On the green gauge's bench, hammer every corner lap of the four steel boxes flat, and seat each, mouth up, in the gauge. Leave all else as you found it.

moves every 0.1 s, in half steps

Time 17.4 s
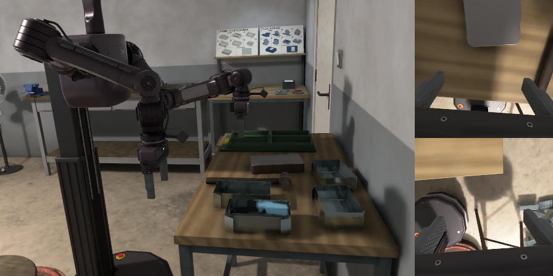C516 R463595479500600500483500401110e397489478 L533587587500600500483500401110e457555631

R497498503 L497498503
R497492503 L498492504
R497478501e508480502 L498478504e505476498
R499464502e510462502 L497464503e503460497
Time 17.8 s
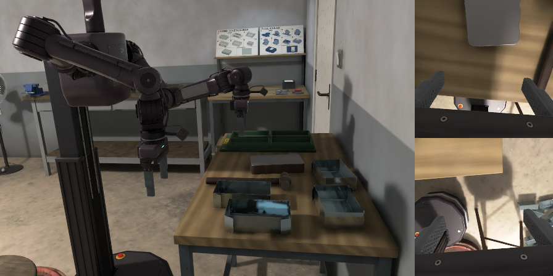C516 R463591479500600500483500401110e397488478 L533584587500600501483501401110e457554631

R497460503e510456502 L497460503e503452497
R496468505e510466502 L497470503e503460497
R497484503e510482502 L497484503e503478497
hold
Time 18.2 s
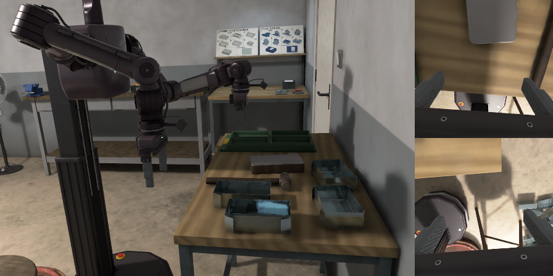C516 R463587479500600500483500402110e397481478 L533579587500600500483500401110e457547631

L499500502
hold
hold
hold
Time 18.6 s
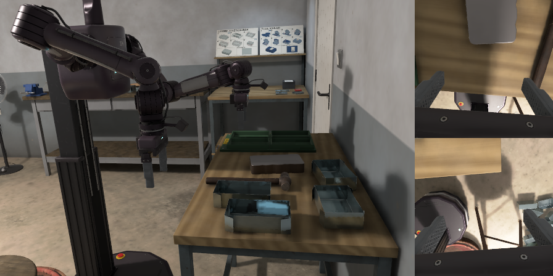C516 R463587479500600500483500401110e397481478 L533579587500600500483500401110e457547631

L500498504501500498500
L511498509501498494500
L525498518503496488500
L539498526506494483500
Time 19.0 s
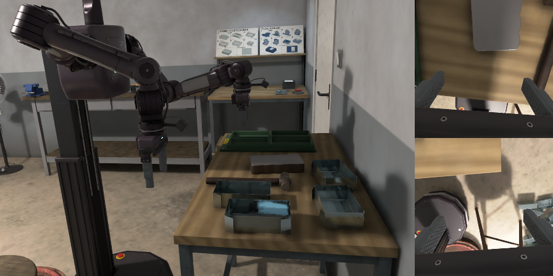C516 R463587479500600501483500401110e397481478 L537579589506600502485503401110e458547633

L551498532506494477500
L561498539506492472500
L569496547506492468500e527486541
L577494553505492465500e530484549
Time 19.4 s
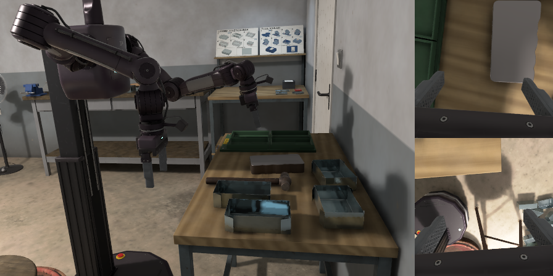C516 R463586479500600501483500401110e397481478 L552578598527596509492511401110e462546640

L579492558503494464500e532482556
L576496565500494467500e533478563
L571498572496496470500e532474570
L562506581494498475500e529470577
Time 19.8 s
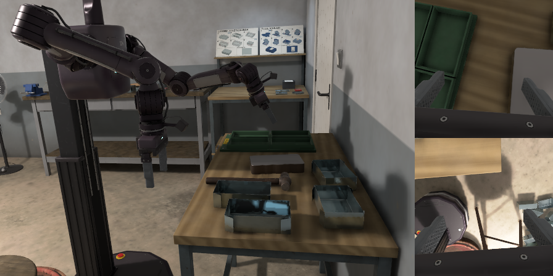C516 R463587479500600500483500401110e397481478 L569578612549586510499512401110e469543655

L547514594492498483500e524466581
L532522609488496492500e519462583
L513530627487490500500e514458585
L492536643486484511500e506454588
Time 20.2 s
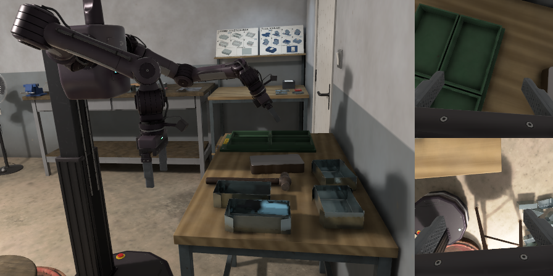C516 R463586479500600500483500401110e397481478 L574584637552585506505504400110e472535674

L471538660485480518500e499452590
L453536674486472522500e491452588
L442534685487466525500e484450583
L432528687487462523500e475454579
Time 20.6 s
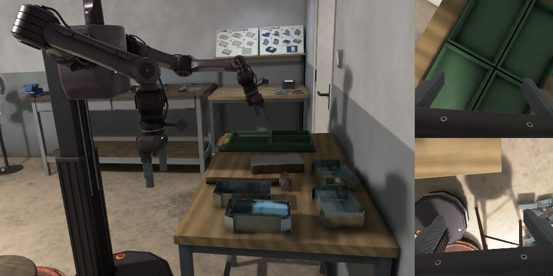C516 R463586479500600500483500402110e397482478 L564593676536593507527497404110e469525695

L425522688489460519500e467458577
L418520680493460516500e461462570
L409516674493460515500e458464564
L404514663492460512500e453462560
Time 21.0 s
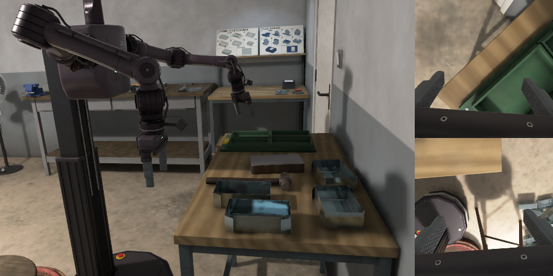C516 R463586480500600500483500401110e397481478 L546597715522597510556496417110e459516713

L395512652492460512500e446464555
L389510638492462512500e445470548
L386508624492462512500e451474539
L385506608492462512500e452476533
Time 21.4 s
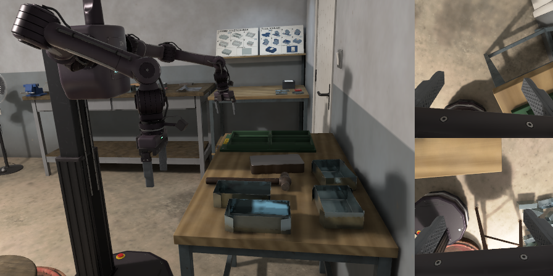C516 R463586480500600500483500402110e397482478 L522600745511599509578497438110e446509725

L388504592491466509500e451478530
L395504575491468509500e455482521
L404502562492470507500e460486519
L414500549492474507500e466486513
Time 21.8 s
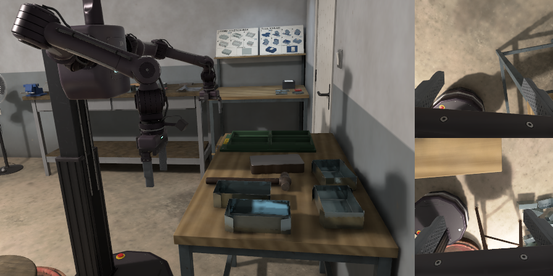C516 R463586480500600500483500402110e397481478 L499601761503600504591499458110e435504731

L428500537493480506500
L444500527494484504500
L457500518497488503500
L476498509499492502500
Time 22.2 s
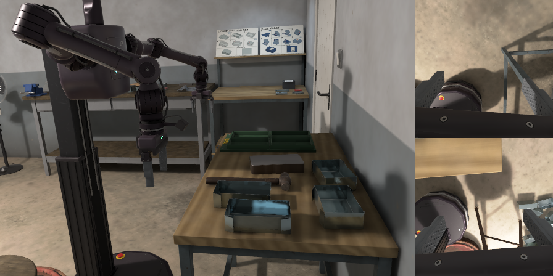C516 R463586480500600500483500402110e398481478 L489601766500600500595500469110e429502733

L490498502
hold
hold
hold
L496498498
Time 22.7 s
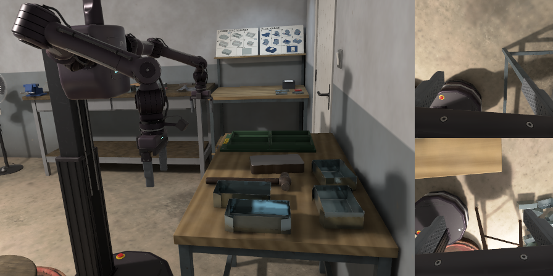C516 R463586480500600500483500402110e398481478 L488601767500600500595500470110e428502733

L495496498
hold
hold
hold
hold
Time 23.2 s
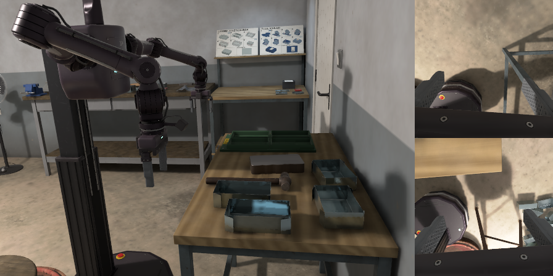C516 R463586480500600500483500402110e398481478 L488601766500600500595500470110e428502733

Re498522495
Re491534491
Re490530493
Re495526496
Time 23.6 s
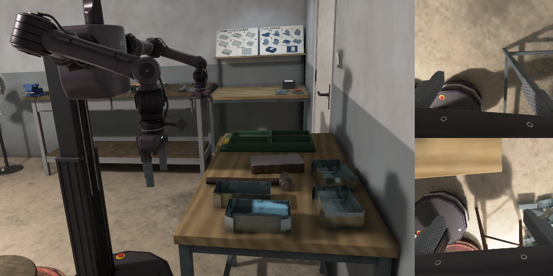C516 R463586480500600500483500401110e395487476 L488601766500600500595500470110e428502733

Re495524496
Re497522497
Re501518498
hold
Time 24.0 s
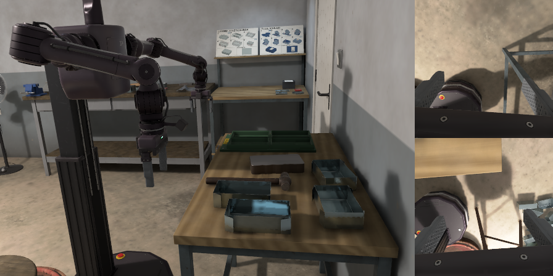C516 R463586480500600500483500402110e394492476 L488601766500600500595500470110e428502733

hold
hold
hold
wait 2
R495498496
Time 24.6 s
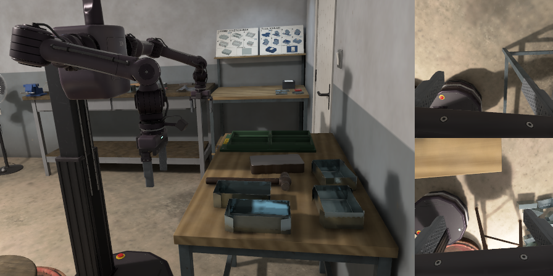C516 R463586480500600500483500401110e394493476 L488601766500600500595500470110e428502733

R494498493501502498500
R493498490499506497500
R492498490499506497500
R490498489501506498500
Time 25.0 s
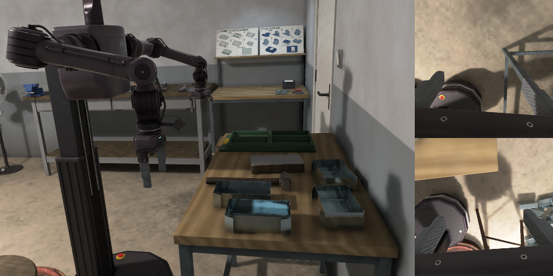C516 R462586478501600500479500402110e391494475 L488601766500600500595500470110e428502733

R489498486501506498500
R487498485499508497500e488496501
R487500485501510498500
R488500488502510496500
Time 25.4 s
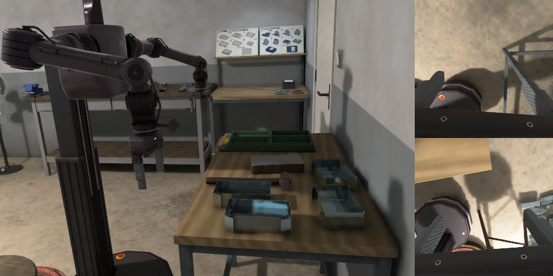C516 R460586475503600501473501404110e388494475 L488601766500600500595500470110e428502733

R485502489502510496500
R486502492502510496500e486504502
R487506494504512495500e486504502
R490510498506512496500
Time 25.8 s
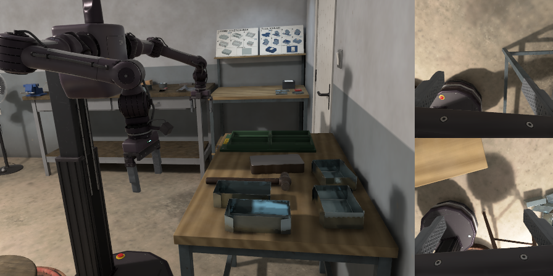C516 R458587473506600503465505407110e383497475 L488601766500600500595500470110e428501733

R490512502506510496500
R492512507507510494500
R496514514508510493500e484526501
R502516521510510493500e490516502
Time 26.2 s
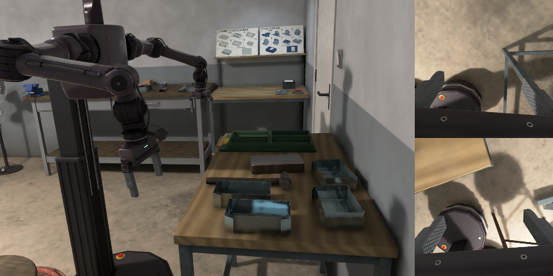C516 R457590476510599508458511410110e379501476 L488601766500600500595500470110e428502733

R508518526511508494500e500504500
R514520533511506494500e507492499
R518520541511504494500e516482499
R523516550512504492500e498578508 L498498499e507498499
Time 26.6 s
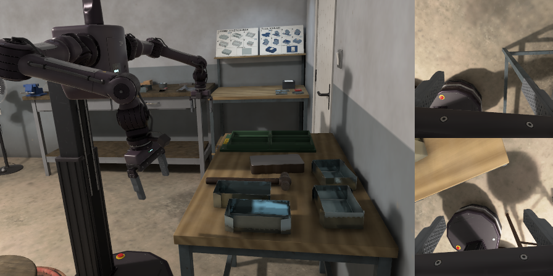C516 R460594483515598515455520413110e381500475 L488601766500600500595500470110e428502733

R528516555514502493500e497604512
R549520586518498489500e514616513
R570522620523490488500e541604512
R588516639523486488500e559588511
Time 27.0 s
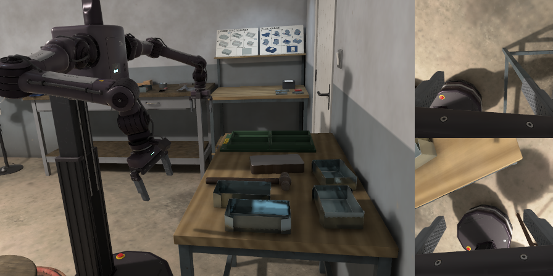C516 R464597490519596522453528416110e378511477 L487600766500600500595500470110e428502733

R595506644521482488500e569576512
R589496637517482488500e571560513
R573488615511484490500e568536511
R553484590509486491500e555520510
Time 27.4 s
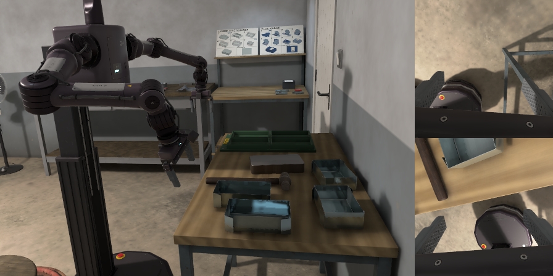C516 R481597516522591534465540415110e392523479 L488601767500600500595500470110e428502733

R545480580506486492500e553512509
R541476578504484491500e558504509
R541474574502484492500e560502512
R540474571499484493500e562496513
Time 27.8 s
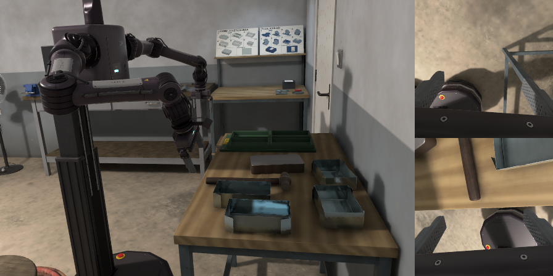C516 R491591534523589538478543413110e404524481 L488601767500600500595500470110e428502733

R537474568497482492500e562488513
R531470562495482491500e560480512
R527470556493484492500e558478513
R524470548490484493500e557474515
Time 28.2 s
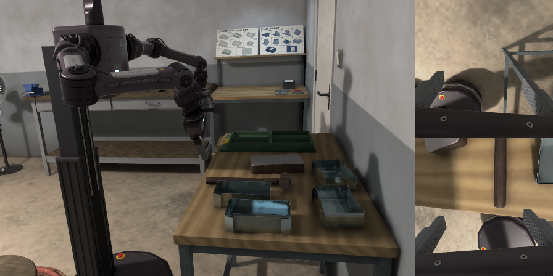C516 R498586547524590537492540408110e416520484 L488601767500600500595500470110e428502734

R521472540490484493500e552466515
R518474532488486492500e548462515
R516474527485488493500e545462516
R517474521485488493500e543460517
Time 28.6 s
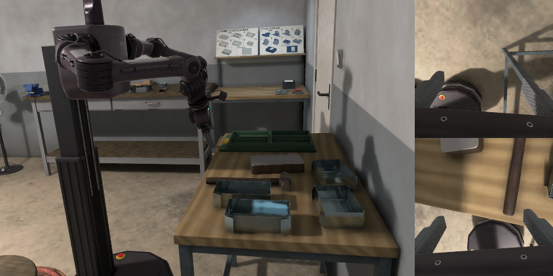C516 R503580555525592530504530405110e427512487 L488601767500600500595500470110e428502734

R516476514485488493500e536460517
R512478508485490493500e534458518
R512478503485492493500e526458514
R512478499485494493500e526458516
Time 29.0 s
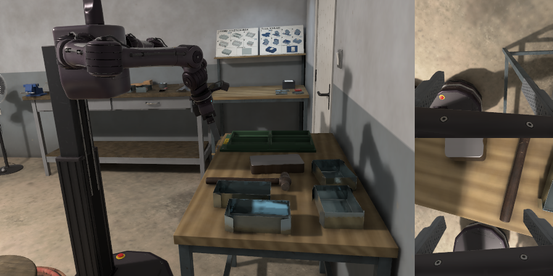C516 R506575556527594522512519403110e433503490 L488601767500600500595500470110e428502734

R511480494485494493500e523460517 Le507502499
R510482493487494494500e518462515
R509484491487496494500e514464513
R507484490489498495500e517472516
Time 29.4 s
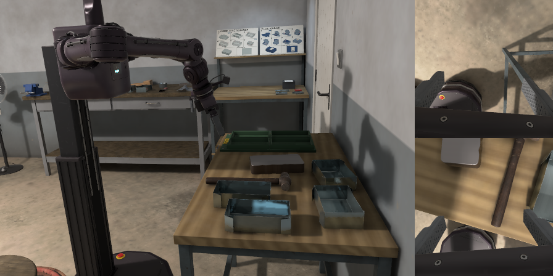C516 R509572555531594513517508402110e436494492 L488601767500600500595500470110e427502734

R507484490491498496500e515474516
R506486487491498496500e508476510
R503490488493498497500e508482510
R502492492495500498500e508486510
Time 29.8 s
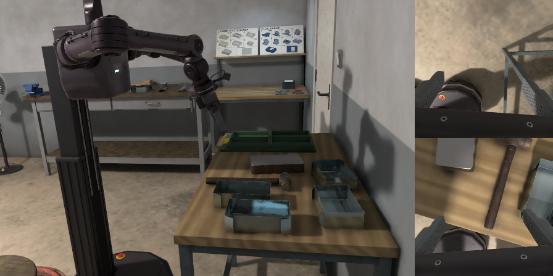C516 R511569553533594508518502402110e438489494 L488601767500600500595500470110e428502734

R501492494496500498500
hold
R499498497498500499500
hold
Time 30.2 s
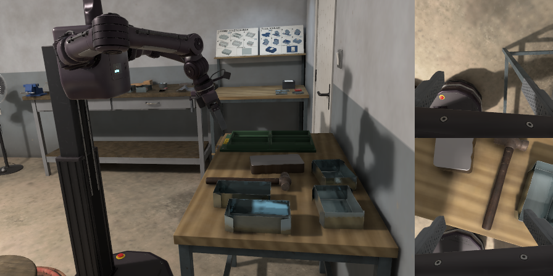C516 R511569552534594506518500402110e438488495 L488601767500600500595500470110e427502734

hold
hold
R496498498
hold
R495496498
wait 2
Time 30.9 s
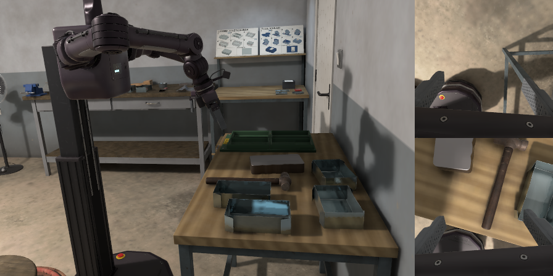C516 R511568552534594506518500402110e438488495 L488601767500600500595500470110e427502734

hold
B501500498
B507502492
R497500497 B517504483
B526506473
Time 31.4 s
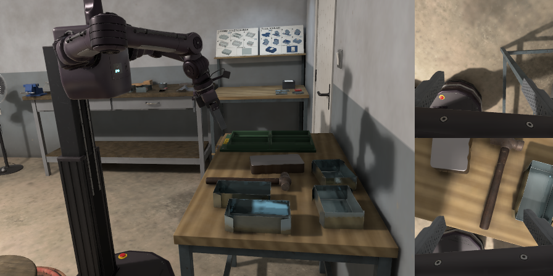C516 R511568549534594505515500401110e439488494 L494600764500600500594500467110e434502732

B534507464
B541508457
B545509452
B547510450
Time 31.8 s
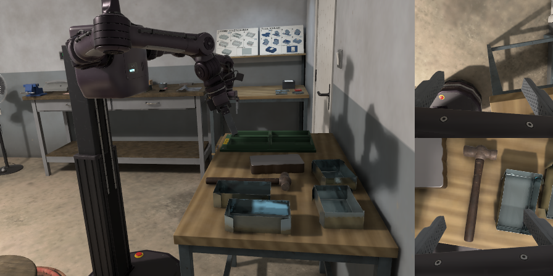C516 R522569533534594501503500400110e441488487 L532601748500600500590500455110e467502725

B546509451
B544508453
B539508458
B533507465
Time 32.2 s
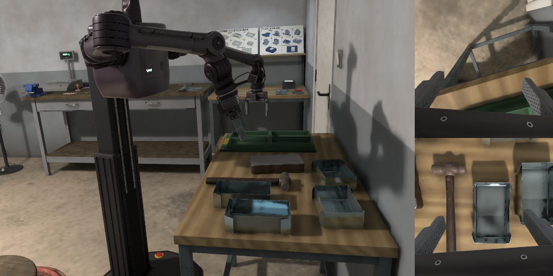C516 R529569514534594496488500401110e442488480 L570601725500600500582500443110e502502712

B525505473
B516504483
hold
hold
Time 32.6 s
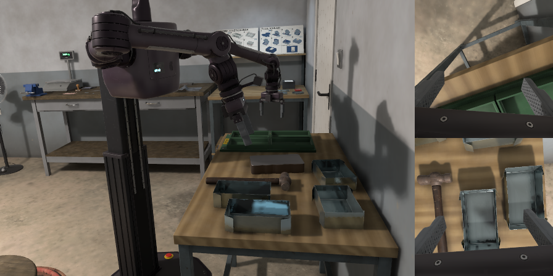C516 R532569506533594494483500401110e442488477 L584601715500600500579501439110e515502705

hold
hold
hold
hold
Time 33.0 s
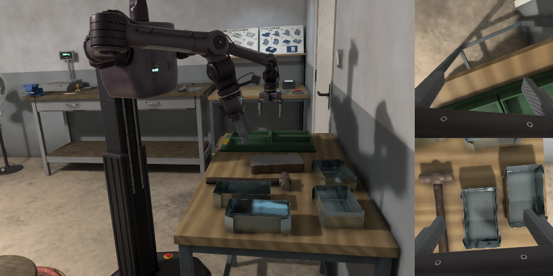C516 R531568506534594494483500401110e443488477 L583601716500600500579500439110e515502705

hold
hold
hold
hold
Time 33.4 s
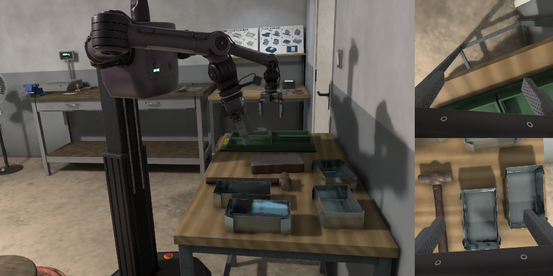C516 R531569506534594494483500401110e443488477 L583601715500600500579500439110e515502705

R503508508500500500464
R511522520
R520540538
R528554555
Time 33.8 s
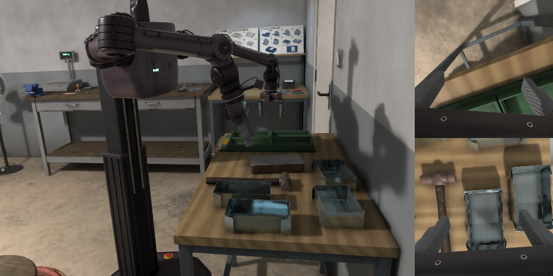C516 R534573511533594494483500401090e448490479 L583601715500600500579500439110e515502705

R535564569
R537568572e574534545
R537570572e573534551
R536570571
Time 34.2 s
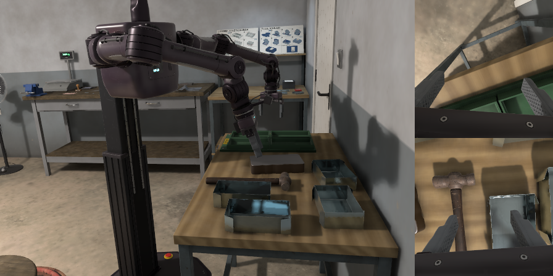C516 R543589526533594494483500401074e463498488 L583601715500600500579500439110e515502705

R535566569
R532560561
R522542543
R512524527
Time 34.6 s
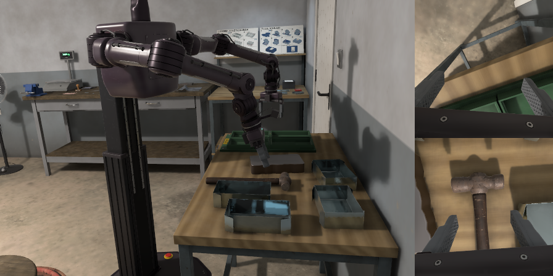C516 R550602540533594494483500401074e474506499 L583601715500600500579500439110e515502705

R504510511
R497502501
hold
hold
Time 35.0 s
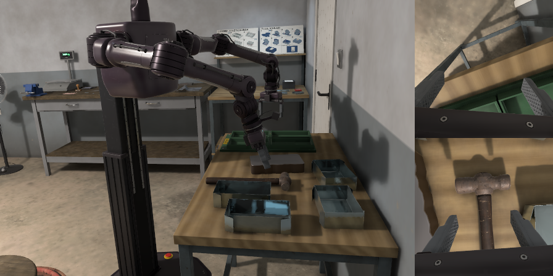C516 R551603541533594494483500401074e475508500 L583601715500600500579500439110e515502705

hold
hold
R508534497501502498474e511516518
R520568496
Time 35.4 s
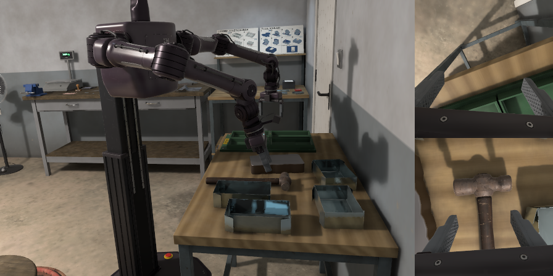C516 R552608541534594494482500402074e475509502 L583601715500600500579500439110e515502705

R522574495
R520564494
R513546495
R505526498
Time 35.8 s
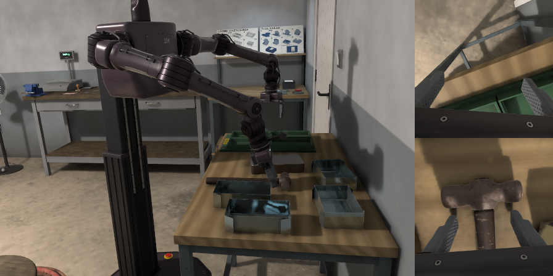C516 R557621540534594494482500402074e478517508 L583601715500600500579500439110e515502705

hold
R498500499
hold
R498500499500500500460
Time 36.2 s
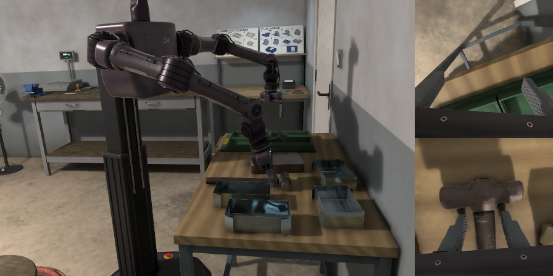C516 R557622540534594494482500402041e478518509 L583601715500600500579500439110e515502705

R496498498500500500460
R496498500500500500466
hold
R496496500
R496486500
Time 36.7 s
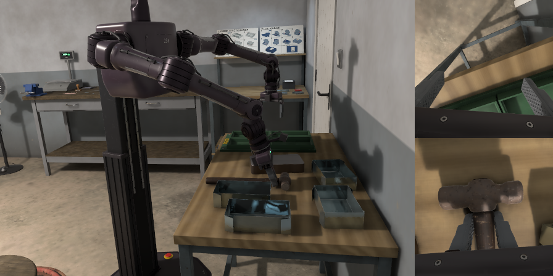C516 R557622540534594494482500402028e478518509 L583601715500600500579500439110e515502705

R497470501e503480497
R500438500e504464491
R496412498e499456482
R496404498e498452481
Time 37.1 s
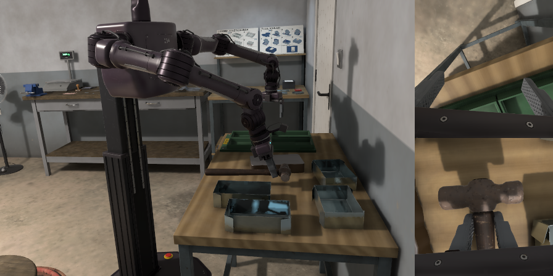C516 R557611540533594494482500402028e478512505 L584601715500600500579500439110e515502705

R496412498e498456486
R498434499e499470493
R500456500e501480498
R498478499e502490501
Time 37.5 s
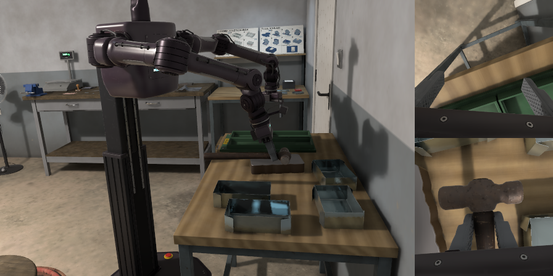C516 R557598540533594494482500402028e477505503 L583601715500600500579500439110e515502705

R498488499e503498503
Re504502506
hold
hold
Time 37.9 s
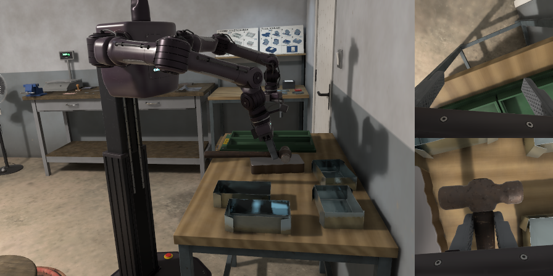C516 R557597540533594494482500402028e477504503 L583601715500600500579500439110e515501705

hold
B501500495
B502499486
R496494498501500498500 B502497476
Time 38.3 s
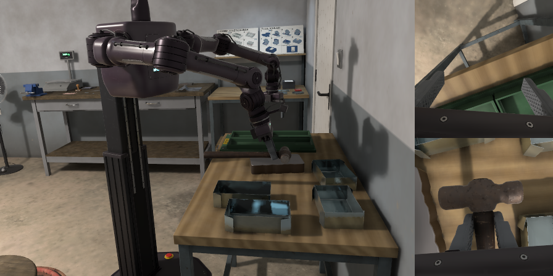C516 R556597537533594493480500402028e475504502 L586601713500600500578500437110e517502703

B503496466
B504496457
B505495449
B506494442
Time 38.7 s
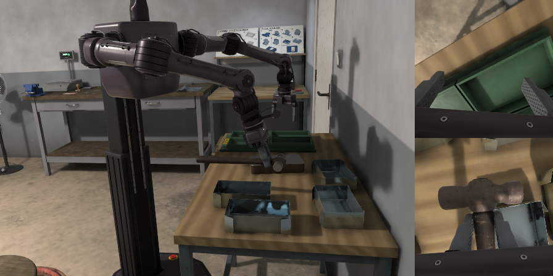C516 R547597519533594489468500405028e462504494 L599601689500600500569500428110e529501689

B507494435
B507493430
B507493426
B507492423
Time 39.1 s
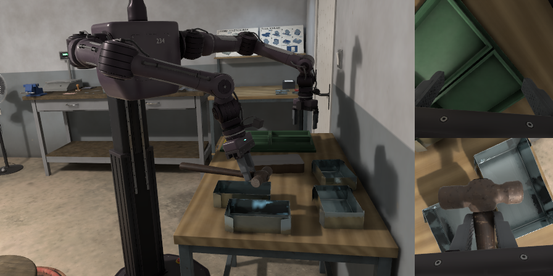C516 R528597492529594483449500414028e439504485 L614601647500600500553500415110e546502662

B508492421
R495494502 B508492421
B508492422
B507492424
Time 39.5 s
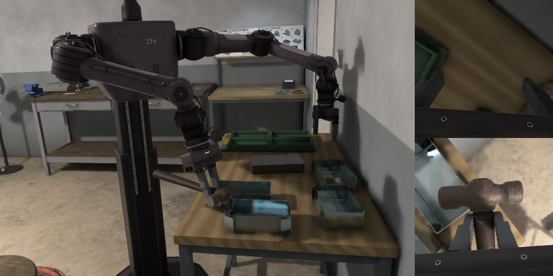C516 R499597466525594476430500429028e411504481 L620601596500600500531500405110e558502627

B507493427
B507494431
B506494437
B505494445
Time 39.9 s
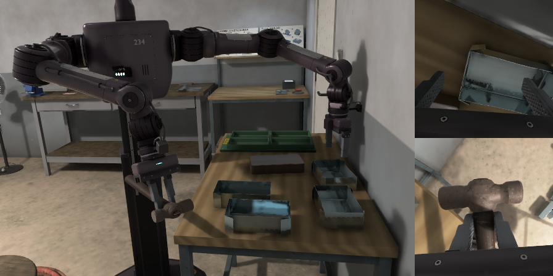C516 R469597451519594472416500445028e387504483 L615601552500600500510500400110e561502595

B505495452
B504496460
B503497469
B502498479
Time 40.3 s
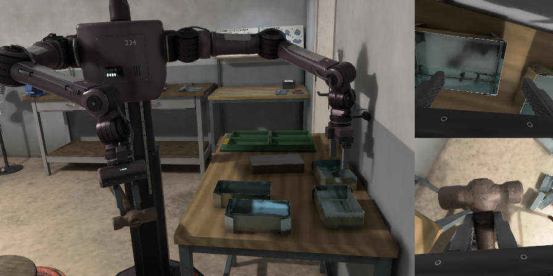C516 R450597444515594469410500456028e373504487 L607601527500600500497500400110e559502576

B501499489
hold
hold
hold
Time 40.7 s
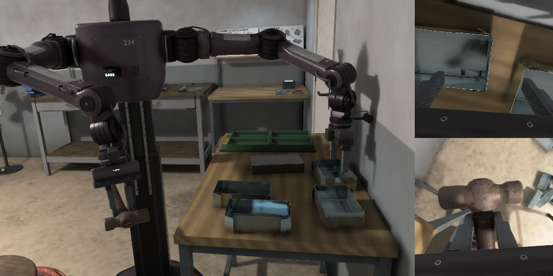C516 R447597444515594469409500458028e371504488 L606601523500600500495500400110e558502573

hold
hold
R495490511506502492500 L489496486500502500460
R494482523516504483500 L484494473500504500460
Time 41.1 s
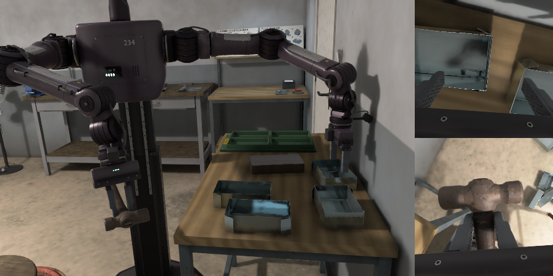C516 R447596445516594471409503458028e369505488 L606601522500600500495500400110e558502573

R489474539529506471500 L479494469498506499460
R485464552538508460500 L480494471498506499500
R479454556544510452500 L486494483500504500460
R474448552545512446500 L495494498500502500460
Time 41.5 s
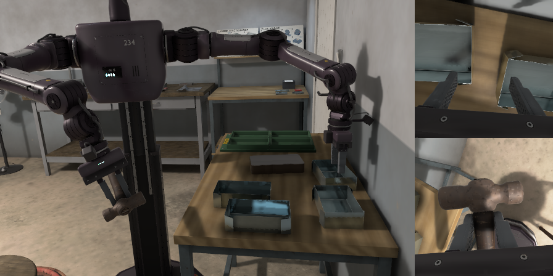C516 R444590454541591495413538469028e351508491 L602600516500600500491500400066e558503570

R470444541542514442500e398532546 L498496504500500500462
R462440535538514440500e403532554
R448440527535518439500e402538570
R430444519529520436500e405540584
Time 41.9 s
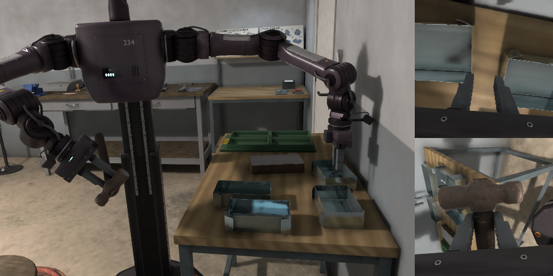C516 R436579461576564511436577496028e328516504 L603600516500600500491500400028e558503569

R406452512518522436500e407532598
R389462511510524439500e417522605
R380476513503520446500e435512598
R381490514492516455500e454504582
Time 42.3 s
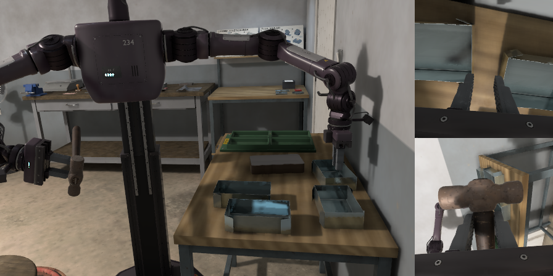C516 R413571464597523501477597511028e309521527 L602600516500600500491500400028e558503569

R385498516485514465500
R394502520484510473500
R422502517487506481500
R452500513492502490500
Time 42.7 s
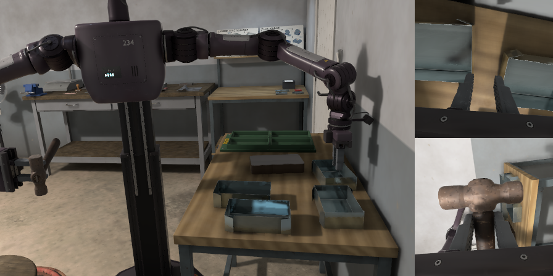C516 R391572467600502492498600502028e303520539 L602600516500600500491500400028e558503569

R480496506495500496500
R495496502 L499500502
R501496503499500497500
hold
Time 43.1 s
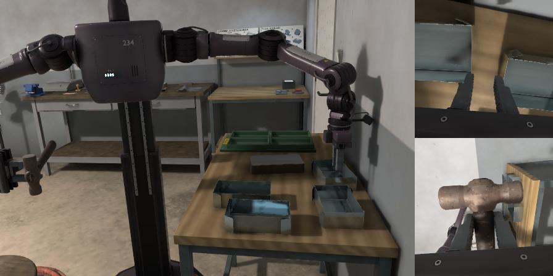C516 R388572468600500492500600500028e303520540 L602600516500600500491500400028e558503569

hold
R499496502
hold
R500496500
hold
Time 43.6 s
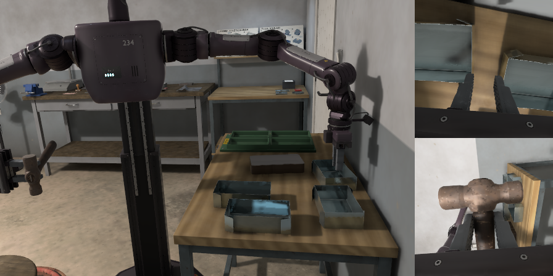C516 R389572467600500492500600500028e303520540 L602600516500600500491500400028e558503569

hold
hold
L508524521498498499500
L516552538498496499500
R501496503 L512562532
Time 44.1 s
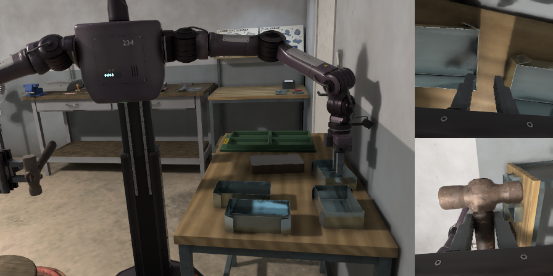C516 R388572467600500492500600500028e303520540 L604606519500600500493500400028e558504569

L505558513
L500544504
L497526501500500500472
L497510503
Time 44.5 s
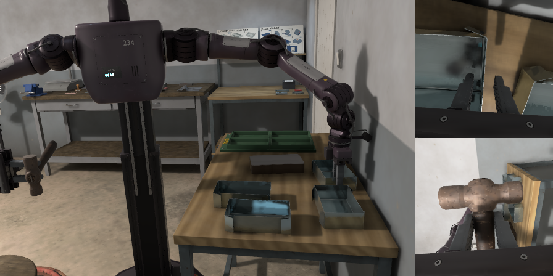C516 R389572467600500492500600500028e303520540 L605616521500600500493500400028e558508565

hold
hold
hold
hold
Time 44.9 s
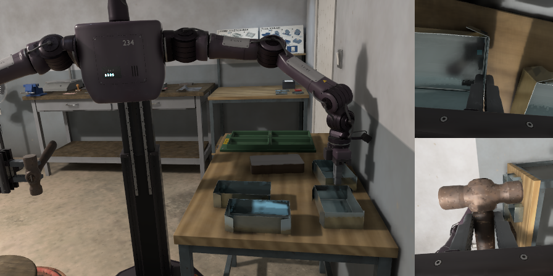C516 R389572467600500492500600500028e303520540 L605616521500600500493500400002e558508565

L500496500
L500486500
L499472502
L498444505
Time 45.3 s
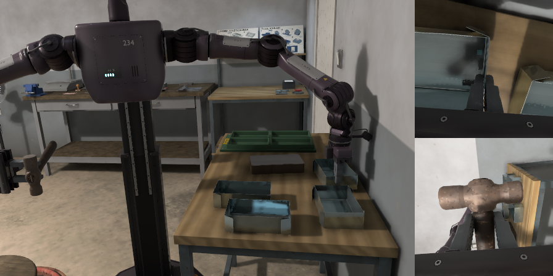C516 R389572467600500492500600500028e303520540 L605614521500600499493499400001e558507566

L491418505
L467416509501510498500
L440430516503524499500
L409456522502536501500
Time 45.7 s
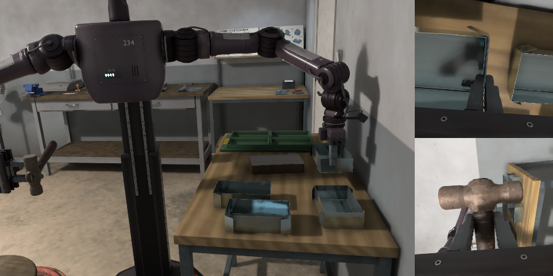C516 R389572467600500492500600500028e303520540 L599598522501600500484500401001e558500578

L385482526502546501500
L375494529500550500500e490486561
L375494529499550502500
L376494527501550503500
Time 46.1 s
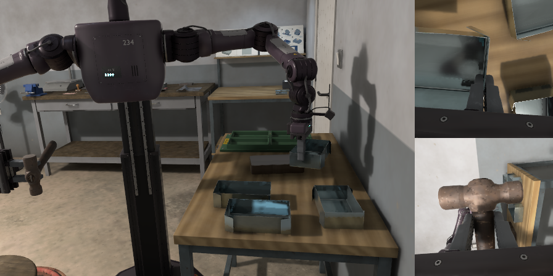C516 R389572467600500492500600500028e303520540 L573595527501600499450499414001e556495594

L376496531502550501500
L379496528502550501500
L389496526502544501500
L418496520500532500500
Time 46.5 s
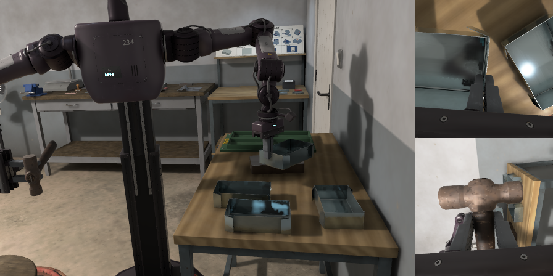C516 R389572467600500492500600500028e303520540 L547595533500600500422500437001e554492599

L450496512500520500500
L477498507500510500500
hold
hold
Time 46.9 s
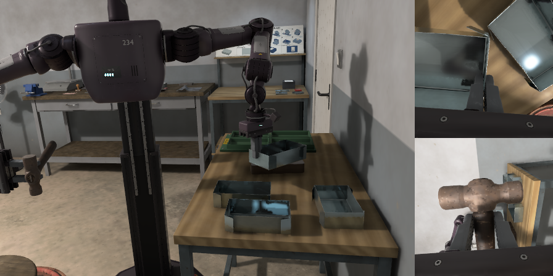C516 R389572467600500492500600500028e303520540 L540595535500600499416500445001e553491600

L501498503501500498500
hold
hold
B500500505
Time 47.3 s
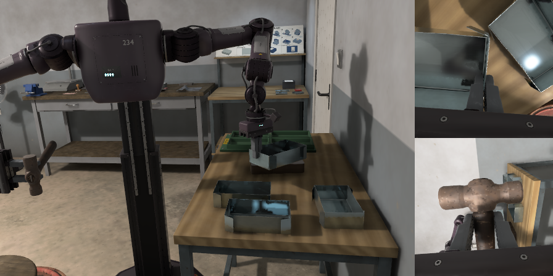C516 R389572467600500492500600500028e303520540 L540595535500600500416500445001e553491600

B500500515
B500500525
B500500535
B500499544
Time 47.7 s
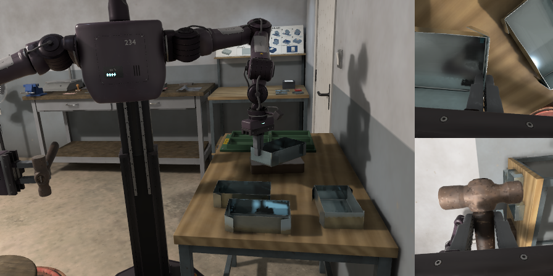C516 R397572465600500499500600500028e307520531 L543595543500600500420500440001e552491608

B500499553
B501500560
B501500566
B500499571
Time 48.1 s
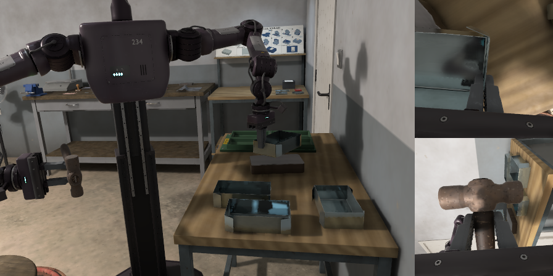C516 R419572461599500517500600500028e318520511 L549595564500600500432500426001e546491630

B500499575
B500499578
B500499579
B501500579
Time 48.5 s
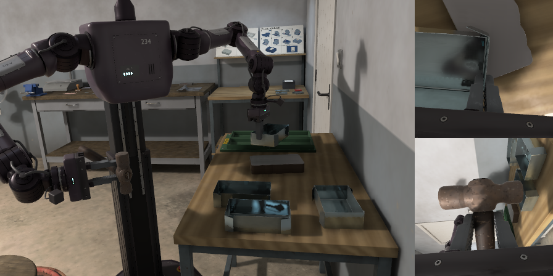C516 R448572463592500540500600500028e338520487 L550595594500600500452500412001e531491657

B501500577
L499498502 B500499574
B500499569
B501500563
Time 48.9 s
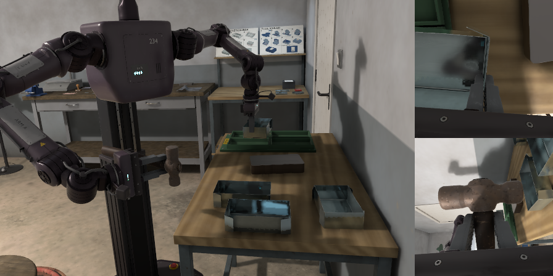C516 R475572471580500559500600500028e362520470 L545595621500600500473500404001e512491679

B500500557
B500499549
B500499540
B500500531
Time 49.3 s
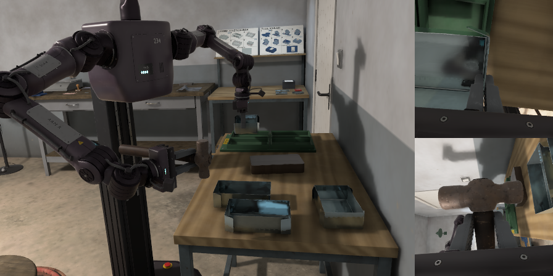C516 R492572480570500571500600500028e381520461 L538595639500600500488500401001e497491691

B500500521
B500500510
hold
hold
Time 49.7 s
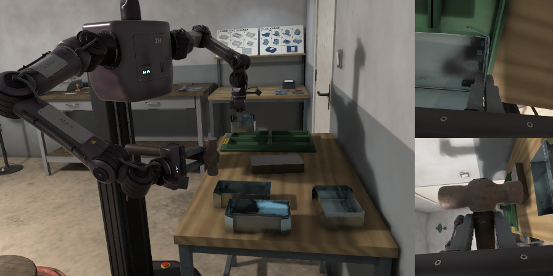C516 R496572483568500574500600500028e386520460 L535595644501600500492500400001e492491694

hold
hold
hold
L505496485500506500500
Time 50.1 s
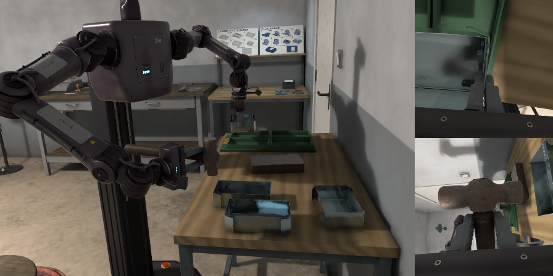C516 R496572483568500574500600500028e386520460 L536595643500600500491500400001e492491694

L514496465500514500500
L527494435503526499500
L540492408503536499500
L545492391500542500500
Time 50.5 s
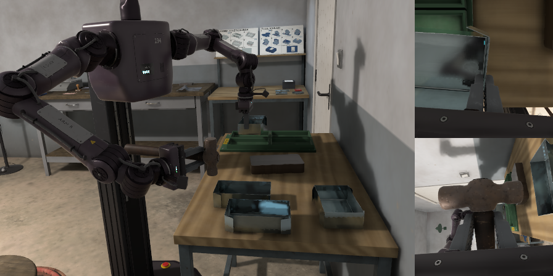C516 R496572483568500574500600500028e386520460 L543594627500600500469500405001e506497688

L547490387500544500500
L547490387501544498500
R496494505 L545490387499544497500
R499488517498496499500 L541490387498542495500e576522405
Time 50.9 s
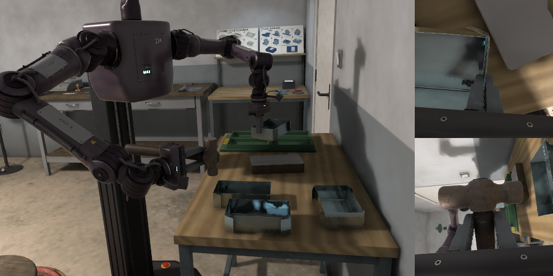C516 R496572483567500574500600500028e385520460 L554592601500600499439499420001e527505671

R504478535498490499500 L530492386493540490500e561504416
R513460563501482498500 L488500396479532475500e521500468
R517446587501476498500 L443506408463520461500e485504524
R517442593501474498500 L420504430455510460500e465512548
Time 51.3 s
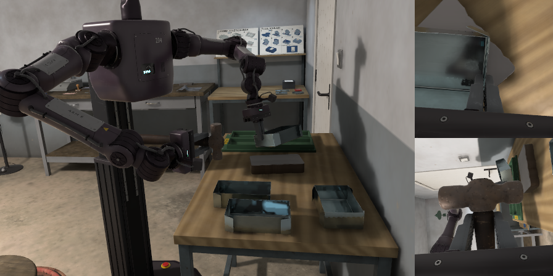C516 R499563497556500583500600500028e388518458 L549593578519596479424501435001e532506664

R513448587500476500500 L420502444455504464500
R514458575500480500500 L429502452460502471500
R515468558501484498500 L447498462469502477500e468518532
R511480544501486498500 L458498472475500482500e471522524
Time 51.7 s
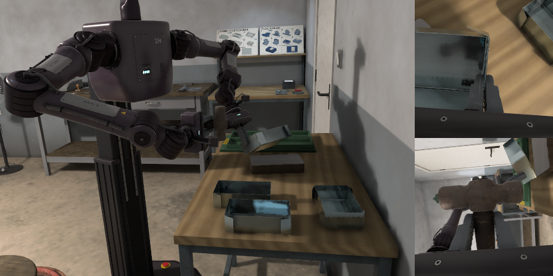C516 R502556512543501590500600499028e395520457 L535594568536582455422500438001e525510672

R509484539501488498500 L460498477479500484500
R508482541501488498500 L461498480480500482500
R504482544501488498500 L463496481480500482500
R507484547501488498500 L461498480478500481500e494562484
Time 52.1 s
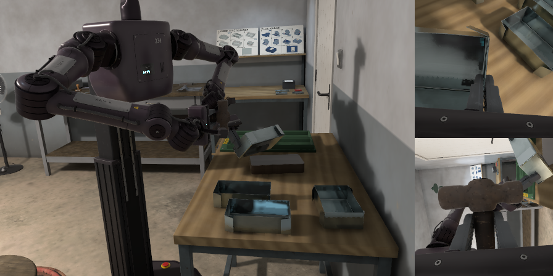C516 R504553521534500594500600499028e401521457 L527594562544569442421500439001e523517673

R510490551500486500500 L458498476476502480500e487580476
R510492551500484500500 L455500477476500480500e479588473
R509492552501486498500 L455498477476500480500
R511494558501484498500 L451498473472500479500
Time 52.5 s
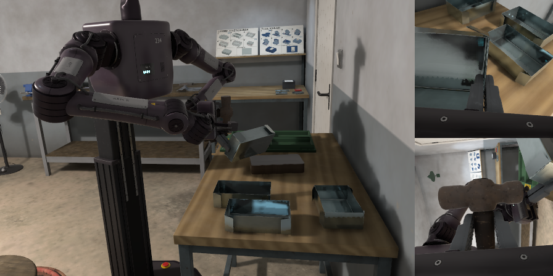C516 R507552533524501597500600499028e411523457 L518594556552550431420500440001e519535667

R515506582500476500500 L428498456460502471500
R521516604500470500500 L408500442449504463500e410622446
R524522612503468499500e621514538 L407514444449504463500e381610457
R521522602501470498500 L420534459459502470500e379582462
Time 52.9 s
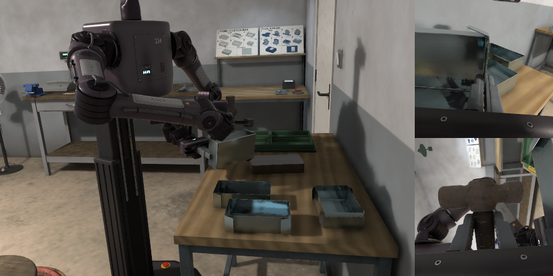C516 R512557554500500600500600500028e433527462 L500596544558509419418500442001e501558656

R513516576500478500500 L451560478474502484500e399552476
R507508547500488500500 L479580493e428530485
R502504521500496500500 L494568499e462516487
R498498504501498498500 L498540499
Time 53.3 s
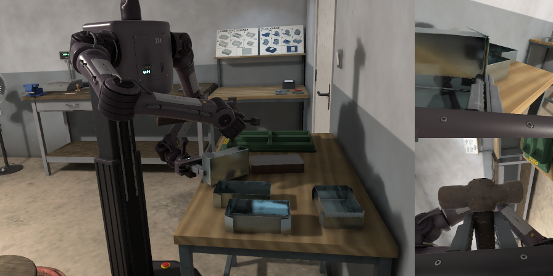C516 R514559563492501600500600499028e446527469 L496611542557500418418498443001e484567651

L500516500
L499504502
hold
hold
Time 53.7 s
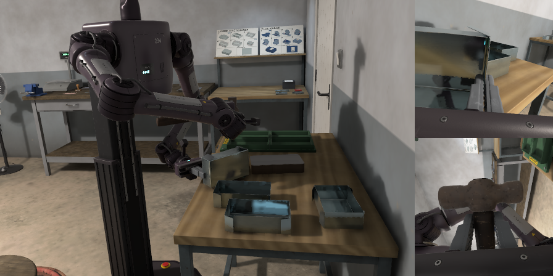C516 R514559563492501600500600499028e446527469 L496612542557500418418500443001e483567651

L499500502
hold
R507534499
R524604496502500501500
R536654494504502502500
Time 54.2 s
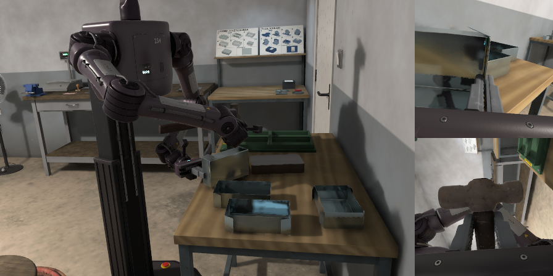C516 R517570562491500600500600500028e450530473 L496612542557500418418500443001e484567651

R528628497e551536567
R511558501e523514532
R491488500e490492484
R474404504e455480444
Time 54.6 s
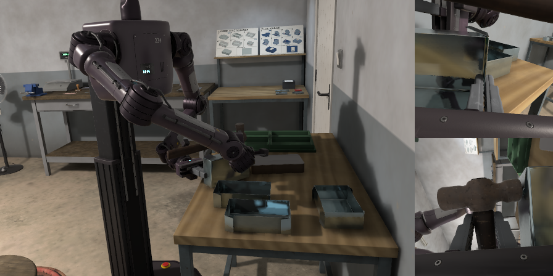C516 R520584562492499600500600501028e455534480 L496612542557500418418498443001e483567651

R462336507e438472430
R475406502 L496498500
R505546498
R533644495e564526567 L502500501499500497500
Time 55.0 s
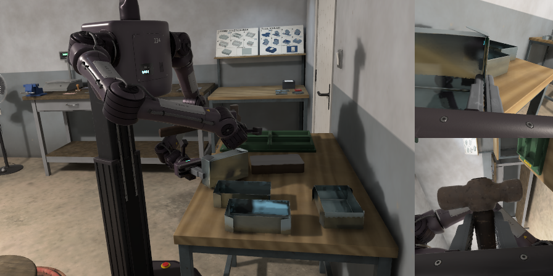C516 R516571562492500600500600500028e450532474 L495612542557501418418499443001e483567651

R535628496e556524565
R514558498e524512533 L502498501
R479492493e485494480
R444444479e440482433
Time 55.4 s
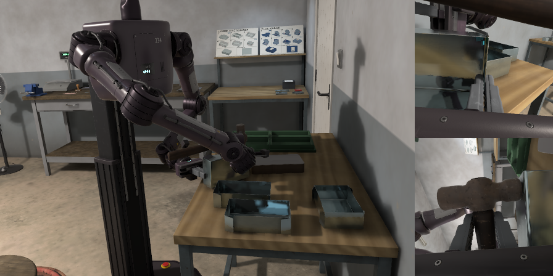C516 R520585562492498600501600502028e456534480 L496612542557500418418498443001e483567650

R420394468e411478415
R411370464
R392394448
R365432425
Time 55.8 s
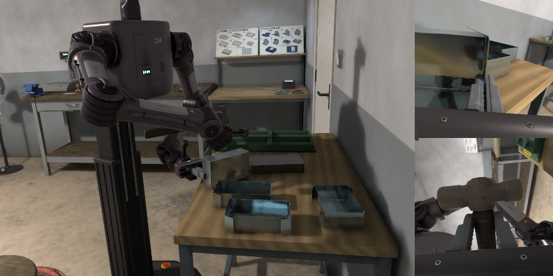C516 R501563553493500600500600500028e433528463 L496612542557500418418499443001e483567651

R402516431 L499500502
R479618464
R529664489e600534541
R529608500e572522531
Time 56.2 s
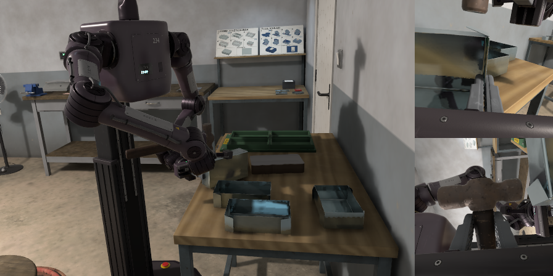C516 R491582542492498600500600502028e433529463 L495612542557500418418499443001e483567650

R505514504
R475428506
R457344507 L493498501
R472388505 L493498501
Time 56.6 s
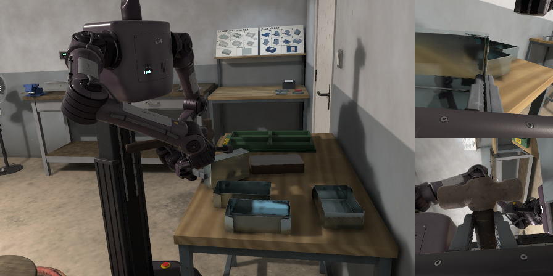C516 R489569544493500600499600500028e424525459 L496613542557500418418499443001e483567651

R507548499
R537656495e601540544
R535622496e579528538
R511536501
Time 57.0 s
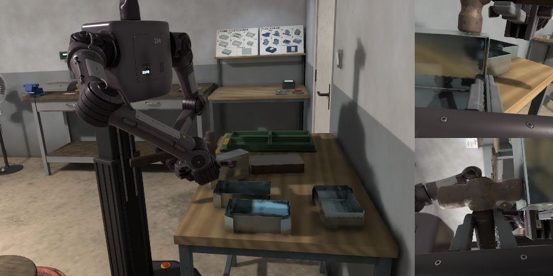C516 R494585542491495599501600505028e436529465 L496613542557501418418499443002e483567650

R482462505
R471404502
R501404463
R541458420
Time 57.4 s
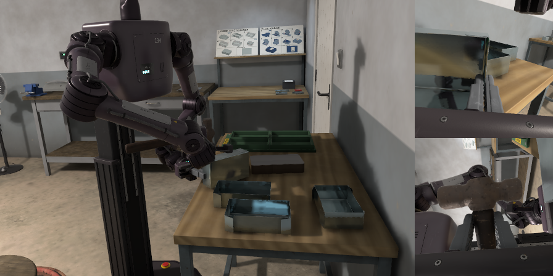C516 R491572540492500600500600500028e428523459 L495612542557500418418499443001e483567650

R567490401
R567498405
R549496430
R526492457
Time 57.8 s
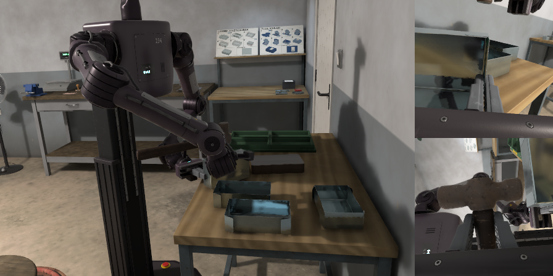C516 R505572520492499600499600501028e441517462 L496613542557500418418499443001e483567650

R508492482
R500492496
hold
hold
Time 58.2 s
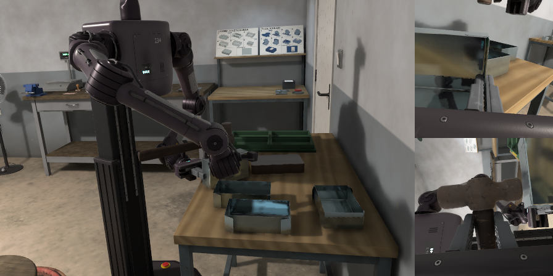C516 R506572517492500600500600500028e443516463 L495613542557500418418499443001e483567650

hold
hold
R498496505
L500498504
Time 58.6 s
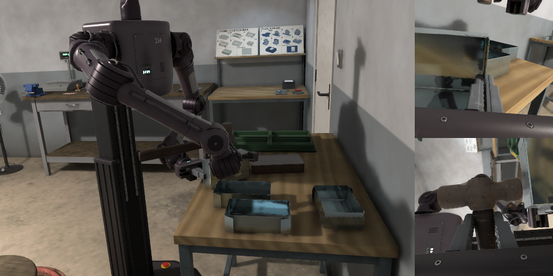C516 R506572517492500600500600500028e443516463 L496613542557500418418499443001e483567650

hold
R498496504
hold
hold
L497456501
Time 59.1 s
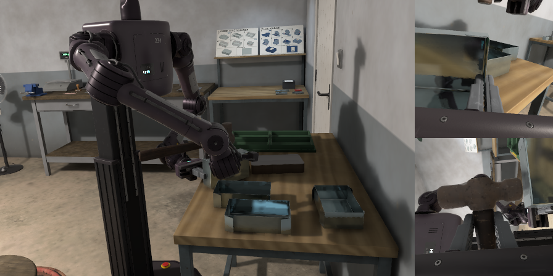C516 R506572517492500600500600500028e443516463 L496613542557500418418499443001e483567651

L501414503503500493500
L516412514526500463500
L531434528548500429500e544468538
L540460532556500416500e540468534
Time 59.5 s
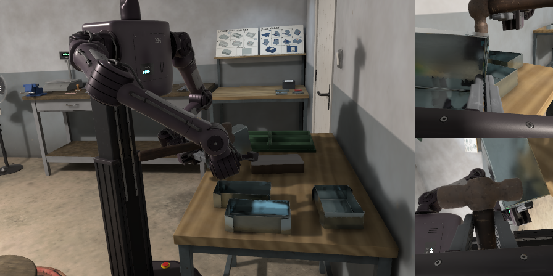C516 R506572517492499600500600501028e443516463 L500596545557500418422531446001e491561658

L540482529557500414500
L538490528557500414500
R497494503 L539492531559500415500
R498480510 L539494531559500415500
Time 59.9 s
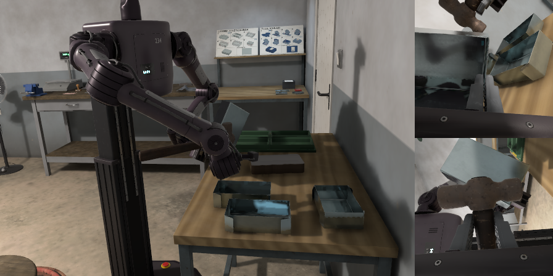C516 R506572517492500600500600500028e443516463 L509594551557500418463589475001e499555663

R500464520 L540494529557498414500
R504436535 L540492529556498416500e533474509
R505412546 L539492531558498417500e535470510
R506396555e469498486 L539492531556498416500
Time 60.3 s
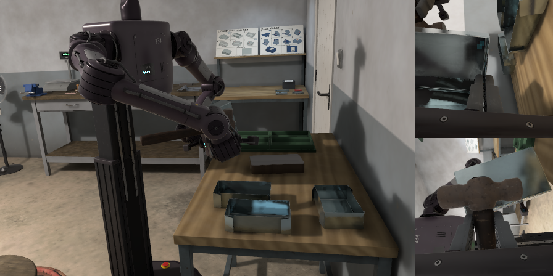C516 R508560524492500600500600500028e438515460 L518592557557501418526595519001e506548666

R507394562e474506490 L539492531556500416500
R509408577 L540492529556500416500
R510432588 L540496529556498416500
R514486594503498499500 L540520529556498416500
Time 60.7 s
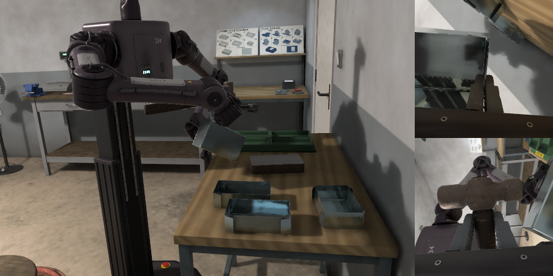C516 R510541540492500600500600500028e434519460 L527592564557500418574544552001e510542669

R514538594 L536544527553500423500e496504498
R511570586 L523560517532500453500e487522490
R509576572 L506562505509500484500
R504560550 L496548500
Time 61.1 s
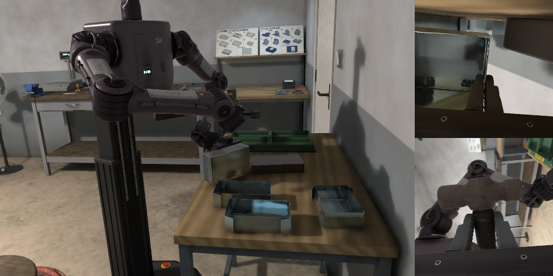C516 R513553559491499600500600501028e443528467 L533604568557500418582499557001e508546667

R502548529 L494528499
R515588511 L494512499
R529640498500500500500e563514555
R536658492e570520569 L500500500503500499500
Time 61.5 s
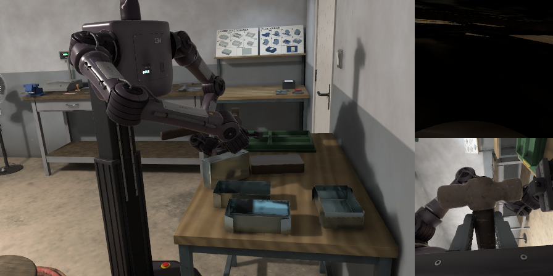C516 R517574562491499600500600501028e452532475 L532608568557499418582500557001e507549665

R523602493e544518553
R499528497
R465470486
R431418473e424480421
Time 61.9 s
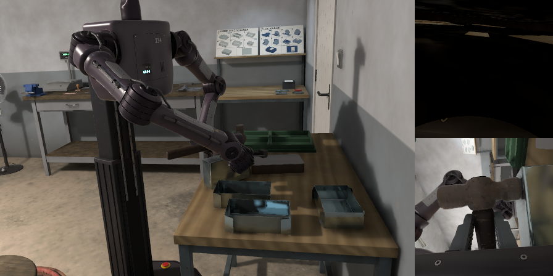C516 R518584561491500600500600500028e454533478 L532608568557500418582500557001e507548665

R415374465e400480417
R400378459
R378410435
R372466419
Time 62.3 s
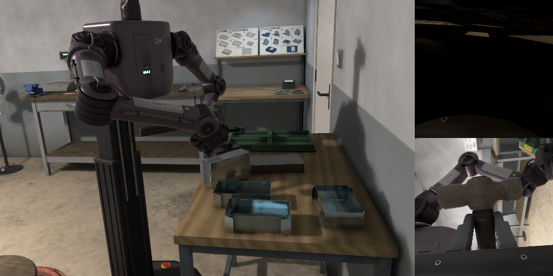C516 R497562550492501600500600499028e429527461 L532608568557500418582500557001e507548665

R434564441
R509650476
R536652494e601532544
R522578501
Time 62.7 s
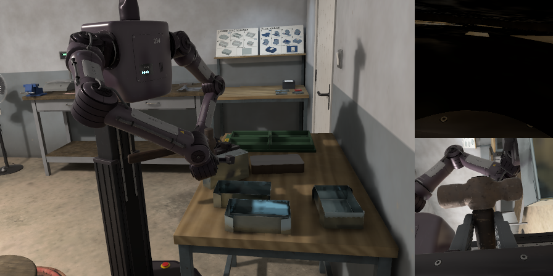C516 R492585542491499600500600501028e435529464 L532608567557500418582500557001e507548665

R496488505
R471426506
R481390485e447456462
R521430439e504452482
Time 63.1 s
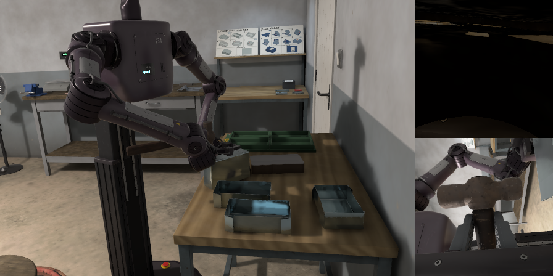C516 R491573541492501600499600499028e428524460 L532608568557500418582499557001e507548665

R556480407e554460503
R570498400e572468515
R561498416e564474518
R537496442
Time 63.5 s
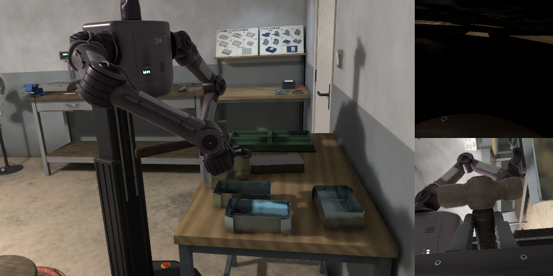C516 R504572521491500600499600500028e440517461 L533608567557500418582500557001e507548665

R517494468
hold
R498494499501500498500
hold
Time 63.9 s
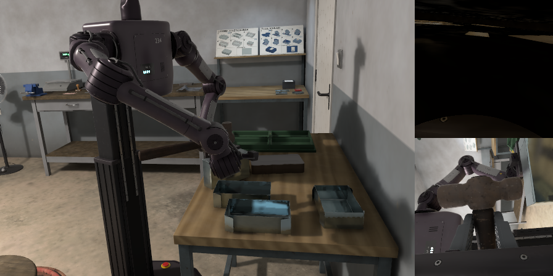C516 R506571517491500600500600500028e443515463 L532608567557500418582499557001e507548665

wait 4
R496496500
hold
hold
hold
L497486501
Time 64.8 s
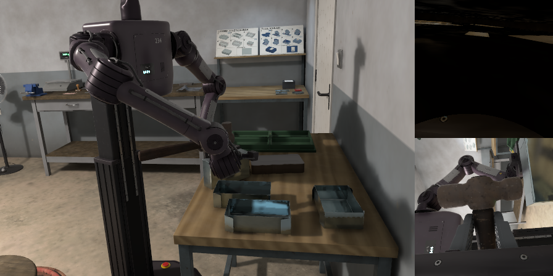C516 R506572516491500600500600500028e443515463 L532608567557500418582500557001e507548665

L499468502
R497496501 L502438505501498503500
L507420519505494509500
L525430555519482522500
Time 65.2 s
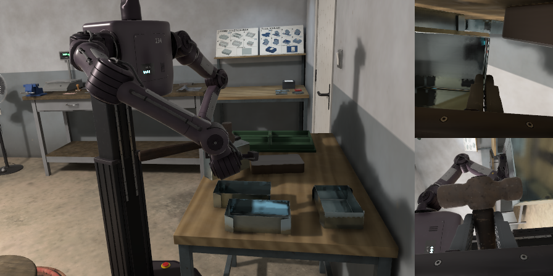C516 R506572516491500600500600500028e443515463 L533597569559505419581500559001e510539671

L544446592533470535500
L550458611536464543500
L551464615533460544500
L549470615528456544500
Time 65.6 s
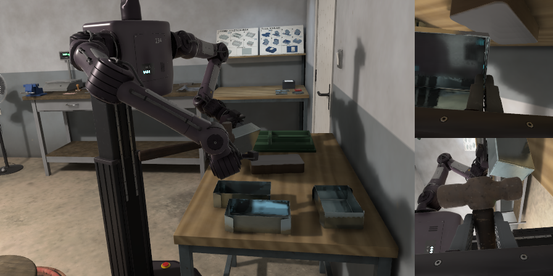C516 R506572517491500600500600500028e443515463 L544587592570543443562503578001e512508684

L544476610524454544500
L537482596518456537500
L530488584511458529500
L526492578508460526500e473428492
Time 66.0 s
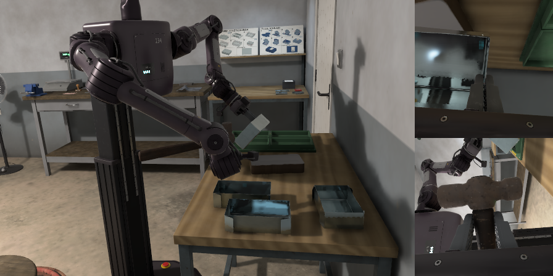C516 R506572516491500600500600500028e443515463 L553584613568569474532504595001e505480686

L525494580505458527500e484440486
L527496585502454529500e498458481
L530498588499450530500e506476483
L531502596498442532500e510500493
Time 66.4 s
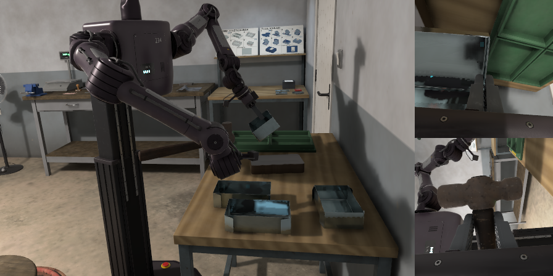C516 R506572516491500600500600500028e443515463 L560583631557582498498504600001e503468683

L531506600493436534500
L530510597490434533500
L528514592487434529500
L528518588483432527500
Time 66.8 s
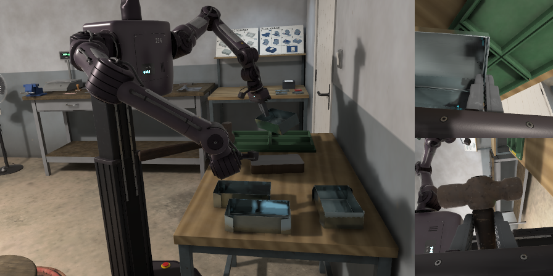C516 R506572517491500600500600500028e443515463 L568585653531594515450503587001e505472684

L529520586480432524500
L529524581478434519500
L528526579478434514500
L528526574479436512500
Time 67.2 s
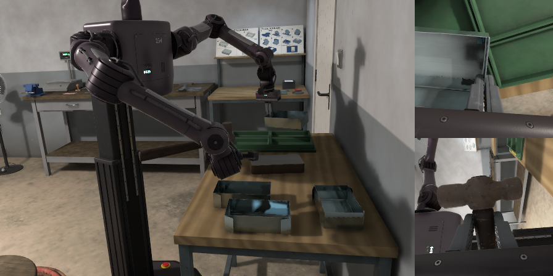C516 R506572517491500600500600500028e443515463 L575591671508599509413503550001e509482685

L527522565482444511500
L520516549488460508500
L509508528492474503500
L501500512496488500500
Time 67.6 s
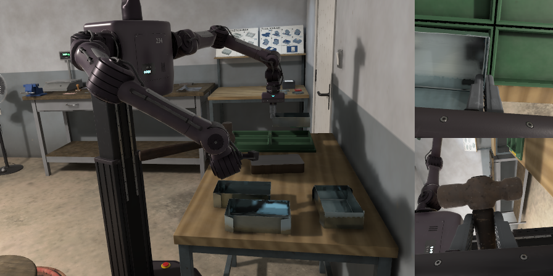C516 R506572517491500600500600500028e443515462 L580596682499600500402499519001e513493684

hold
hold
L496496500502500496500
hold
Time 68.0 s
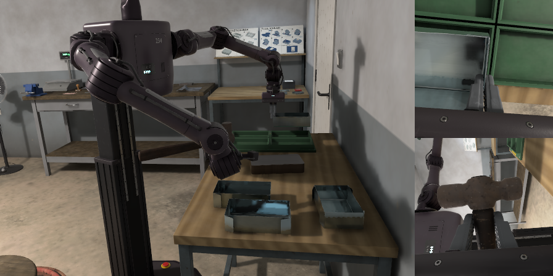C516 R506572516491500600500600500028e443515462 L580596682500600500402500517001e513493684

hold
L496506500
L494520499
L491542496501502498500
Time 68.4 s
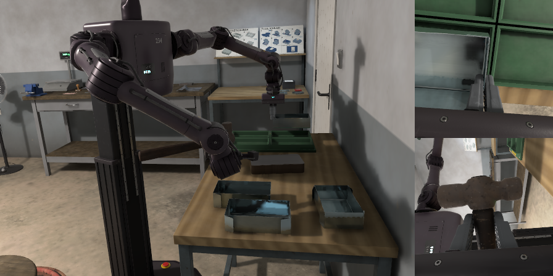C516 R506572517491500600500600500028e443515462 L580598682500600500402500517001e513494684

L491556496
L493552497
L496538500
L496528500
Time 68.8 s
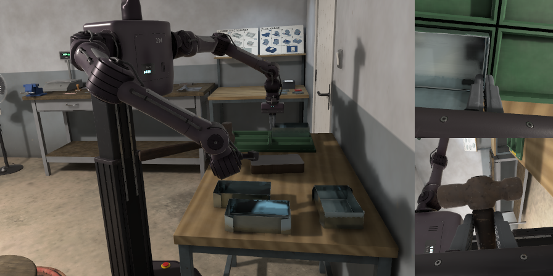C516 R506572517491500600500600500028e443515462 L579610682500600500402500518001e514502683

L496522498
L496512498
hold
hold
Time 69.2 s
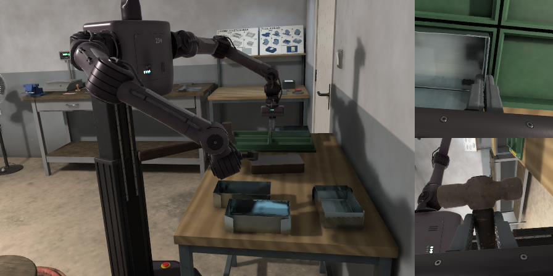C516 R506572516491500600500600500028e443515462 L579613682500600500402500518001e515504683

hold
R491496485500506500500 L496500500500502500512
R482496463500514500500
R467496432503524499500 L496500500500500500500
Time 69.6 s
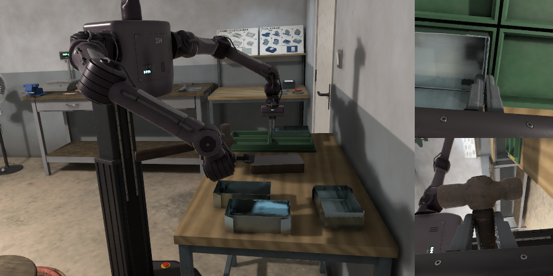C516 R504572511499501600500600499028e439515461 L579613682500600500402500519009e515505683

R457496410503532499500
R453498397503538499500
R454496400501536498500 L494492499
R464496424501526498500 L494488499
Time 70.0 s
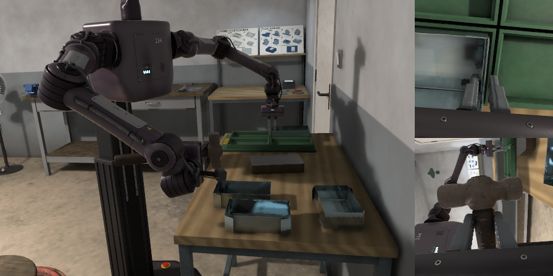C516 R495572489526500597500600500028e417516455 L579613681500600500402500519013e515505682

R479496455501516498500 L497480501500500500514
R491496481502508501500 L499464502
L496444498
R499496502501500498500 L488432483
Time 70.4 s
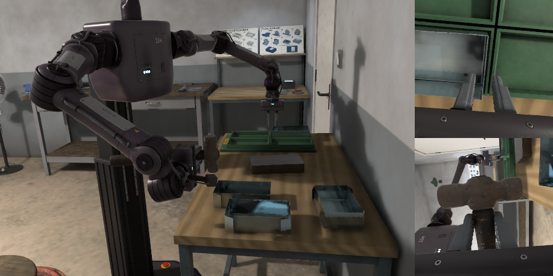C516 R493572485531500595499600500028e412516455 L579604681500600500402500519027e514499683

L476432461
L463456428
L449484404
L446498392
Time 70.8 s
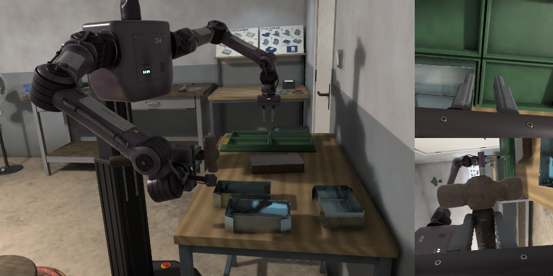C516 R493572485531500595500600500028e412517455 L571596664500600500402500519027e511487685

R497496501 L446502392
L446502392
L446502392
L445502394
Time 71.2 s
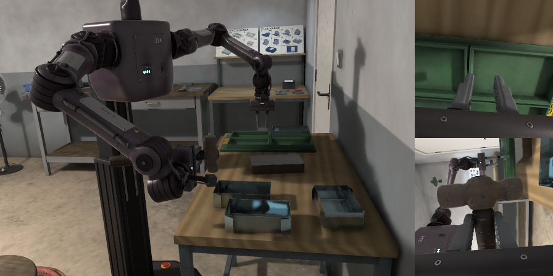C516 R493572485531500595500600500028e412516455 L560597640500600500402500519027e512490685

L445502394
L446502392
L449502395
L454502409
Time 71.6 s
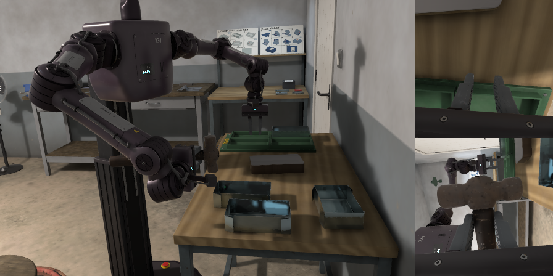C516 R493572485531500595500600500028e412516455 L549598616500600500402500519027e516507681

L461500423500502500500e533566458
L463502428e541534453
L462502425e550514444
L461500423e553506436
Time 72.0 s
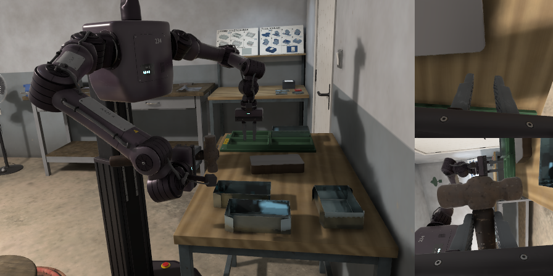C516 R493572485531500595500600500028e412517455 L540598599500600500402500519027e525516671

L459500417e554508426
L453502406e558506406
L448502397e559502391
L447500394e553492379
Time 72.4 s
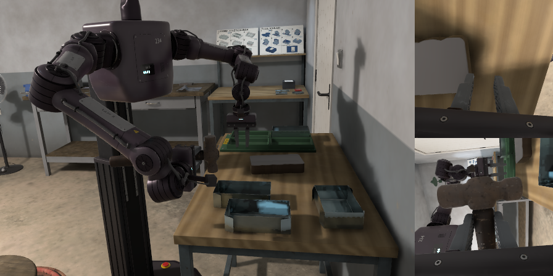C516 R493572485531500595500600500028e412517455 L530599578500600500402500519027e537516652

L445500394e545480369
L448502393e535464362
L447502394e521454358
L447500394e505444355
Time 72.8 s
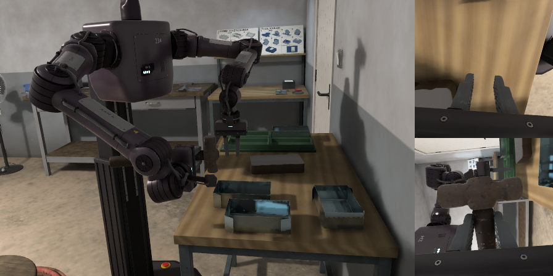C516 R493572485531500595500600500028e412516455 L519600554500600501402500519027e545509622

L447500394e487456360
L447500394e472484373
L446502396e464502387
L450502402
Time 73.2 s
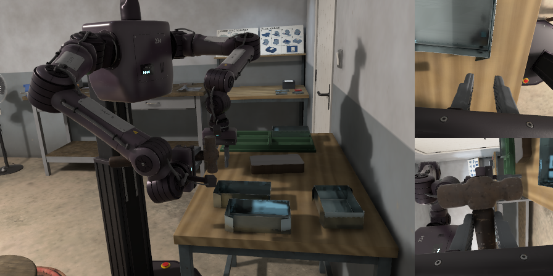C516 R493572485531500595500600500028e412517455 L508601530500600501402500519027e539504594

L457500416e456498414
L469498442e462484434
L482498468
hold
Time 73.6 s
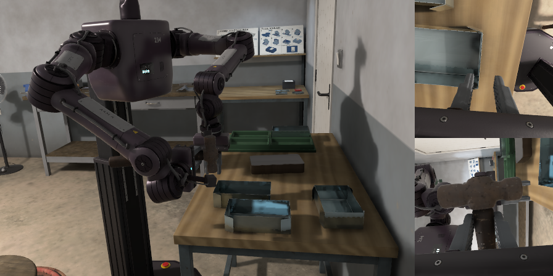C516 R493572485531500595500600500028e412516455 L502601518500600501402500519027e532502580

hold
L500498504
hold
hold
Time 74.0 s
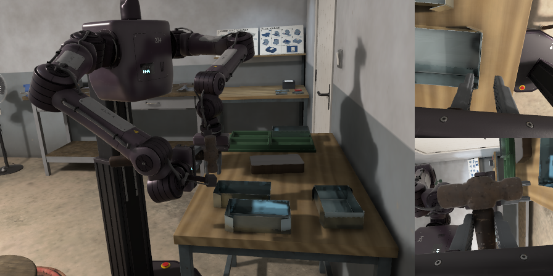C516 R493572485530500595500600500028e412516455 L502601518500600500402500519027e532503580

hold
R500494504
hold
hold
hold
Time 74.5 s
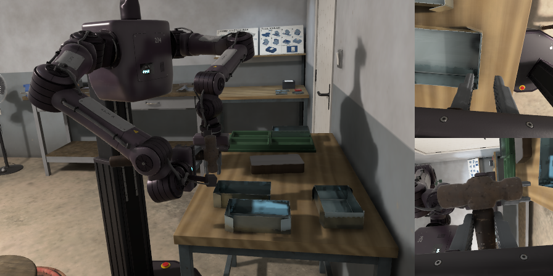C516 R493572485531500595500600500028e412516455 L502601518500600500402500519027e532503579

hold
L506526501500502500500
L512554499
L509562500
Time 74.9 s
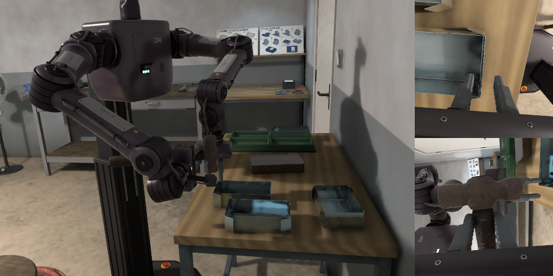C516 R493572485531500595500600500028e412516455 L504608518500600501402500520027e531506579

L504554502
L500540504
L498524504
L500510504
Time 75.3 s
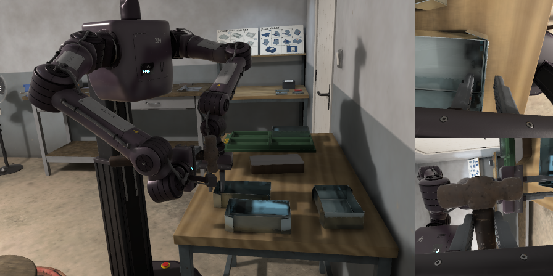C516 R493572485531500595500600500028e412516455 L504616518500600501402500520027e529511578

hold
L498498504
L498498504498500499472
hold
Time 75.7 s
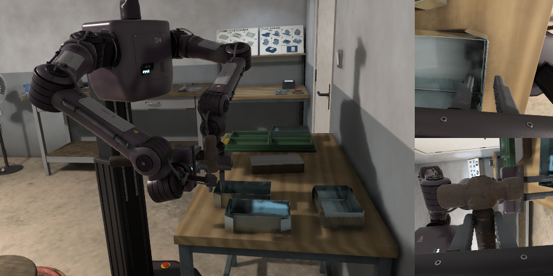C516 R493572485531500595500600500028e412516455 L504617518500600500402500520027e529512578

hold
hold
hold
hold
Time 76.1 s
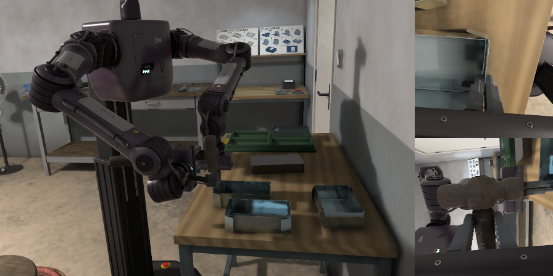C516 R493572485531500595500600500028e412516455 L504617518500600500402500520001e529512578

hold
L499488502
L499476502
L499454502500500500500e506470501
L500436504
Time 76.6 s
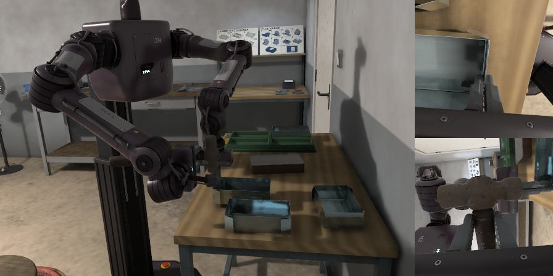C516 R493572485531500595500600500028e412516455 L504612518499600500402499520001e530509579

R498494505 L498428504
L498432504
L498450504e501466498
L501468503e501472494
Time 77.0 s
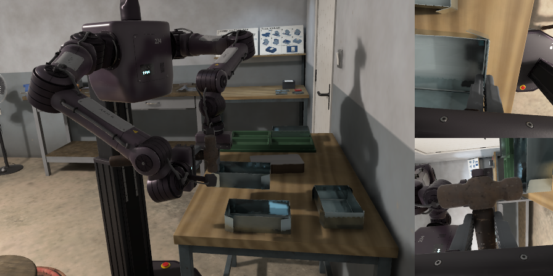C516 R493572485531500595500600500028e412517455 L504598518500600500402500520001e532501580

L498484504e498486495
Le498494495
hold
hold
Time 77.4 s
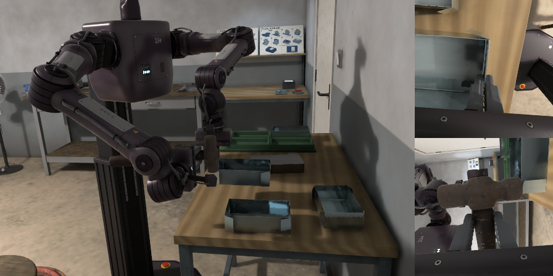C516 R493572485531500595500600500028e412516455 L504597518499600500402499520001e532498580

L501498503499500497500
hold
L497496507494500499500
L492492514487498500500
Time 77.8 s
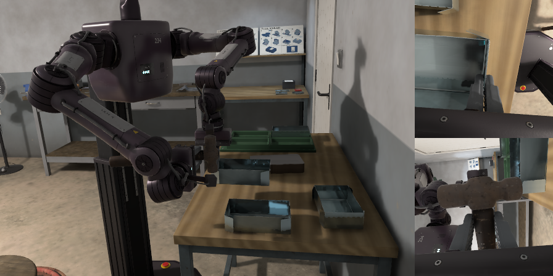C516 R493572485531500595500600500028e412516455 L504596518500600497402500520001e533498581

R501490512 L487488525472496503500
R505482527501498498500 L479482537453494507500
R510468551501494498500 L474482543440494510500
R515452577500488500500 L472486542433494511500
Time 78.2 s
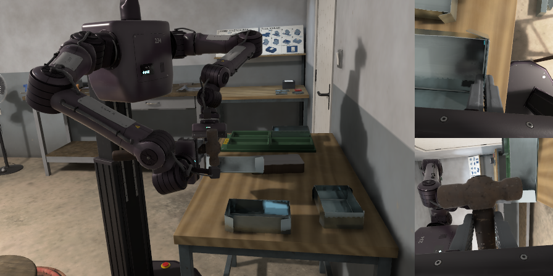C516 R495568492528500596500600500028e411517455 L499593525495592462401501516001e543502604

R519442592500486500500 L471488535433496511500
R520440595501486498500 L473490530436496510500e479588682
R520446595501488498500 L479494528437496508500e449598675
R522454596501486498500e526516505 L485498528438492507500e433584643
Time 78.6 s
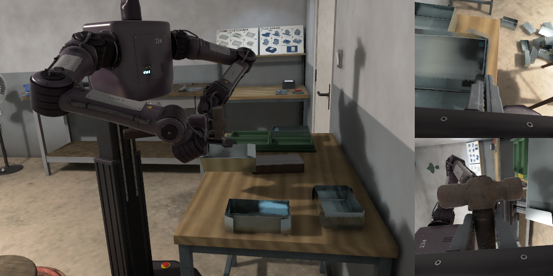C516 R500556513517500598500600500028e411520456 L494592531490564423401500513001e540519643

R523460603503486499500e541516506 L489498528437486504500
R527474609503484499500 L493502530436478500500
R529490614501484498500 L495506531435472497500
R528506616501484498500 L495510531440464497500
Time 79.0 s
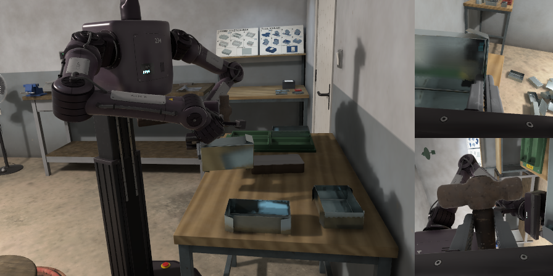C516 R506552537505500600500600500028e422524458 L493593537506522403400501494001e527534656

R526516615501484498500 L496516529447458496500
R524524610501484498500 L499532522463448494500
R521524600501486498500 L502550514480440495500
R513518572500490500500 L503564508492446498500e372594468
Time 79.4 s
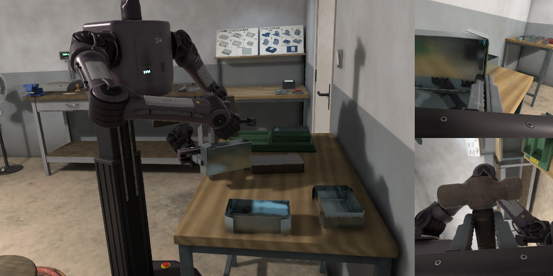C516 R512558559494500600500600500028e439531467 L494601542544499410410499456001e507558649

R507510543 L501566503498460499500e379564480
R502504519501498498500 L499552502501478498500e420534488
L497532501e464514492
L497516501
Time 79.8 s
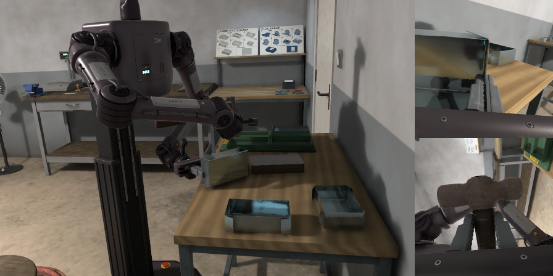C516 R512559563492500600501600500028e444532470 L495611542556499417417499444001e489567647

hold
hold
R499496502502500501500
hold
R502514501
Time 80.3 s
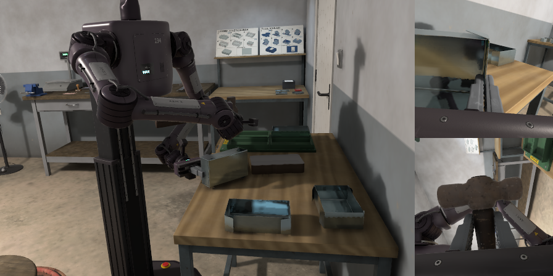C516 R513559563492500600500600500028e444532470 L495611542556499417417499444001e489567647

R518580495
R535648492502500501500e566512557
R535650492e566514563
R518578495
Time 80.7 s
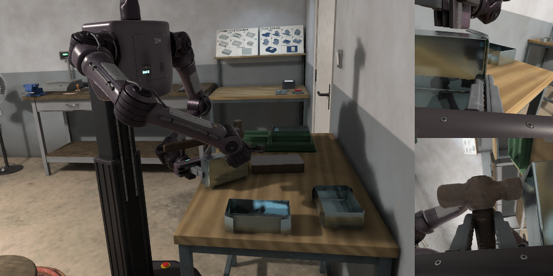C516 R519582561491497600501600504028e455534480 L495611542557499418418498443002e489567647

R496504500
R478418505e456488451
R461344509e431482433 Le493500506
R472390505e458488463 L496506500
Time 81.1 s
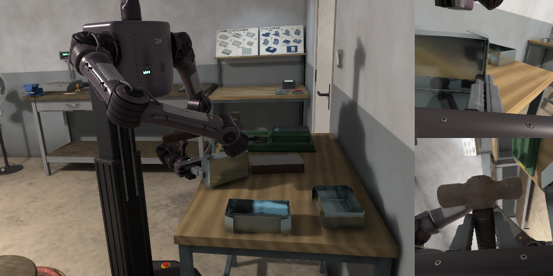C516 R515568562493500600499600500028e447533472 L495611542557498418418499444001e488567647

R503536497e522504519
R534642493e566518563 Le491500505
R536632494e559518562
R513560500e525510531 Le490500508
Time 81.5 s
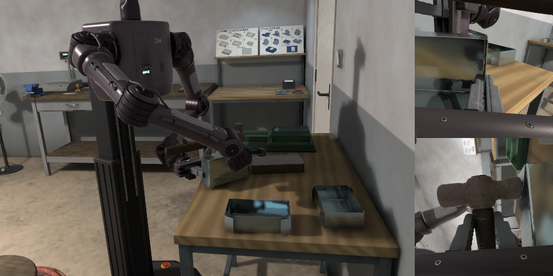C516 R519585561491497600500600503028e456535481 L495611542557498418418498443002e487567648

R477492492e481496480
R440440477e434482433
R416388466 Le493500506
R407368462 L495506502
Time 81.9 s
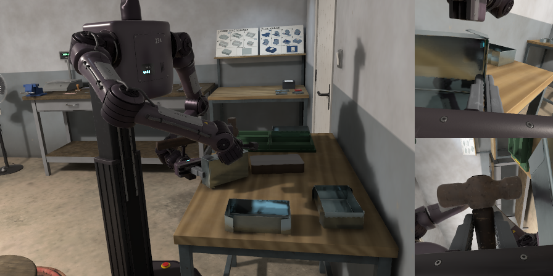C516 R510574557493500600499600500028e443531469 L495611542556498417417499444001e485567649

R384398445
R366440423 L497506503e490498507
R415534437 Le487498509
R492630470
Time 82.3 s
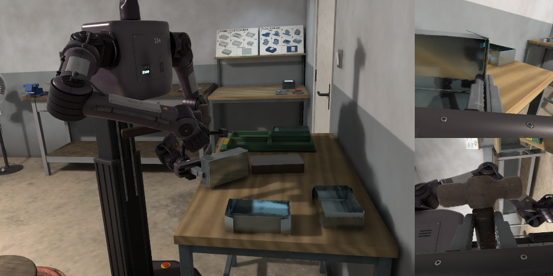C516 R487565543493500600500600500028e421524458 L495611542556498417417500444001e483567651

R535658492
R528596502e561522530 L503506503
R502506505e503496499 L501506503
R471418506
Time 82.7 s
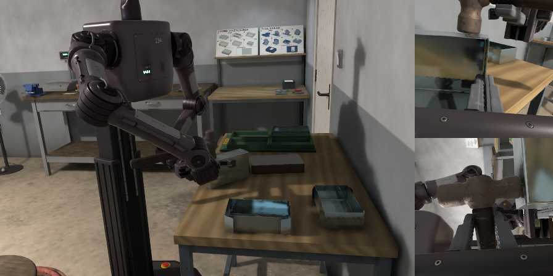C516 R492584542492498600500600502028e433529463 L495612542556499417417499444001e483567651

R456334511
R473402505
R511566496 L497500503
R540658494e604540543
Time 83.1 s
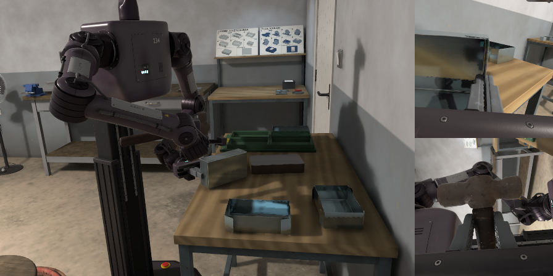C516 R487573542492500600500600500028e425526460 L494612542556499417417499444001e483567651

R534614498500500500500e575524534
R508528502
R480454504
R474400499
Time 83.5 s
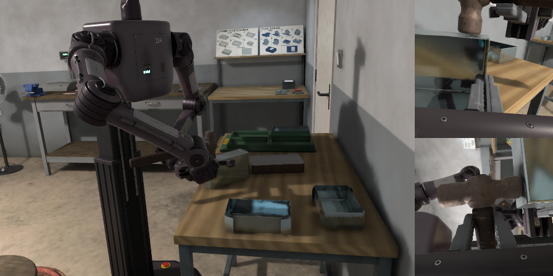C516 R490583542492500600499600500028e431527462 L495613542556499417417499444001e483567650

R507408461
R544464419
R566494398
R567498405
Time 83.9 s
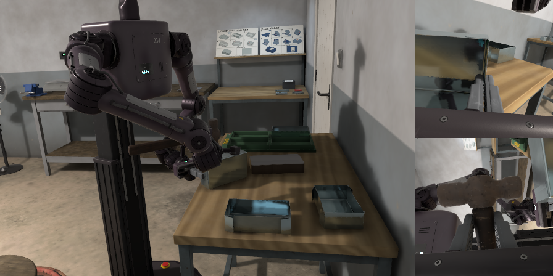C516 R497572527492500600499600500028e434519460 L494612542556499417417499444001e483567651

R549496432
R525492461
R507492484
hold
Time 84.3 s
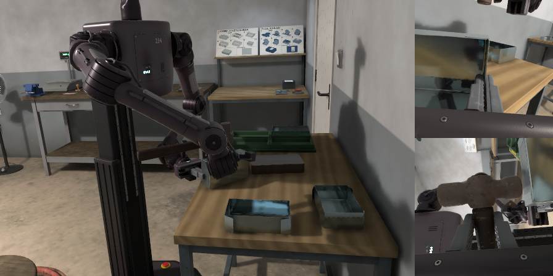C516 R504572516492500600499600500028e442515462 L495612542556499417417499444001e483567651

hold
hold
hold
hold
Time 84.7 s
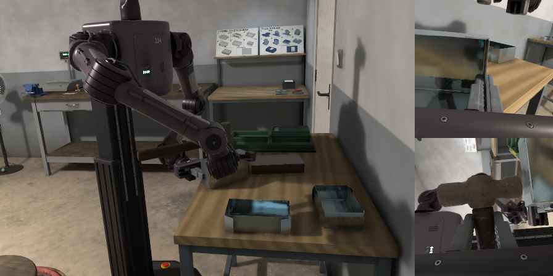C516 R505572516492500600499600500028e442515462 L495612542556499417417499444001e483567651

L497454501
L500414504503500493500
L518414515526500463500
L532432526546500429500
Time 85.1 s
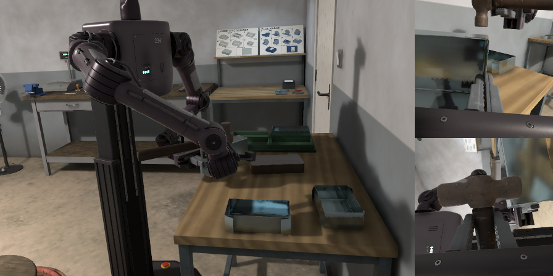C516 R504572516492500600500600500028e442515462 L496599543556500417418513444001e489563656

L540460529554500415500
L540484529557498414500e526474525
L539492531558498412500e520476524
R497494503 L539494531558498412500e528476520
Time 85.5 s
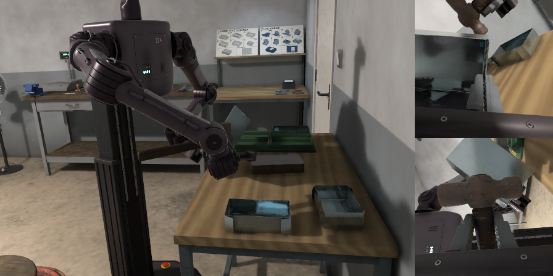C516 R505572516492500600499600500028e442515462 L505594549556499417450579466001e496557663

R498482510 L540494529557498414500e534474513
R500464520 L540494529557498414500e532472512
R502436534 L539494531556498416500e530472511
R504412548 L539494531556498416500e530472511
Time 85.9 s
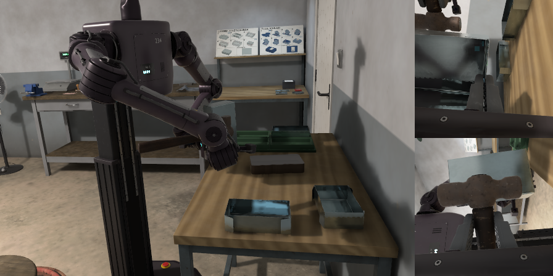C516 R505565520492500600499600500028e439514460 L514593555556500417511599507001e503550666

R505398557e465502486 L539492531556498416500
R505398562 L539492531556498416500
R507408576 L540492529556498416500
R512432589 L540498527556498416500
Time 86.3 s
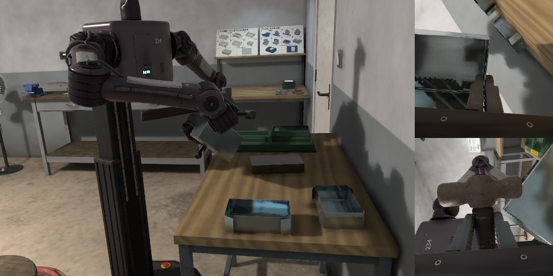C516 R507544534492501600499600499028e432517458 L523592562556500417566560545001e508544669

R513488596 L540522529556498416500
R512540594 L538546528551500422500
R510570584 L522560514531500452500
R508578570e536534532 L505562504509500484500e479536479
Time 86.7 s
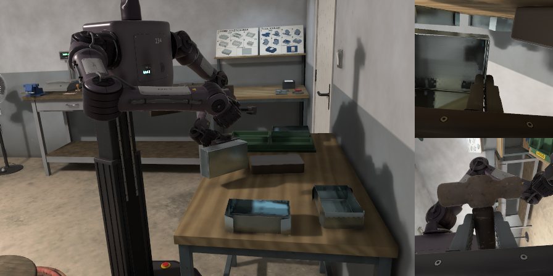C516 R511549554492500600499600500028e438527464 L531601567556499417583500556001e509545667

R502562549 L496548500
R501550531 L496528500
R515592511 L496510498
R532646497503502499500e565520554 L498502499500500500500
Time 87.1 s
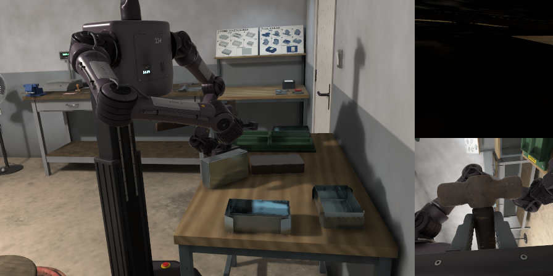C516 R513566561492500600500600500028e445531470 L531608567556499417583500556001e506549665

R537660491e572524568
R520598494499500497500
R497522497
R458464485494502504500 L494498499
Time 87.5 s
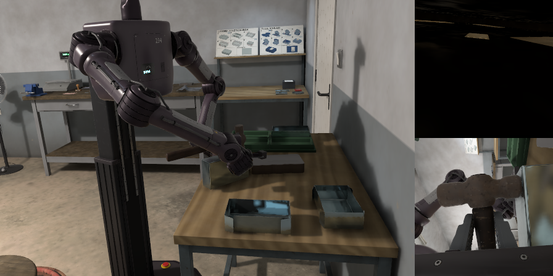C516 R518586560492497600503600503028e454534480 L532608567556499417583500556001e506549665

R423412471e417472418
R408370465
R394380454
R371416432
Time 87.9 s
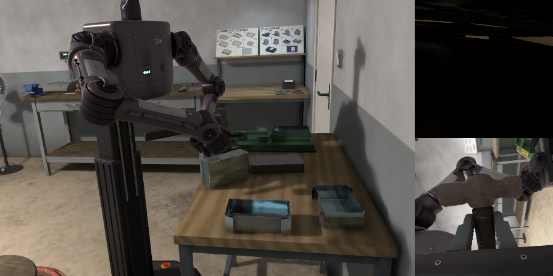C516 R500565552493500600500600500028e432527462 L531608567556499417583500556001e506549665

R382484426
R450580451
R518656480e588534534
R535642496
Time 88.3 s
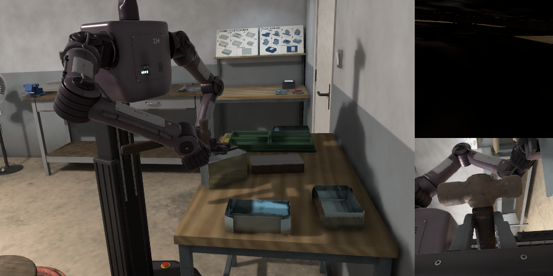C516 R488579541493499600500600502028e428526460 L530608567556499417583499556001e506549665

R519568502
R490484507
R468420507
R486394483
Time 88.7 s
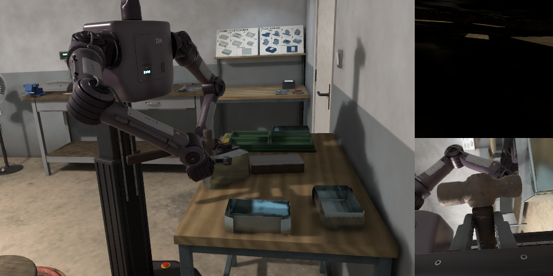C516 R489579542493500600500600500028e427526460 L532608567556499417583500556001e506549665

R525438435
R557482403
R568496399
R555496418
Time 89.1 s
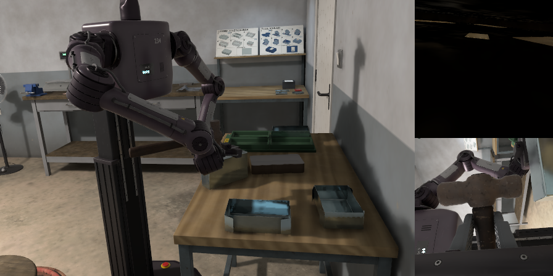C516 R498572524492499600500600501028e435518460 L531608567556499417583500556001e506549665

R534494445
R515494472
R502494490
R498494499501500498500
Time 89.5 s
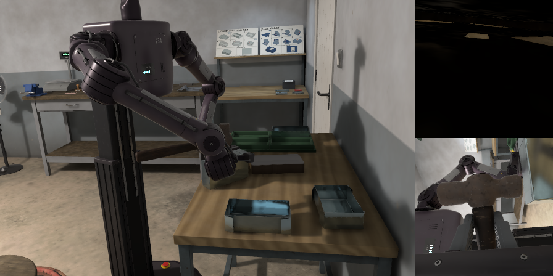C516 R503572515492500600500600500028e441515461 L531608567557499418582500557001e506549665

hold
hold
L497486501
R497496501 L498468504
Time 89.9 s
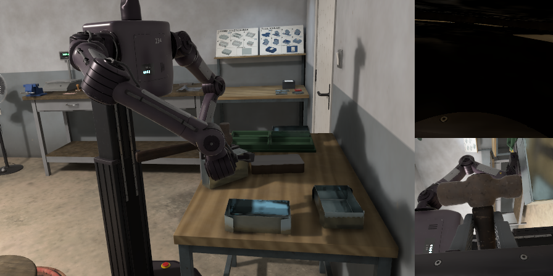C516 R503572515492500600500600500028e441515461 L531607567556499417583499556001e506549665

L500442509502498501500
L498428523506496505500
L500442564515492516500
L504464603526486525500
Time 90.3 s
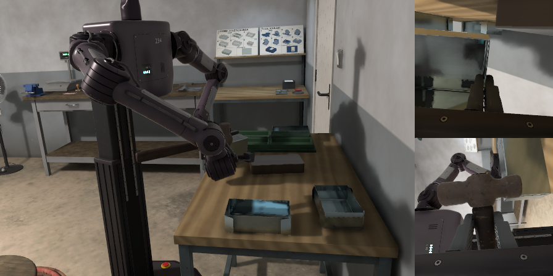C516 R503572515492500600500600500028e441515461 L532595577560513421580500560001e510535675

L503480622531480529500
L503488629531476534500
L505492630528468535500
L504494631527460537500
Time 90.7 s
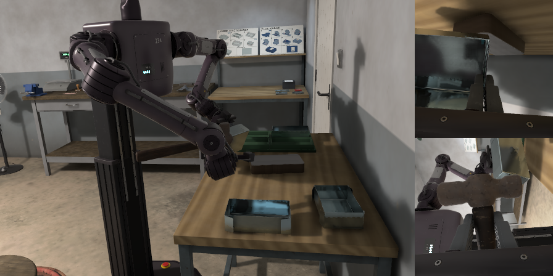C516 R504572516492500600500600500028e441515462 L533592606567546442565502576001e511507685

L502496631524454539500
L501498628521448540500
L499500623515444540500e481394489
L498502616511440538500
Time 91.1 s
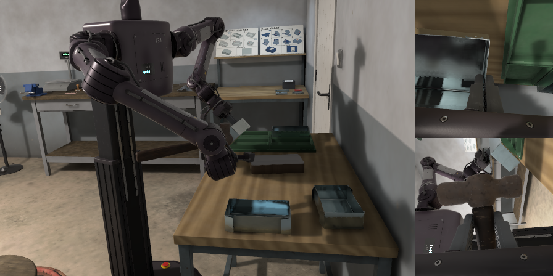C516 R504572515492500600500600500028e441515462 L534592633565573477529504596001e509482685

L496502606505440537500
L494500596501442536500
L493500593498440534500
L492502591494438532500
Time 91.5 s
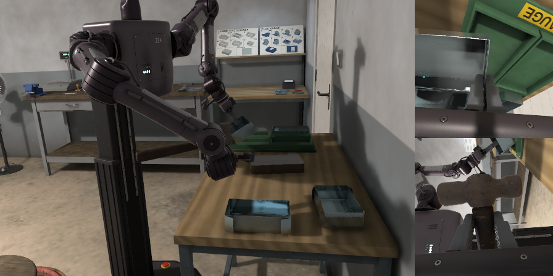C516 R504572515492500600500600500028e441515462 L533593654547588504482505598001e502460679

L492502589491436529500
L492502584488434527500
L493504578482432525500
L494504572481434522500
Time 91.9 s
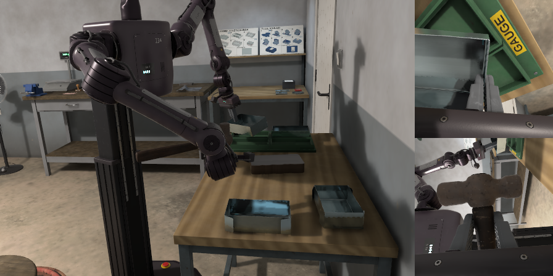C516 R504572515492500600500600500028e441515462 L532594672524596512436506577001e498454676

L493504567480434519500
L493504563479434517500
L493504558479438517500
L493502554480442515500
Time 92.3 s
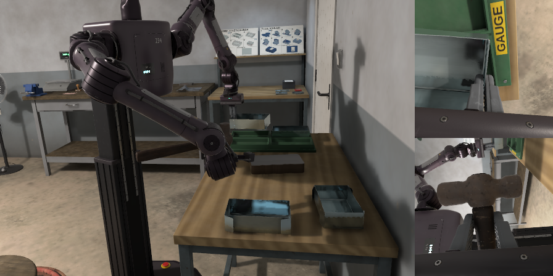C516 R504572516492500600500600500028e441515462 L531596686505600504407503537001e497456678

L494500541487456509500
L497500525493472506500
L498498510497486503500
L497496503498496499500
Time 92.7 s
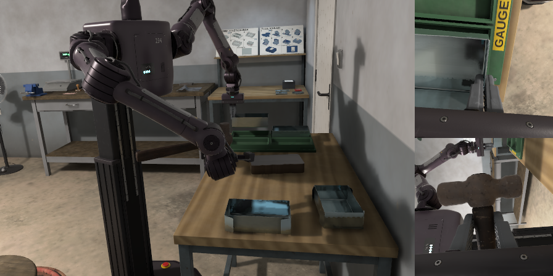C516 R504572516492500600500600500028e441515462 L531596691500600500402500518001e497458680

hold
hold
hold
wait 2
L496498498
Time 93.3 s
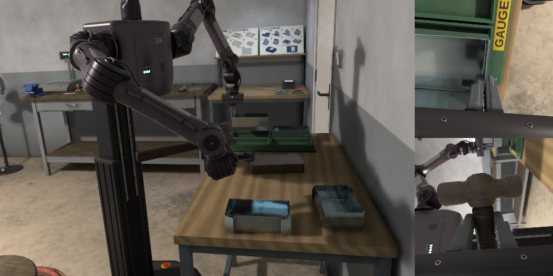C516 R504572516492500600500600500028e441515462 L531596691500600500402500519001e497458680

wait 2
L496496498
hold
L496502500
L496512500
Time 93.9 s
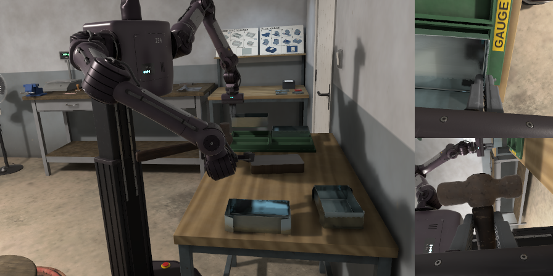C516 R504572515492500600500600500028e441515462 L530597691500600500402500519001e497458680

L496528498
L495550498501498498500
L495558498
L496546498
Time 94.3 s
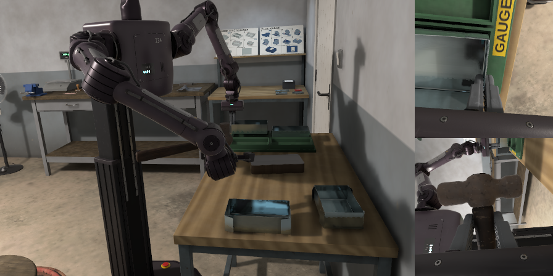C516 R504572516493500600500600500028e441515462 L530607690500600500402500518001e501466683

L498532499
L496528498
L496520498
L498508499
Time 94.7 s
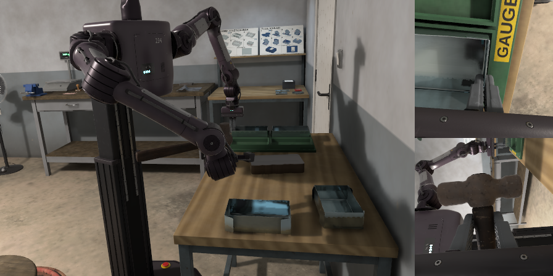C516 R504572515492500600500600500028e441515462 L530613690501600500402501518001e504472684

hold
hold
L498502499500500500512
hold
hold
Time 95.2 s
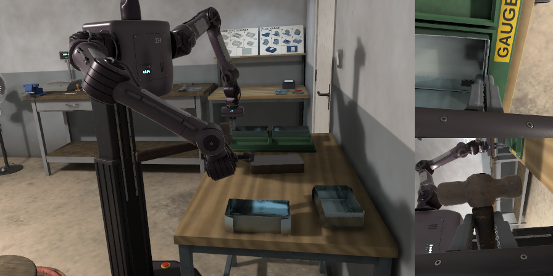C516 R503572515492500600500600500028e441515462 L530613690500600500402500518001e504472684

hold
hold
L497498501
hold
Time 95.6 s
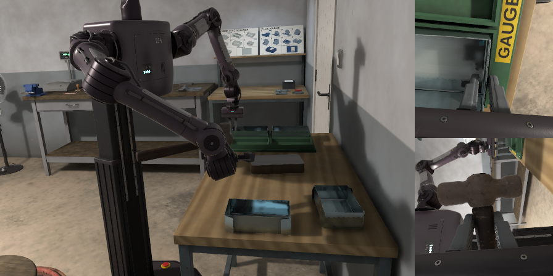C516 R504572516492500600500600500028e441515462 L530614690500600500402500518013e504473684

hold
hold
L498496499
hold
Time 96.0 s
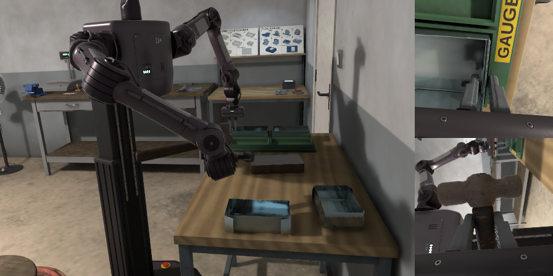C516 R504572515492500600500600500028e441515462 L530614690500600500402500518013e504472684

L497492501
L496486500
L496472498
L496458498500500500514
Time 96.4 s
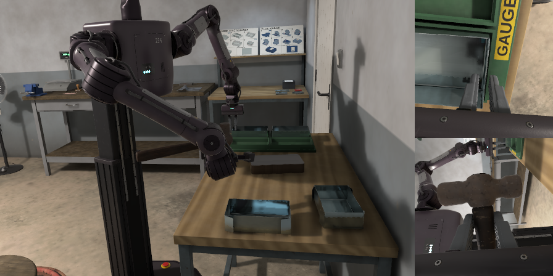C516 R504572516492500600500600500028e441515462 L530609690500600500402500518013e503470684

L496440500
L496430500
L496452498
L496482498
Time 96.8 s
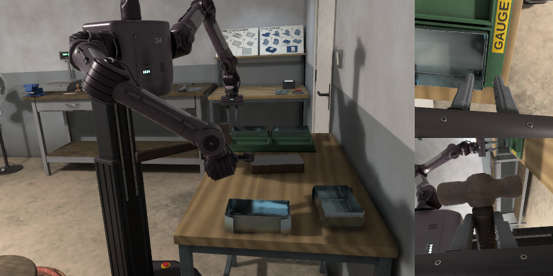C516 R503572515492500600500600500028e441515462 L530598690500600501402500518027e498460681

L497498501
hold
hold
hold
hold
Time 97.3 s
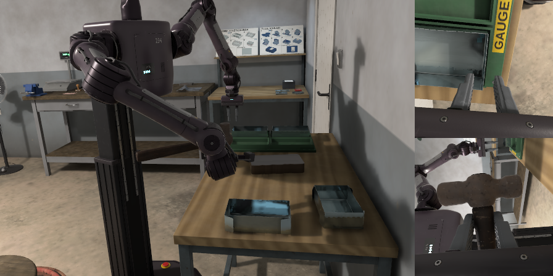C516 R504572516492500600500600500028e441515462 L530599690500600500402500518027e498460681

hold
hold
B500500492
B499500476
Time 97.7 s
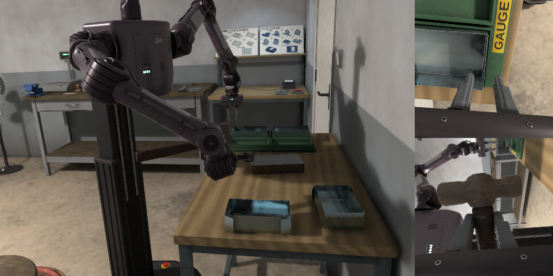C516 R503572515493500600500600500028e440515462 L531598690500600500402500518027e499460680

B499500458
B499500445
B499500438
B498500437
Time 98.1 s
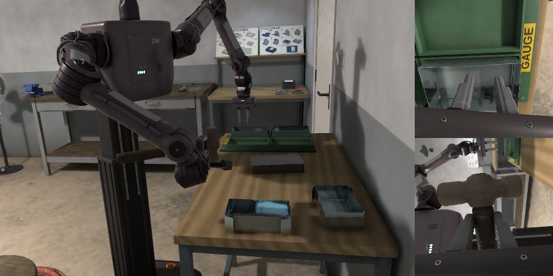C516 R491572504509500600500600500028e420515461 L545598672500600500406500533027e512460668

B498500442
B499500452
B500500467
B500500484
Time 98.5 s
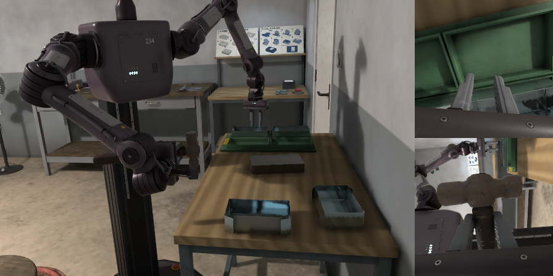C516 R478572495523500597500600500028e402515463 L556598654500600500412500547027e523460654

hold
hold
hold
hold
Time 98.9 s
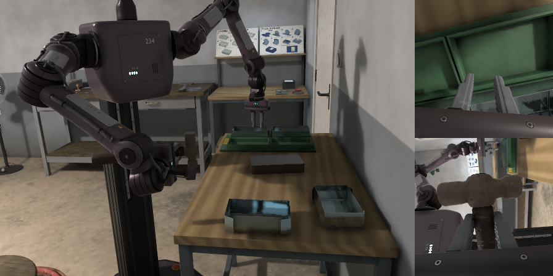C516 R477572495524500597500600500028e401515463 L557599653500600500412500548027e523460654

hold
hold
hold
hold
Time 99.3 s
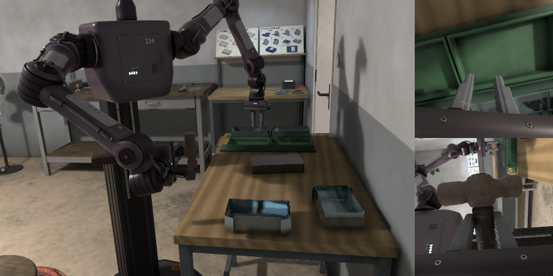C516 R477572495524500597500600500028e401515463 L557598653500600500412500548027e523460654

R488496488501506498500 L493498486
R474496470501512498500 L487498466500498500500
R456496442501524498500 L477498435500496500500
R442496421503532499500 L470498407500494500500
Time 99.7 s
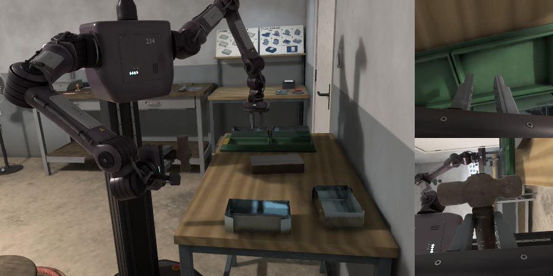C516 R471572486537500593500600500028e393515463 L554599642500600500411500546027e523459654

R433496410502536501500 L466498392500494500500
R436496414500536500500 L464500387500494500500
R454496437501526498500 L466502386500494500500
R473496463501516498500 L468502387500494500500
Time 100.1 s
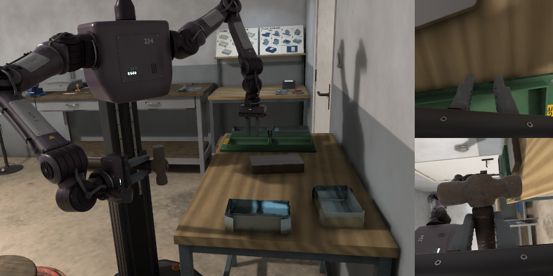C516 R459572469557499582500600501028e376516465 L546599617500600501409500541027e527465654

R489494486 L470502387500494500500
L467502388500494500500
L466500388500494500500
R499496502 L466500388498494499500
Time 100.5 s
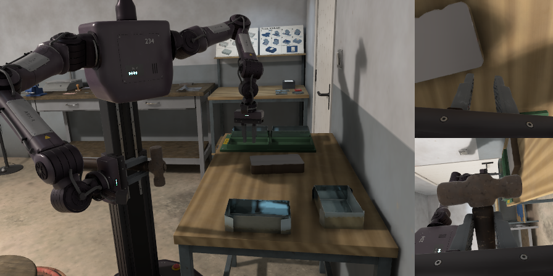C516 R459572468558500581500600500028e374516465 L540599591500600500407500537027e536484654

L467500388498494499500
L469500395500494500500e529668441
L473500415e525618426
L479500435500498500500e525554430
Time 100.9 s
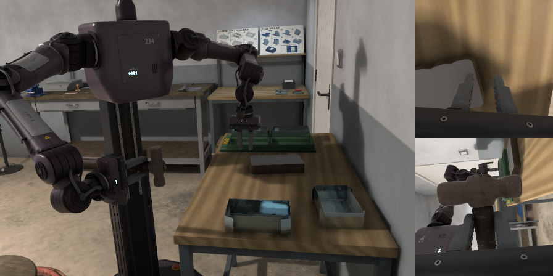C516 R459572468558500581500600500028e374516465 L534599570500600500406500534027e543515643

R498496504 L482500448e527516435
L484500453500498500500e525506435
L480500438500496500500e528504420
L473500411500494500500e529504388
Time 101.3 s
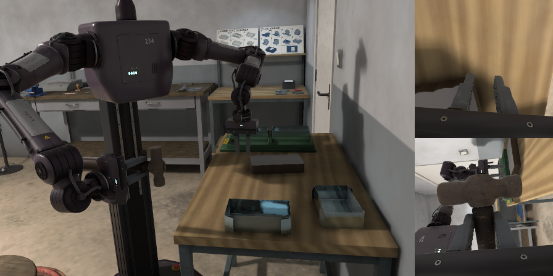C516 R459572468558500581500600500028e374516465 L530599556500600500405500531027e549517628

L468500391500494500500e525496364
L467498384500494500500e516480360
L466498386500494500500e504466361
L466498388498494499500e492454364
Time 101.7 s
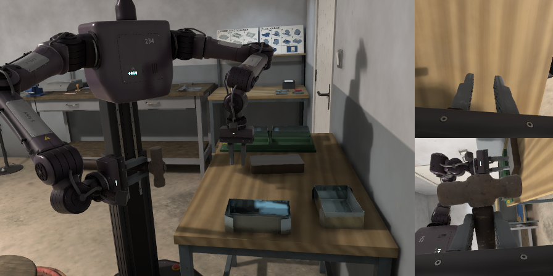C516 R459572468558500581500600500028e374516465 L523600531500600501404500527027e552513598

L465498389498494499500e477446367
L466498388497494501500e462448371
L468498387498496499500e448474382
L468498387498496499500e439498393
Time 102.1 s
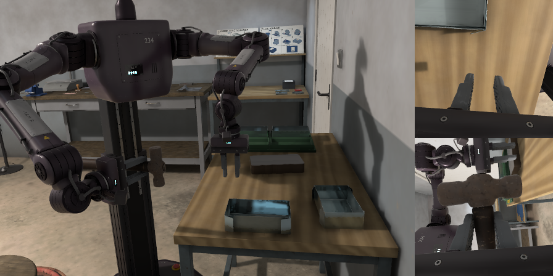C516 R458572468558500581500600500028e374516465 L516600505501600500403500523027e544504571

L468500393499494502500e431494400
L470500398499494502500e423492408
L475496416498496499500e427500423
L481498445498496499500e444506448
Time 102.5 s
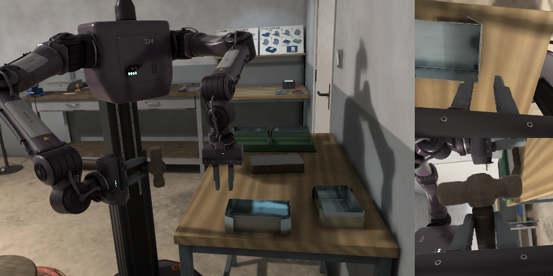C516 R458572467558500581500600500028e374516465 L509600484500600501402500519027e529503551

L490498473
L499498493
hold
hold
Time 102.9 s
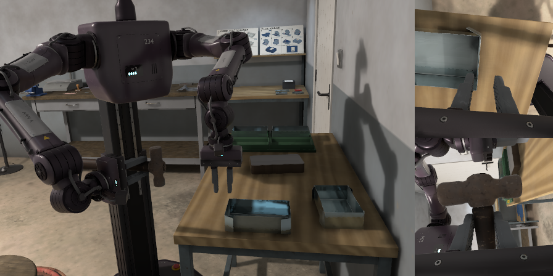C516 R459572468558500581500600500028e374516465 L509600481500600500402500518027e526503548

hold
hold
hold
L501498507
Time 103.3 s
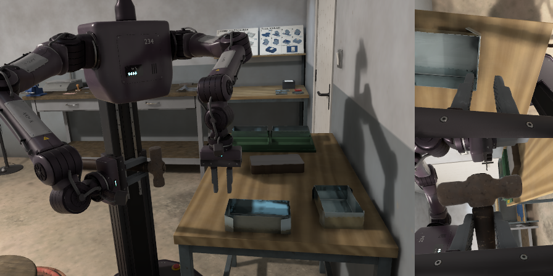C516 R458572468558500581500600500028e374516465 L509600481500600500402500518027e526503548

hold
hold
L500498504
hold
L502504505
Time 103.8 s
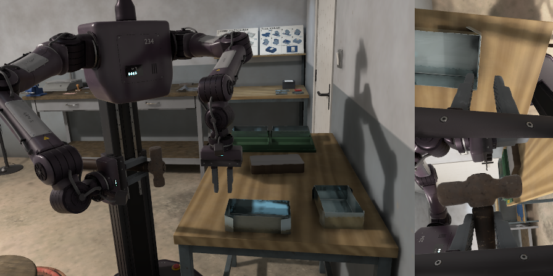C516 R458572468558500581500600500028e374516465 L509600481500600500402500518027e526503549

L510528507
L517554506
L511562505
L505556504
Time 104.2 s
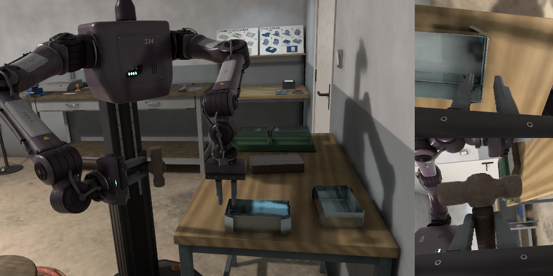C516 R459572468558500581500600500028e374516465 L512612482500600500402500518027e524509548

L500542504
L498526504498500499500
L500510504
hold
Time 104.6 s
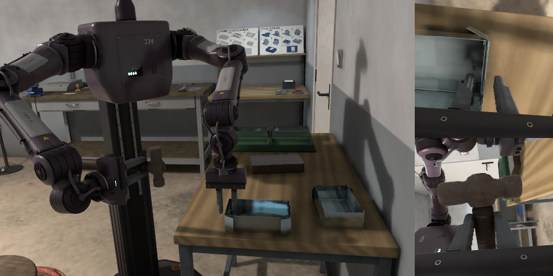C516 R458572468558500581500600500028e374516465 L512617482500600500402500518027e522513547

L500498504
L500498504500500500472
hold
hold
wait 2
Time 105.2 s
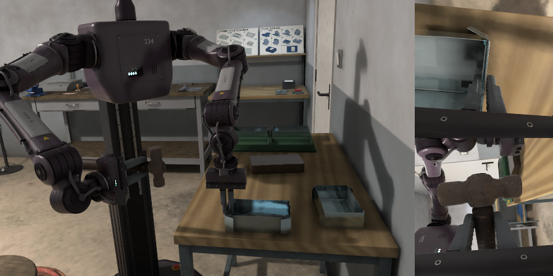C516 R458572468558500581500600500028e374516465 L512617482500600500402500518002e522513547

hold
L498496504
L498488504
L500474504
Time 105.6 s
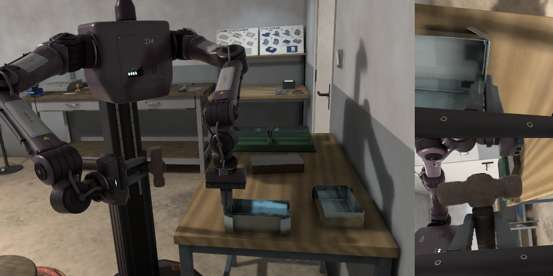C516 R459572468558500581500600500028e374516465 L511616482500600500402500518001e522513547

L502452505
L500434504
L500428504e508456502
L499434506
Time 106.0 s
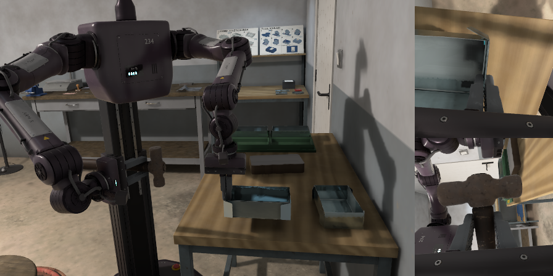C516 R459572468558500581500600500028e374516465 L512604482500600500402500518001e526505549

L500450504
L498468504
L500484504
hold
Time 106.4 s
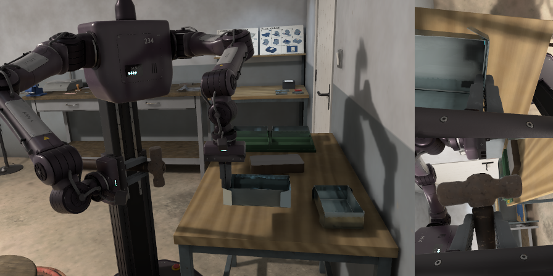C516 R458572468558500581500600500028e374516465 L511597482500600500402500518001e527501550

hold
R508488517501498498500 L493494515489502499500
R517478530501496498500 L484492530479502502500
R528468546498492499500 L477488546469502506500e572520579
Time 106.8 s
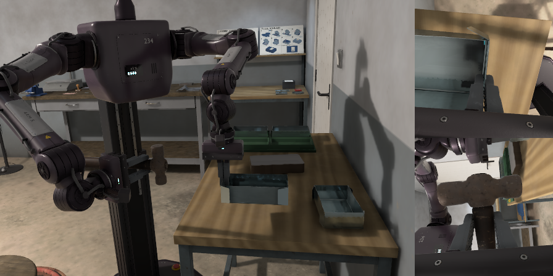C516 R460570470557499582500600501028e374516465 L510596484499600493402501519001e534501555

R535460558498488499500 L467484558461504509500e579546611
R544454568501486498500 L464484560451504511500e573556634
R552448579501484498500 L459486561441502513500
R555448582501482498500 L455488561436502515500
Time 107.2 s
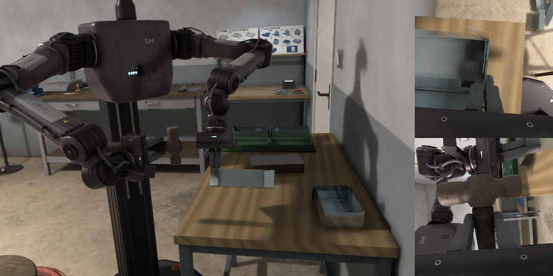C516 R470562484548500588500600500028e375517465 L502594496492590458402501521001e550511585

R554452580501482498500 L455492556439502514500e513562669
R550460578501484498500 L462494551443502514500e487570659
R549470575501484498500 L468496545444500512500e470562638
R549476575501484498500 L472496542445496510500e462554608
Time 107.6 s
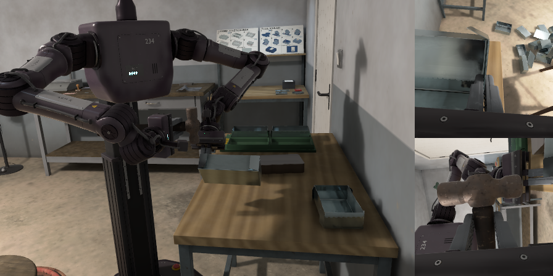C516 R481554501536500593500600500028e384520465 L494592507483563424402500522001e549524619

R551484576501484498500e569508498 L476498542444490507500e457554575
R554494580501482498500 L478502543442482507500e457560542
R557504583501482498500 L480506544442476507500
R559514587501482498500 L480510544443468505500
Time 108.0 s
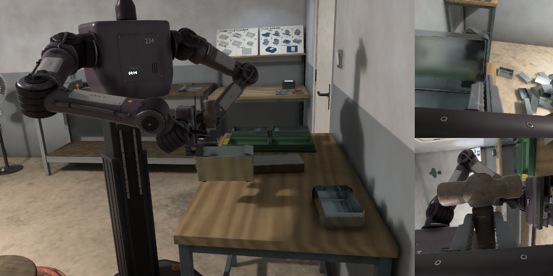C516 R494553518523500597500600500028e401523466 L490593516492526404400501509001e539536631

R559518588501480498500 L482518540449458501500
R555520587501480498500 L489534528465448499500
R547518576500484500500 L497550516481442498500e362608490
R533514553500490500500 L498564508492448498500e355586500
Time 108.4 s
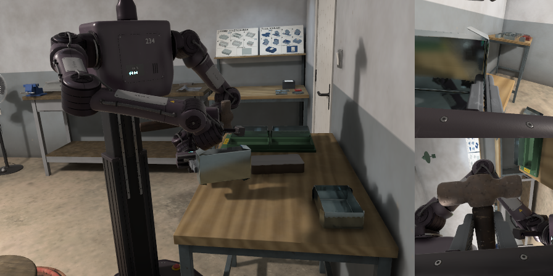C516 R507558537508500600500600500028e423524473 L490600523529500404404499471001e516560629

R517506530501494498500 L498566504498462499500e376556498
R504500511 L496550500501482498500e423528496
L496530500e466512498
L496514498
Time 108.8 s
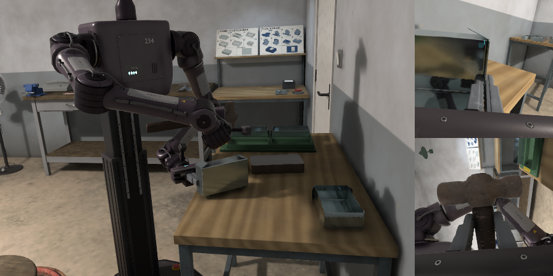C516 R509559540506500600500600500028e428524476 L490611523545499411411500455001e498568629

R499496502 L497506501499500502500
hold
hold
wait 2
R497496501
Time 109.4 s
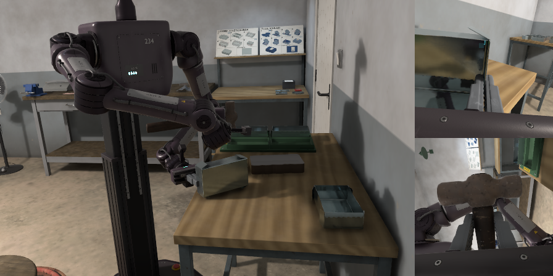C516 R509559540506500600500600500028e428524476 L490611523545498411411500455001e497568629

R496496498
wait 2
R499496502
R499498502
R506530501
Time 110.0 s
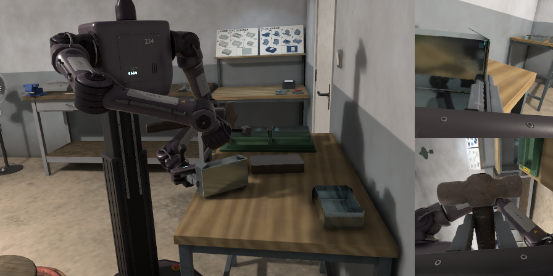C516 R509559540506500600500600500028e428524476 L490611523545498411411500455001e497568629

R517578497e537510530
R525606494e547524546
R526610492e550542564
R520596494e546550574
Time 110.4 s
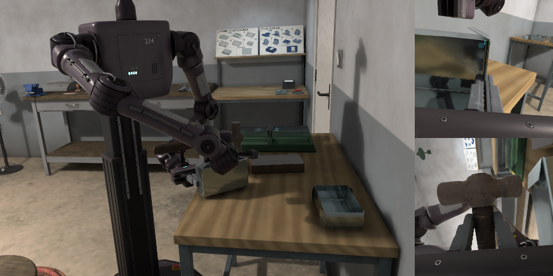C516 R514580538505500600500600500028e438529485 L490611523545499411411500455001e497568629

R509554500e527532547
R500514504
R490458508
R478408510e459450431
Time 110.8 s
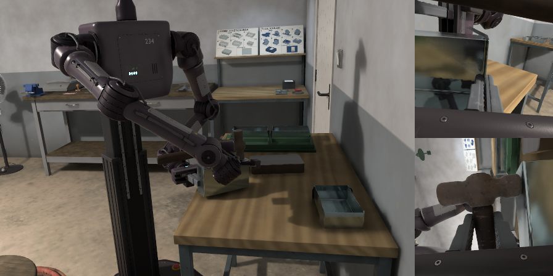C516 R515582539506500600500600500028e438530486 L491611523545498411411499455001e497568629

R469376510e454452437 Le494498504
R467380509e452468452
R485452504e483488484
R508542497e526508521
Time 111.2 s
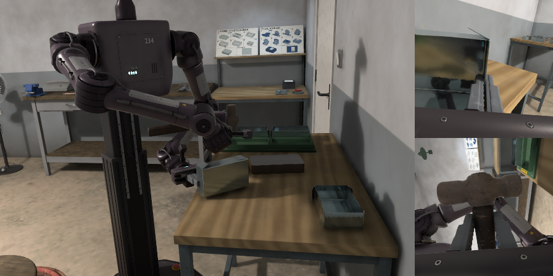C516 R510563540506501600500600499028e430523476 L491611523545498411411500455001e496568630

R523592493e545526545 Le493502506
R526600492e549540557
R520598494e548554577
R511564496e530542560 L494506499e494500504
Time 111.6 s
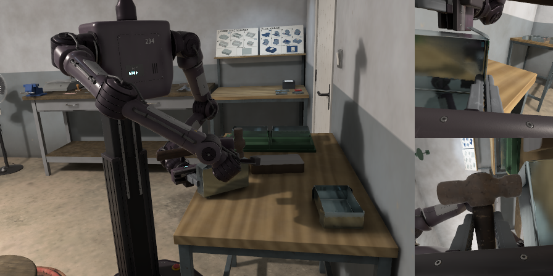C516 R516585538505499600501600501028e440532489 L491611523545498411411499455002e496568631

R500522500 Le488500508
R480494495
R459460488e454460426
R444428483e439452422
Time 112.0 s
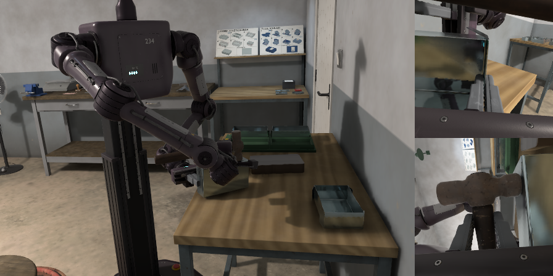C516 R512583537506500600500600500028e436530484 L491611523545498411411498455001e494568632

R438412487e434460433
R437414489e433470445 Le494500504
R438416487e429476454
R403430467
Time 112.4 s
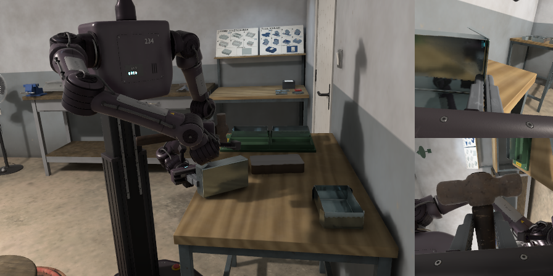C516 R499566534506500600500600500028e421523471 L491611523545498411411499455001e493568633

R366452441
R406532446
R485624469e554516520 L496508500
R533658486e596546544
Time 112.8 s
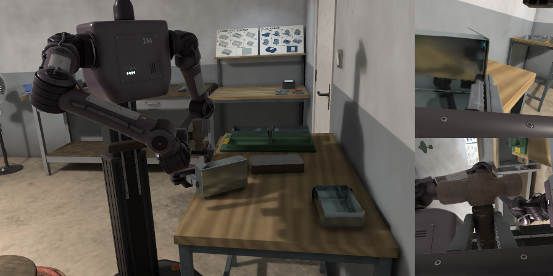C516 R482574523506499600501600501028e412521467 L490611523546498411411500454001e493568632

R528598495
R503516503
R478434510 L493500501
R463360514
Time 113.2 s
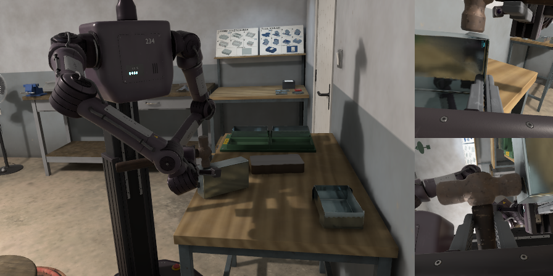C516 R485580524506500600500600500028e414522468 L491612523545498411411499455001e493568632

R466360511 L493500501
R495492502
R528616491e578540531
R538648489e588560547
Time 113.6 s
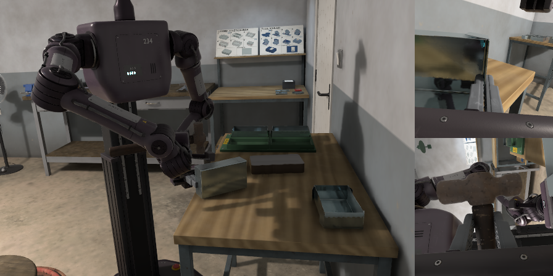C516 R483577523506499600500600501027e412520467 L489612523545499411411499455001e493568633

R521586497
R499504506
R480440511
R479394497
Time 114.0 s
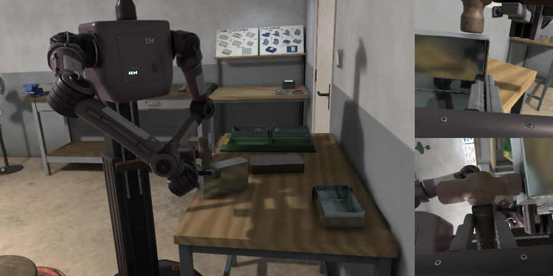C516 R485581523506500600500600500028e414522468 L490613523545499411411499455001e493568632

R508418449
R538472407
R554494393
R551496402
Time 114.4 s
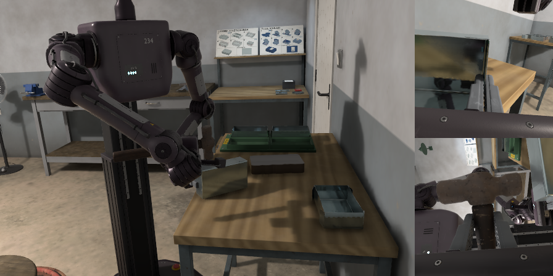C516 R490572506505500600500600500027e419516468 L490613523545499411411499455001e493568633

R533496434
R516494465
R504492486
hold
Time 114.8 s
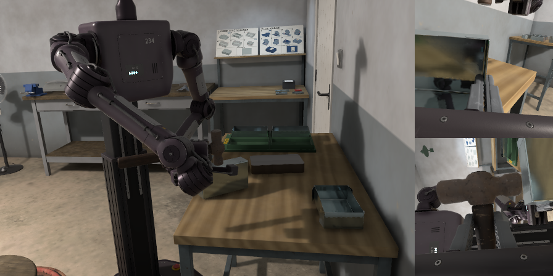C516 R496572496505500600500600500027e426519473 L490613523545499411411499455001e493568633

hold
hold
hold
L499456502
L503414503502500495500
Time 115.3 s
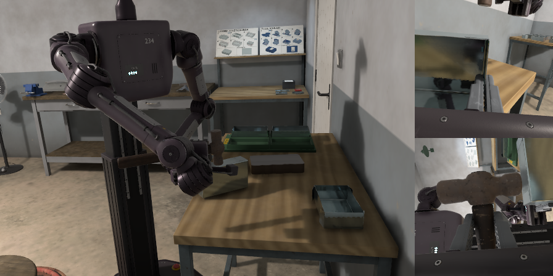C516 R496572496506500600500600500027e426519473 L490609523545499411411499455001e494567634

L518412513520500461500
L534434522537500424500e547472532
L542460524544500408500
L542482524545500406500
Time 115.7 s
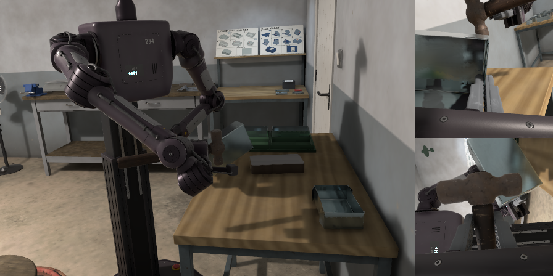C516 R496572496506500600500600500027e426519473 L497595527545500411422549461001e505561641

L545492523545498406500e532476512
R497494503 L544494524545498406500e526476516
R499482511 L542494524545498406500
R502464519 L542494524544498408500
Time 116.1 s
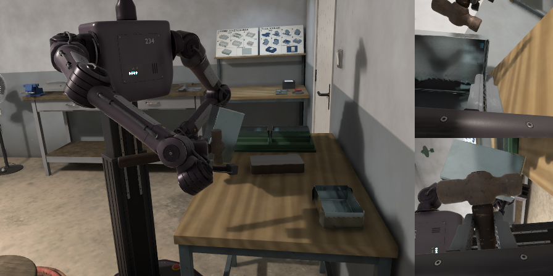C516 R496571496506500600500600500027e426518472 L507594532545499411477597488001e512555644

R507434534 L542494524544498408500
R510412546 L541494525546498409500
R512396556 L542492524546498409500e524472515
R514396561 L542492524544498408500
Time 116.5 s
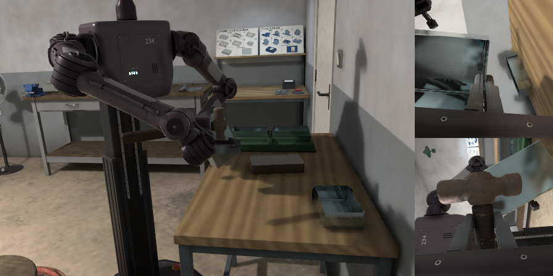C516 R499554506506500600500600500027e419510467 L517593537545500411545587523001e519548647

R517408574 L542492524544498408500
R522432587 L542498524544498408500
R524486592 L542522524543500410500
R522540591e525542518 L540546523541500415500
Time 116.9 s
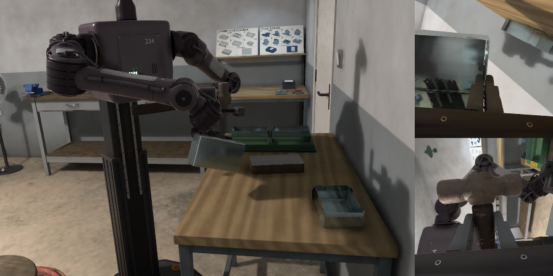C516 R504542523506501600500600499027e418511467 L526594542545499411586526543001e523544648

R520572582 L525560513524500447500
R515576568 L505562502507498484500e470536489
R509560548 L496548498e468532494
R504544530 L494528499
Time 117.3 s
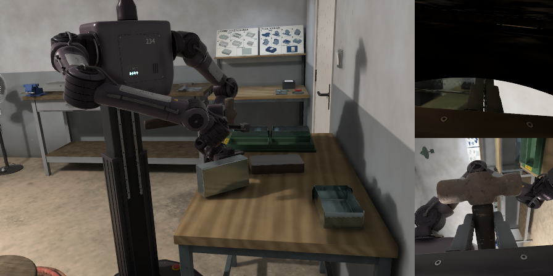C516 R508557538506500600500600500027e424520472 L530607543545499411589499545001e518550646

R508560510 L495512502
R517592497
R524606491
R526608492500500500500e558550570
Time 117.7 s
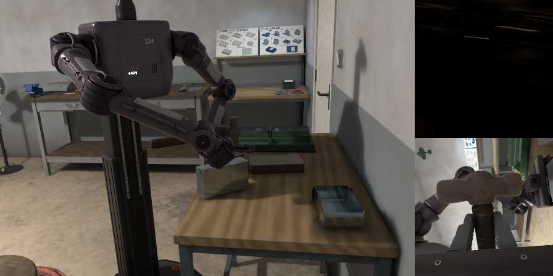C516 R512575538505500600500600500027e434527481 L530608543546498411589500546001e517551645

R518594495e547554574 L497502501
R505550498e524534548
R492510498
R470478493
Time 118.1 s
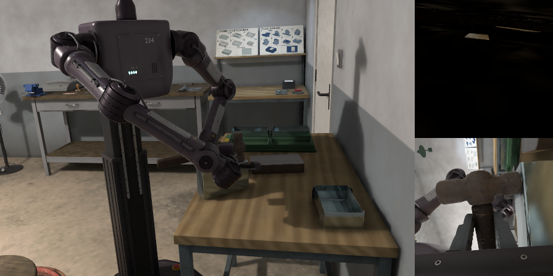C516 R515586537505498600503600502028e439533490 L530608543546499411589500546001e517551645

R449446487
R441418484
R438416487
R441416489
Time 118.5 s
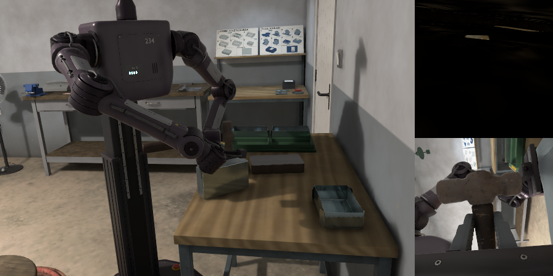C516 R503573534506501600500600499027e425523473 L530608543546498411589500546001e517551645

R431420484
R389436458
R369472440
R426552451
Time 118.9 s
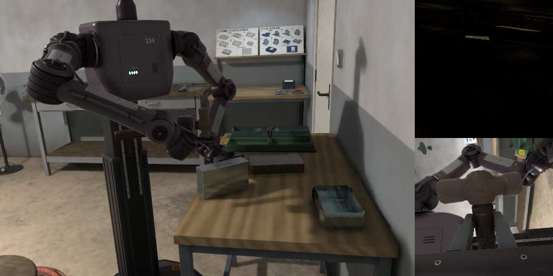C516 R483562526506501600500600499027e404513463 L530608543546498411589500546001e517551645

R498626475
R534652489
R527600499
R505526504
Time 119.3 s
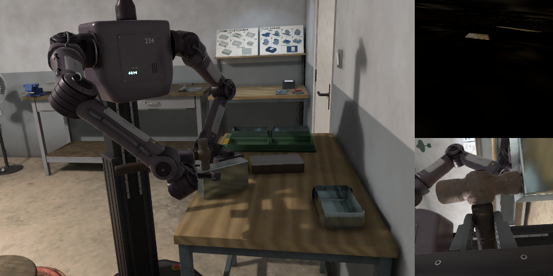C516 R485586522504498600502600502027e417525471 L530608543545499411589500545002e517550645

R481458507
R472400505
R497404463
R530460415e527482504
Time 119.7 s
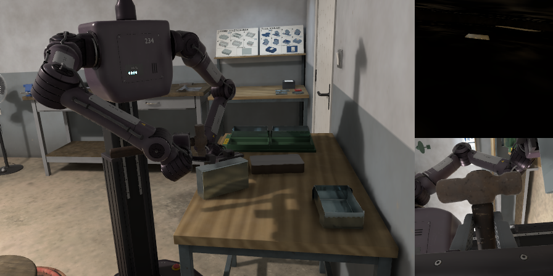C516 R483572520506501600500600499027e410516465 L529608543546498411589500546001e517551645

R549490393e557504519
R550496395e565516527
R537496424e553522529
R521496455
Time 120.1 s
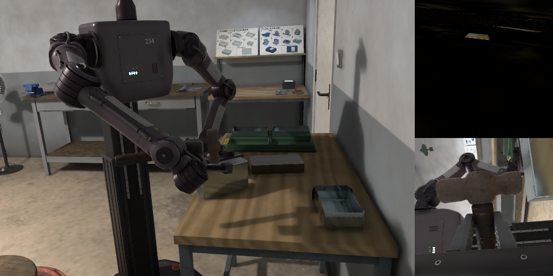C516 R493572498505500600500600500027e422518470 L530608543545499411589500545001e517551645

R507494479
hold
hold
hold
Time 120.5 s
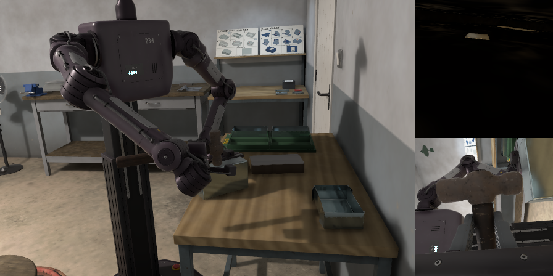C516 R494572495505500600500600500027e424519472 L530608543545499411589500545001e517551645

L499490502
R497496501 L499472502
L502444505502500501500
L509426513504498502500
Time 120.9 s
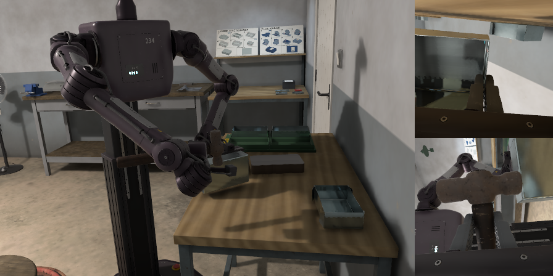C516 R495572495505500600500600500027e424519472 L530601544546501411589499546001e520546647

L537428534513494510500
L562440557523488517500
L575452572529484522500
L580460580532480526500
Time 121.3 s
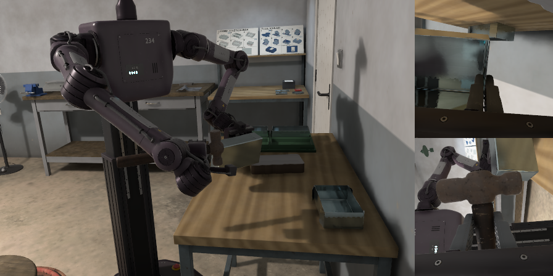C516 R495572495505500600500600500027e424519472 L545589557552525418584502554001e533521654

L577466586531474528500
L574472593532466530500
L569480600531458534500
L562486601528452535500e487346466
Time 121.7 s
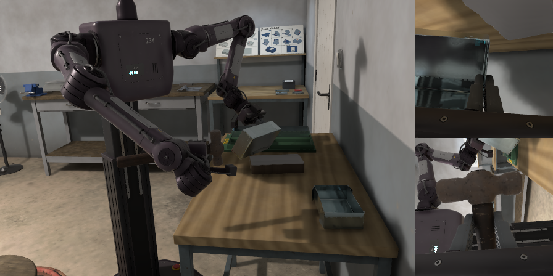C516 R495572495505500600500600500027e424519472 L561584577561556444565504576001e539485650

L550492598522448534500
L543494594518448532500
L535498593514446533500
L530502593508442535500
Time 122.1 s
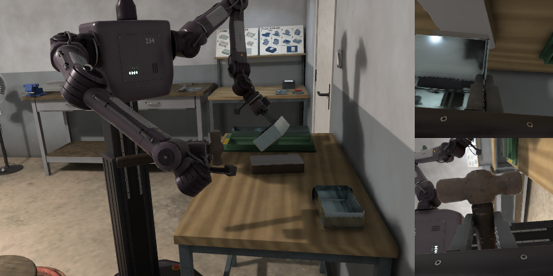C516 R495572495505500600500600500027e424519471 L570584597560577478529505596001e532460644

L525504590506440536500
L519506588503438532500
L515508584499436530500
L510512579495436531500
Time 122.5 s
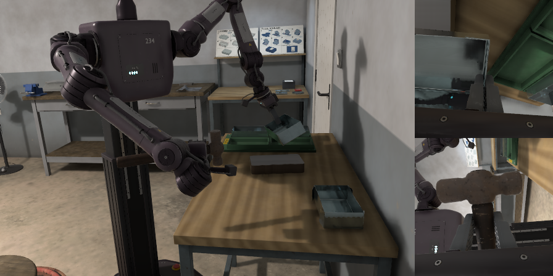C516 R495572495505500600500600500027e424519472 L575586616544590504481505598001e528455644

L505516575489436528500
L501518571487436525500
L498518567485436524500
L497518565484436521500
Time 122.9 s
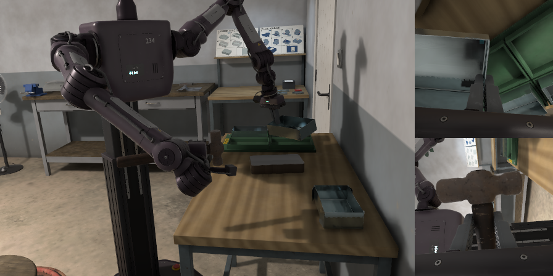C516 R495572495505500600500600500027e424519471 L576590631522597511436506577001e528457647

L494518561481436518500
L494518561482438516500
L493518558482440516500
L496516553483442514500
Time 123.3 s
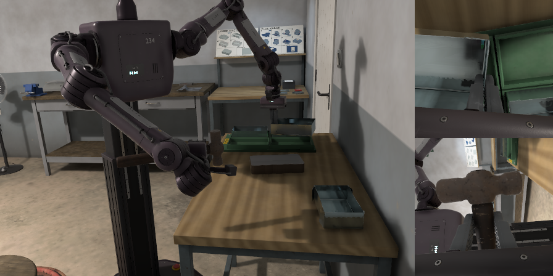C516 R495572495505500600500600500027e424519472 L575595644505600504407503538001e528462651

L497512540487456509500
L496506527493472506500
L495500511497486501500
L497496503
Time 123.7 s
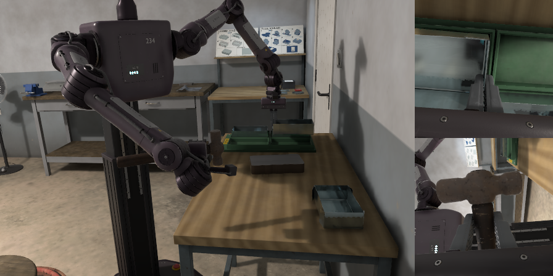C516 R495572495505500600500600500027e424519472 L575597649500600499402500519001e528465654

L497496501
hold
hold
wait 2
L495496498
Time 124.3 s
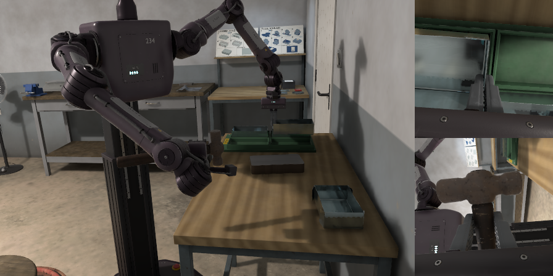C516 R495572495505500600500600500027e424519472 L575597649500600500402500520001e528466654

hold
hold
hold
L497508503
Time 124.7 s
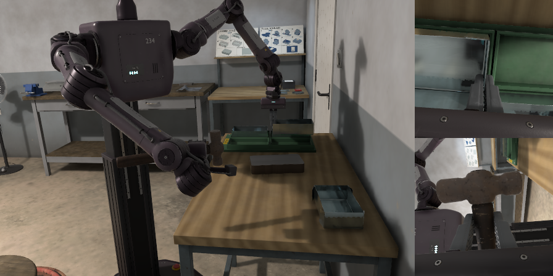C516 R495572495505500600500600500027e424519472 L575597649500600500402500520001e528465654

L494522504498498499500
L492540507
L491552509501498498500
L493550506
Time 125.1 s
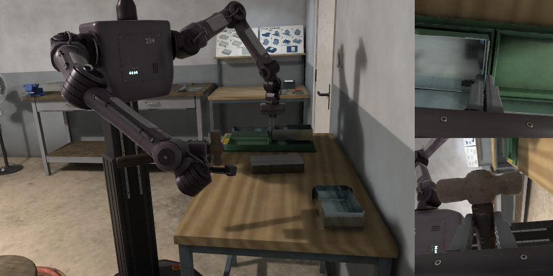C516 R495572495505500600500600500027e424519472 L574606650500600499402500519001e531472654

L495538502
L496528500
L496522498
L497512501
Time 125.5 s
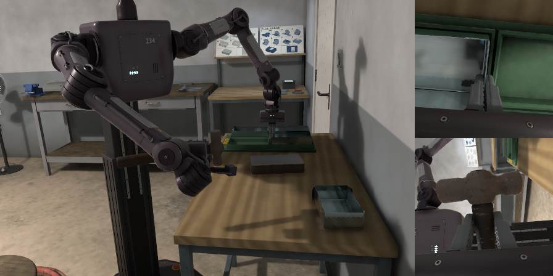C516 R495572495505500600500600500027e424519472 L573613650500600500402500518001e533478655

L497502501
hold
hold
L496500500500498500512
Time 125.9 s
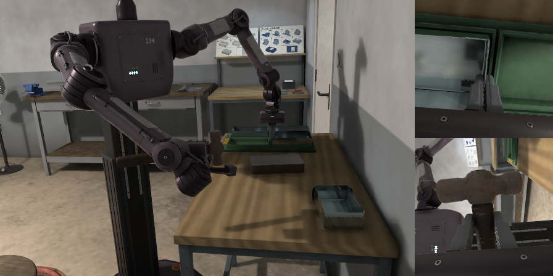C516 R495572495505500600500600500027e424519472 L574614650500600500402500518001e534478655

hold
L496500500497500501500
hold
hold
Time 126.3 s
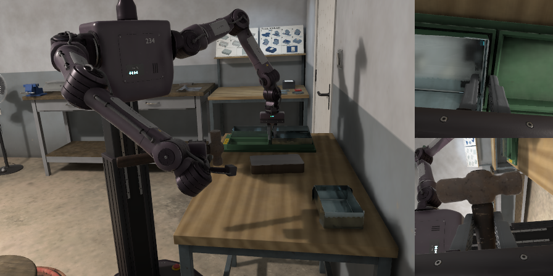C516 R495572495505500600500600500027e424519472 L573614650500600500402500518013e534479655

hold
hold
L497496501
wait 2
L497494501
L497488501
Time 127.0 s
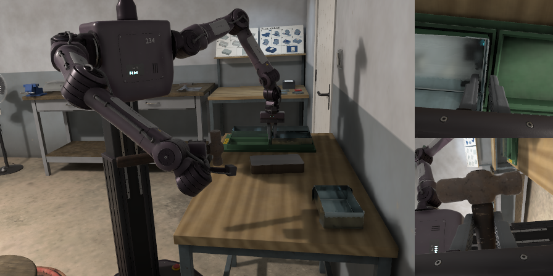C516 R495572495505500600500600500027e424519472 L574613650500600500402500518013e534478655

L497478501
L496464500
L496446500501500498514
L496430500
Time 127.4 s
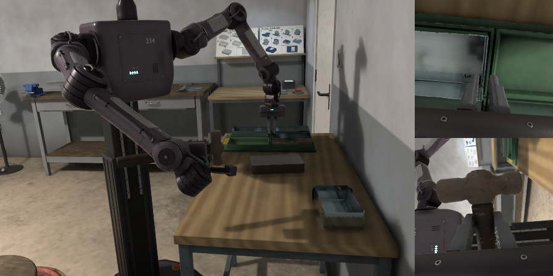C516 R495572495505500600500600500027e424519472 L573604650500600500402501518013e531472655

L497440501
L497470501
L497494501499500502500
hold
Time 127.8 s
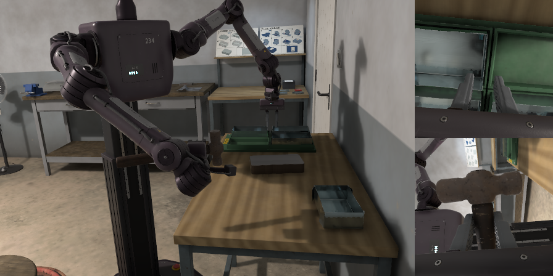C516 R495572495505500600500600500027e424519472 L573598650500600500402500518027e528466654

hold
hold
hold
hold
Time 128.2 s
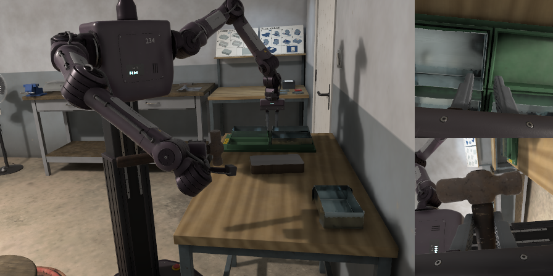C516 R495572495505500600500600500027e424519472 L573599650500600500402500518027e528466654

hold
B500500497
B500500487
B499500472
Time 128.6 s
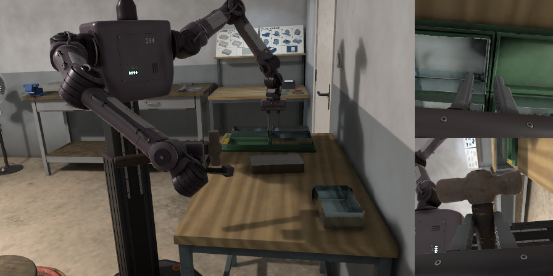C516 R492572494508500600500600500027e422519472 L575599647500600500402500521027e529466652

B499500457
B499500446
B499499438
B499499432
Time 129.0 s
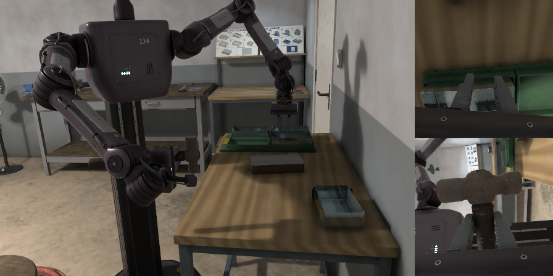C516 R475572483525500597500600500027e404519474 L583599620500600500407500537027e538466636

B499500428
B498500429
B498499432
B499499439
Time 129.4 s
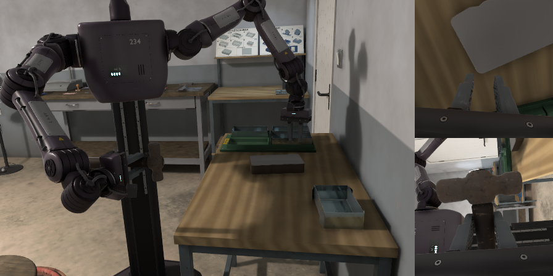C516 R452572475545500589500600500027e380519481 L586599586500600500417500556027e546466610

B499500449
L497498501 B499500461
B500500474
B500500489
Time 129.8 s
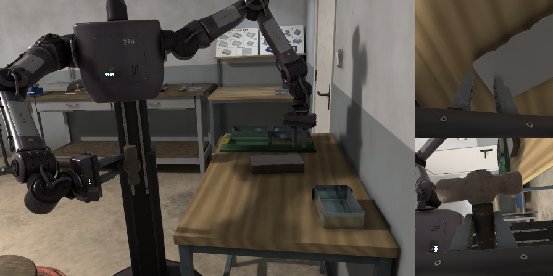C516 R440572473554500584500600500027e367519487 L585598569500600500423500564027e548466595

hold
hold
hold
hold
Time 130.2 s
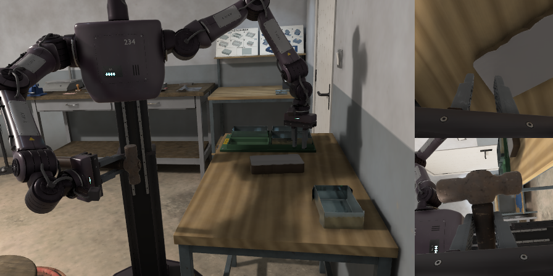C516 R440572473554500584500600500027e367519488 L585599569500600500423500564027e548466595

hold
L499498488500506500500
L503500470500514500500
L507500442500528500500
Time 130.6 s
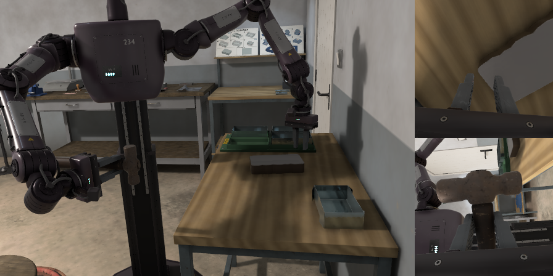C516 R440572473554500584500600500027e367519488 L586599564500600500429500570027e548467594

L510500415500540500500
L513500398500546500500
L513500394500548500500
L513500400499546497500e525582479
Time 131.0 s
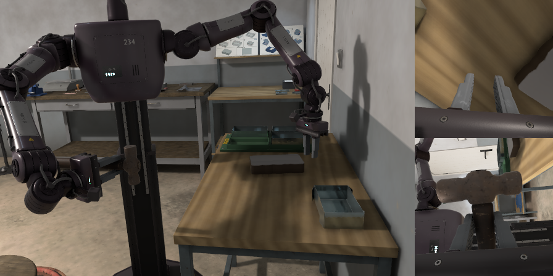C516 R440572473554500584500600500027e367519488 L589599541499600500457499590027e553477587

L511500408499542497500e523616493
L511498417498536499500
L510500430500534500500e502658477
L506500439502534501500
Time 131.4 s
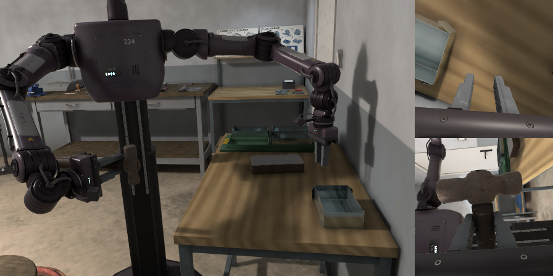C516 R440572473554500584500600500027e367519488 L593600524500600500483500599027e556504585

L500498428500534500500
L501500430501532498500e486558419
L505498432499532497500e490522416
L505494441499528497500e489506423
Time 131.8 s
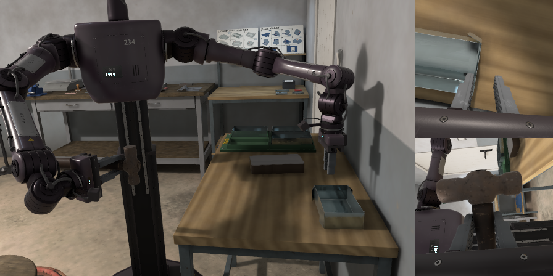C516 R440572473554500584500600500027e366519488 L594601508499600500508500600027e554518570

R498494505 L504494458499520497500e488506435
L502496477500512500500e487504452
hold
hold
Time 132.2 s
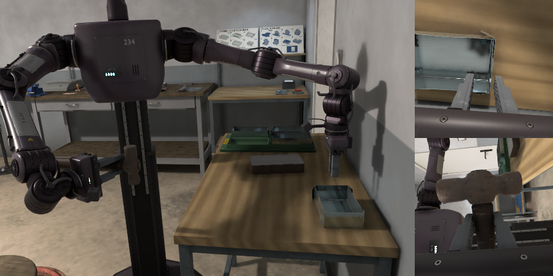C516 R440572473554500584500600500027e366519488 L595600503499600501516499599027e552518561

L497498503
hold
hold
L495528515498498499500
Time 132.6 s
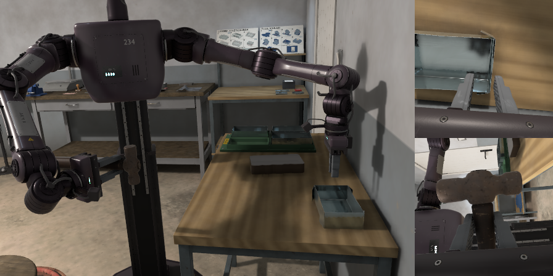C516 R440572473554500584500600500027e366519488 L595601503500600500515500599027e552518561

L495556526496496498500
L495564524
L497554512
L497540503501500498500
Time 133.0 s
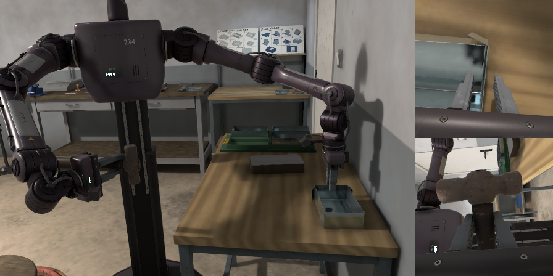C516 R440572474554500584500600500027e366519488 L595615507500600499514501599027e551522563

L495526502
L497510503
hold
hold
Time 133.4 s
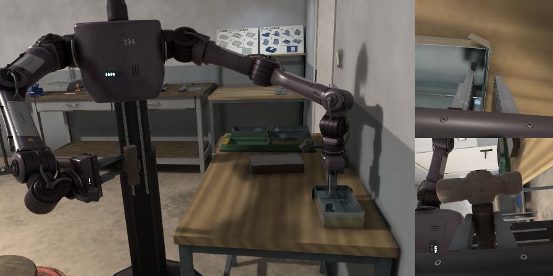C516 R440572473554500584500600500027e366519488 L595617506501600500514500599027e550524561

L496496505500500500472
hold
hold
hold
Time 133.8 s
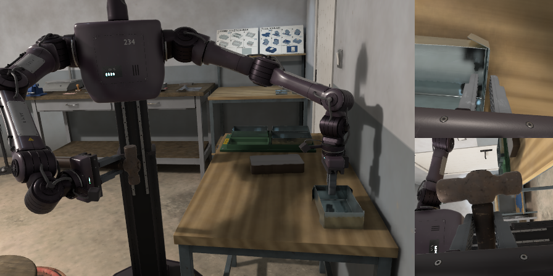C516 R440572473554500584500600500027e366519488 L595617506500600500514500599008e550524561

hold
hold
hold
L489496506
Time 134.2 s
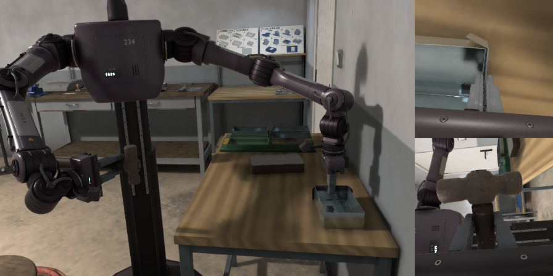C516 R440572473554500584500600500027e366519488 L595617506500600500514500599001e550524561

L482496505
L485496504
L491496505
hold
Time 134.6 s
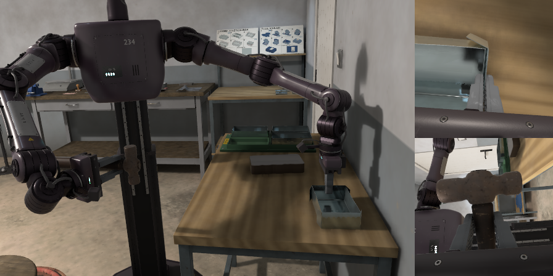C516 R440572473554500584500600500027e366519488 L593617507500600500514500599001e551524563

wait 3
L494496504
hold
hold
L496494505
hold
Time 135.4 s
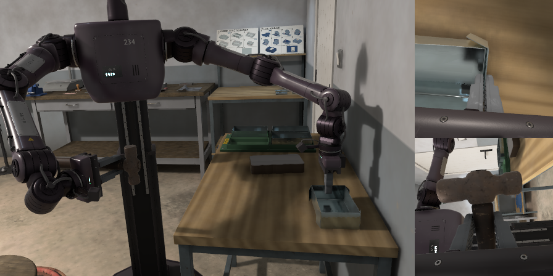C516 R440572473554500584500600500027e366519488 L593617507500600500514500599001e551524564

hold
L497496503498500499512
hold
hold
hold
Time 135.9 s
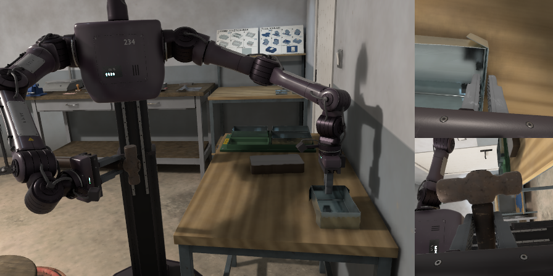C516 R440572473554500584500600500027e366519488 L593617507501600500514500599014e551524564

hold
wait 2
L496496505
hold
hold
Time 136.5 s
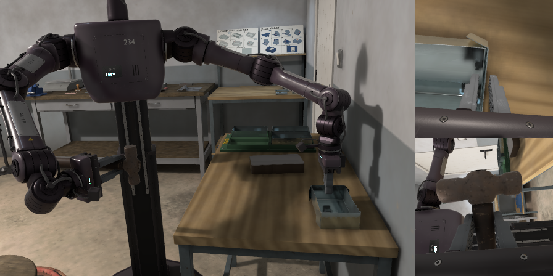C516 R440572473554500584500600500027e366519488 L593617507501600499514501599013e551523565

L501496503
L508498502
L508498502500500500486
hold
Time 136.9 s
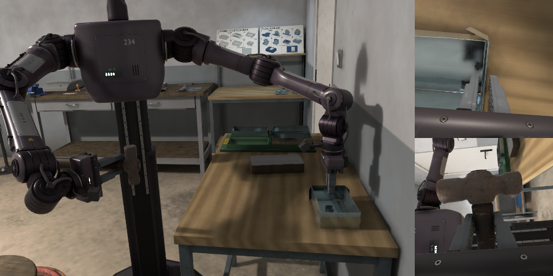C516 R440572473554500584500600500027e366519488 L595617507500600499514500599013e551524562

hold
hold
hold
hold
L497492503
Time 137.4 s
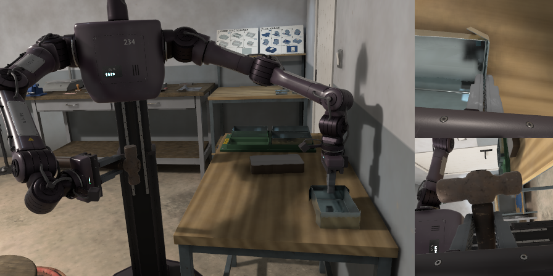C516 R440572473554500584500600500027e366519488 L595617507501600500514500599001e550524562

L497480503
L497458503
L497432503
L483418503498496499500
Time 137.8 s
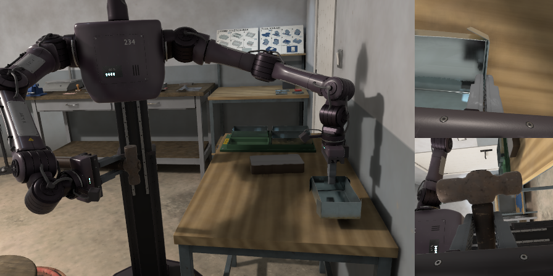C516 R440572473554500584500600500027e366519488 L594607506501600500513500599001e552520565

L460418501499492502500e514462528
L428440498499488502500e514460528
L400468494499484502500e508472530
L381488492499480502500
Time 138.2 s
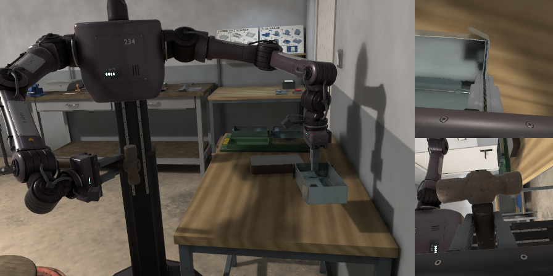C516 R440572473554500584500600500027e366519488 L577597505501600500503500600001e555512573

L375494489499480502500
L375496489499480502500
L375496489499478502500e498508490
L377494490497478501500e498500475
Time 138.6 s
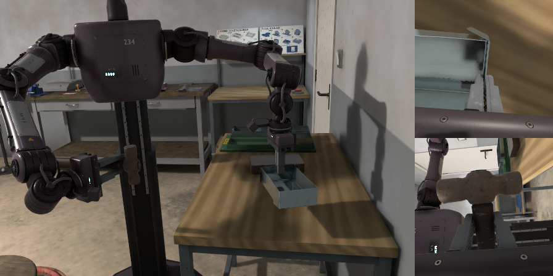C516 R440572473554500584500600500027e366519488 L551596502501600500486500599001e555512575

L378494488497478501500e498498466
L377494490499478502500e495502454
L377494490499480502500e491504443
L377496490498480499500e488500435
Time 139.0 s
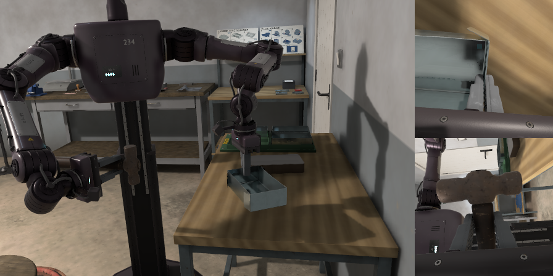C516 R440572473554500584500600500027e366519488 L524596500501600500470500596001e555511566

L377496490498478499500e484494424
L382494490499480502500e479490420
L388494491499480502500e472488417
L406496494497484501500e469484424
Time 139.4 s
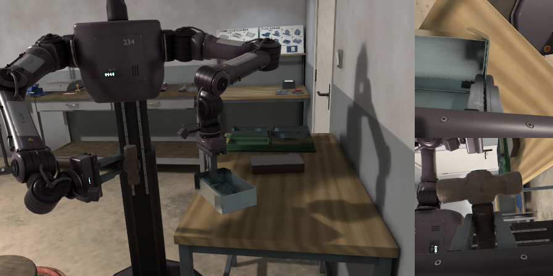C516 R440572473554500584500600500027e366519488 L499595497501600500456500590001e550509549

L434496496497490501500e475484445
L463496499499494502500e483488466
L486496502
hold
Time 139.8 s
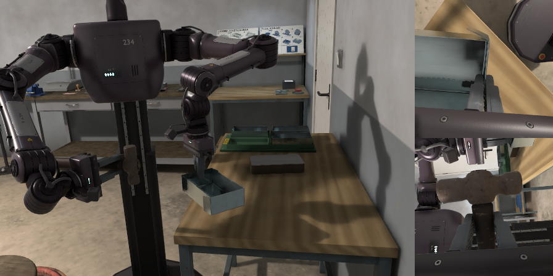C516 R440572473554500584500600500027e366519488 L492595497500600500453500588001e547507542

L501498503498500499500
hold
B500500502
B500500508
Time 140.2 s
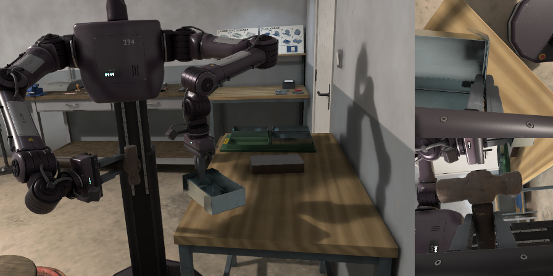C516 R440572473554500584500600500027e367519488 L493595497500600500452500588001e547507542

B500500518
B500500528
B500500537
B500500544
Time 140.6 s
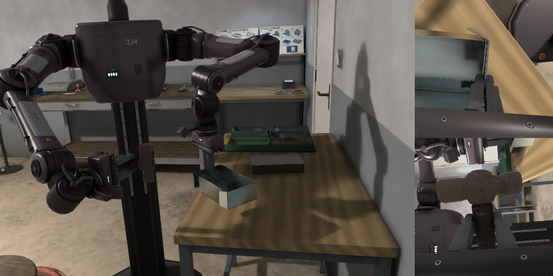C516 R451572475546500589500600500027e374519483 L501595504500600500444500583001e550507552

B500500552
B500500559
B501500565
B501499570
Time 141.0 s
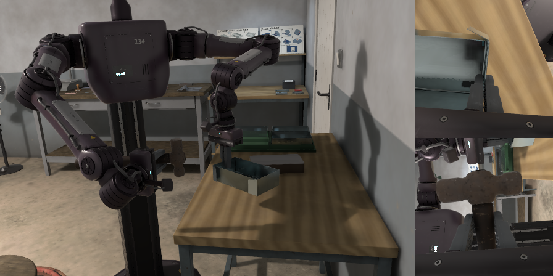C516 R471572482528500596500600500027e393519476 L515595519500600500430500571001e554507575

B500499574
B500500577
R496494505 B500500580
B500500580
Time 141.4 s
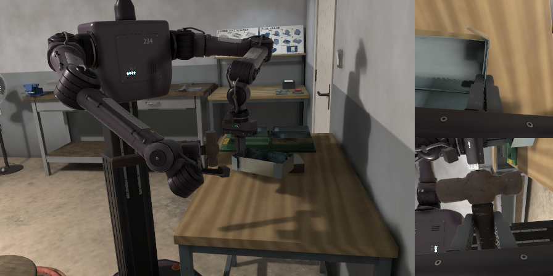C516 R494572496505500600500600500027e420519472 L528595543500600500415500552001e553507606

L497496501 B500500580
L496496500499500497500 B501500579
B501500576
B500500572
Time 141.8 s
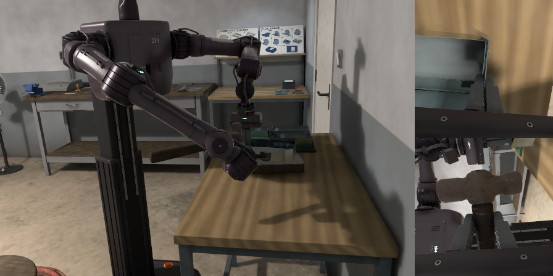C516 R514572516481500598500600500027e447519475 L536595569501600500405501531001e545507636

B500499567
B500499562
B500500555
B500500548
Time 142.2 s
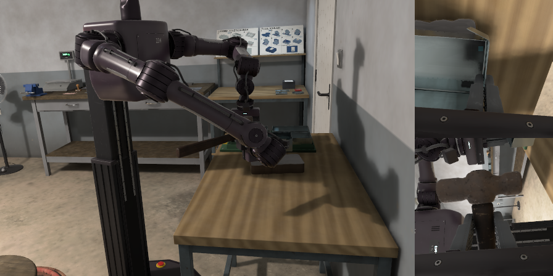C516 R525572533463500593500600500027e468519481 L536595590501600500401501513001e533507658

B500500540
B500500532
B500500523
B500500513
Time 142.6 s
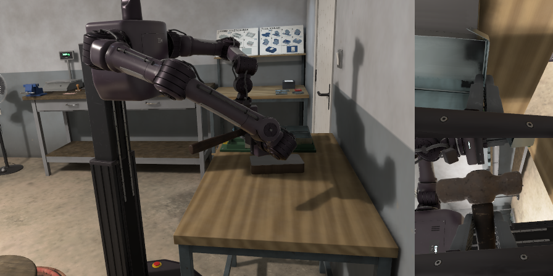C516 R529572543455500589500600500027e479519486 L536595600501600500400501504001e525507669

hold
hold
hold
hold
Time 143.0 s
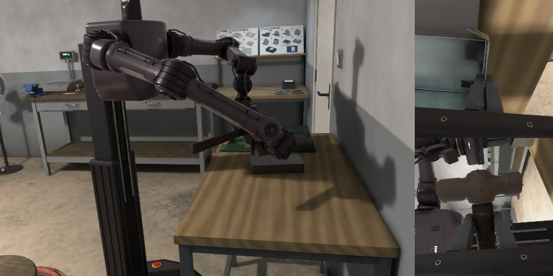C516 R529572542455500589500600500027e479519487 L536595600501600500400501504001e524507669

hold
L485494484492496498500e501494498
R495492502 L470490464481492498500e496488509
R489478504503502499500 L448486437466486498500e485502524
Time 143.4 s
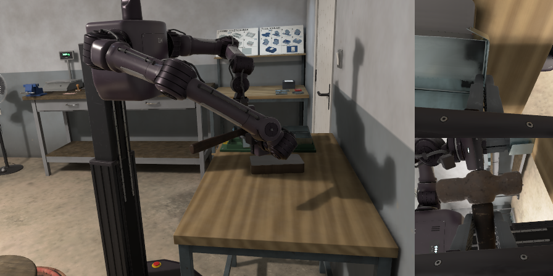C516 R529571543455500589500600500027e479519486 L532594594501600490400501500001e524505671

R486458507501506498500 L429484410451480497500e474516537
R480428515501510498500 L421486398438482496500e462524551
R475400521503512499500 L421486398430484494500
R471390524503512499500 L430488408431488493500
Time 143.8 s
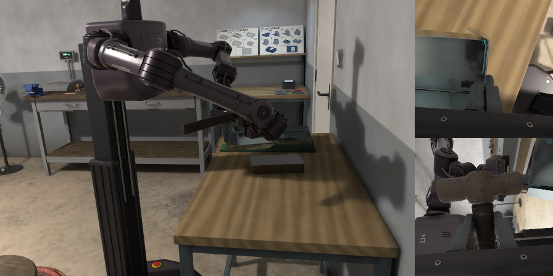C516 R525555547463500593500600500027e472511474 L515592572507585447401500486001e516510681

R471396524502514501500 L440492420436490491500e448554538
R468426532502518501500 L449494428440490488500e451570520
R459470541503522499500 L453498435440488486500
R453506545503524499500 L456500438440486486500
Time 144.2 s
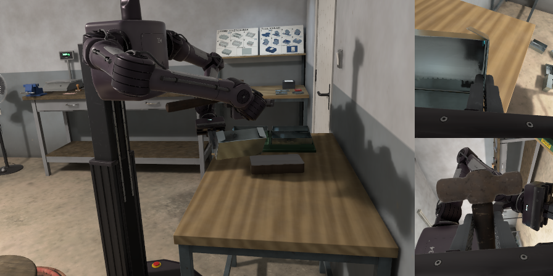C516 R517544555477501597500600499027e457512463 L505591557518552417402500479001e506524685

R458544538503524499500 L454502437439482483500
R465574533503520499500e465538495 L453508439438478481500
R474570523503514499500 L459524446441468480500
R484544515503508499500 L464542457452462480500
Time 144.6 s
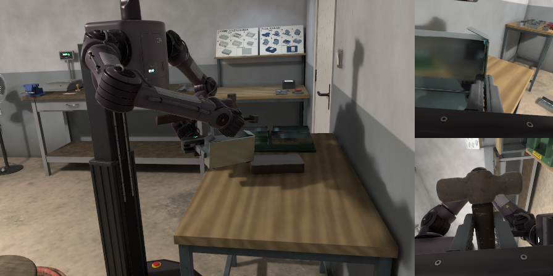C516 R511557561490500599500600500027e448520461 L496595544540509409409499460001e497551671

R491518509 L477566478471462487500
L491582496490466493500
R497498503 L497568503499480497500
L499540502
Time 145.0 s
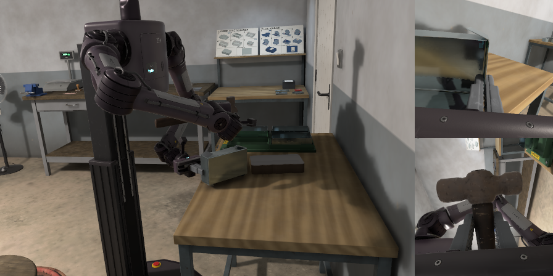C516 R510559562490499600500600501027e448522461 L495610543558499418418499442001e478567656

L499518502
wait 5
R498496504
hold
hold
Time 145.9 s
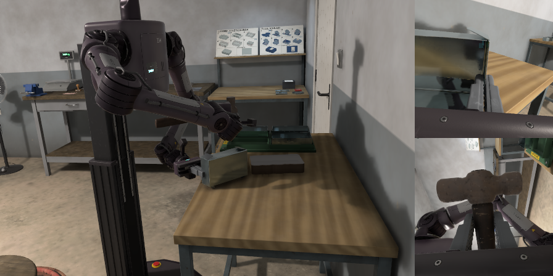C516 R510559562490499600500600501027e448522462 L495611543558499418418499442001e477568655

hold
R517572497500502500500
R535650492
R536660492500500500500
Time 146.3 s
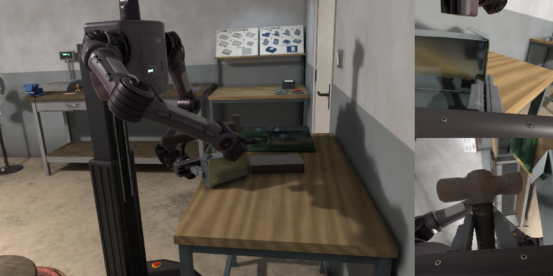C516 R515580560491499600500600501027e454528467 L495611543558500418418499442001e477568655

R521586497
R499506502
R475428506e465462456 L494504499
R460350510496502505500e440438433
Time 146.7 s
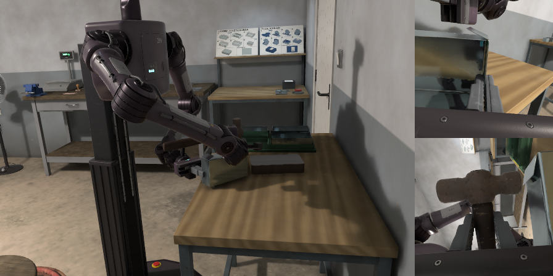C516 R514575561492501600500600499027e455529468 L495611543558499418418499442001e477568655

R471378506
R503522497
R535640492 L499504502
R535636496
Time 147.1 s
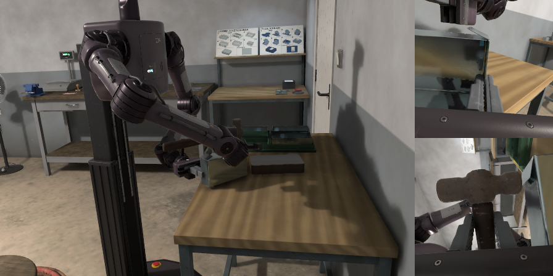C516 R516584560491500600500600500027e455529469 L495611543558499418418499442002e477568655

R517562501
R479490493
R438434476
R412380466e406430417
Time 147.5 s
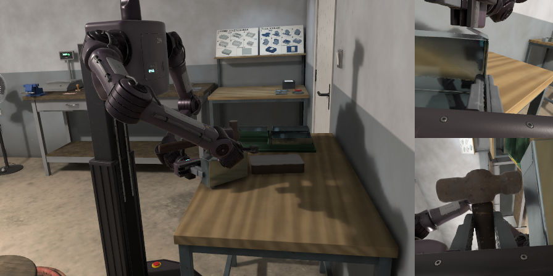C516 R509577557492501600500600499027e452529466 L495611542557499418418499443001e477568655

R400364459e395420426
R378400440 L498504504
R370454423
R432556442
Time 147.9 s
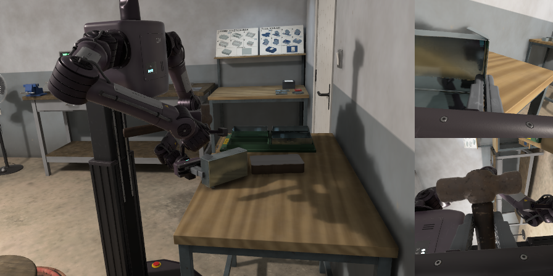C516 R485563543492501600501600499027e426513453 L495611542557499418418499443001e477568654

R508650473
R536650494 L503504503
R523572504
R490478507 L499502502
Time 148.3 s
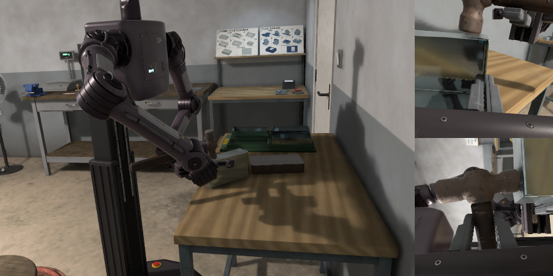C516 R490584541491498600503600503028e438523459 L495612543558500418418499442001e477568655

R465386508e428434465
R457338511
R487458505
R527616495 L498500504
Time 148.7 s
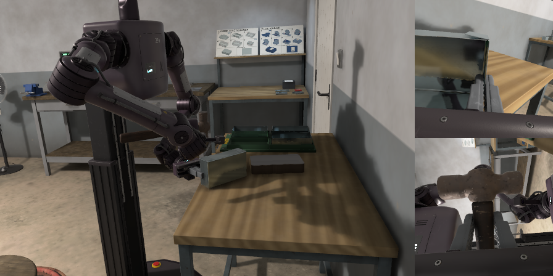C516 R485572542491501600501600499027e426513453 L494612543557500418418499443001e477568654

R541654492
R524582500
R498494505
R474426508e451452473
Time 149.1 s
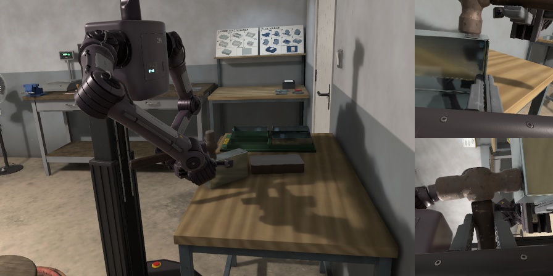C516 R489583541492500600500600500027e437522458 L495613542558500418418499442001e476568654

R483392488
R524430443
R557480409
R570496400
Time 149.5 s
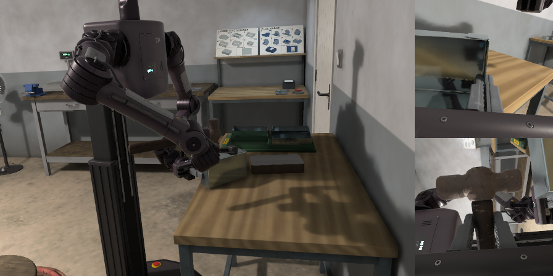C516 R495572527491500600500600500027e433514455 L494612543557500418418499443001e476568654

R561496416
R539494443
R518492471
R504492491
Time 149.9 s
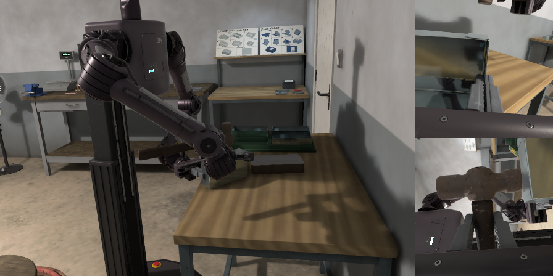C516 R503572515492500600500600500027e441512456 L495612542557500418418499443001e476568654

hold
hold
R501496503
hold
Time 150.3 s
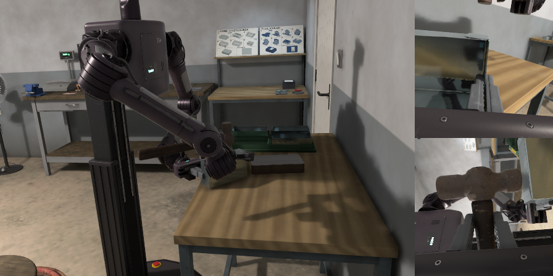C516 R503572515491500600500600500027e441512456 L495612543557500418418499443001e476568654

hold
R498496504 L500500504
L504500506e508500497
R500496504 Le508500497
hold
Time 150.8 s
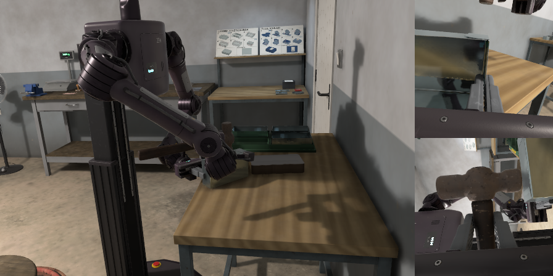C516 R503572516491500600500600500027e441512456 L496612543558500418418499442001e477568654

hold
hold
L497456503
L500414504504500495500
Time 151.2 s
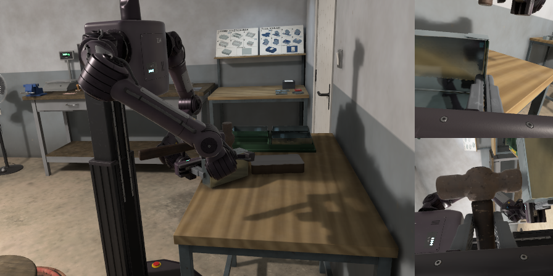C516 R503572516491500600500600500027e442512456 L495609543557500418418499443001e478567656

L517412516526500463500e551470532
L532432526546500429500e558468527
L540460529556500416500e550470521
L540482532559500415500e541472516
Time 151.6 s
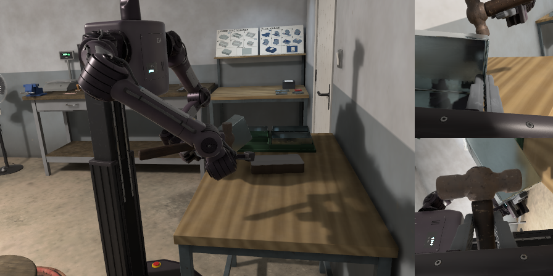C516 R503572516491500600500600500027e442512456 L501595547558500418429549450001e489560663

L539492531559500415500e537472515
L539494531559500415500e534472513
L539494531559498415500e532472512
R498494505 L540494532559498415500e530472511
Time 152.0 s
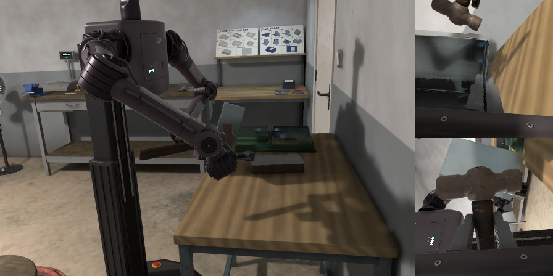C516 R503572516491500600500600500027e441512456 L510593554557500418479597486001e497554666

R499486513 L540494532558500417500e529470513
R502472525 L539494531558500417500e526470514
R503450547 L538494533556498416500e523472513
R505432566 L538492533556498416500e523472513
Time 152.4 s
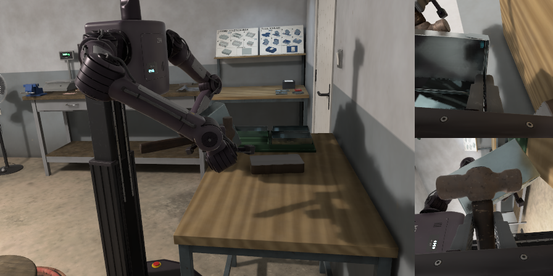C516 R504566521492500600500600500027e439512456 L519593560558500418541586529001e503547669

R507424580 L539492531558500417500e510474522
R509430590503498499500 L540498532558500417500
R512454600e514520508 L539522531555500418500
R513482607 L538546528553500423500
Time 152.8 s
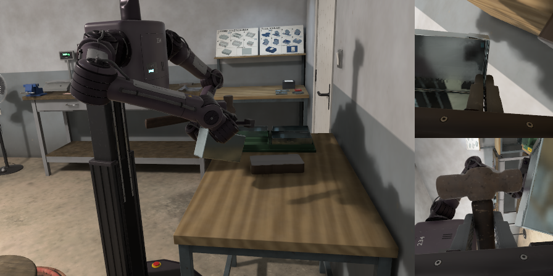C516 R506553540490500600500600500027e437515456 L528594567558500418579525556001e505542673

R514510605 L523560517532500453500
R510528593 L506562507509498484500e476538480
R505528566 L496548500e474534486
R504528539 L493530501
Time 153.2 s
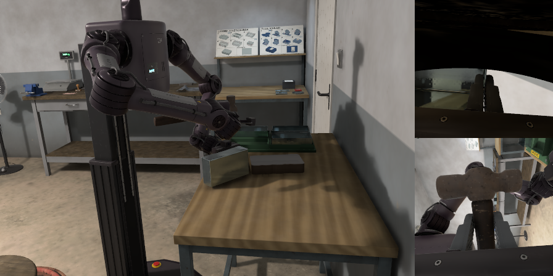C516 R509558559490500600500600500027e445522460 L532607569558500419581499558001e501549669

R518580515 L496512500
R532644497 L498504499
R537660491
R523598497
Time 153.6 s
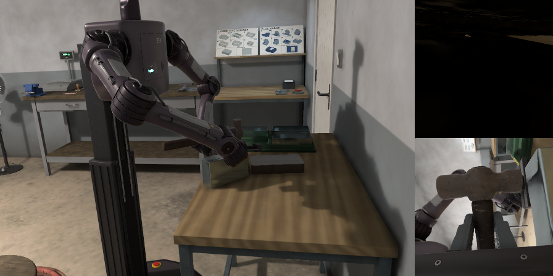C516 R515584560490499600500600501027e456532471 L531608569558499419581500558001e501550668

R498520499
R453454483e449480457
R415392465e397470427
R397352455e371456426
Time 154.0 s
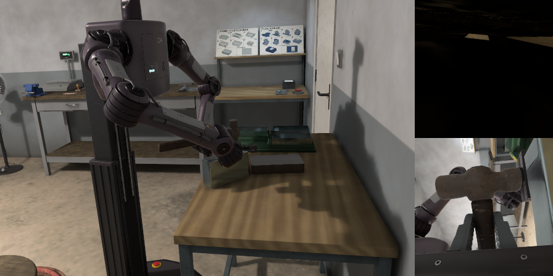C516 R508576557491500600500600500027e446530464 L532609569558500419581500558001e501550668

R373384436
R360434416
R414532434503498499500
R492624470
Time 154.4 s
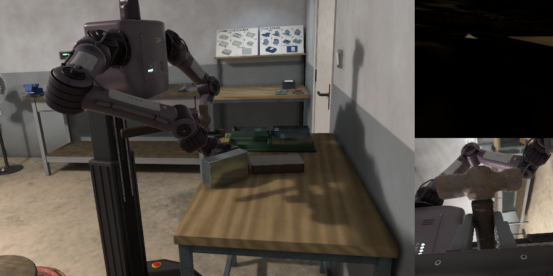C516 R484565542492500600501600500027e422519455 L531608568558500419581500558001e501550668

R535662492
R530606501
R505522504
R476450504e462470476
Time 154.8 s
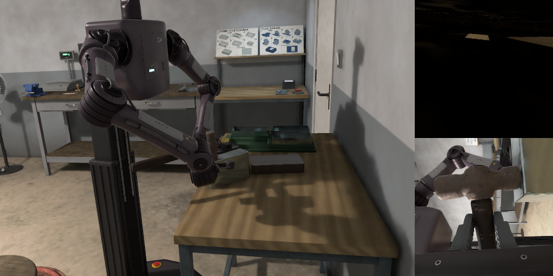C516 R490586541490498599503600503027e436528460 L532609568558499419581500558001e501550668

R468394498
R505406460
R546464420
R570492400
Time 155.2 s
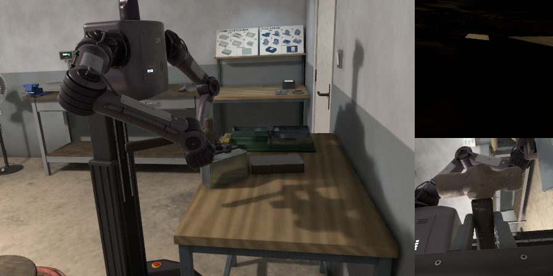C516 R490572532491500600500600500027e431520456 L531609569558499419581500558001e501550668

R569496406
R549496432
R527494460
R510492483
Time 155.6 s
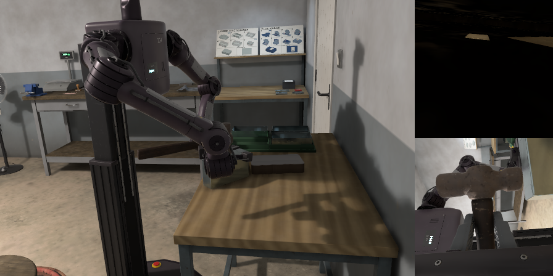C516 R502572516491500600500600500027e445514458 L532609568558499419581500558001e501550668

hold
hold
hold
R503508512493498501500 L497488503
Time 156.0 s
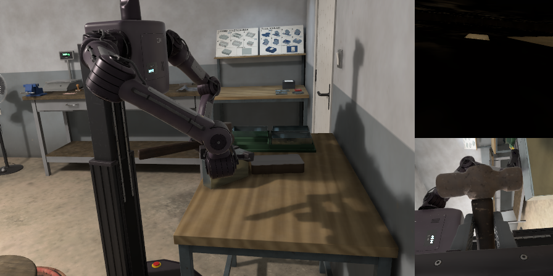C516 R503572515491500600500600500027e445513458 L532609568558499419581500558001e501550668

R509522524481496502500 L498472504
R518540541463494503500 L501444507500500500500
R531558554448494507500 L499428517504498506500
R539570555439494507500e549494522 L497440554518490519500
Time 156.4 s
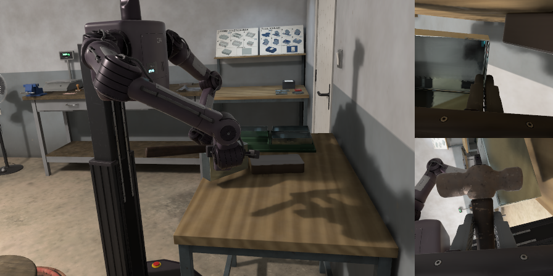C516 R507581523486526595496596473027e450513460 L531599570559503419581499559001e503542675

R546572549435496503500e557488528 L499460594531482529500
R552568541433502498500e559490529 L498474616535474538500
R556560537433506493500 L495482617534468542500
R560550527435510488500 L494488609531460543500
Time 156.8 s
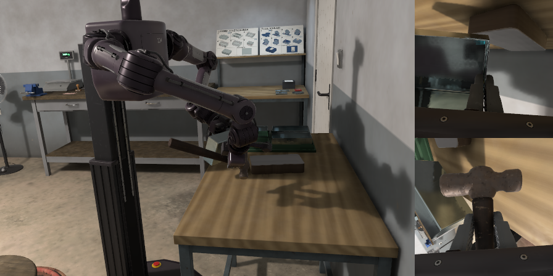C516 R519598533485570570494570429027e462511467 L531593593567540437568502573001e497519694

R567540522438512483500 L493494602527454541500
R573530518438514476500 L494496594519450540500
R576516517443516472500e565480560 L494498585514448537500
R565500517456514471500 L493500569510456531500
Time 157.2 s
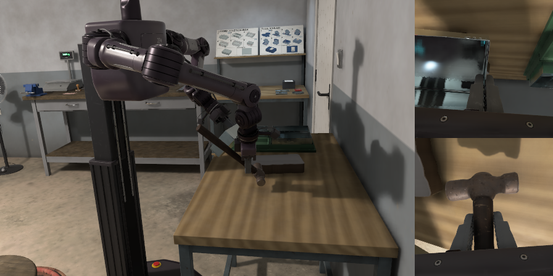C516 R534606537504595530493530405027e475508478 L531592614567569472536504593001e489504701

R553490513469512472500 L492500551504464524500
R542488510471512476500 L490500542502468521500
R539490507475510478500 L490500535501468518500
R532500508482506481500 L492502536499470517500e488498503
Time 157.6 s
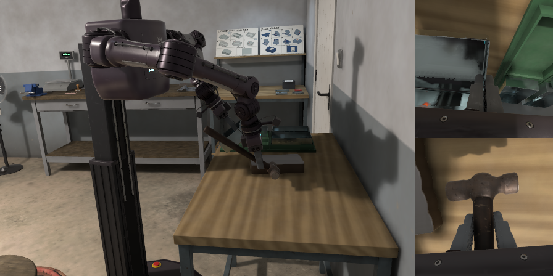C516 R545605541523597506488509401027e482506487 L530593625559580490510505599001e484497703

R523512506488506483500e517508534 L491502533499472517500e497508503
R522514506487506485500 L487498538501470518500
R520516505489506486500 L492496536497468516500
R505544502 L488504545494458522500
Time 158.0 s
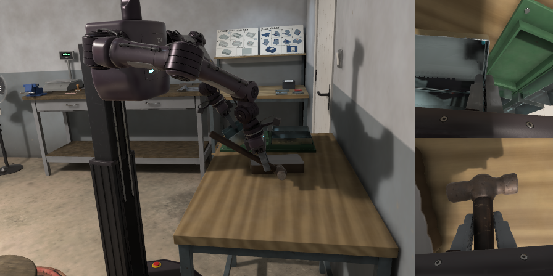C516 R551609542533594495484501401027e486509494 L529593633550587502487505599001e485498703

R501556498500500496500 L487504551493448525500
R497550497 L487504553490442526500
R493534497 L485504552488440525500
R495518498 L486504551485438524500
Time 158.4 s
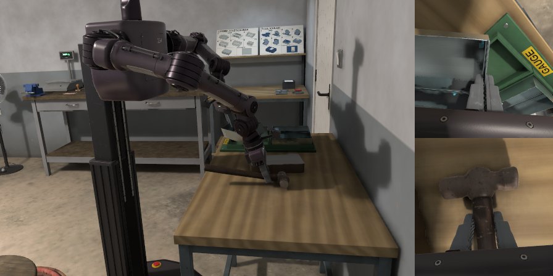C516 R551620542535594496484502401027e485516496 L527594645529595513447505585001e487499702

L489504548482436520500
R498498499 L488504545481436518500
L490502542480438515500
L490502537481442513500e466496511
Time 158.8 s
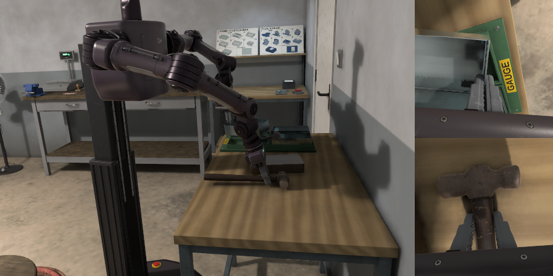C516 R551621542535594496484502401027e485516496 L525595655510599509413504549001e480495704

L490502535483446514500
L495500526487458509500
L494500517491474505500
L498498505496488500500
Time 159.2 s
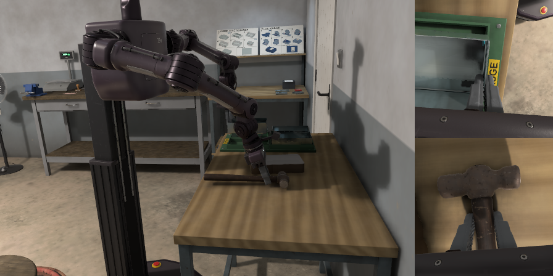C516 R551621542535594496484502401027e485516496 L524596661500600500402500519001e474494706

hold
L496496498501500498500
hold
L498498499
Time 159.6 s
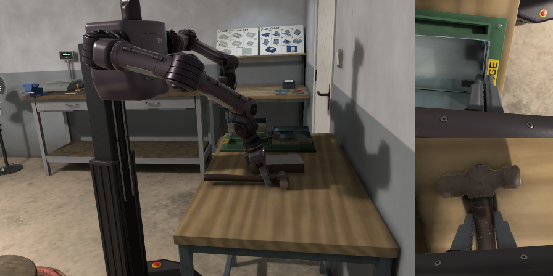C516 R551621542535594496484502401027e485516496 L524596661500600500401500517001e474494706

L499508497
L498522495
L498542490501502498500
L500556487
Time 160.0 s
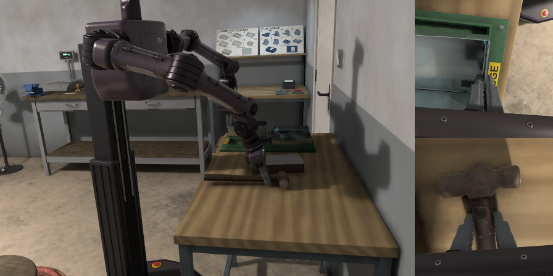C516 R551621542535594496484502401027e485516496 L524601660500600500402500517001e477495705

L500552491501502498500
L499540497
L498530499
L496526498499500497500
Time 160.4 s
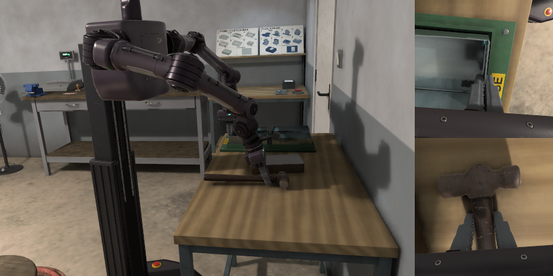C516 R551621542535594496484502401027e485516496 L524612659500600501402500518001e483498703

L496514498
hold
hold
R498500499497500501521 L498502499500500500512
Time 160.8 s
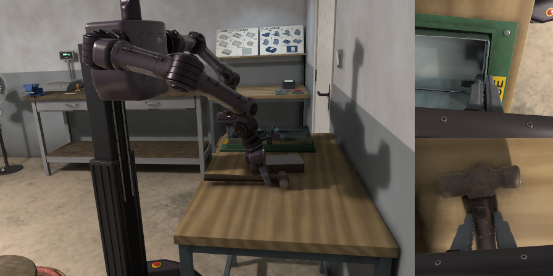C516 R551621542535594496484502401027e485516496 L524614659500600500402500518001e484498703

hold
hold
R499498497
hold
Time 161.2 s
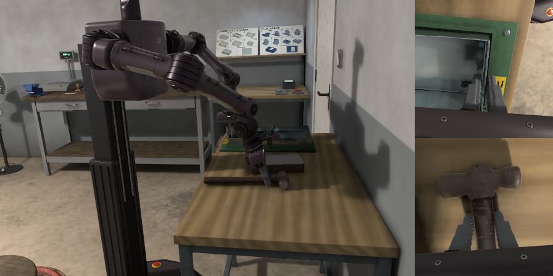C516 R551621542534594495484501401036e486516497 L524614659500600500402500518014e485498703

hold
hold
hold
L496496498
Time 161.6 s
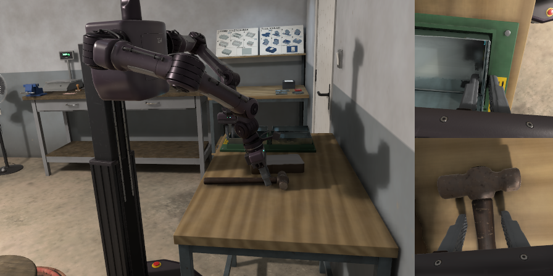C516 R551621542534594495484500401048e486516497 L524614659500600500402500518013e484498703

hold
hold
hold
R498494499 L498494499
R496486498 L496488498
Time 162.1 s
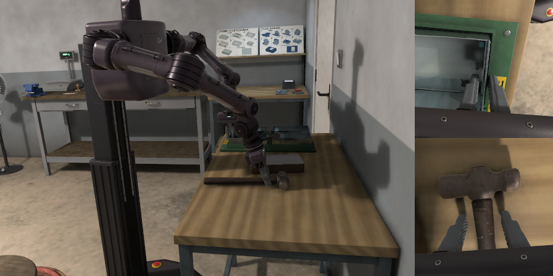C516 R552620542534594495484500401048e486516497 L524613659500600500402500518013e484498703

R496472498500500500512e504480500 L496476498500500500540
R498454499 L498460499500500500540
R497434501 L498442499500500500540
R496416500 L496424500500500500540
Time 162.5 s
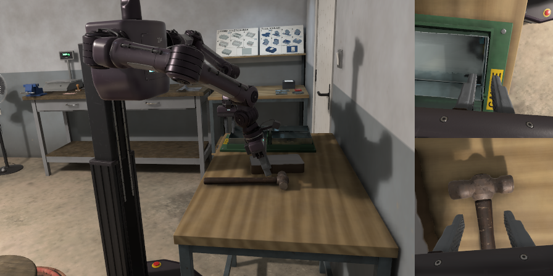C516 R551609542534594495484500401060e486510494 L524603659500600500402500518027e480496704

R496406498e501450487 L496412498500500500540e467492509
R496408498e502448492 L496410498e473500505
R498422499 L498428499
R498448499 L497464501
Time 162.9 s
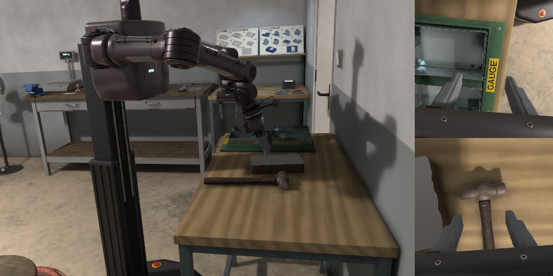C516 R551591542534594495484500401060e485500491 L524587659501600500402501518060e472494706

R499472497
R498488499
hold
L496498498
hold
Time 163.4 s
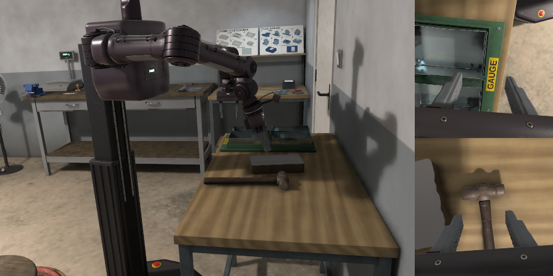C516 R551589542534594495484500401060e485498490 L524587659500600500402500518060e472494706

hold
hold
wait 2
L497498497
R495500496 L496498494
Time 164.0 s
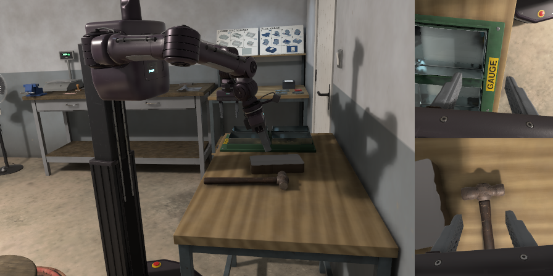C516 R551589542534594495484500401060e485498490 L524587659500600500402500518060e472494706

hold
hold
hold
hold
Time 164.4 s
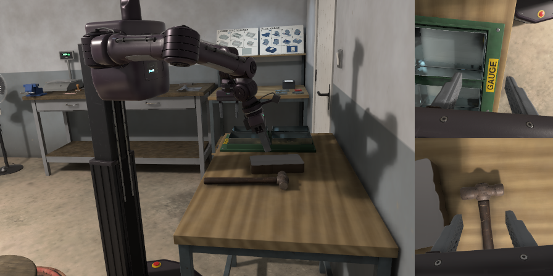C516 R551589542534594495484500401060e485498490 L524587659500600500402500518060e473494706

hold
hold
hold
hold
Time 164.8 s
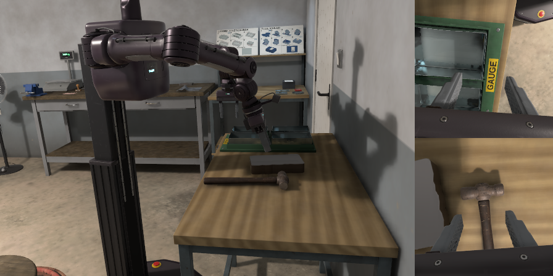C516 R551589542534594495484500401060e485498490 L524587659500600500402500518060e473494706

hold
hold
hold
hold
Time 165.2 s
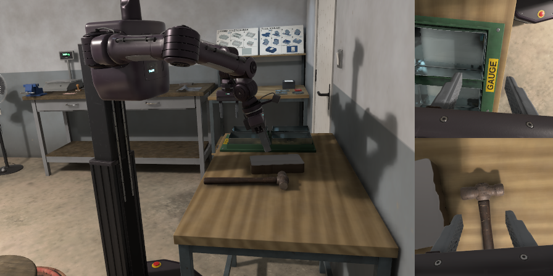C516 R551589542534594495484500401060e485498490 L524587659500600500402500518060e473494706

done
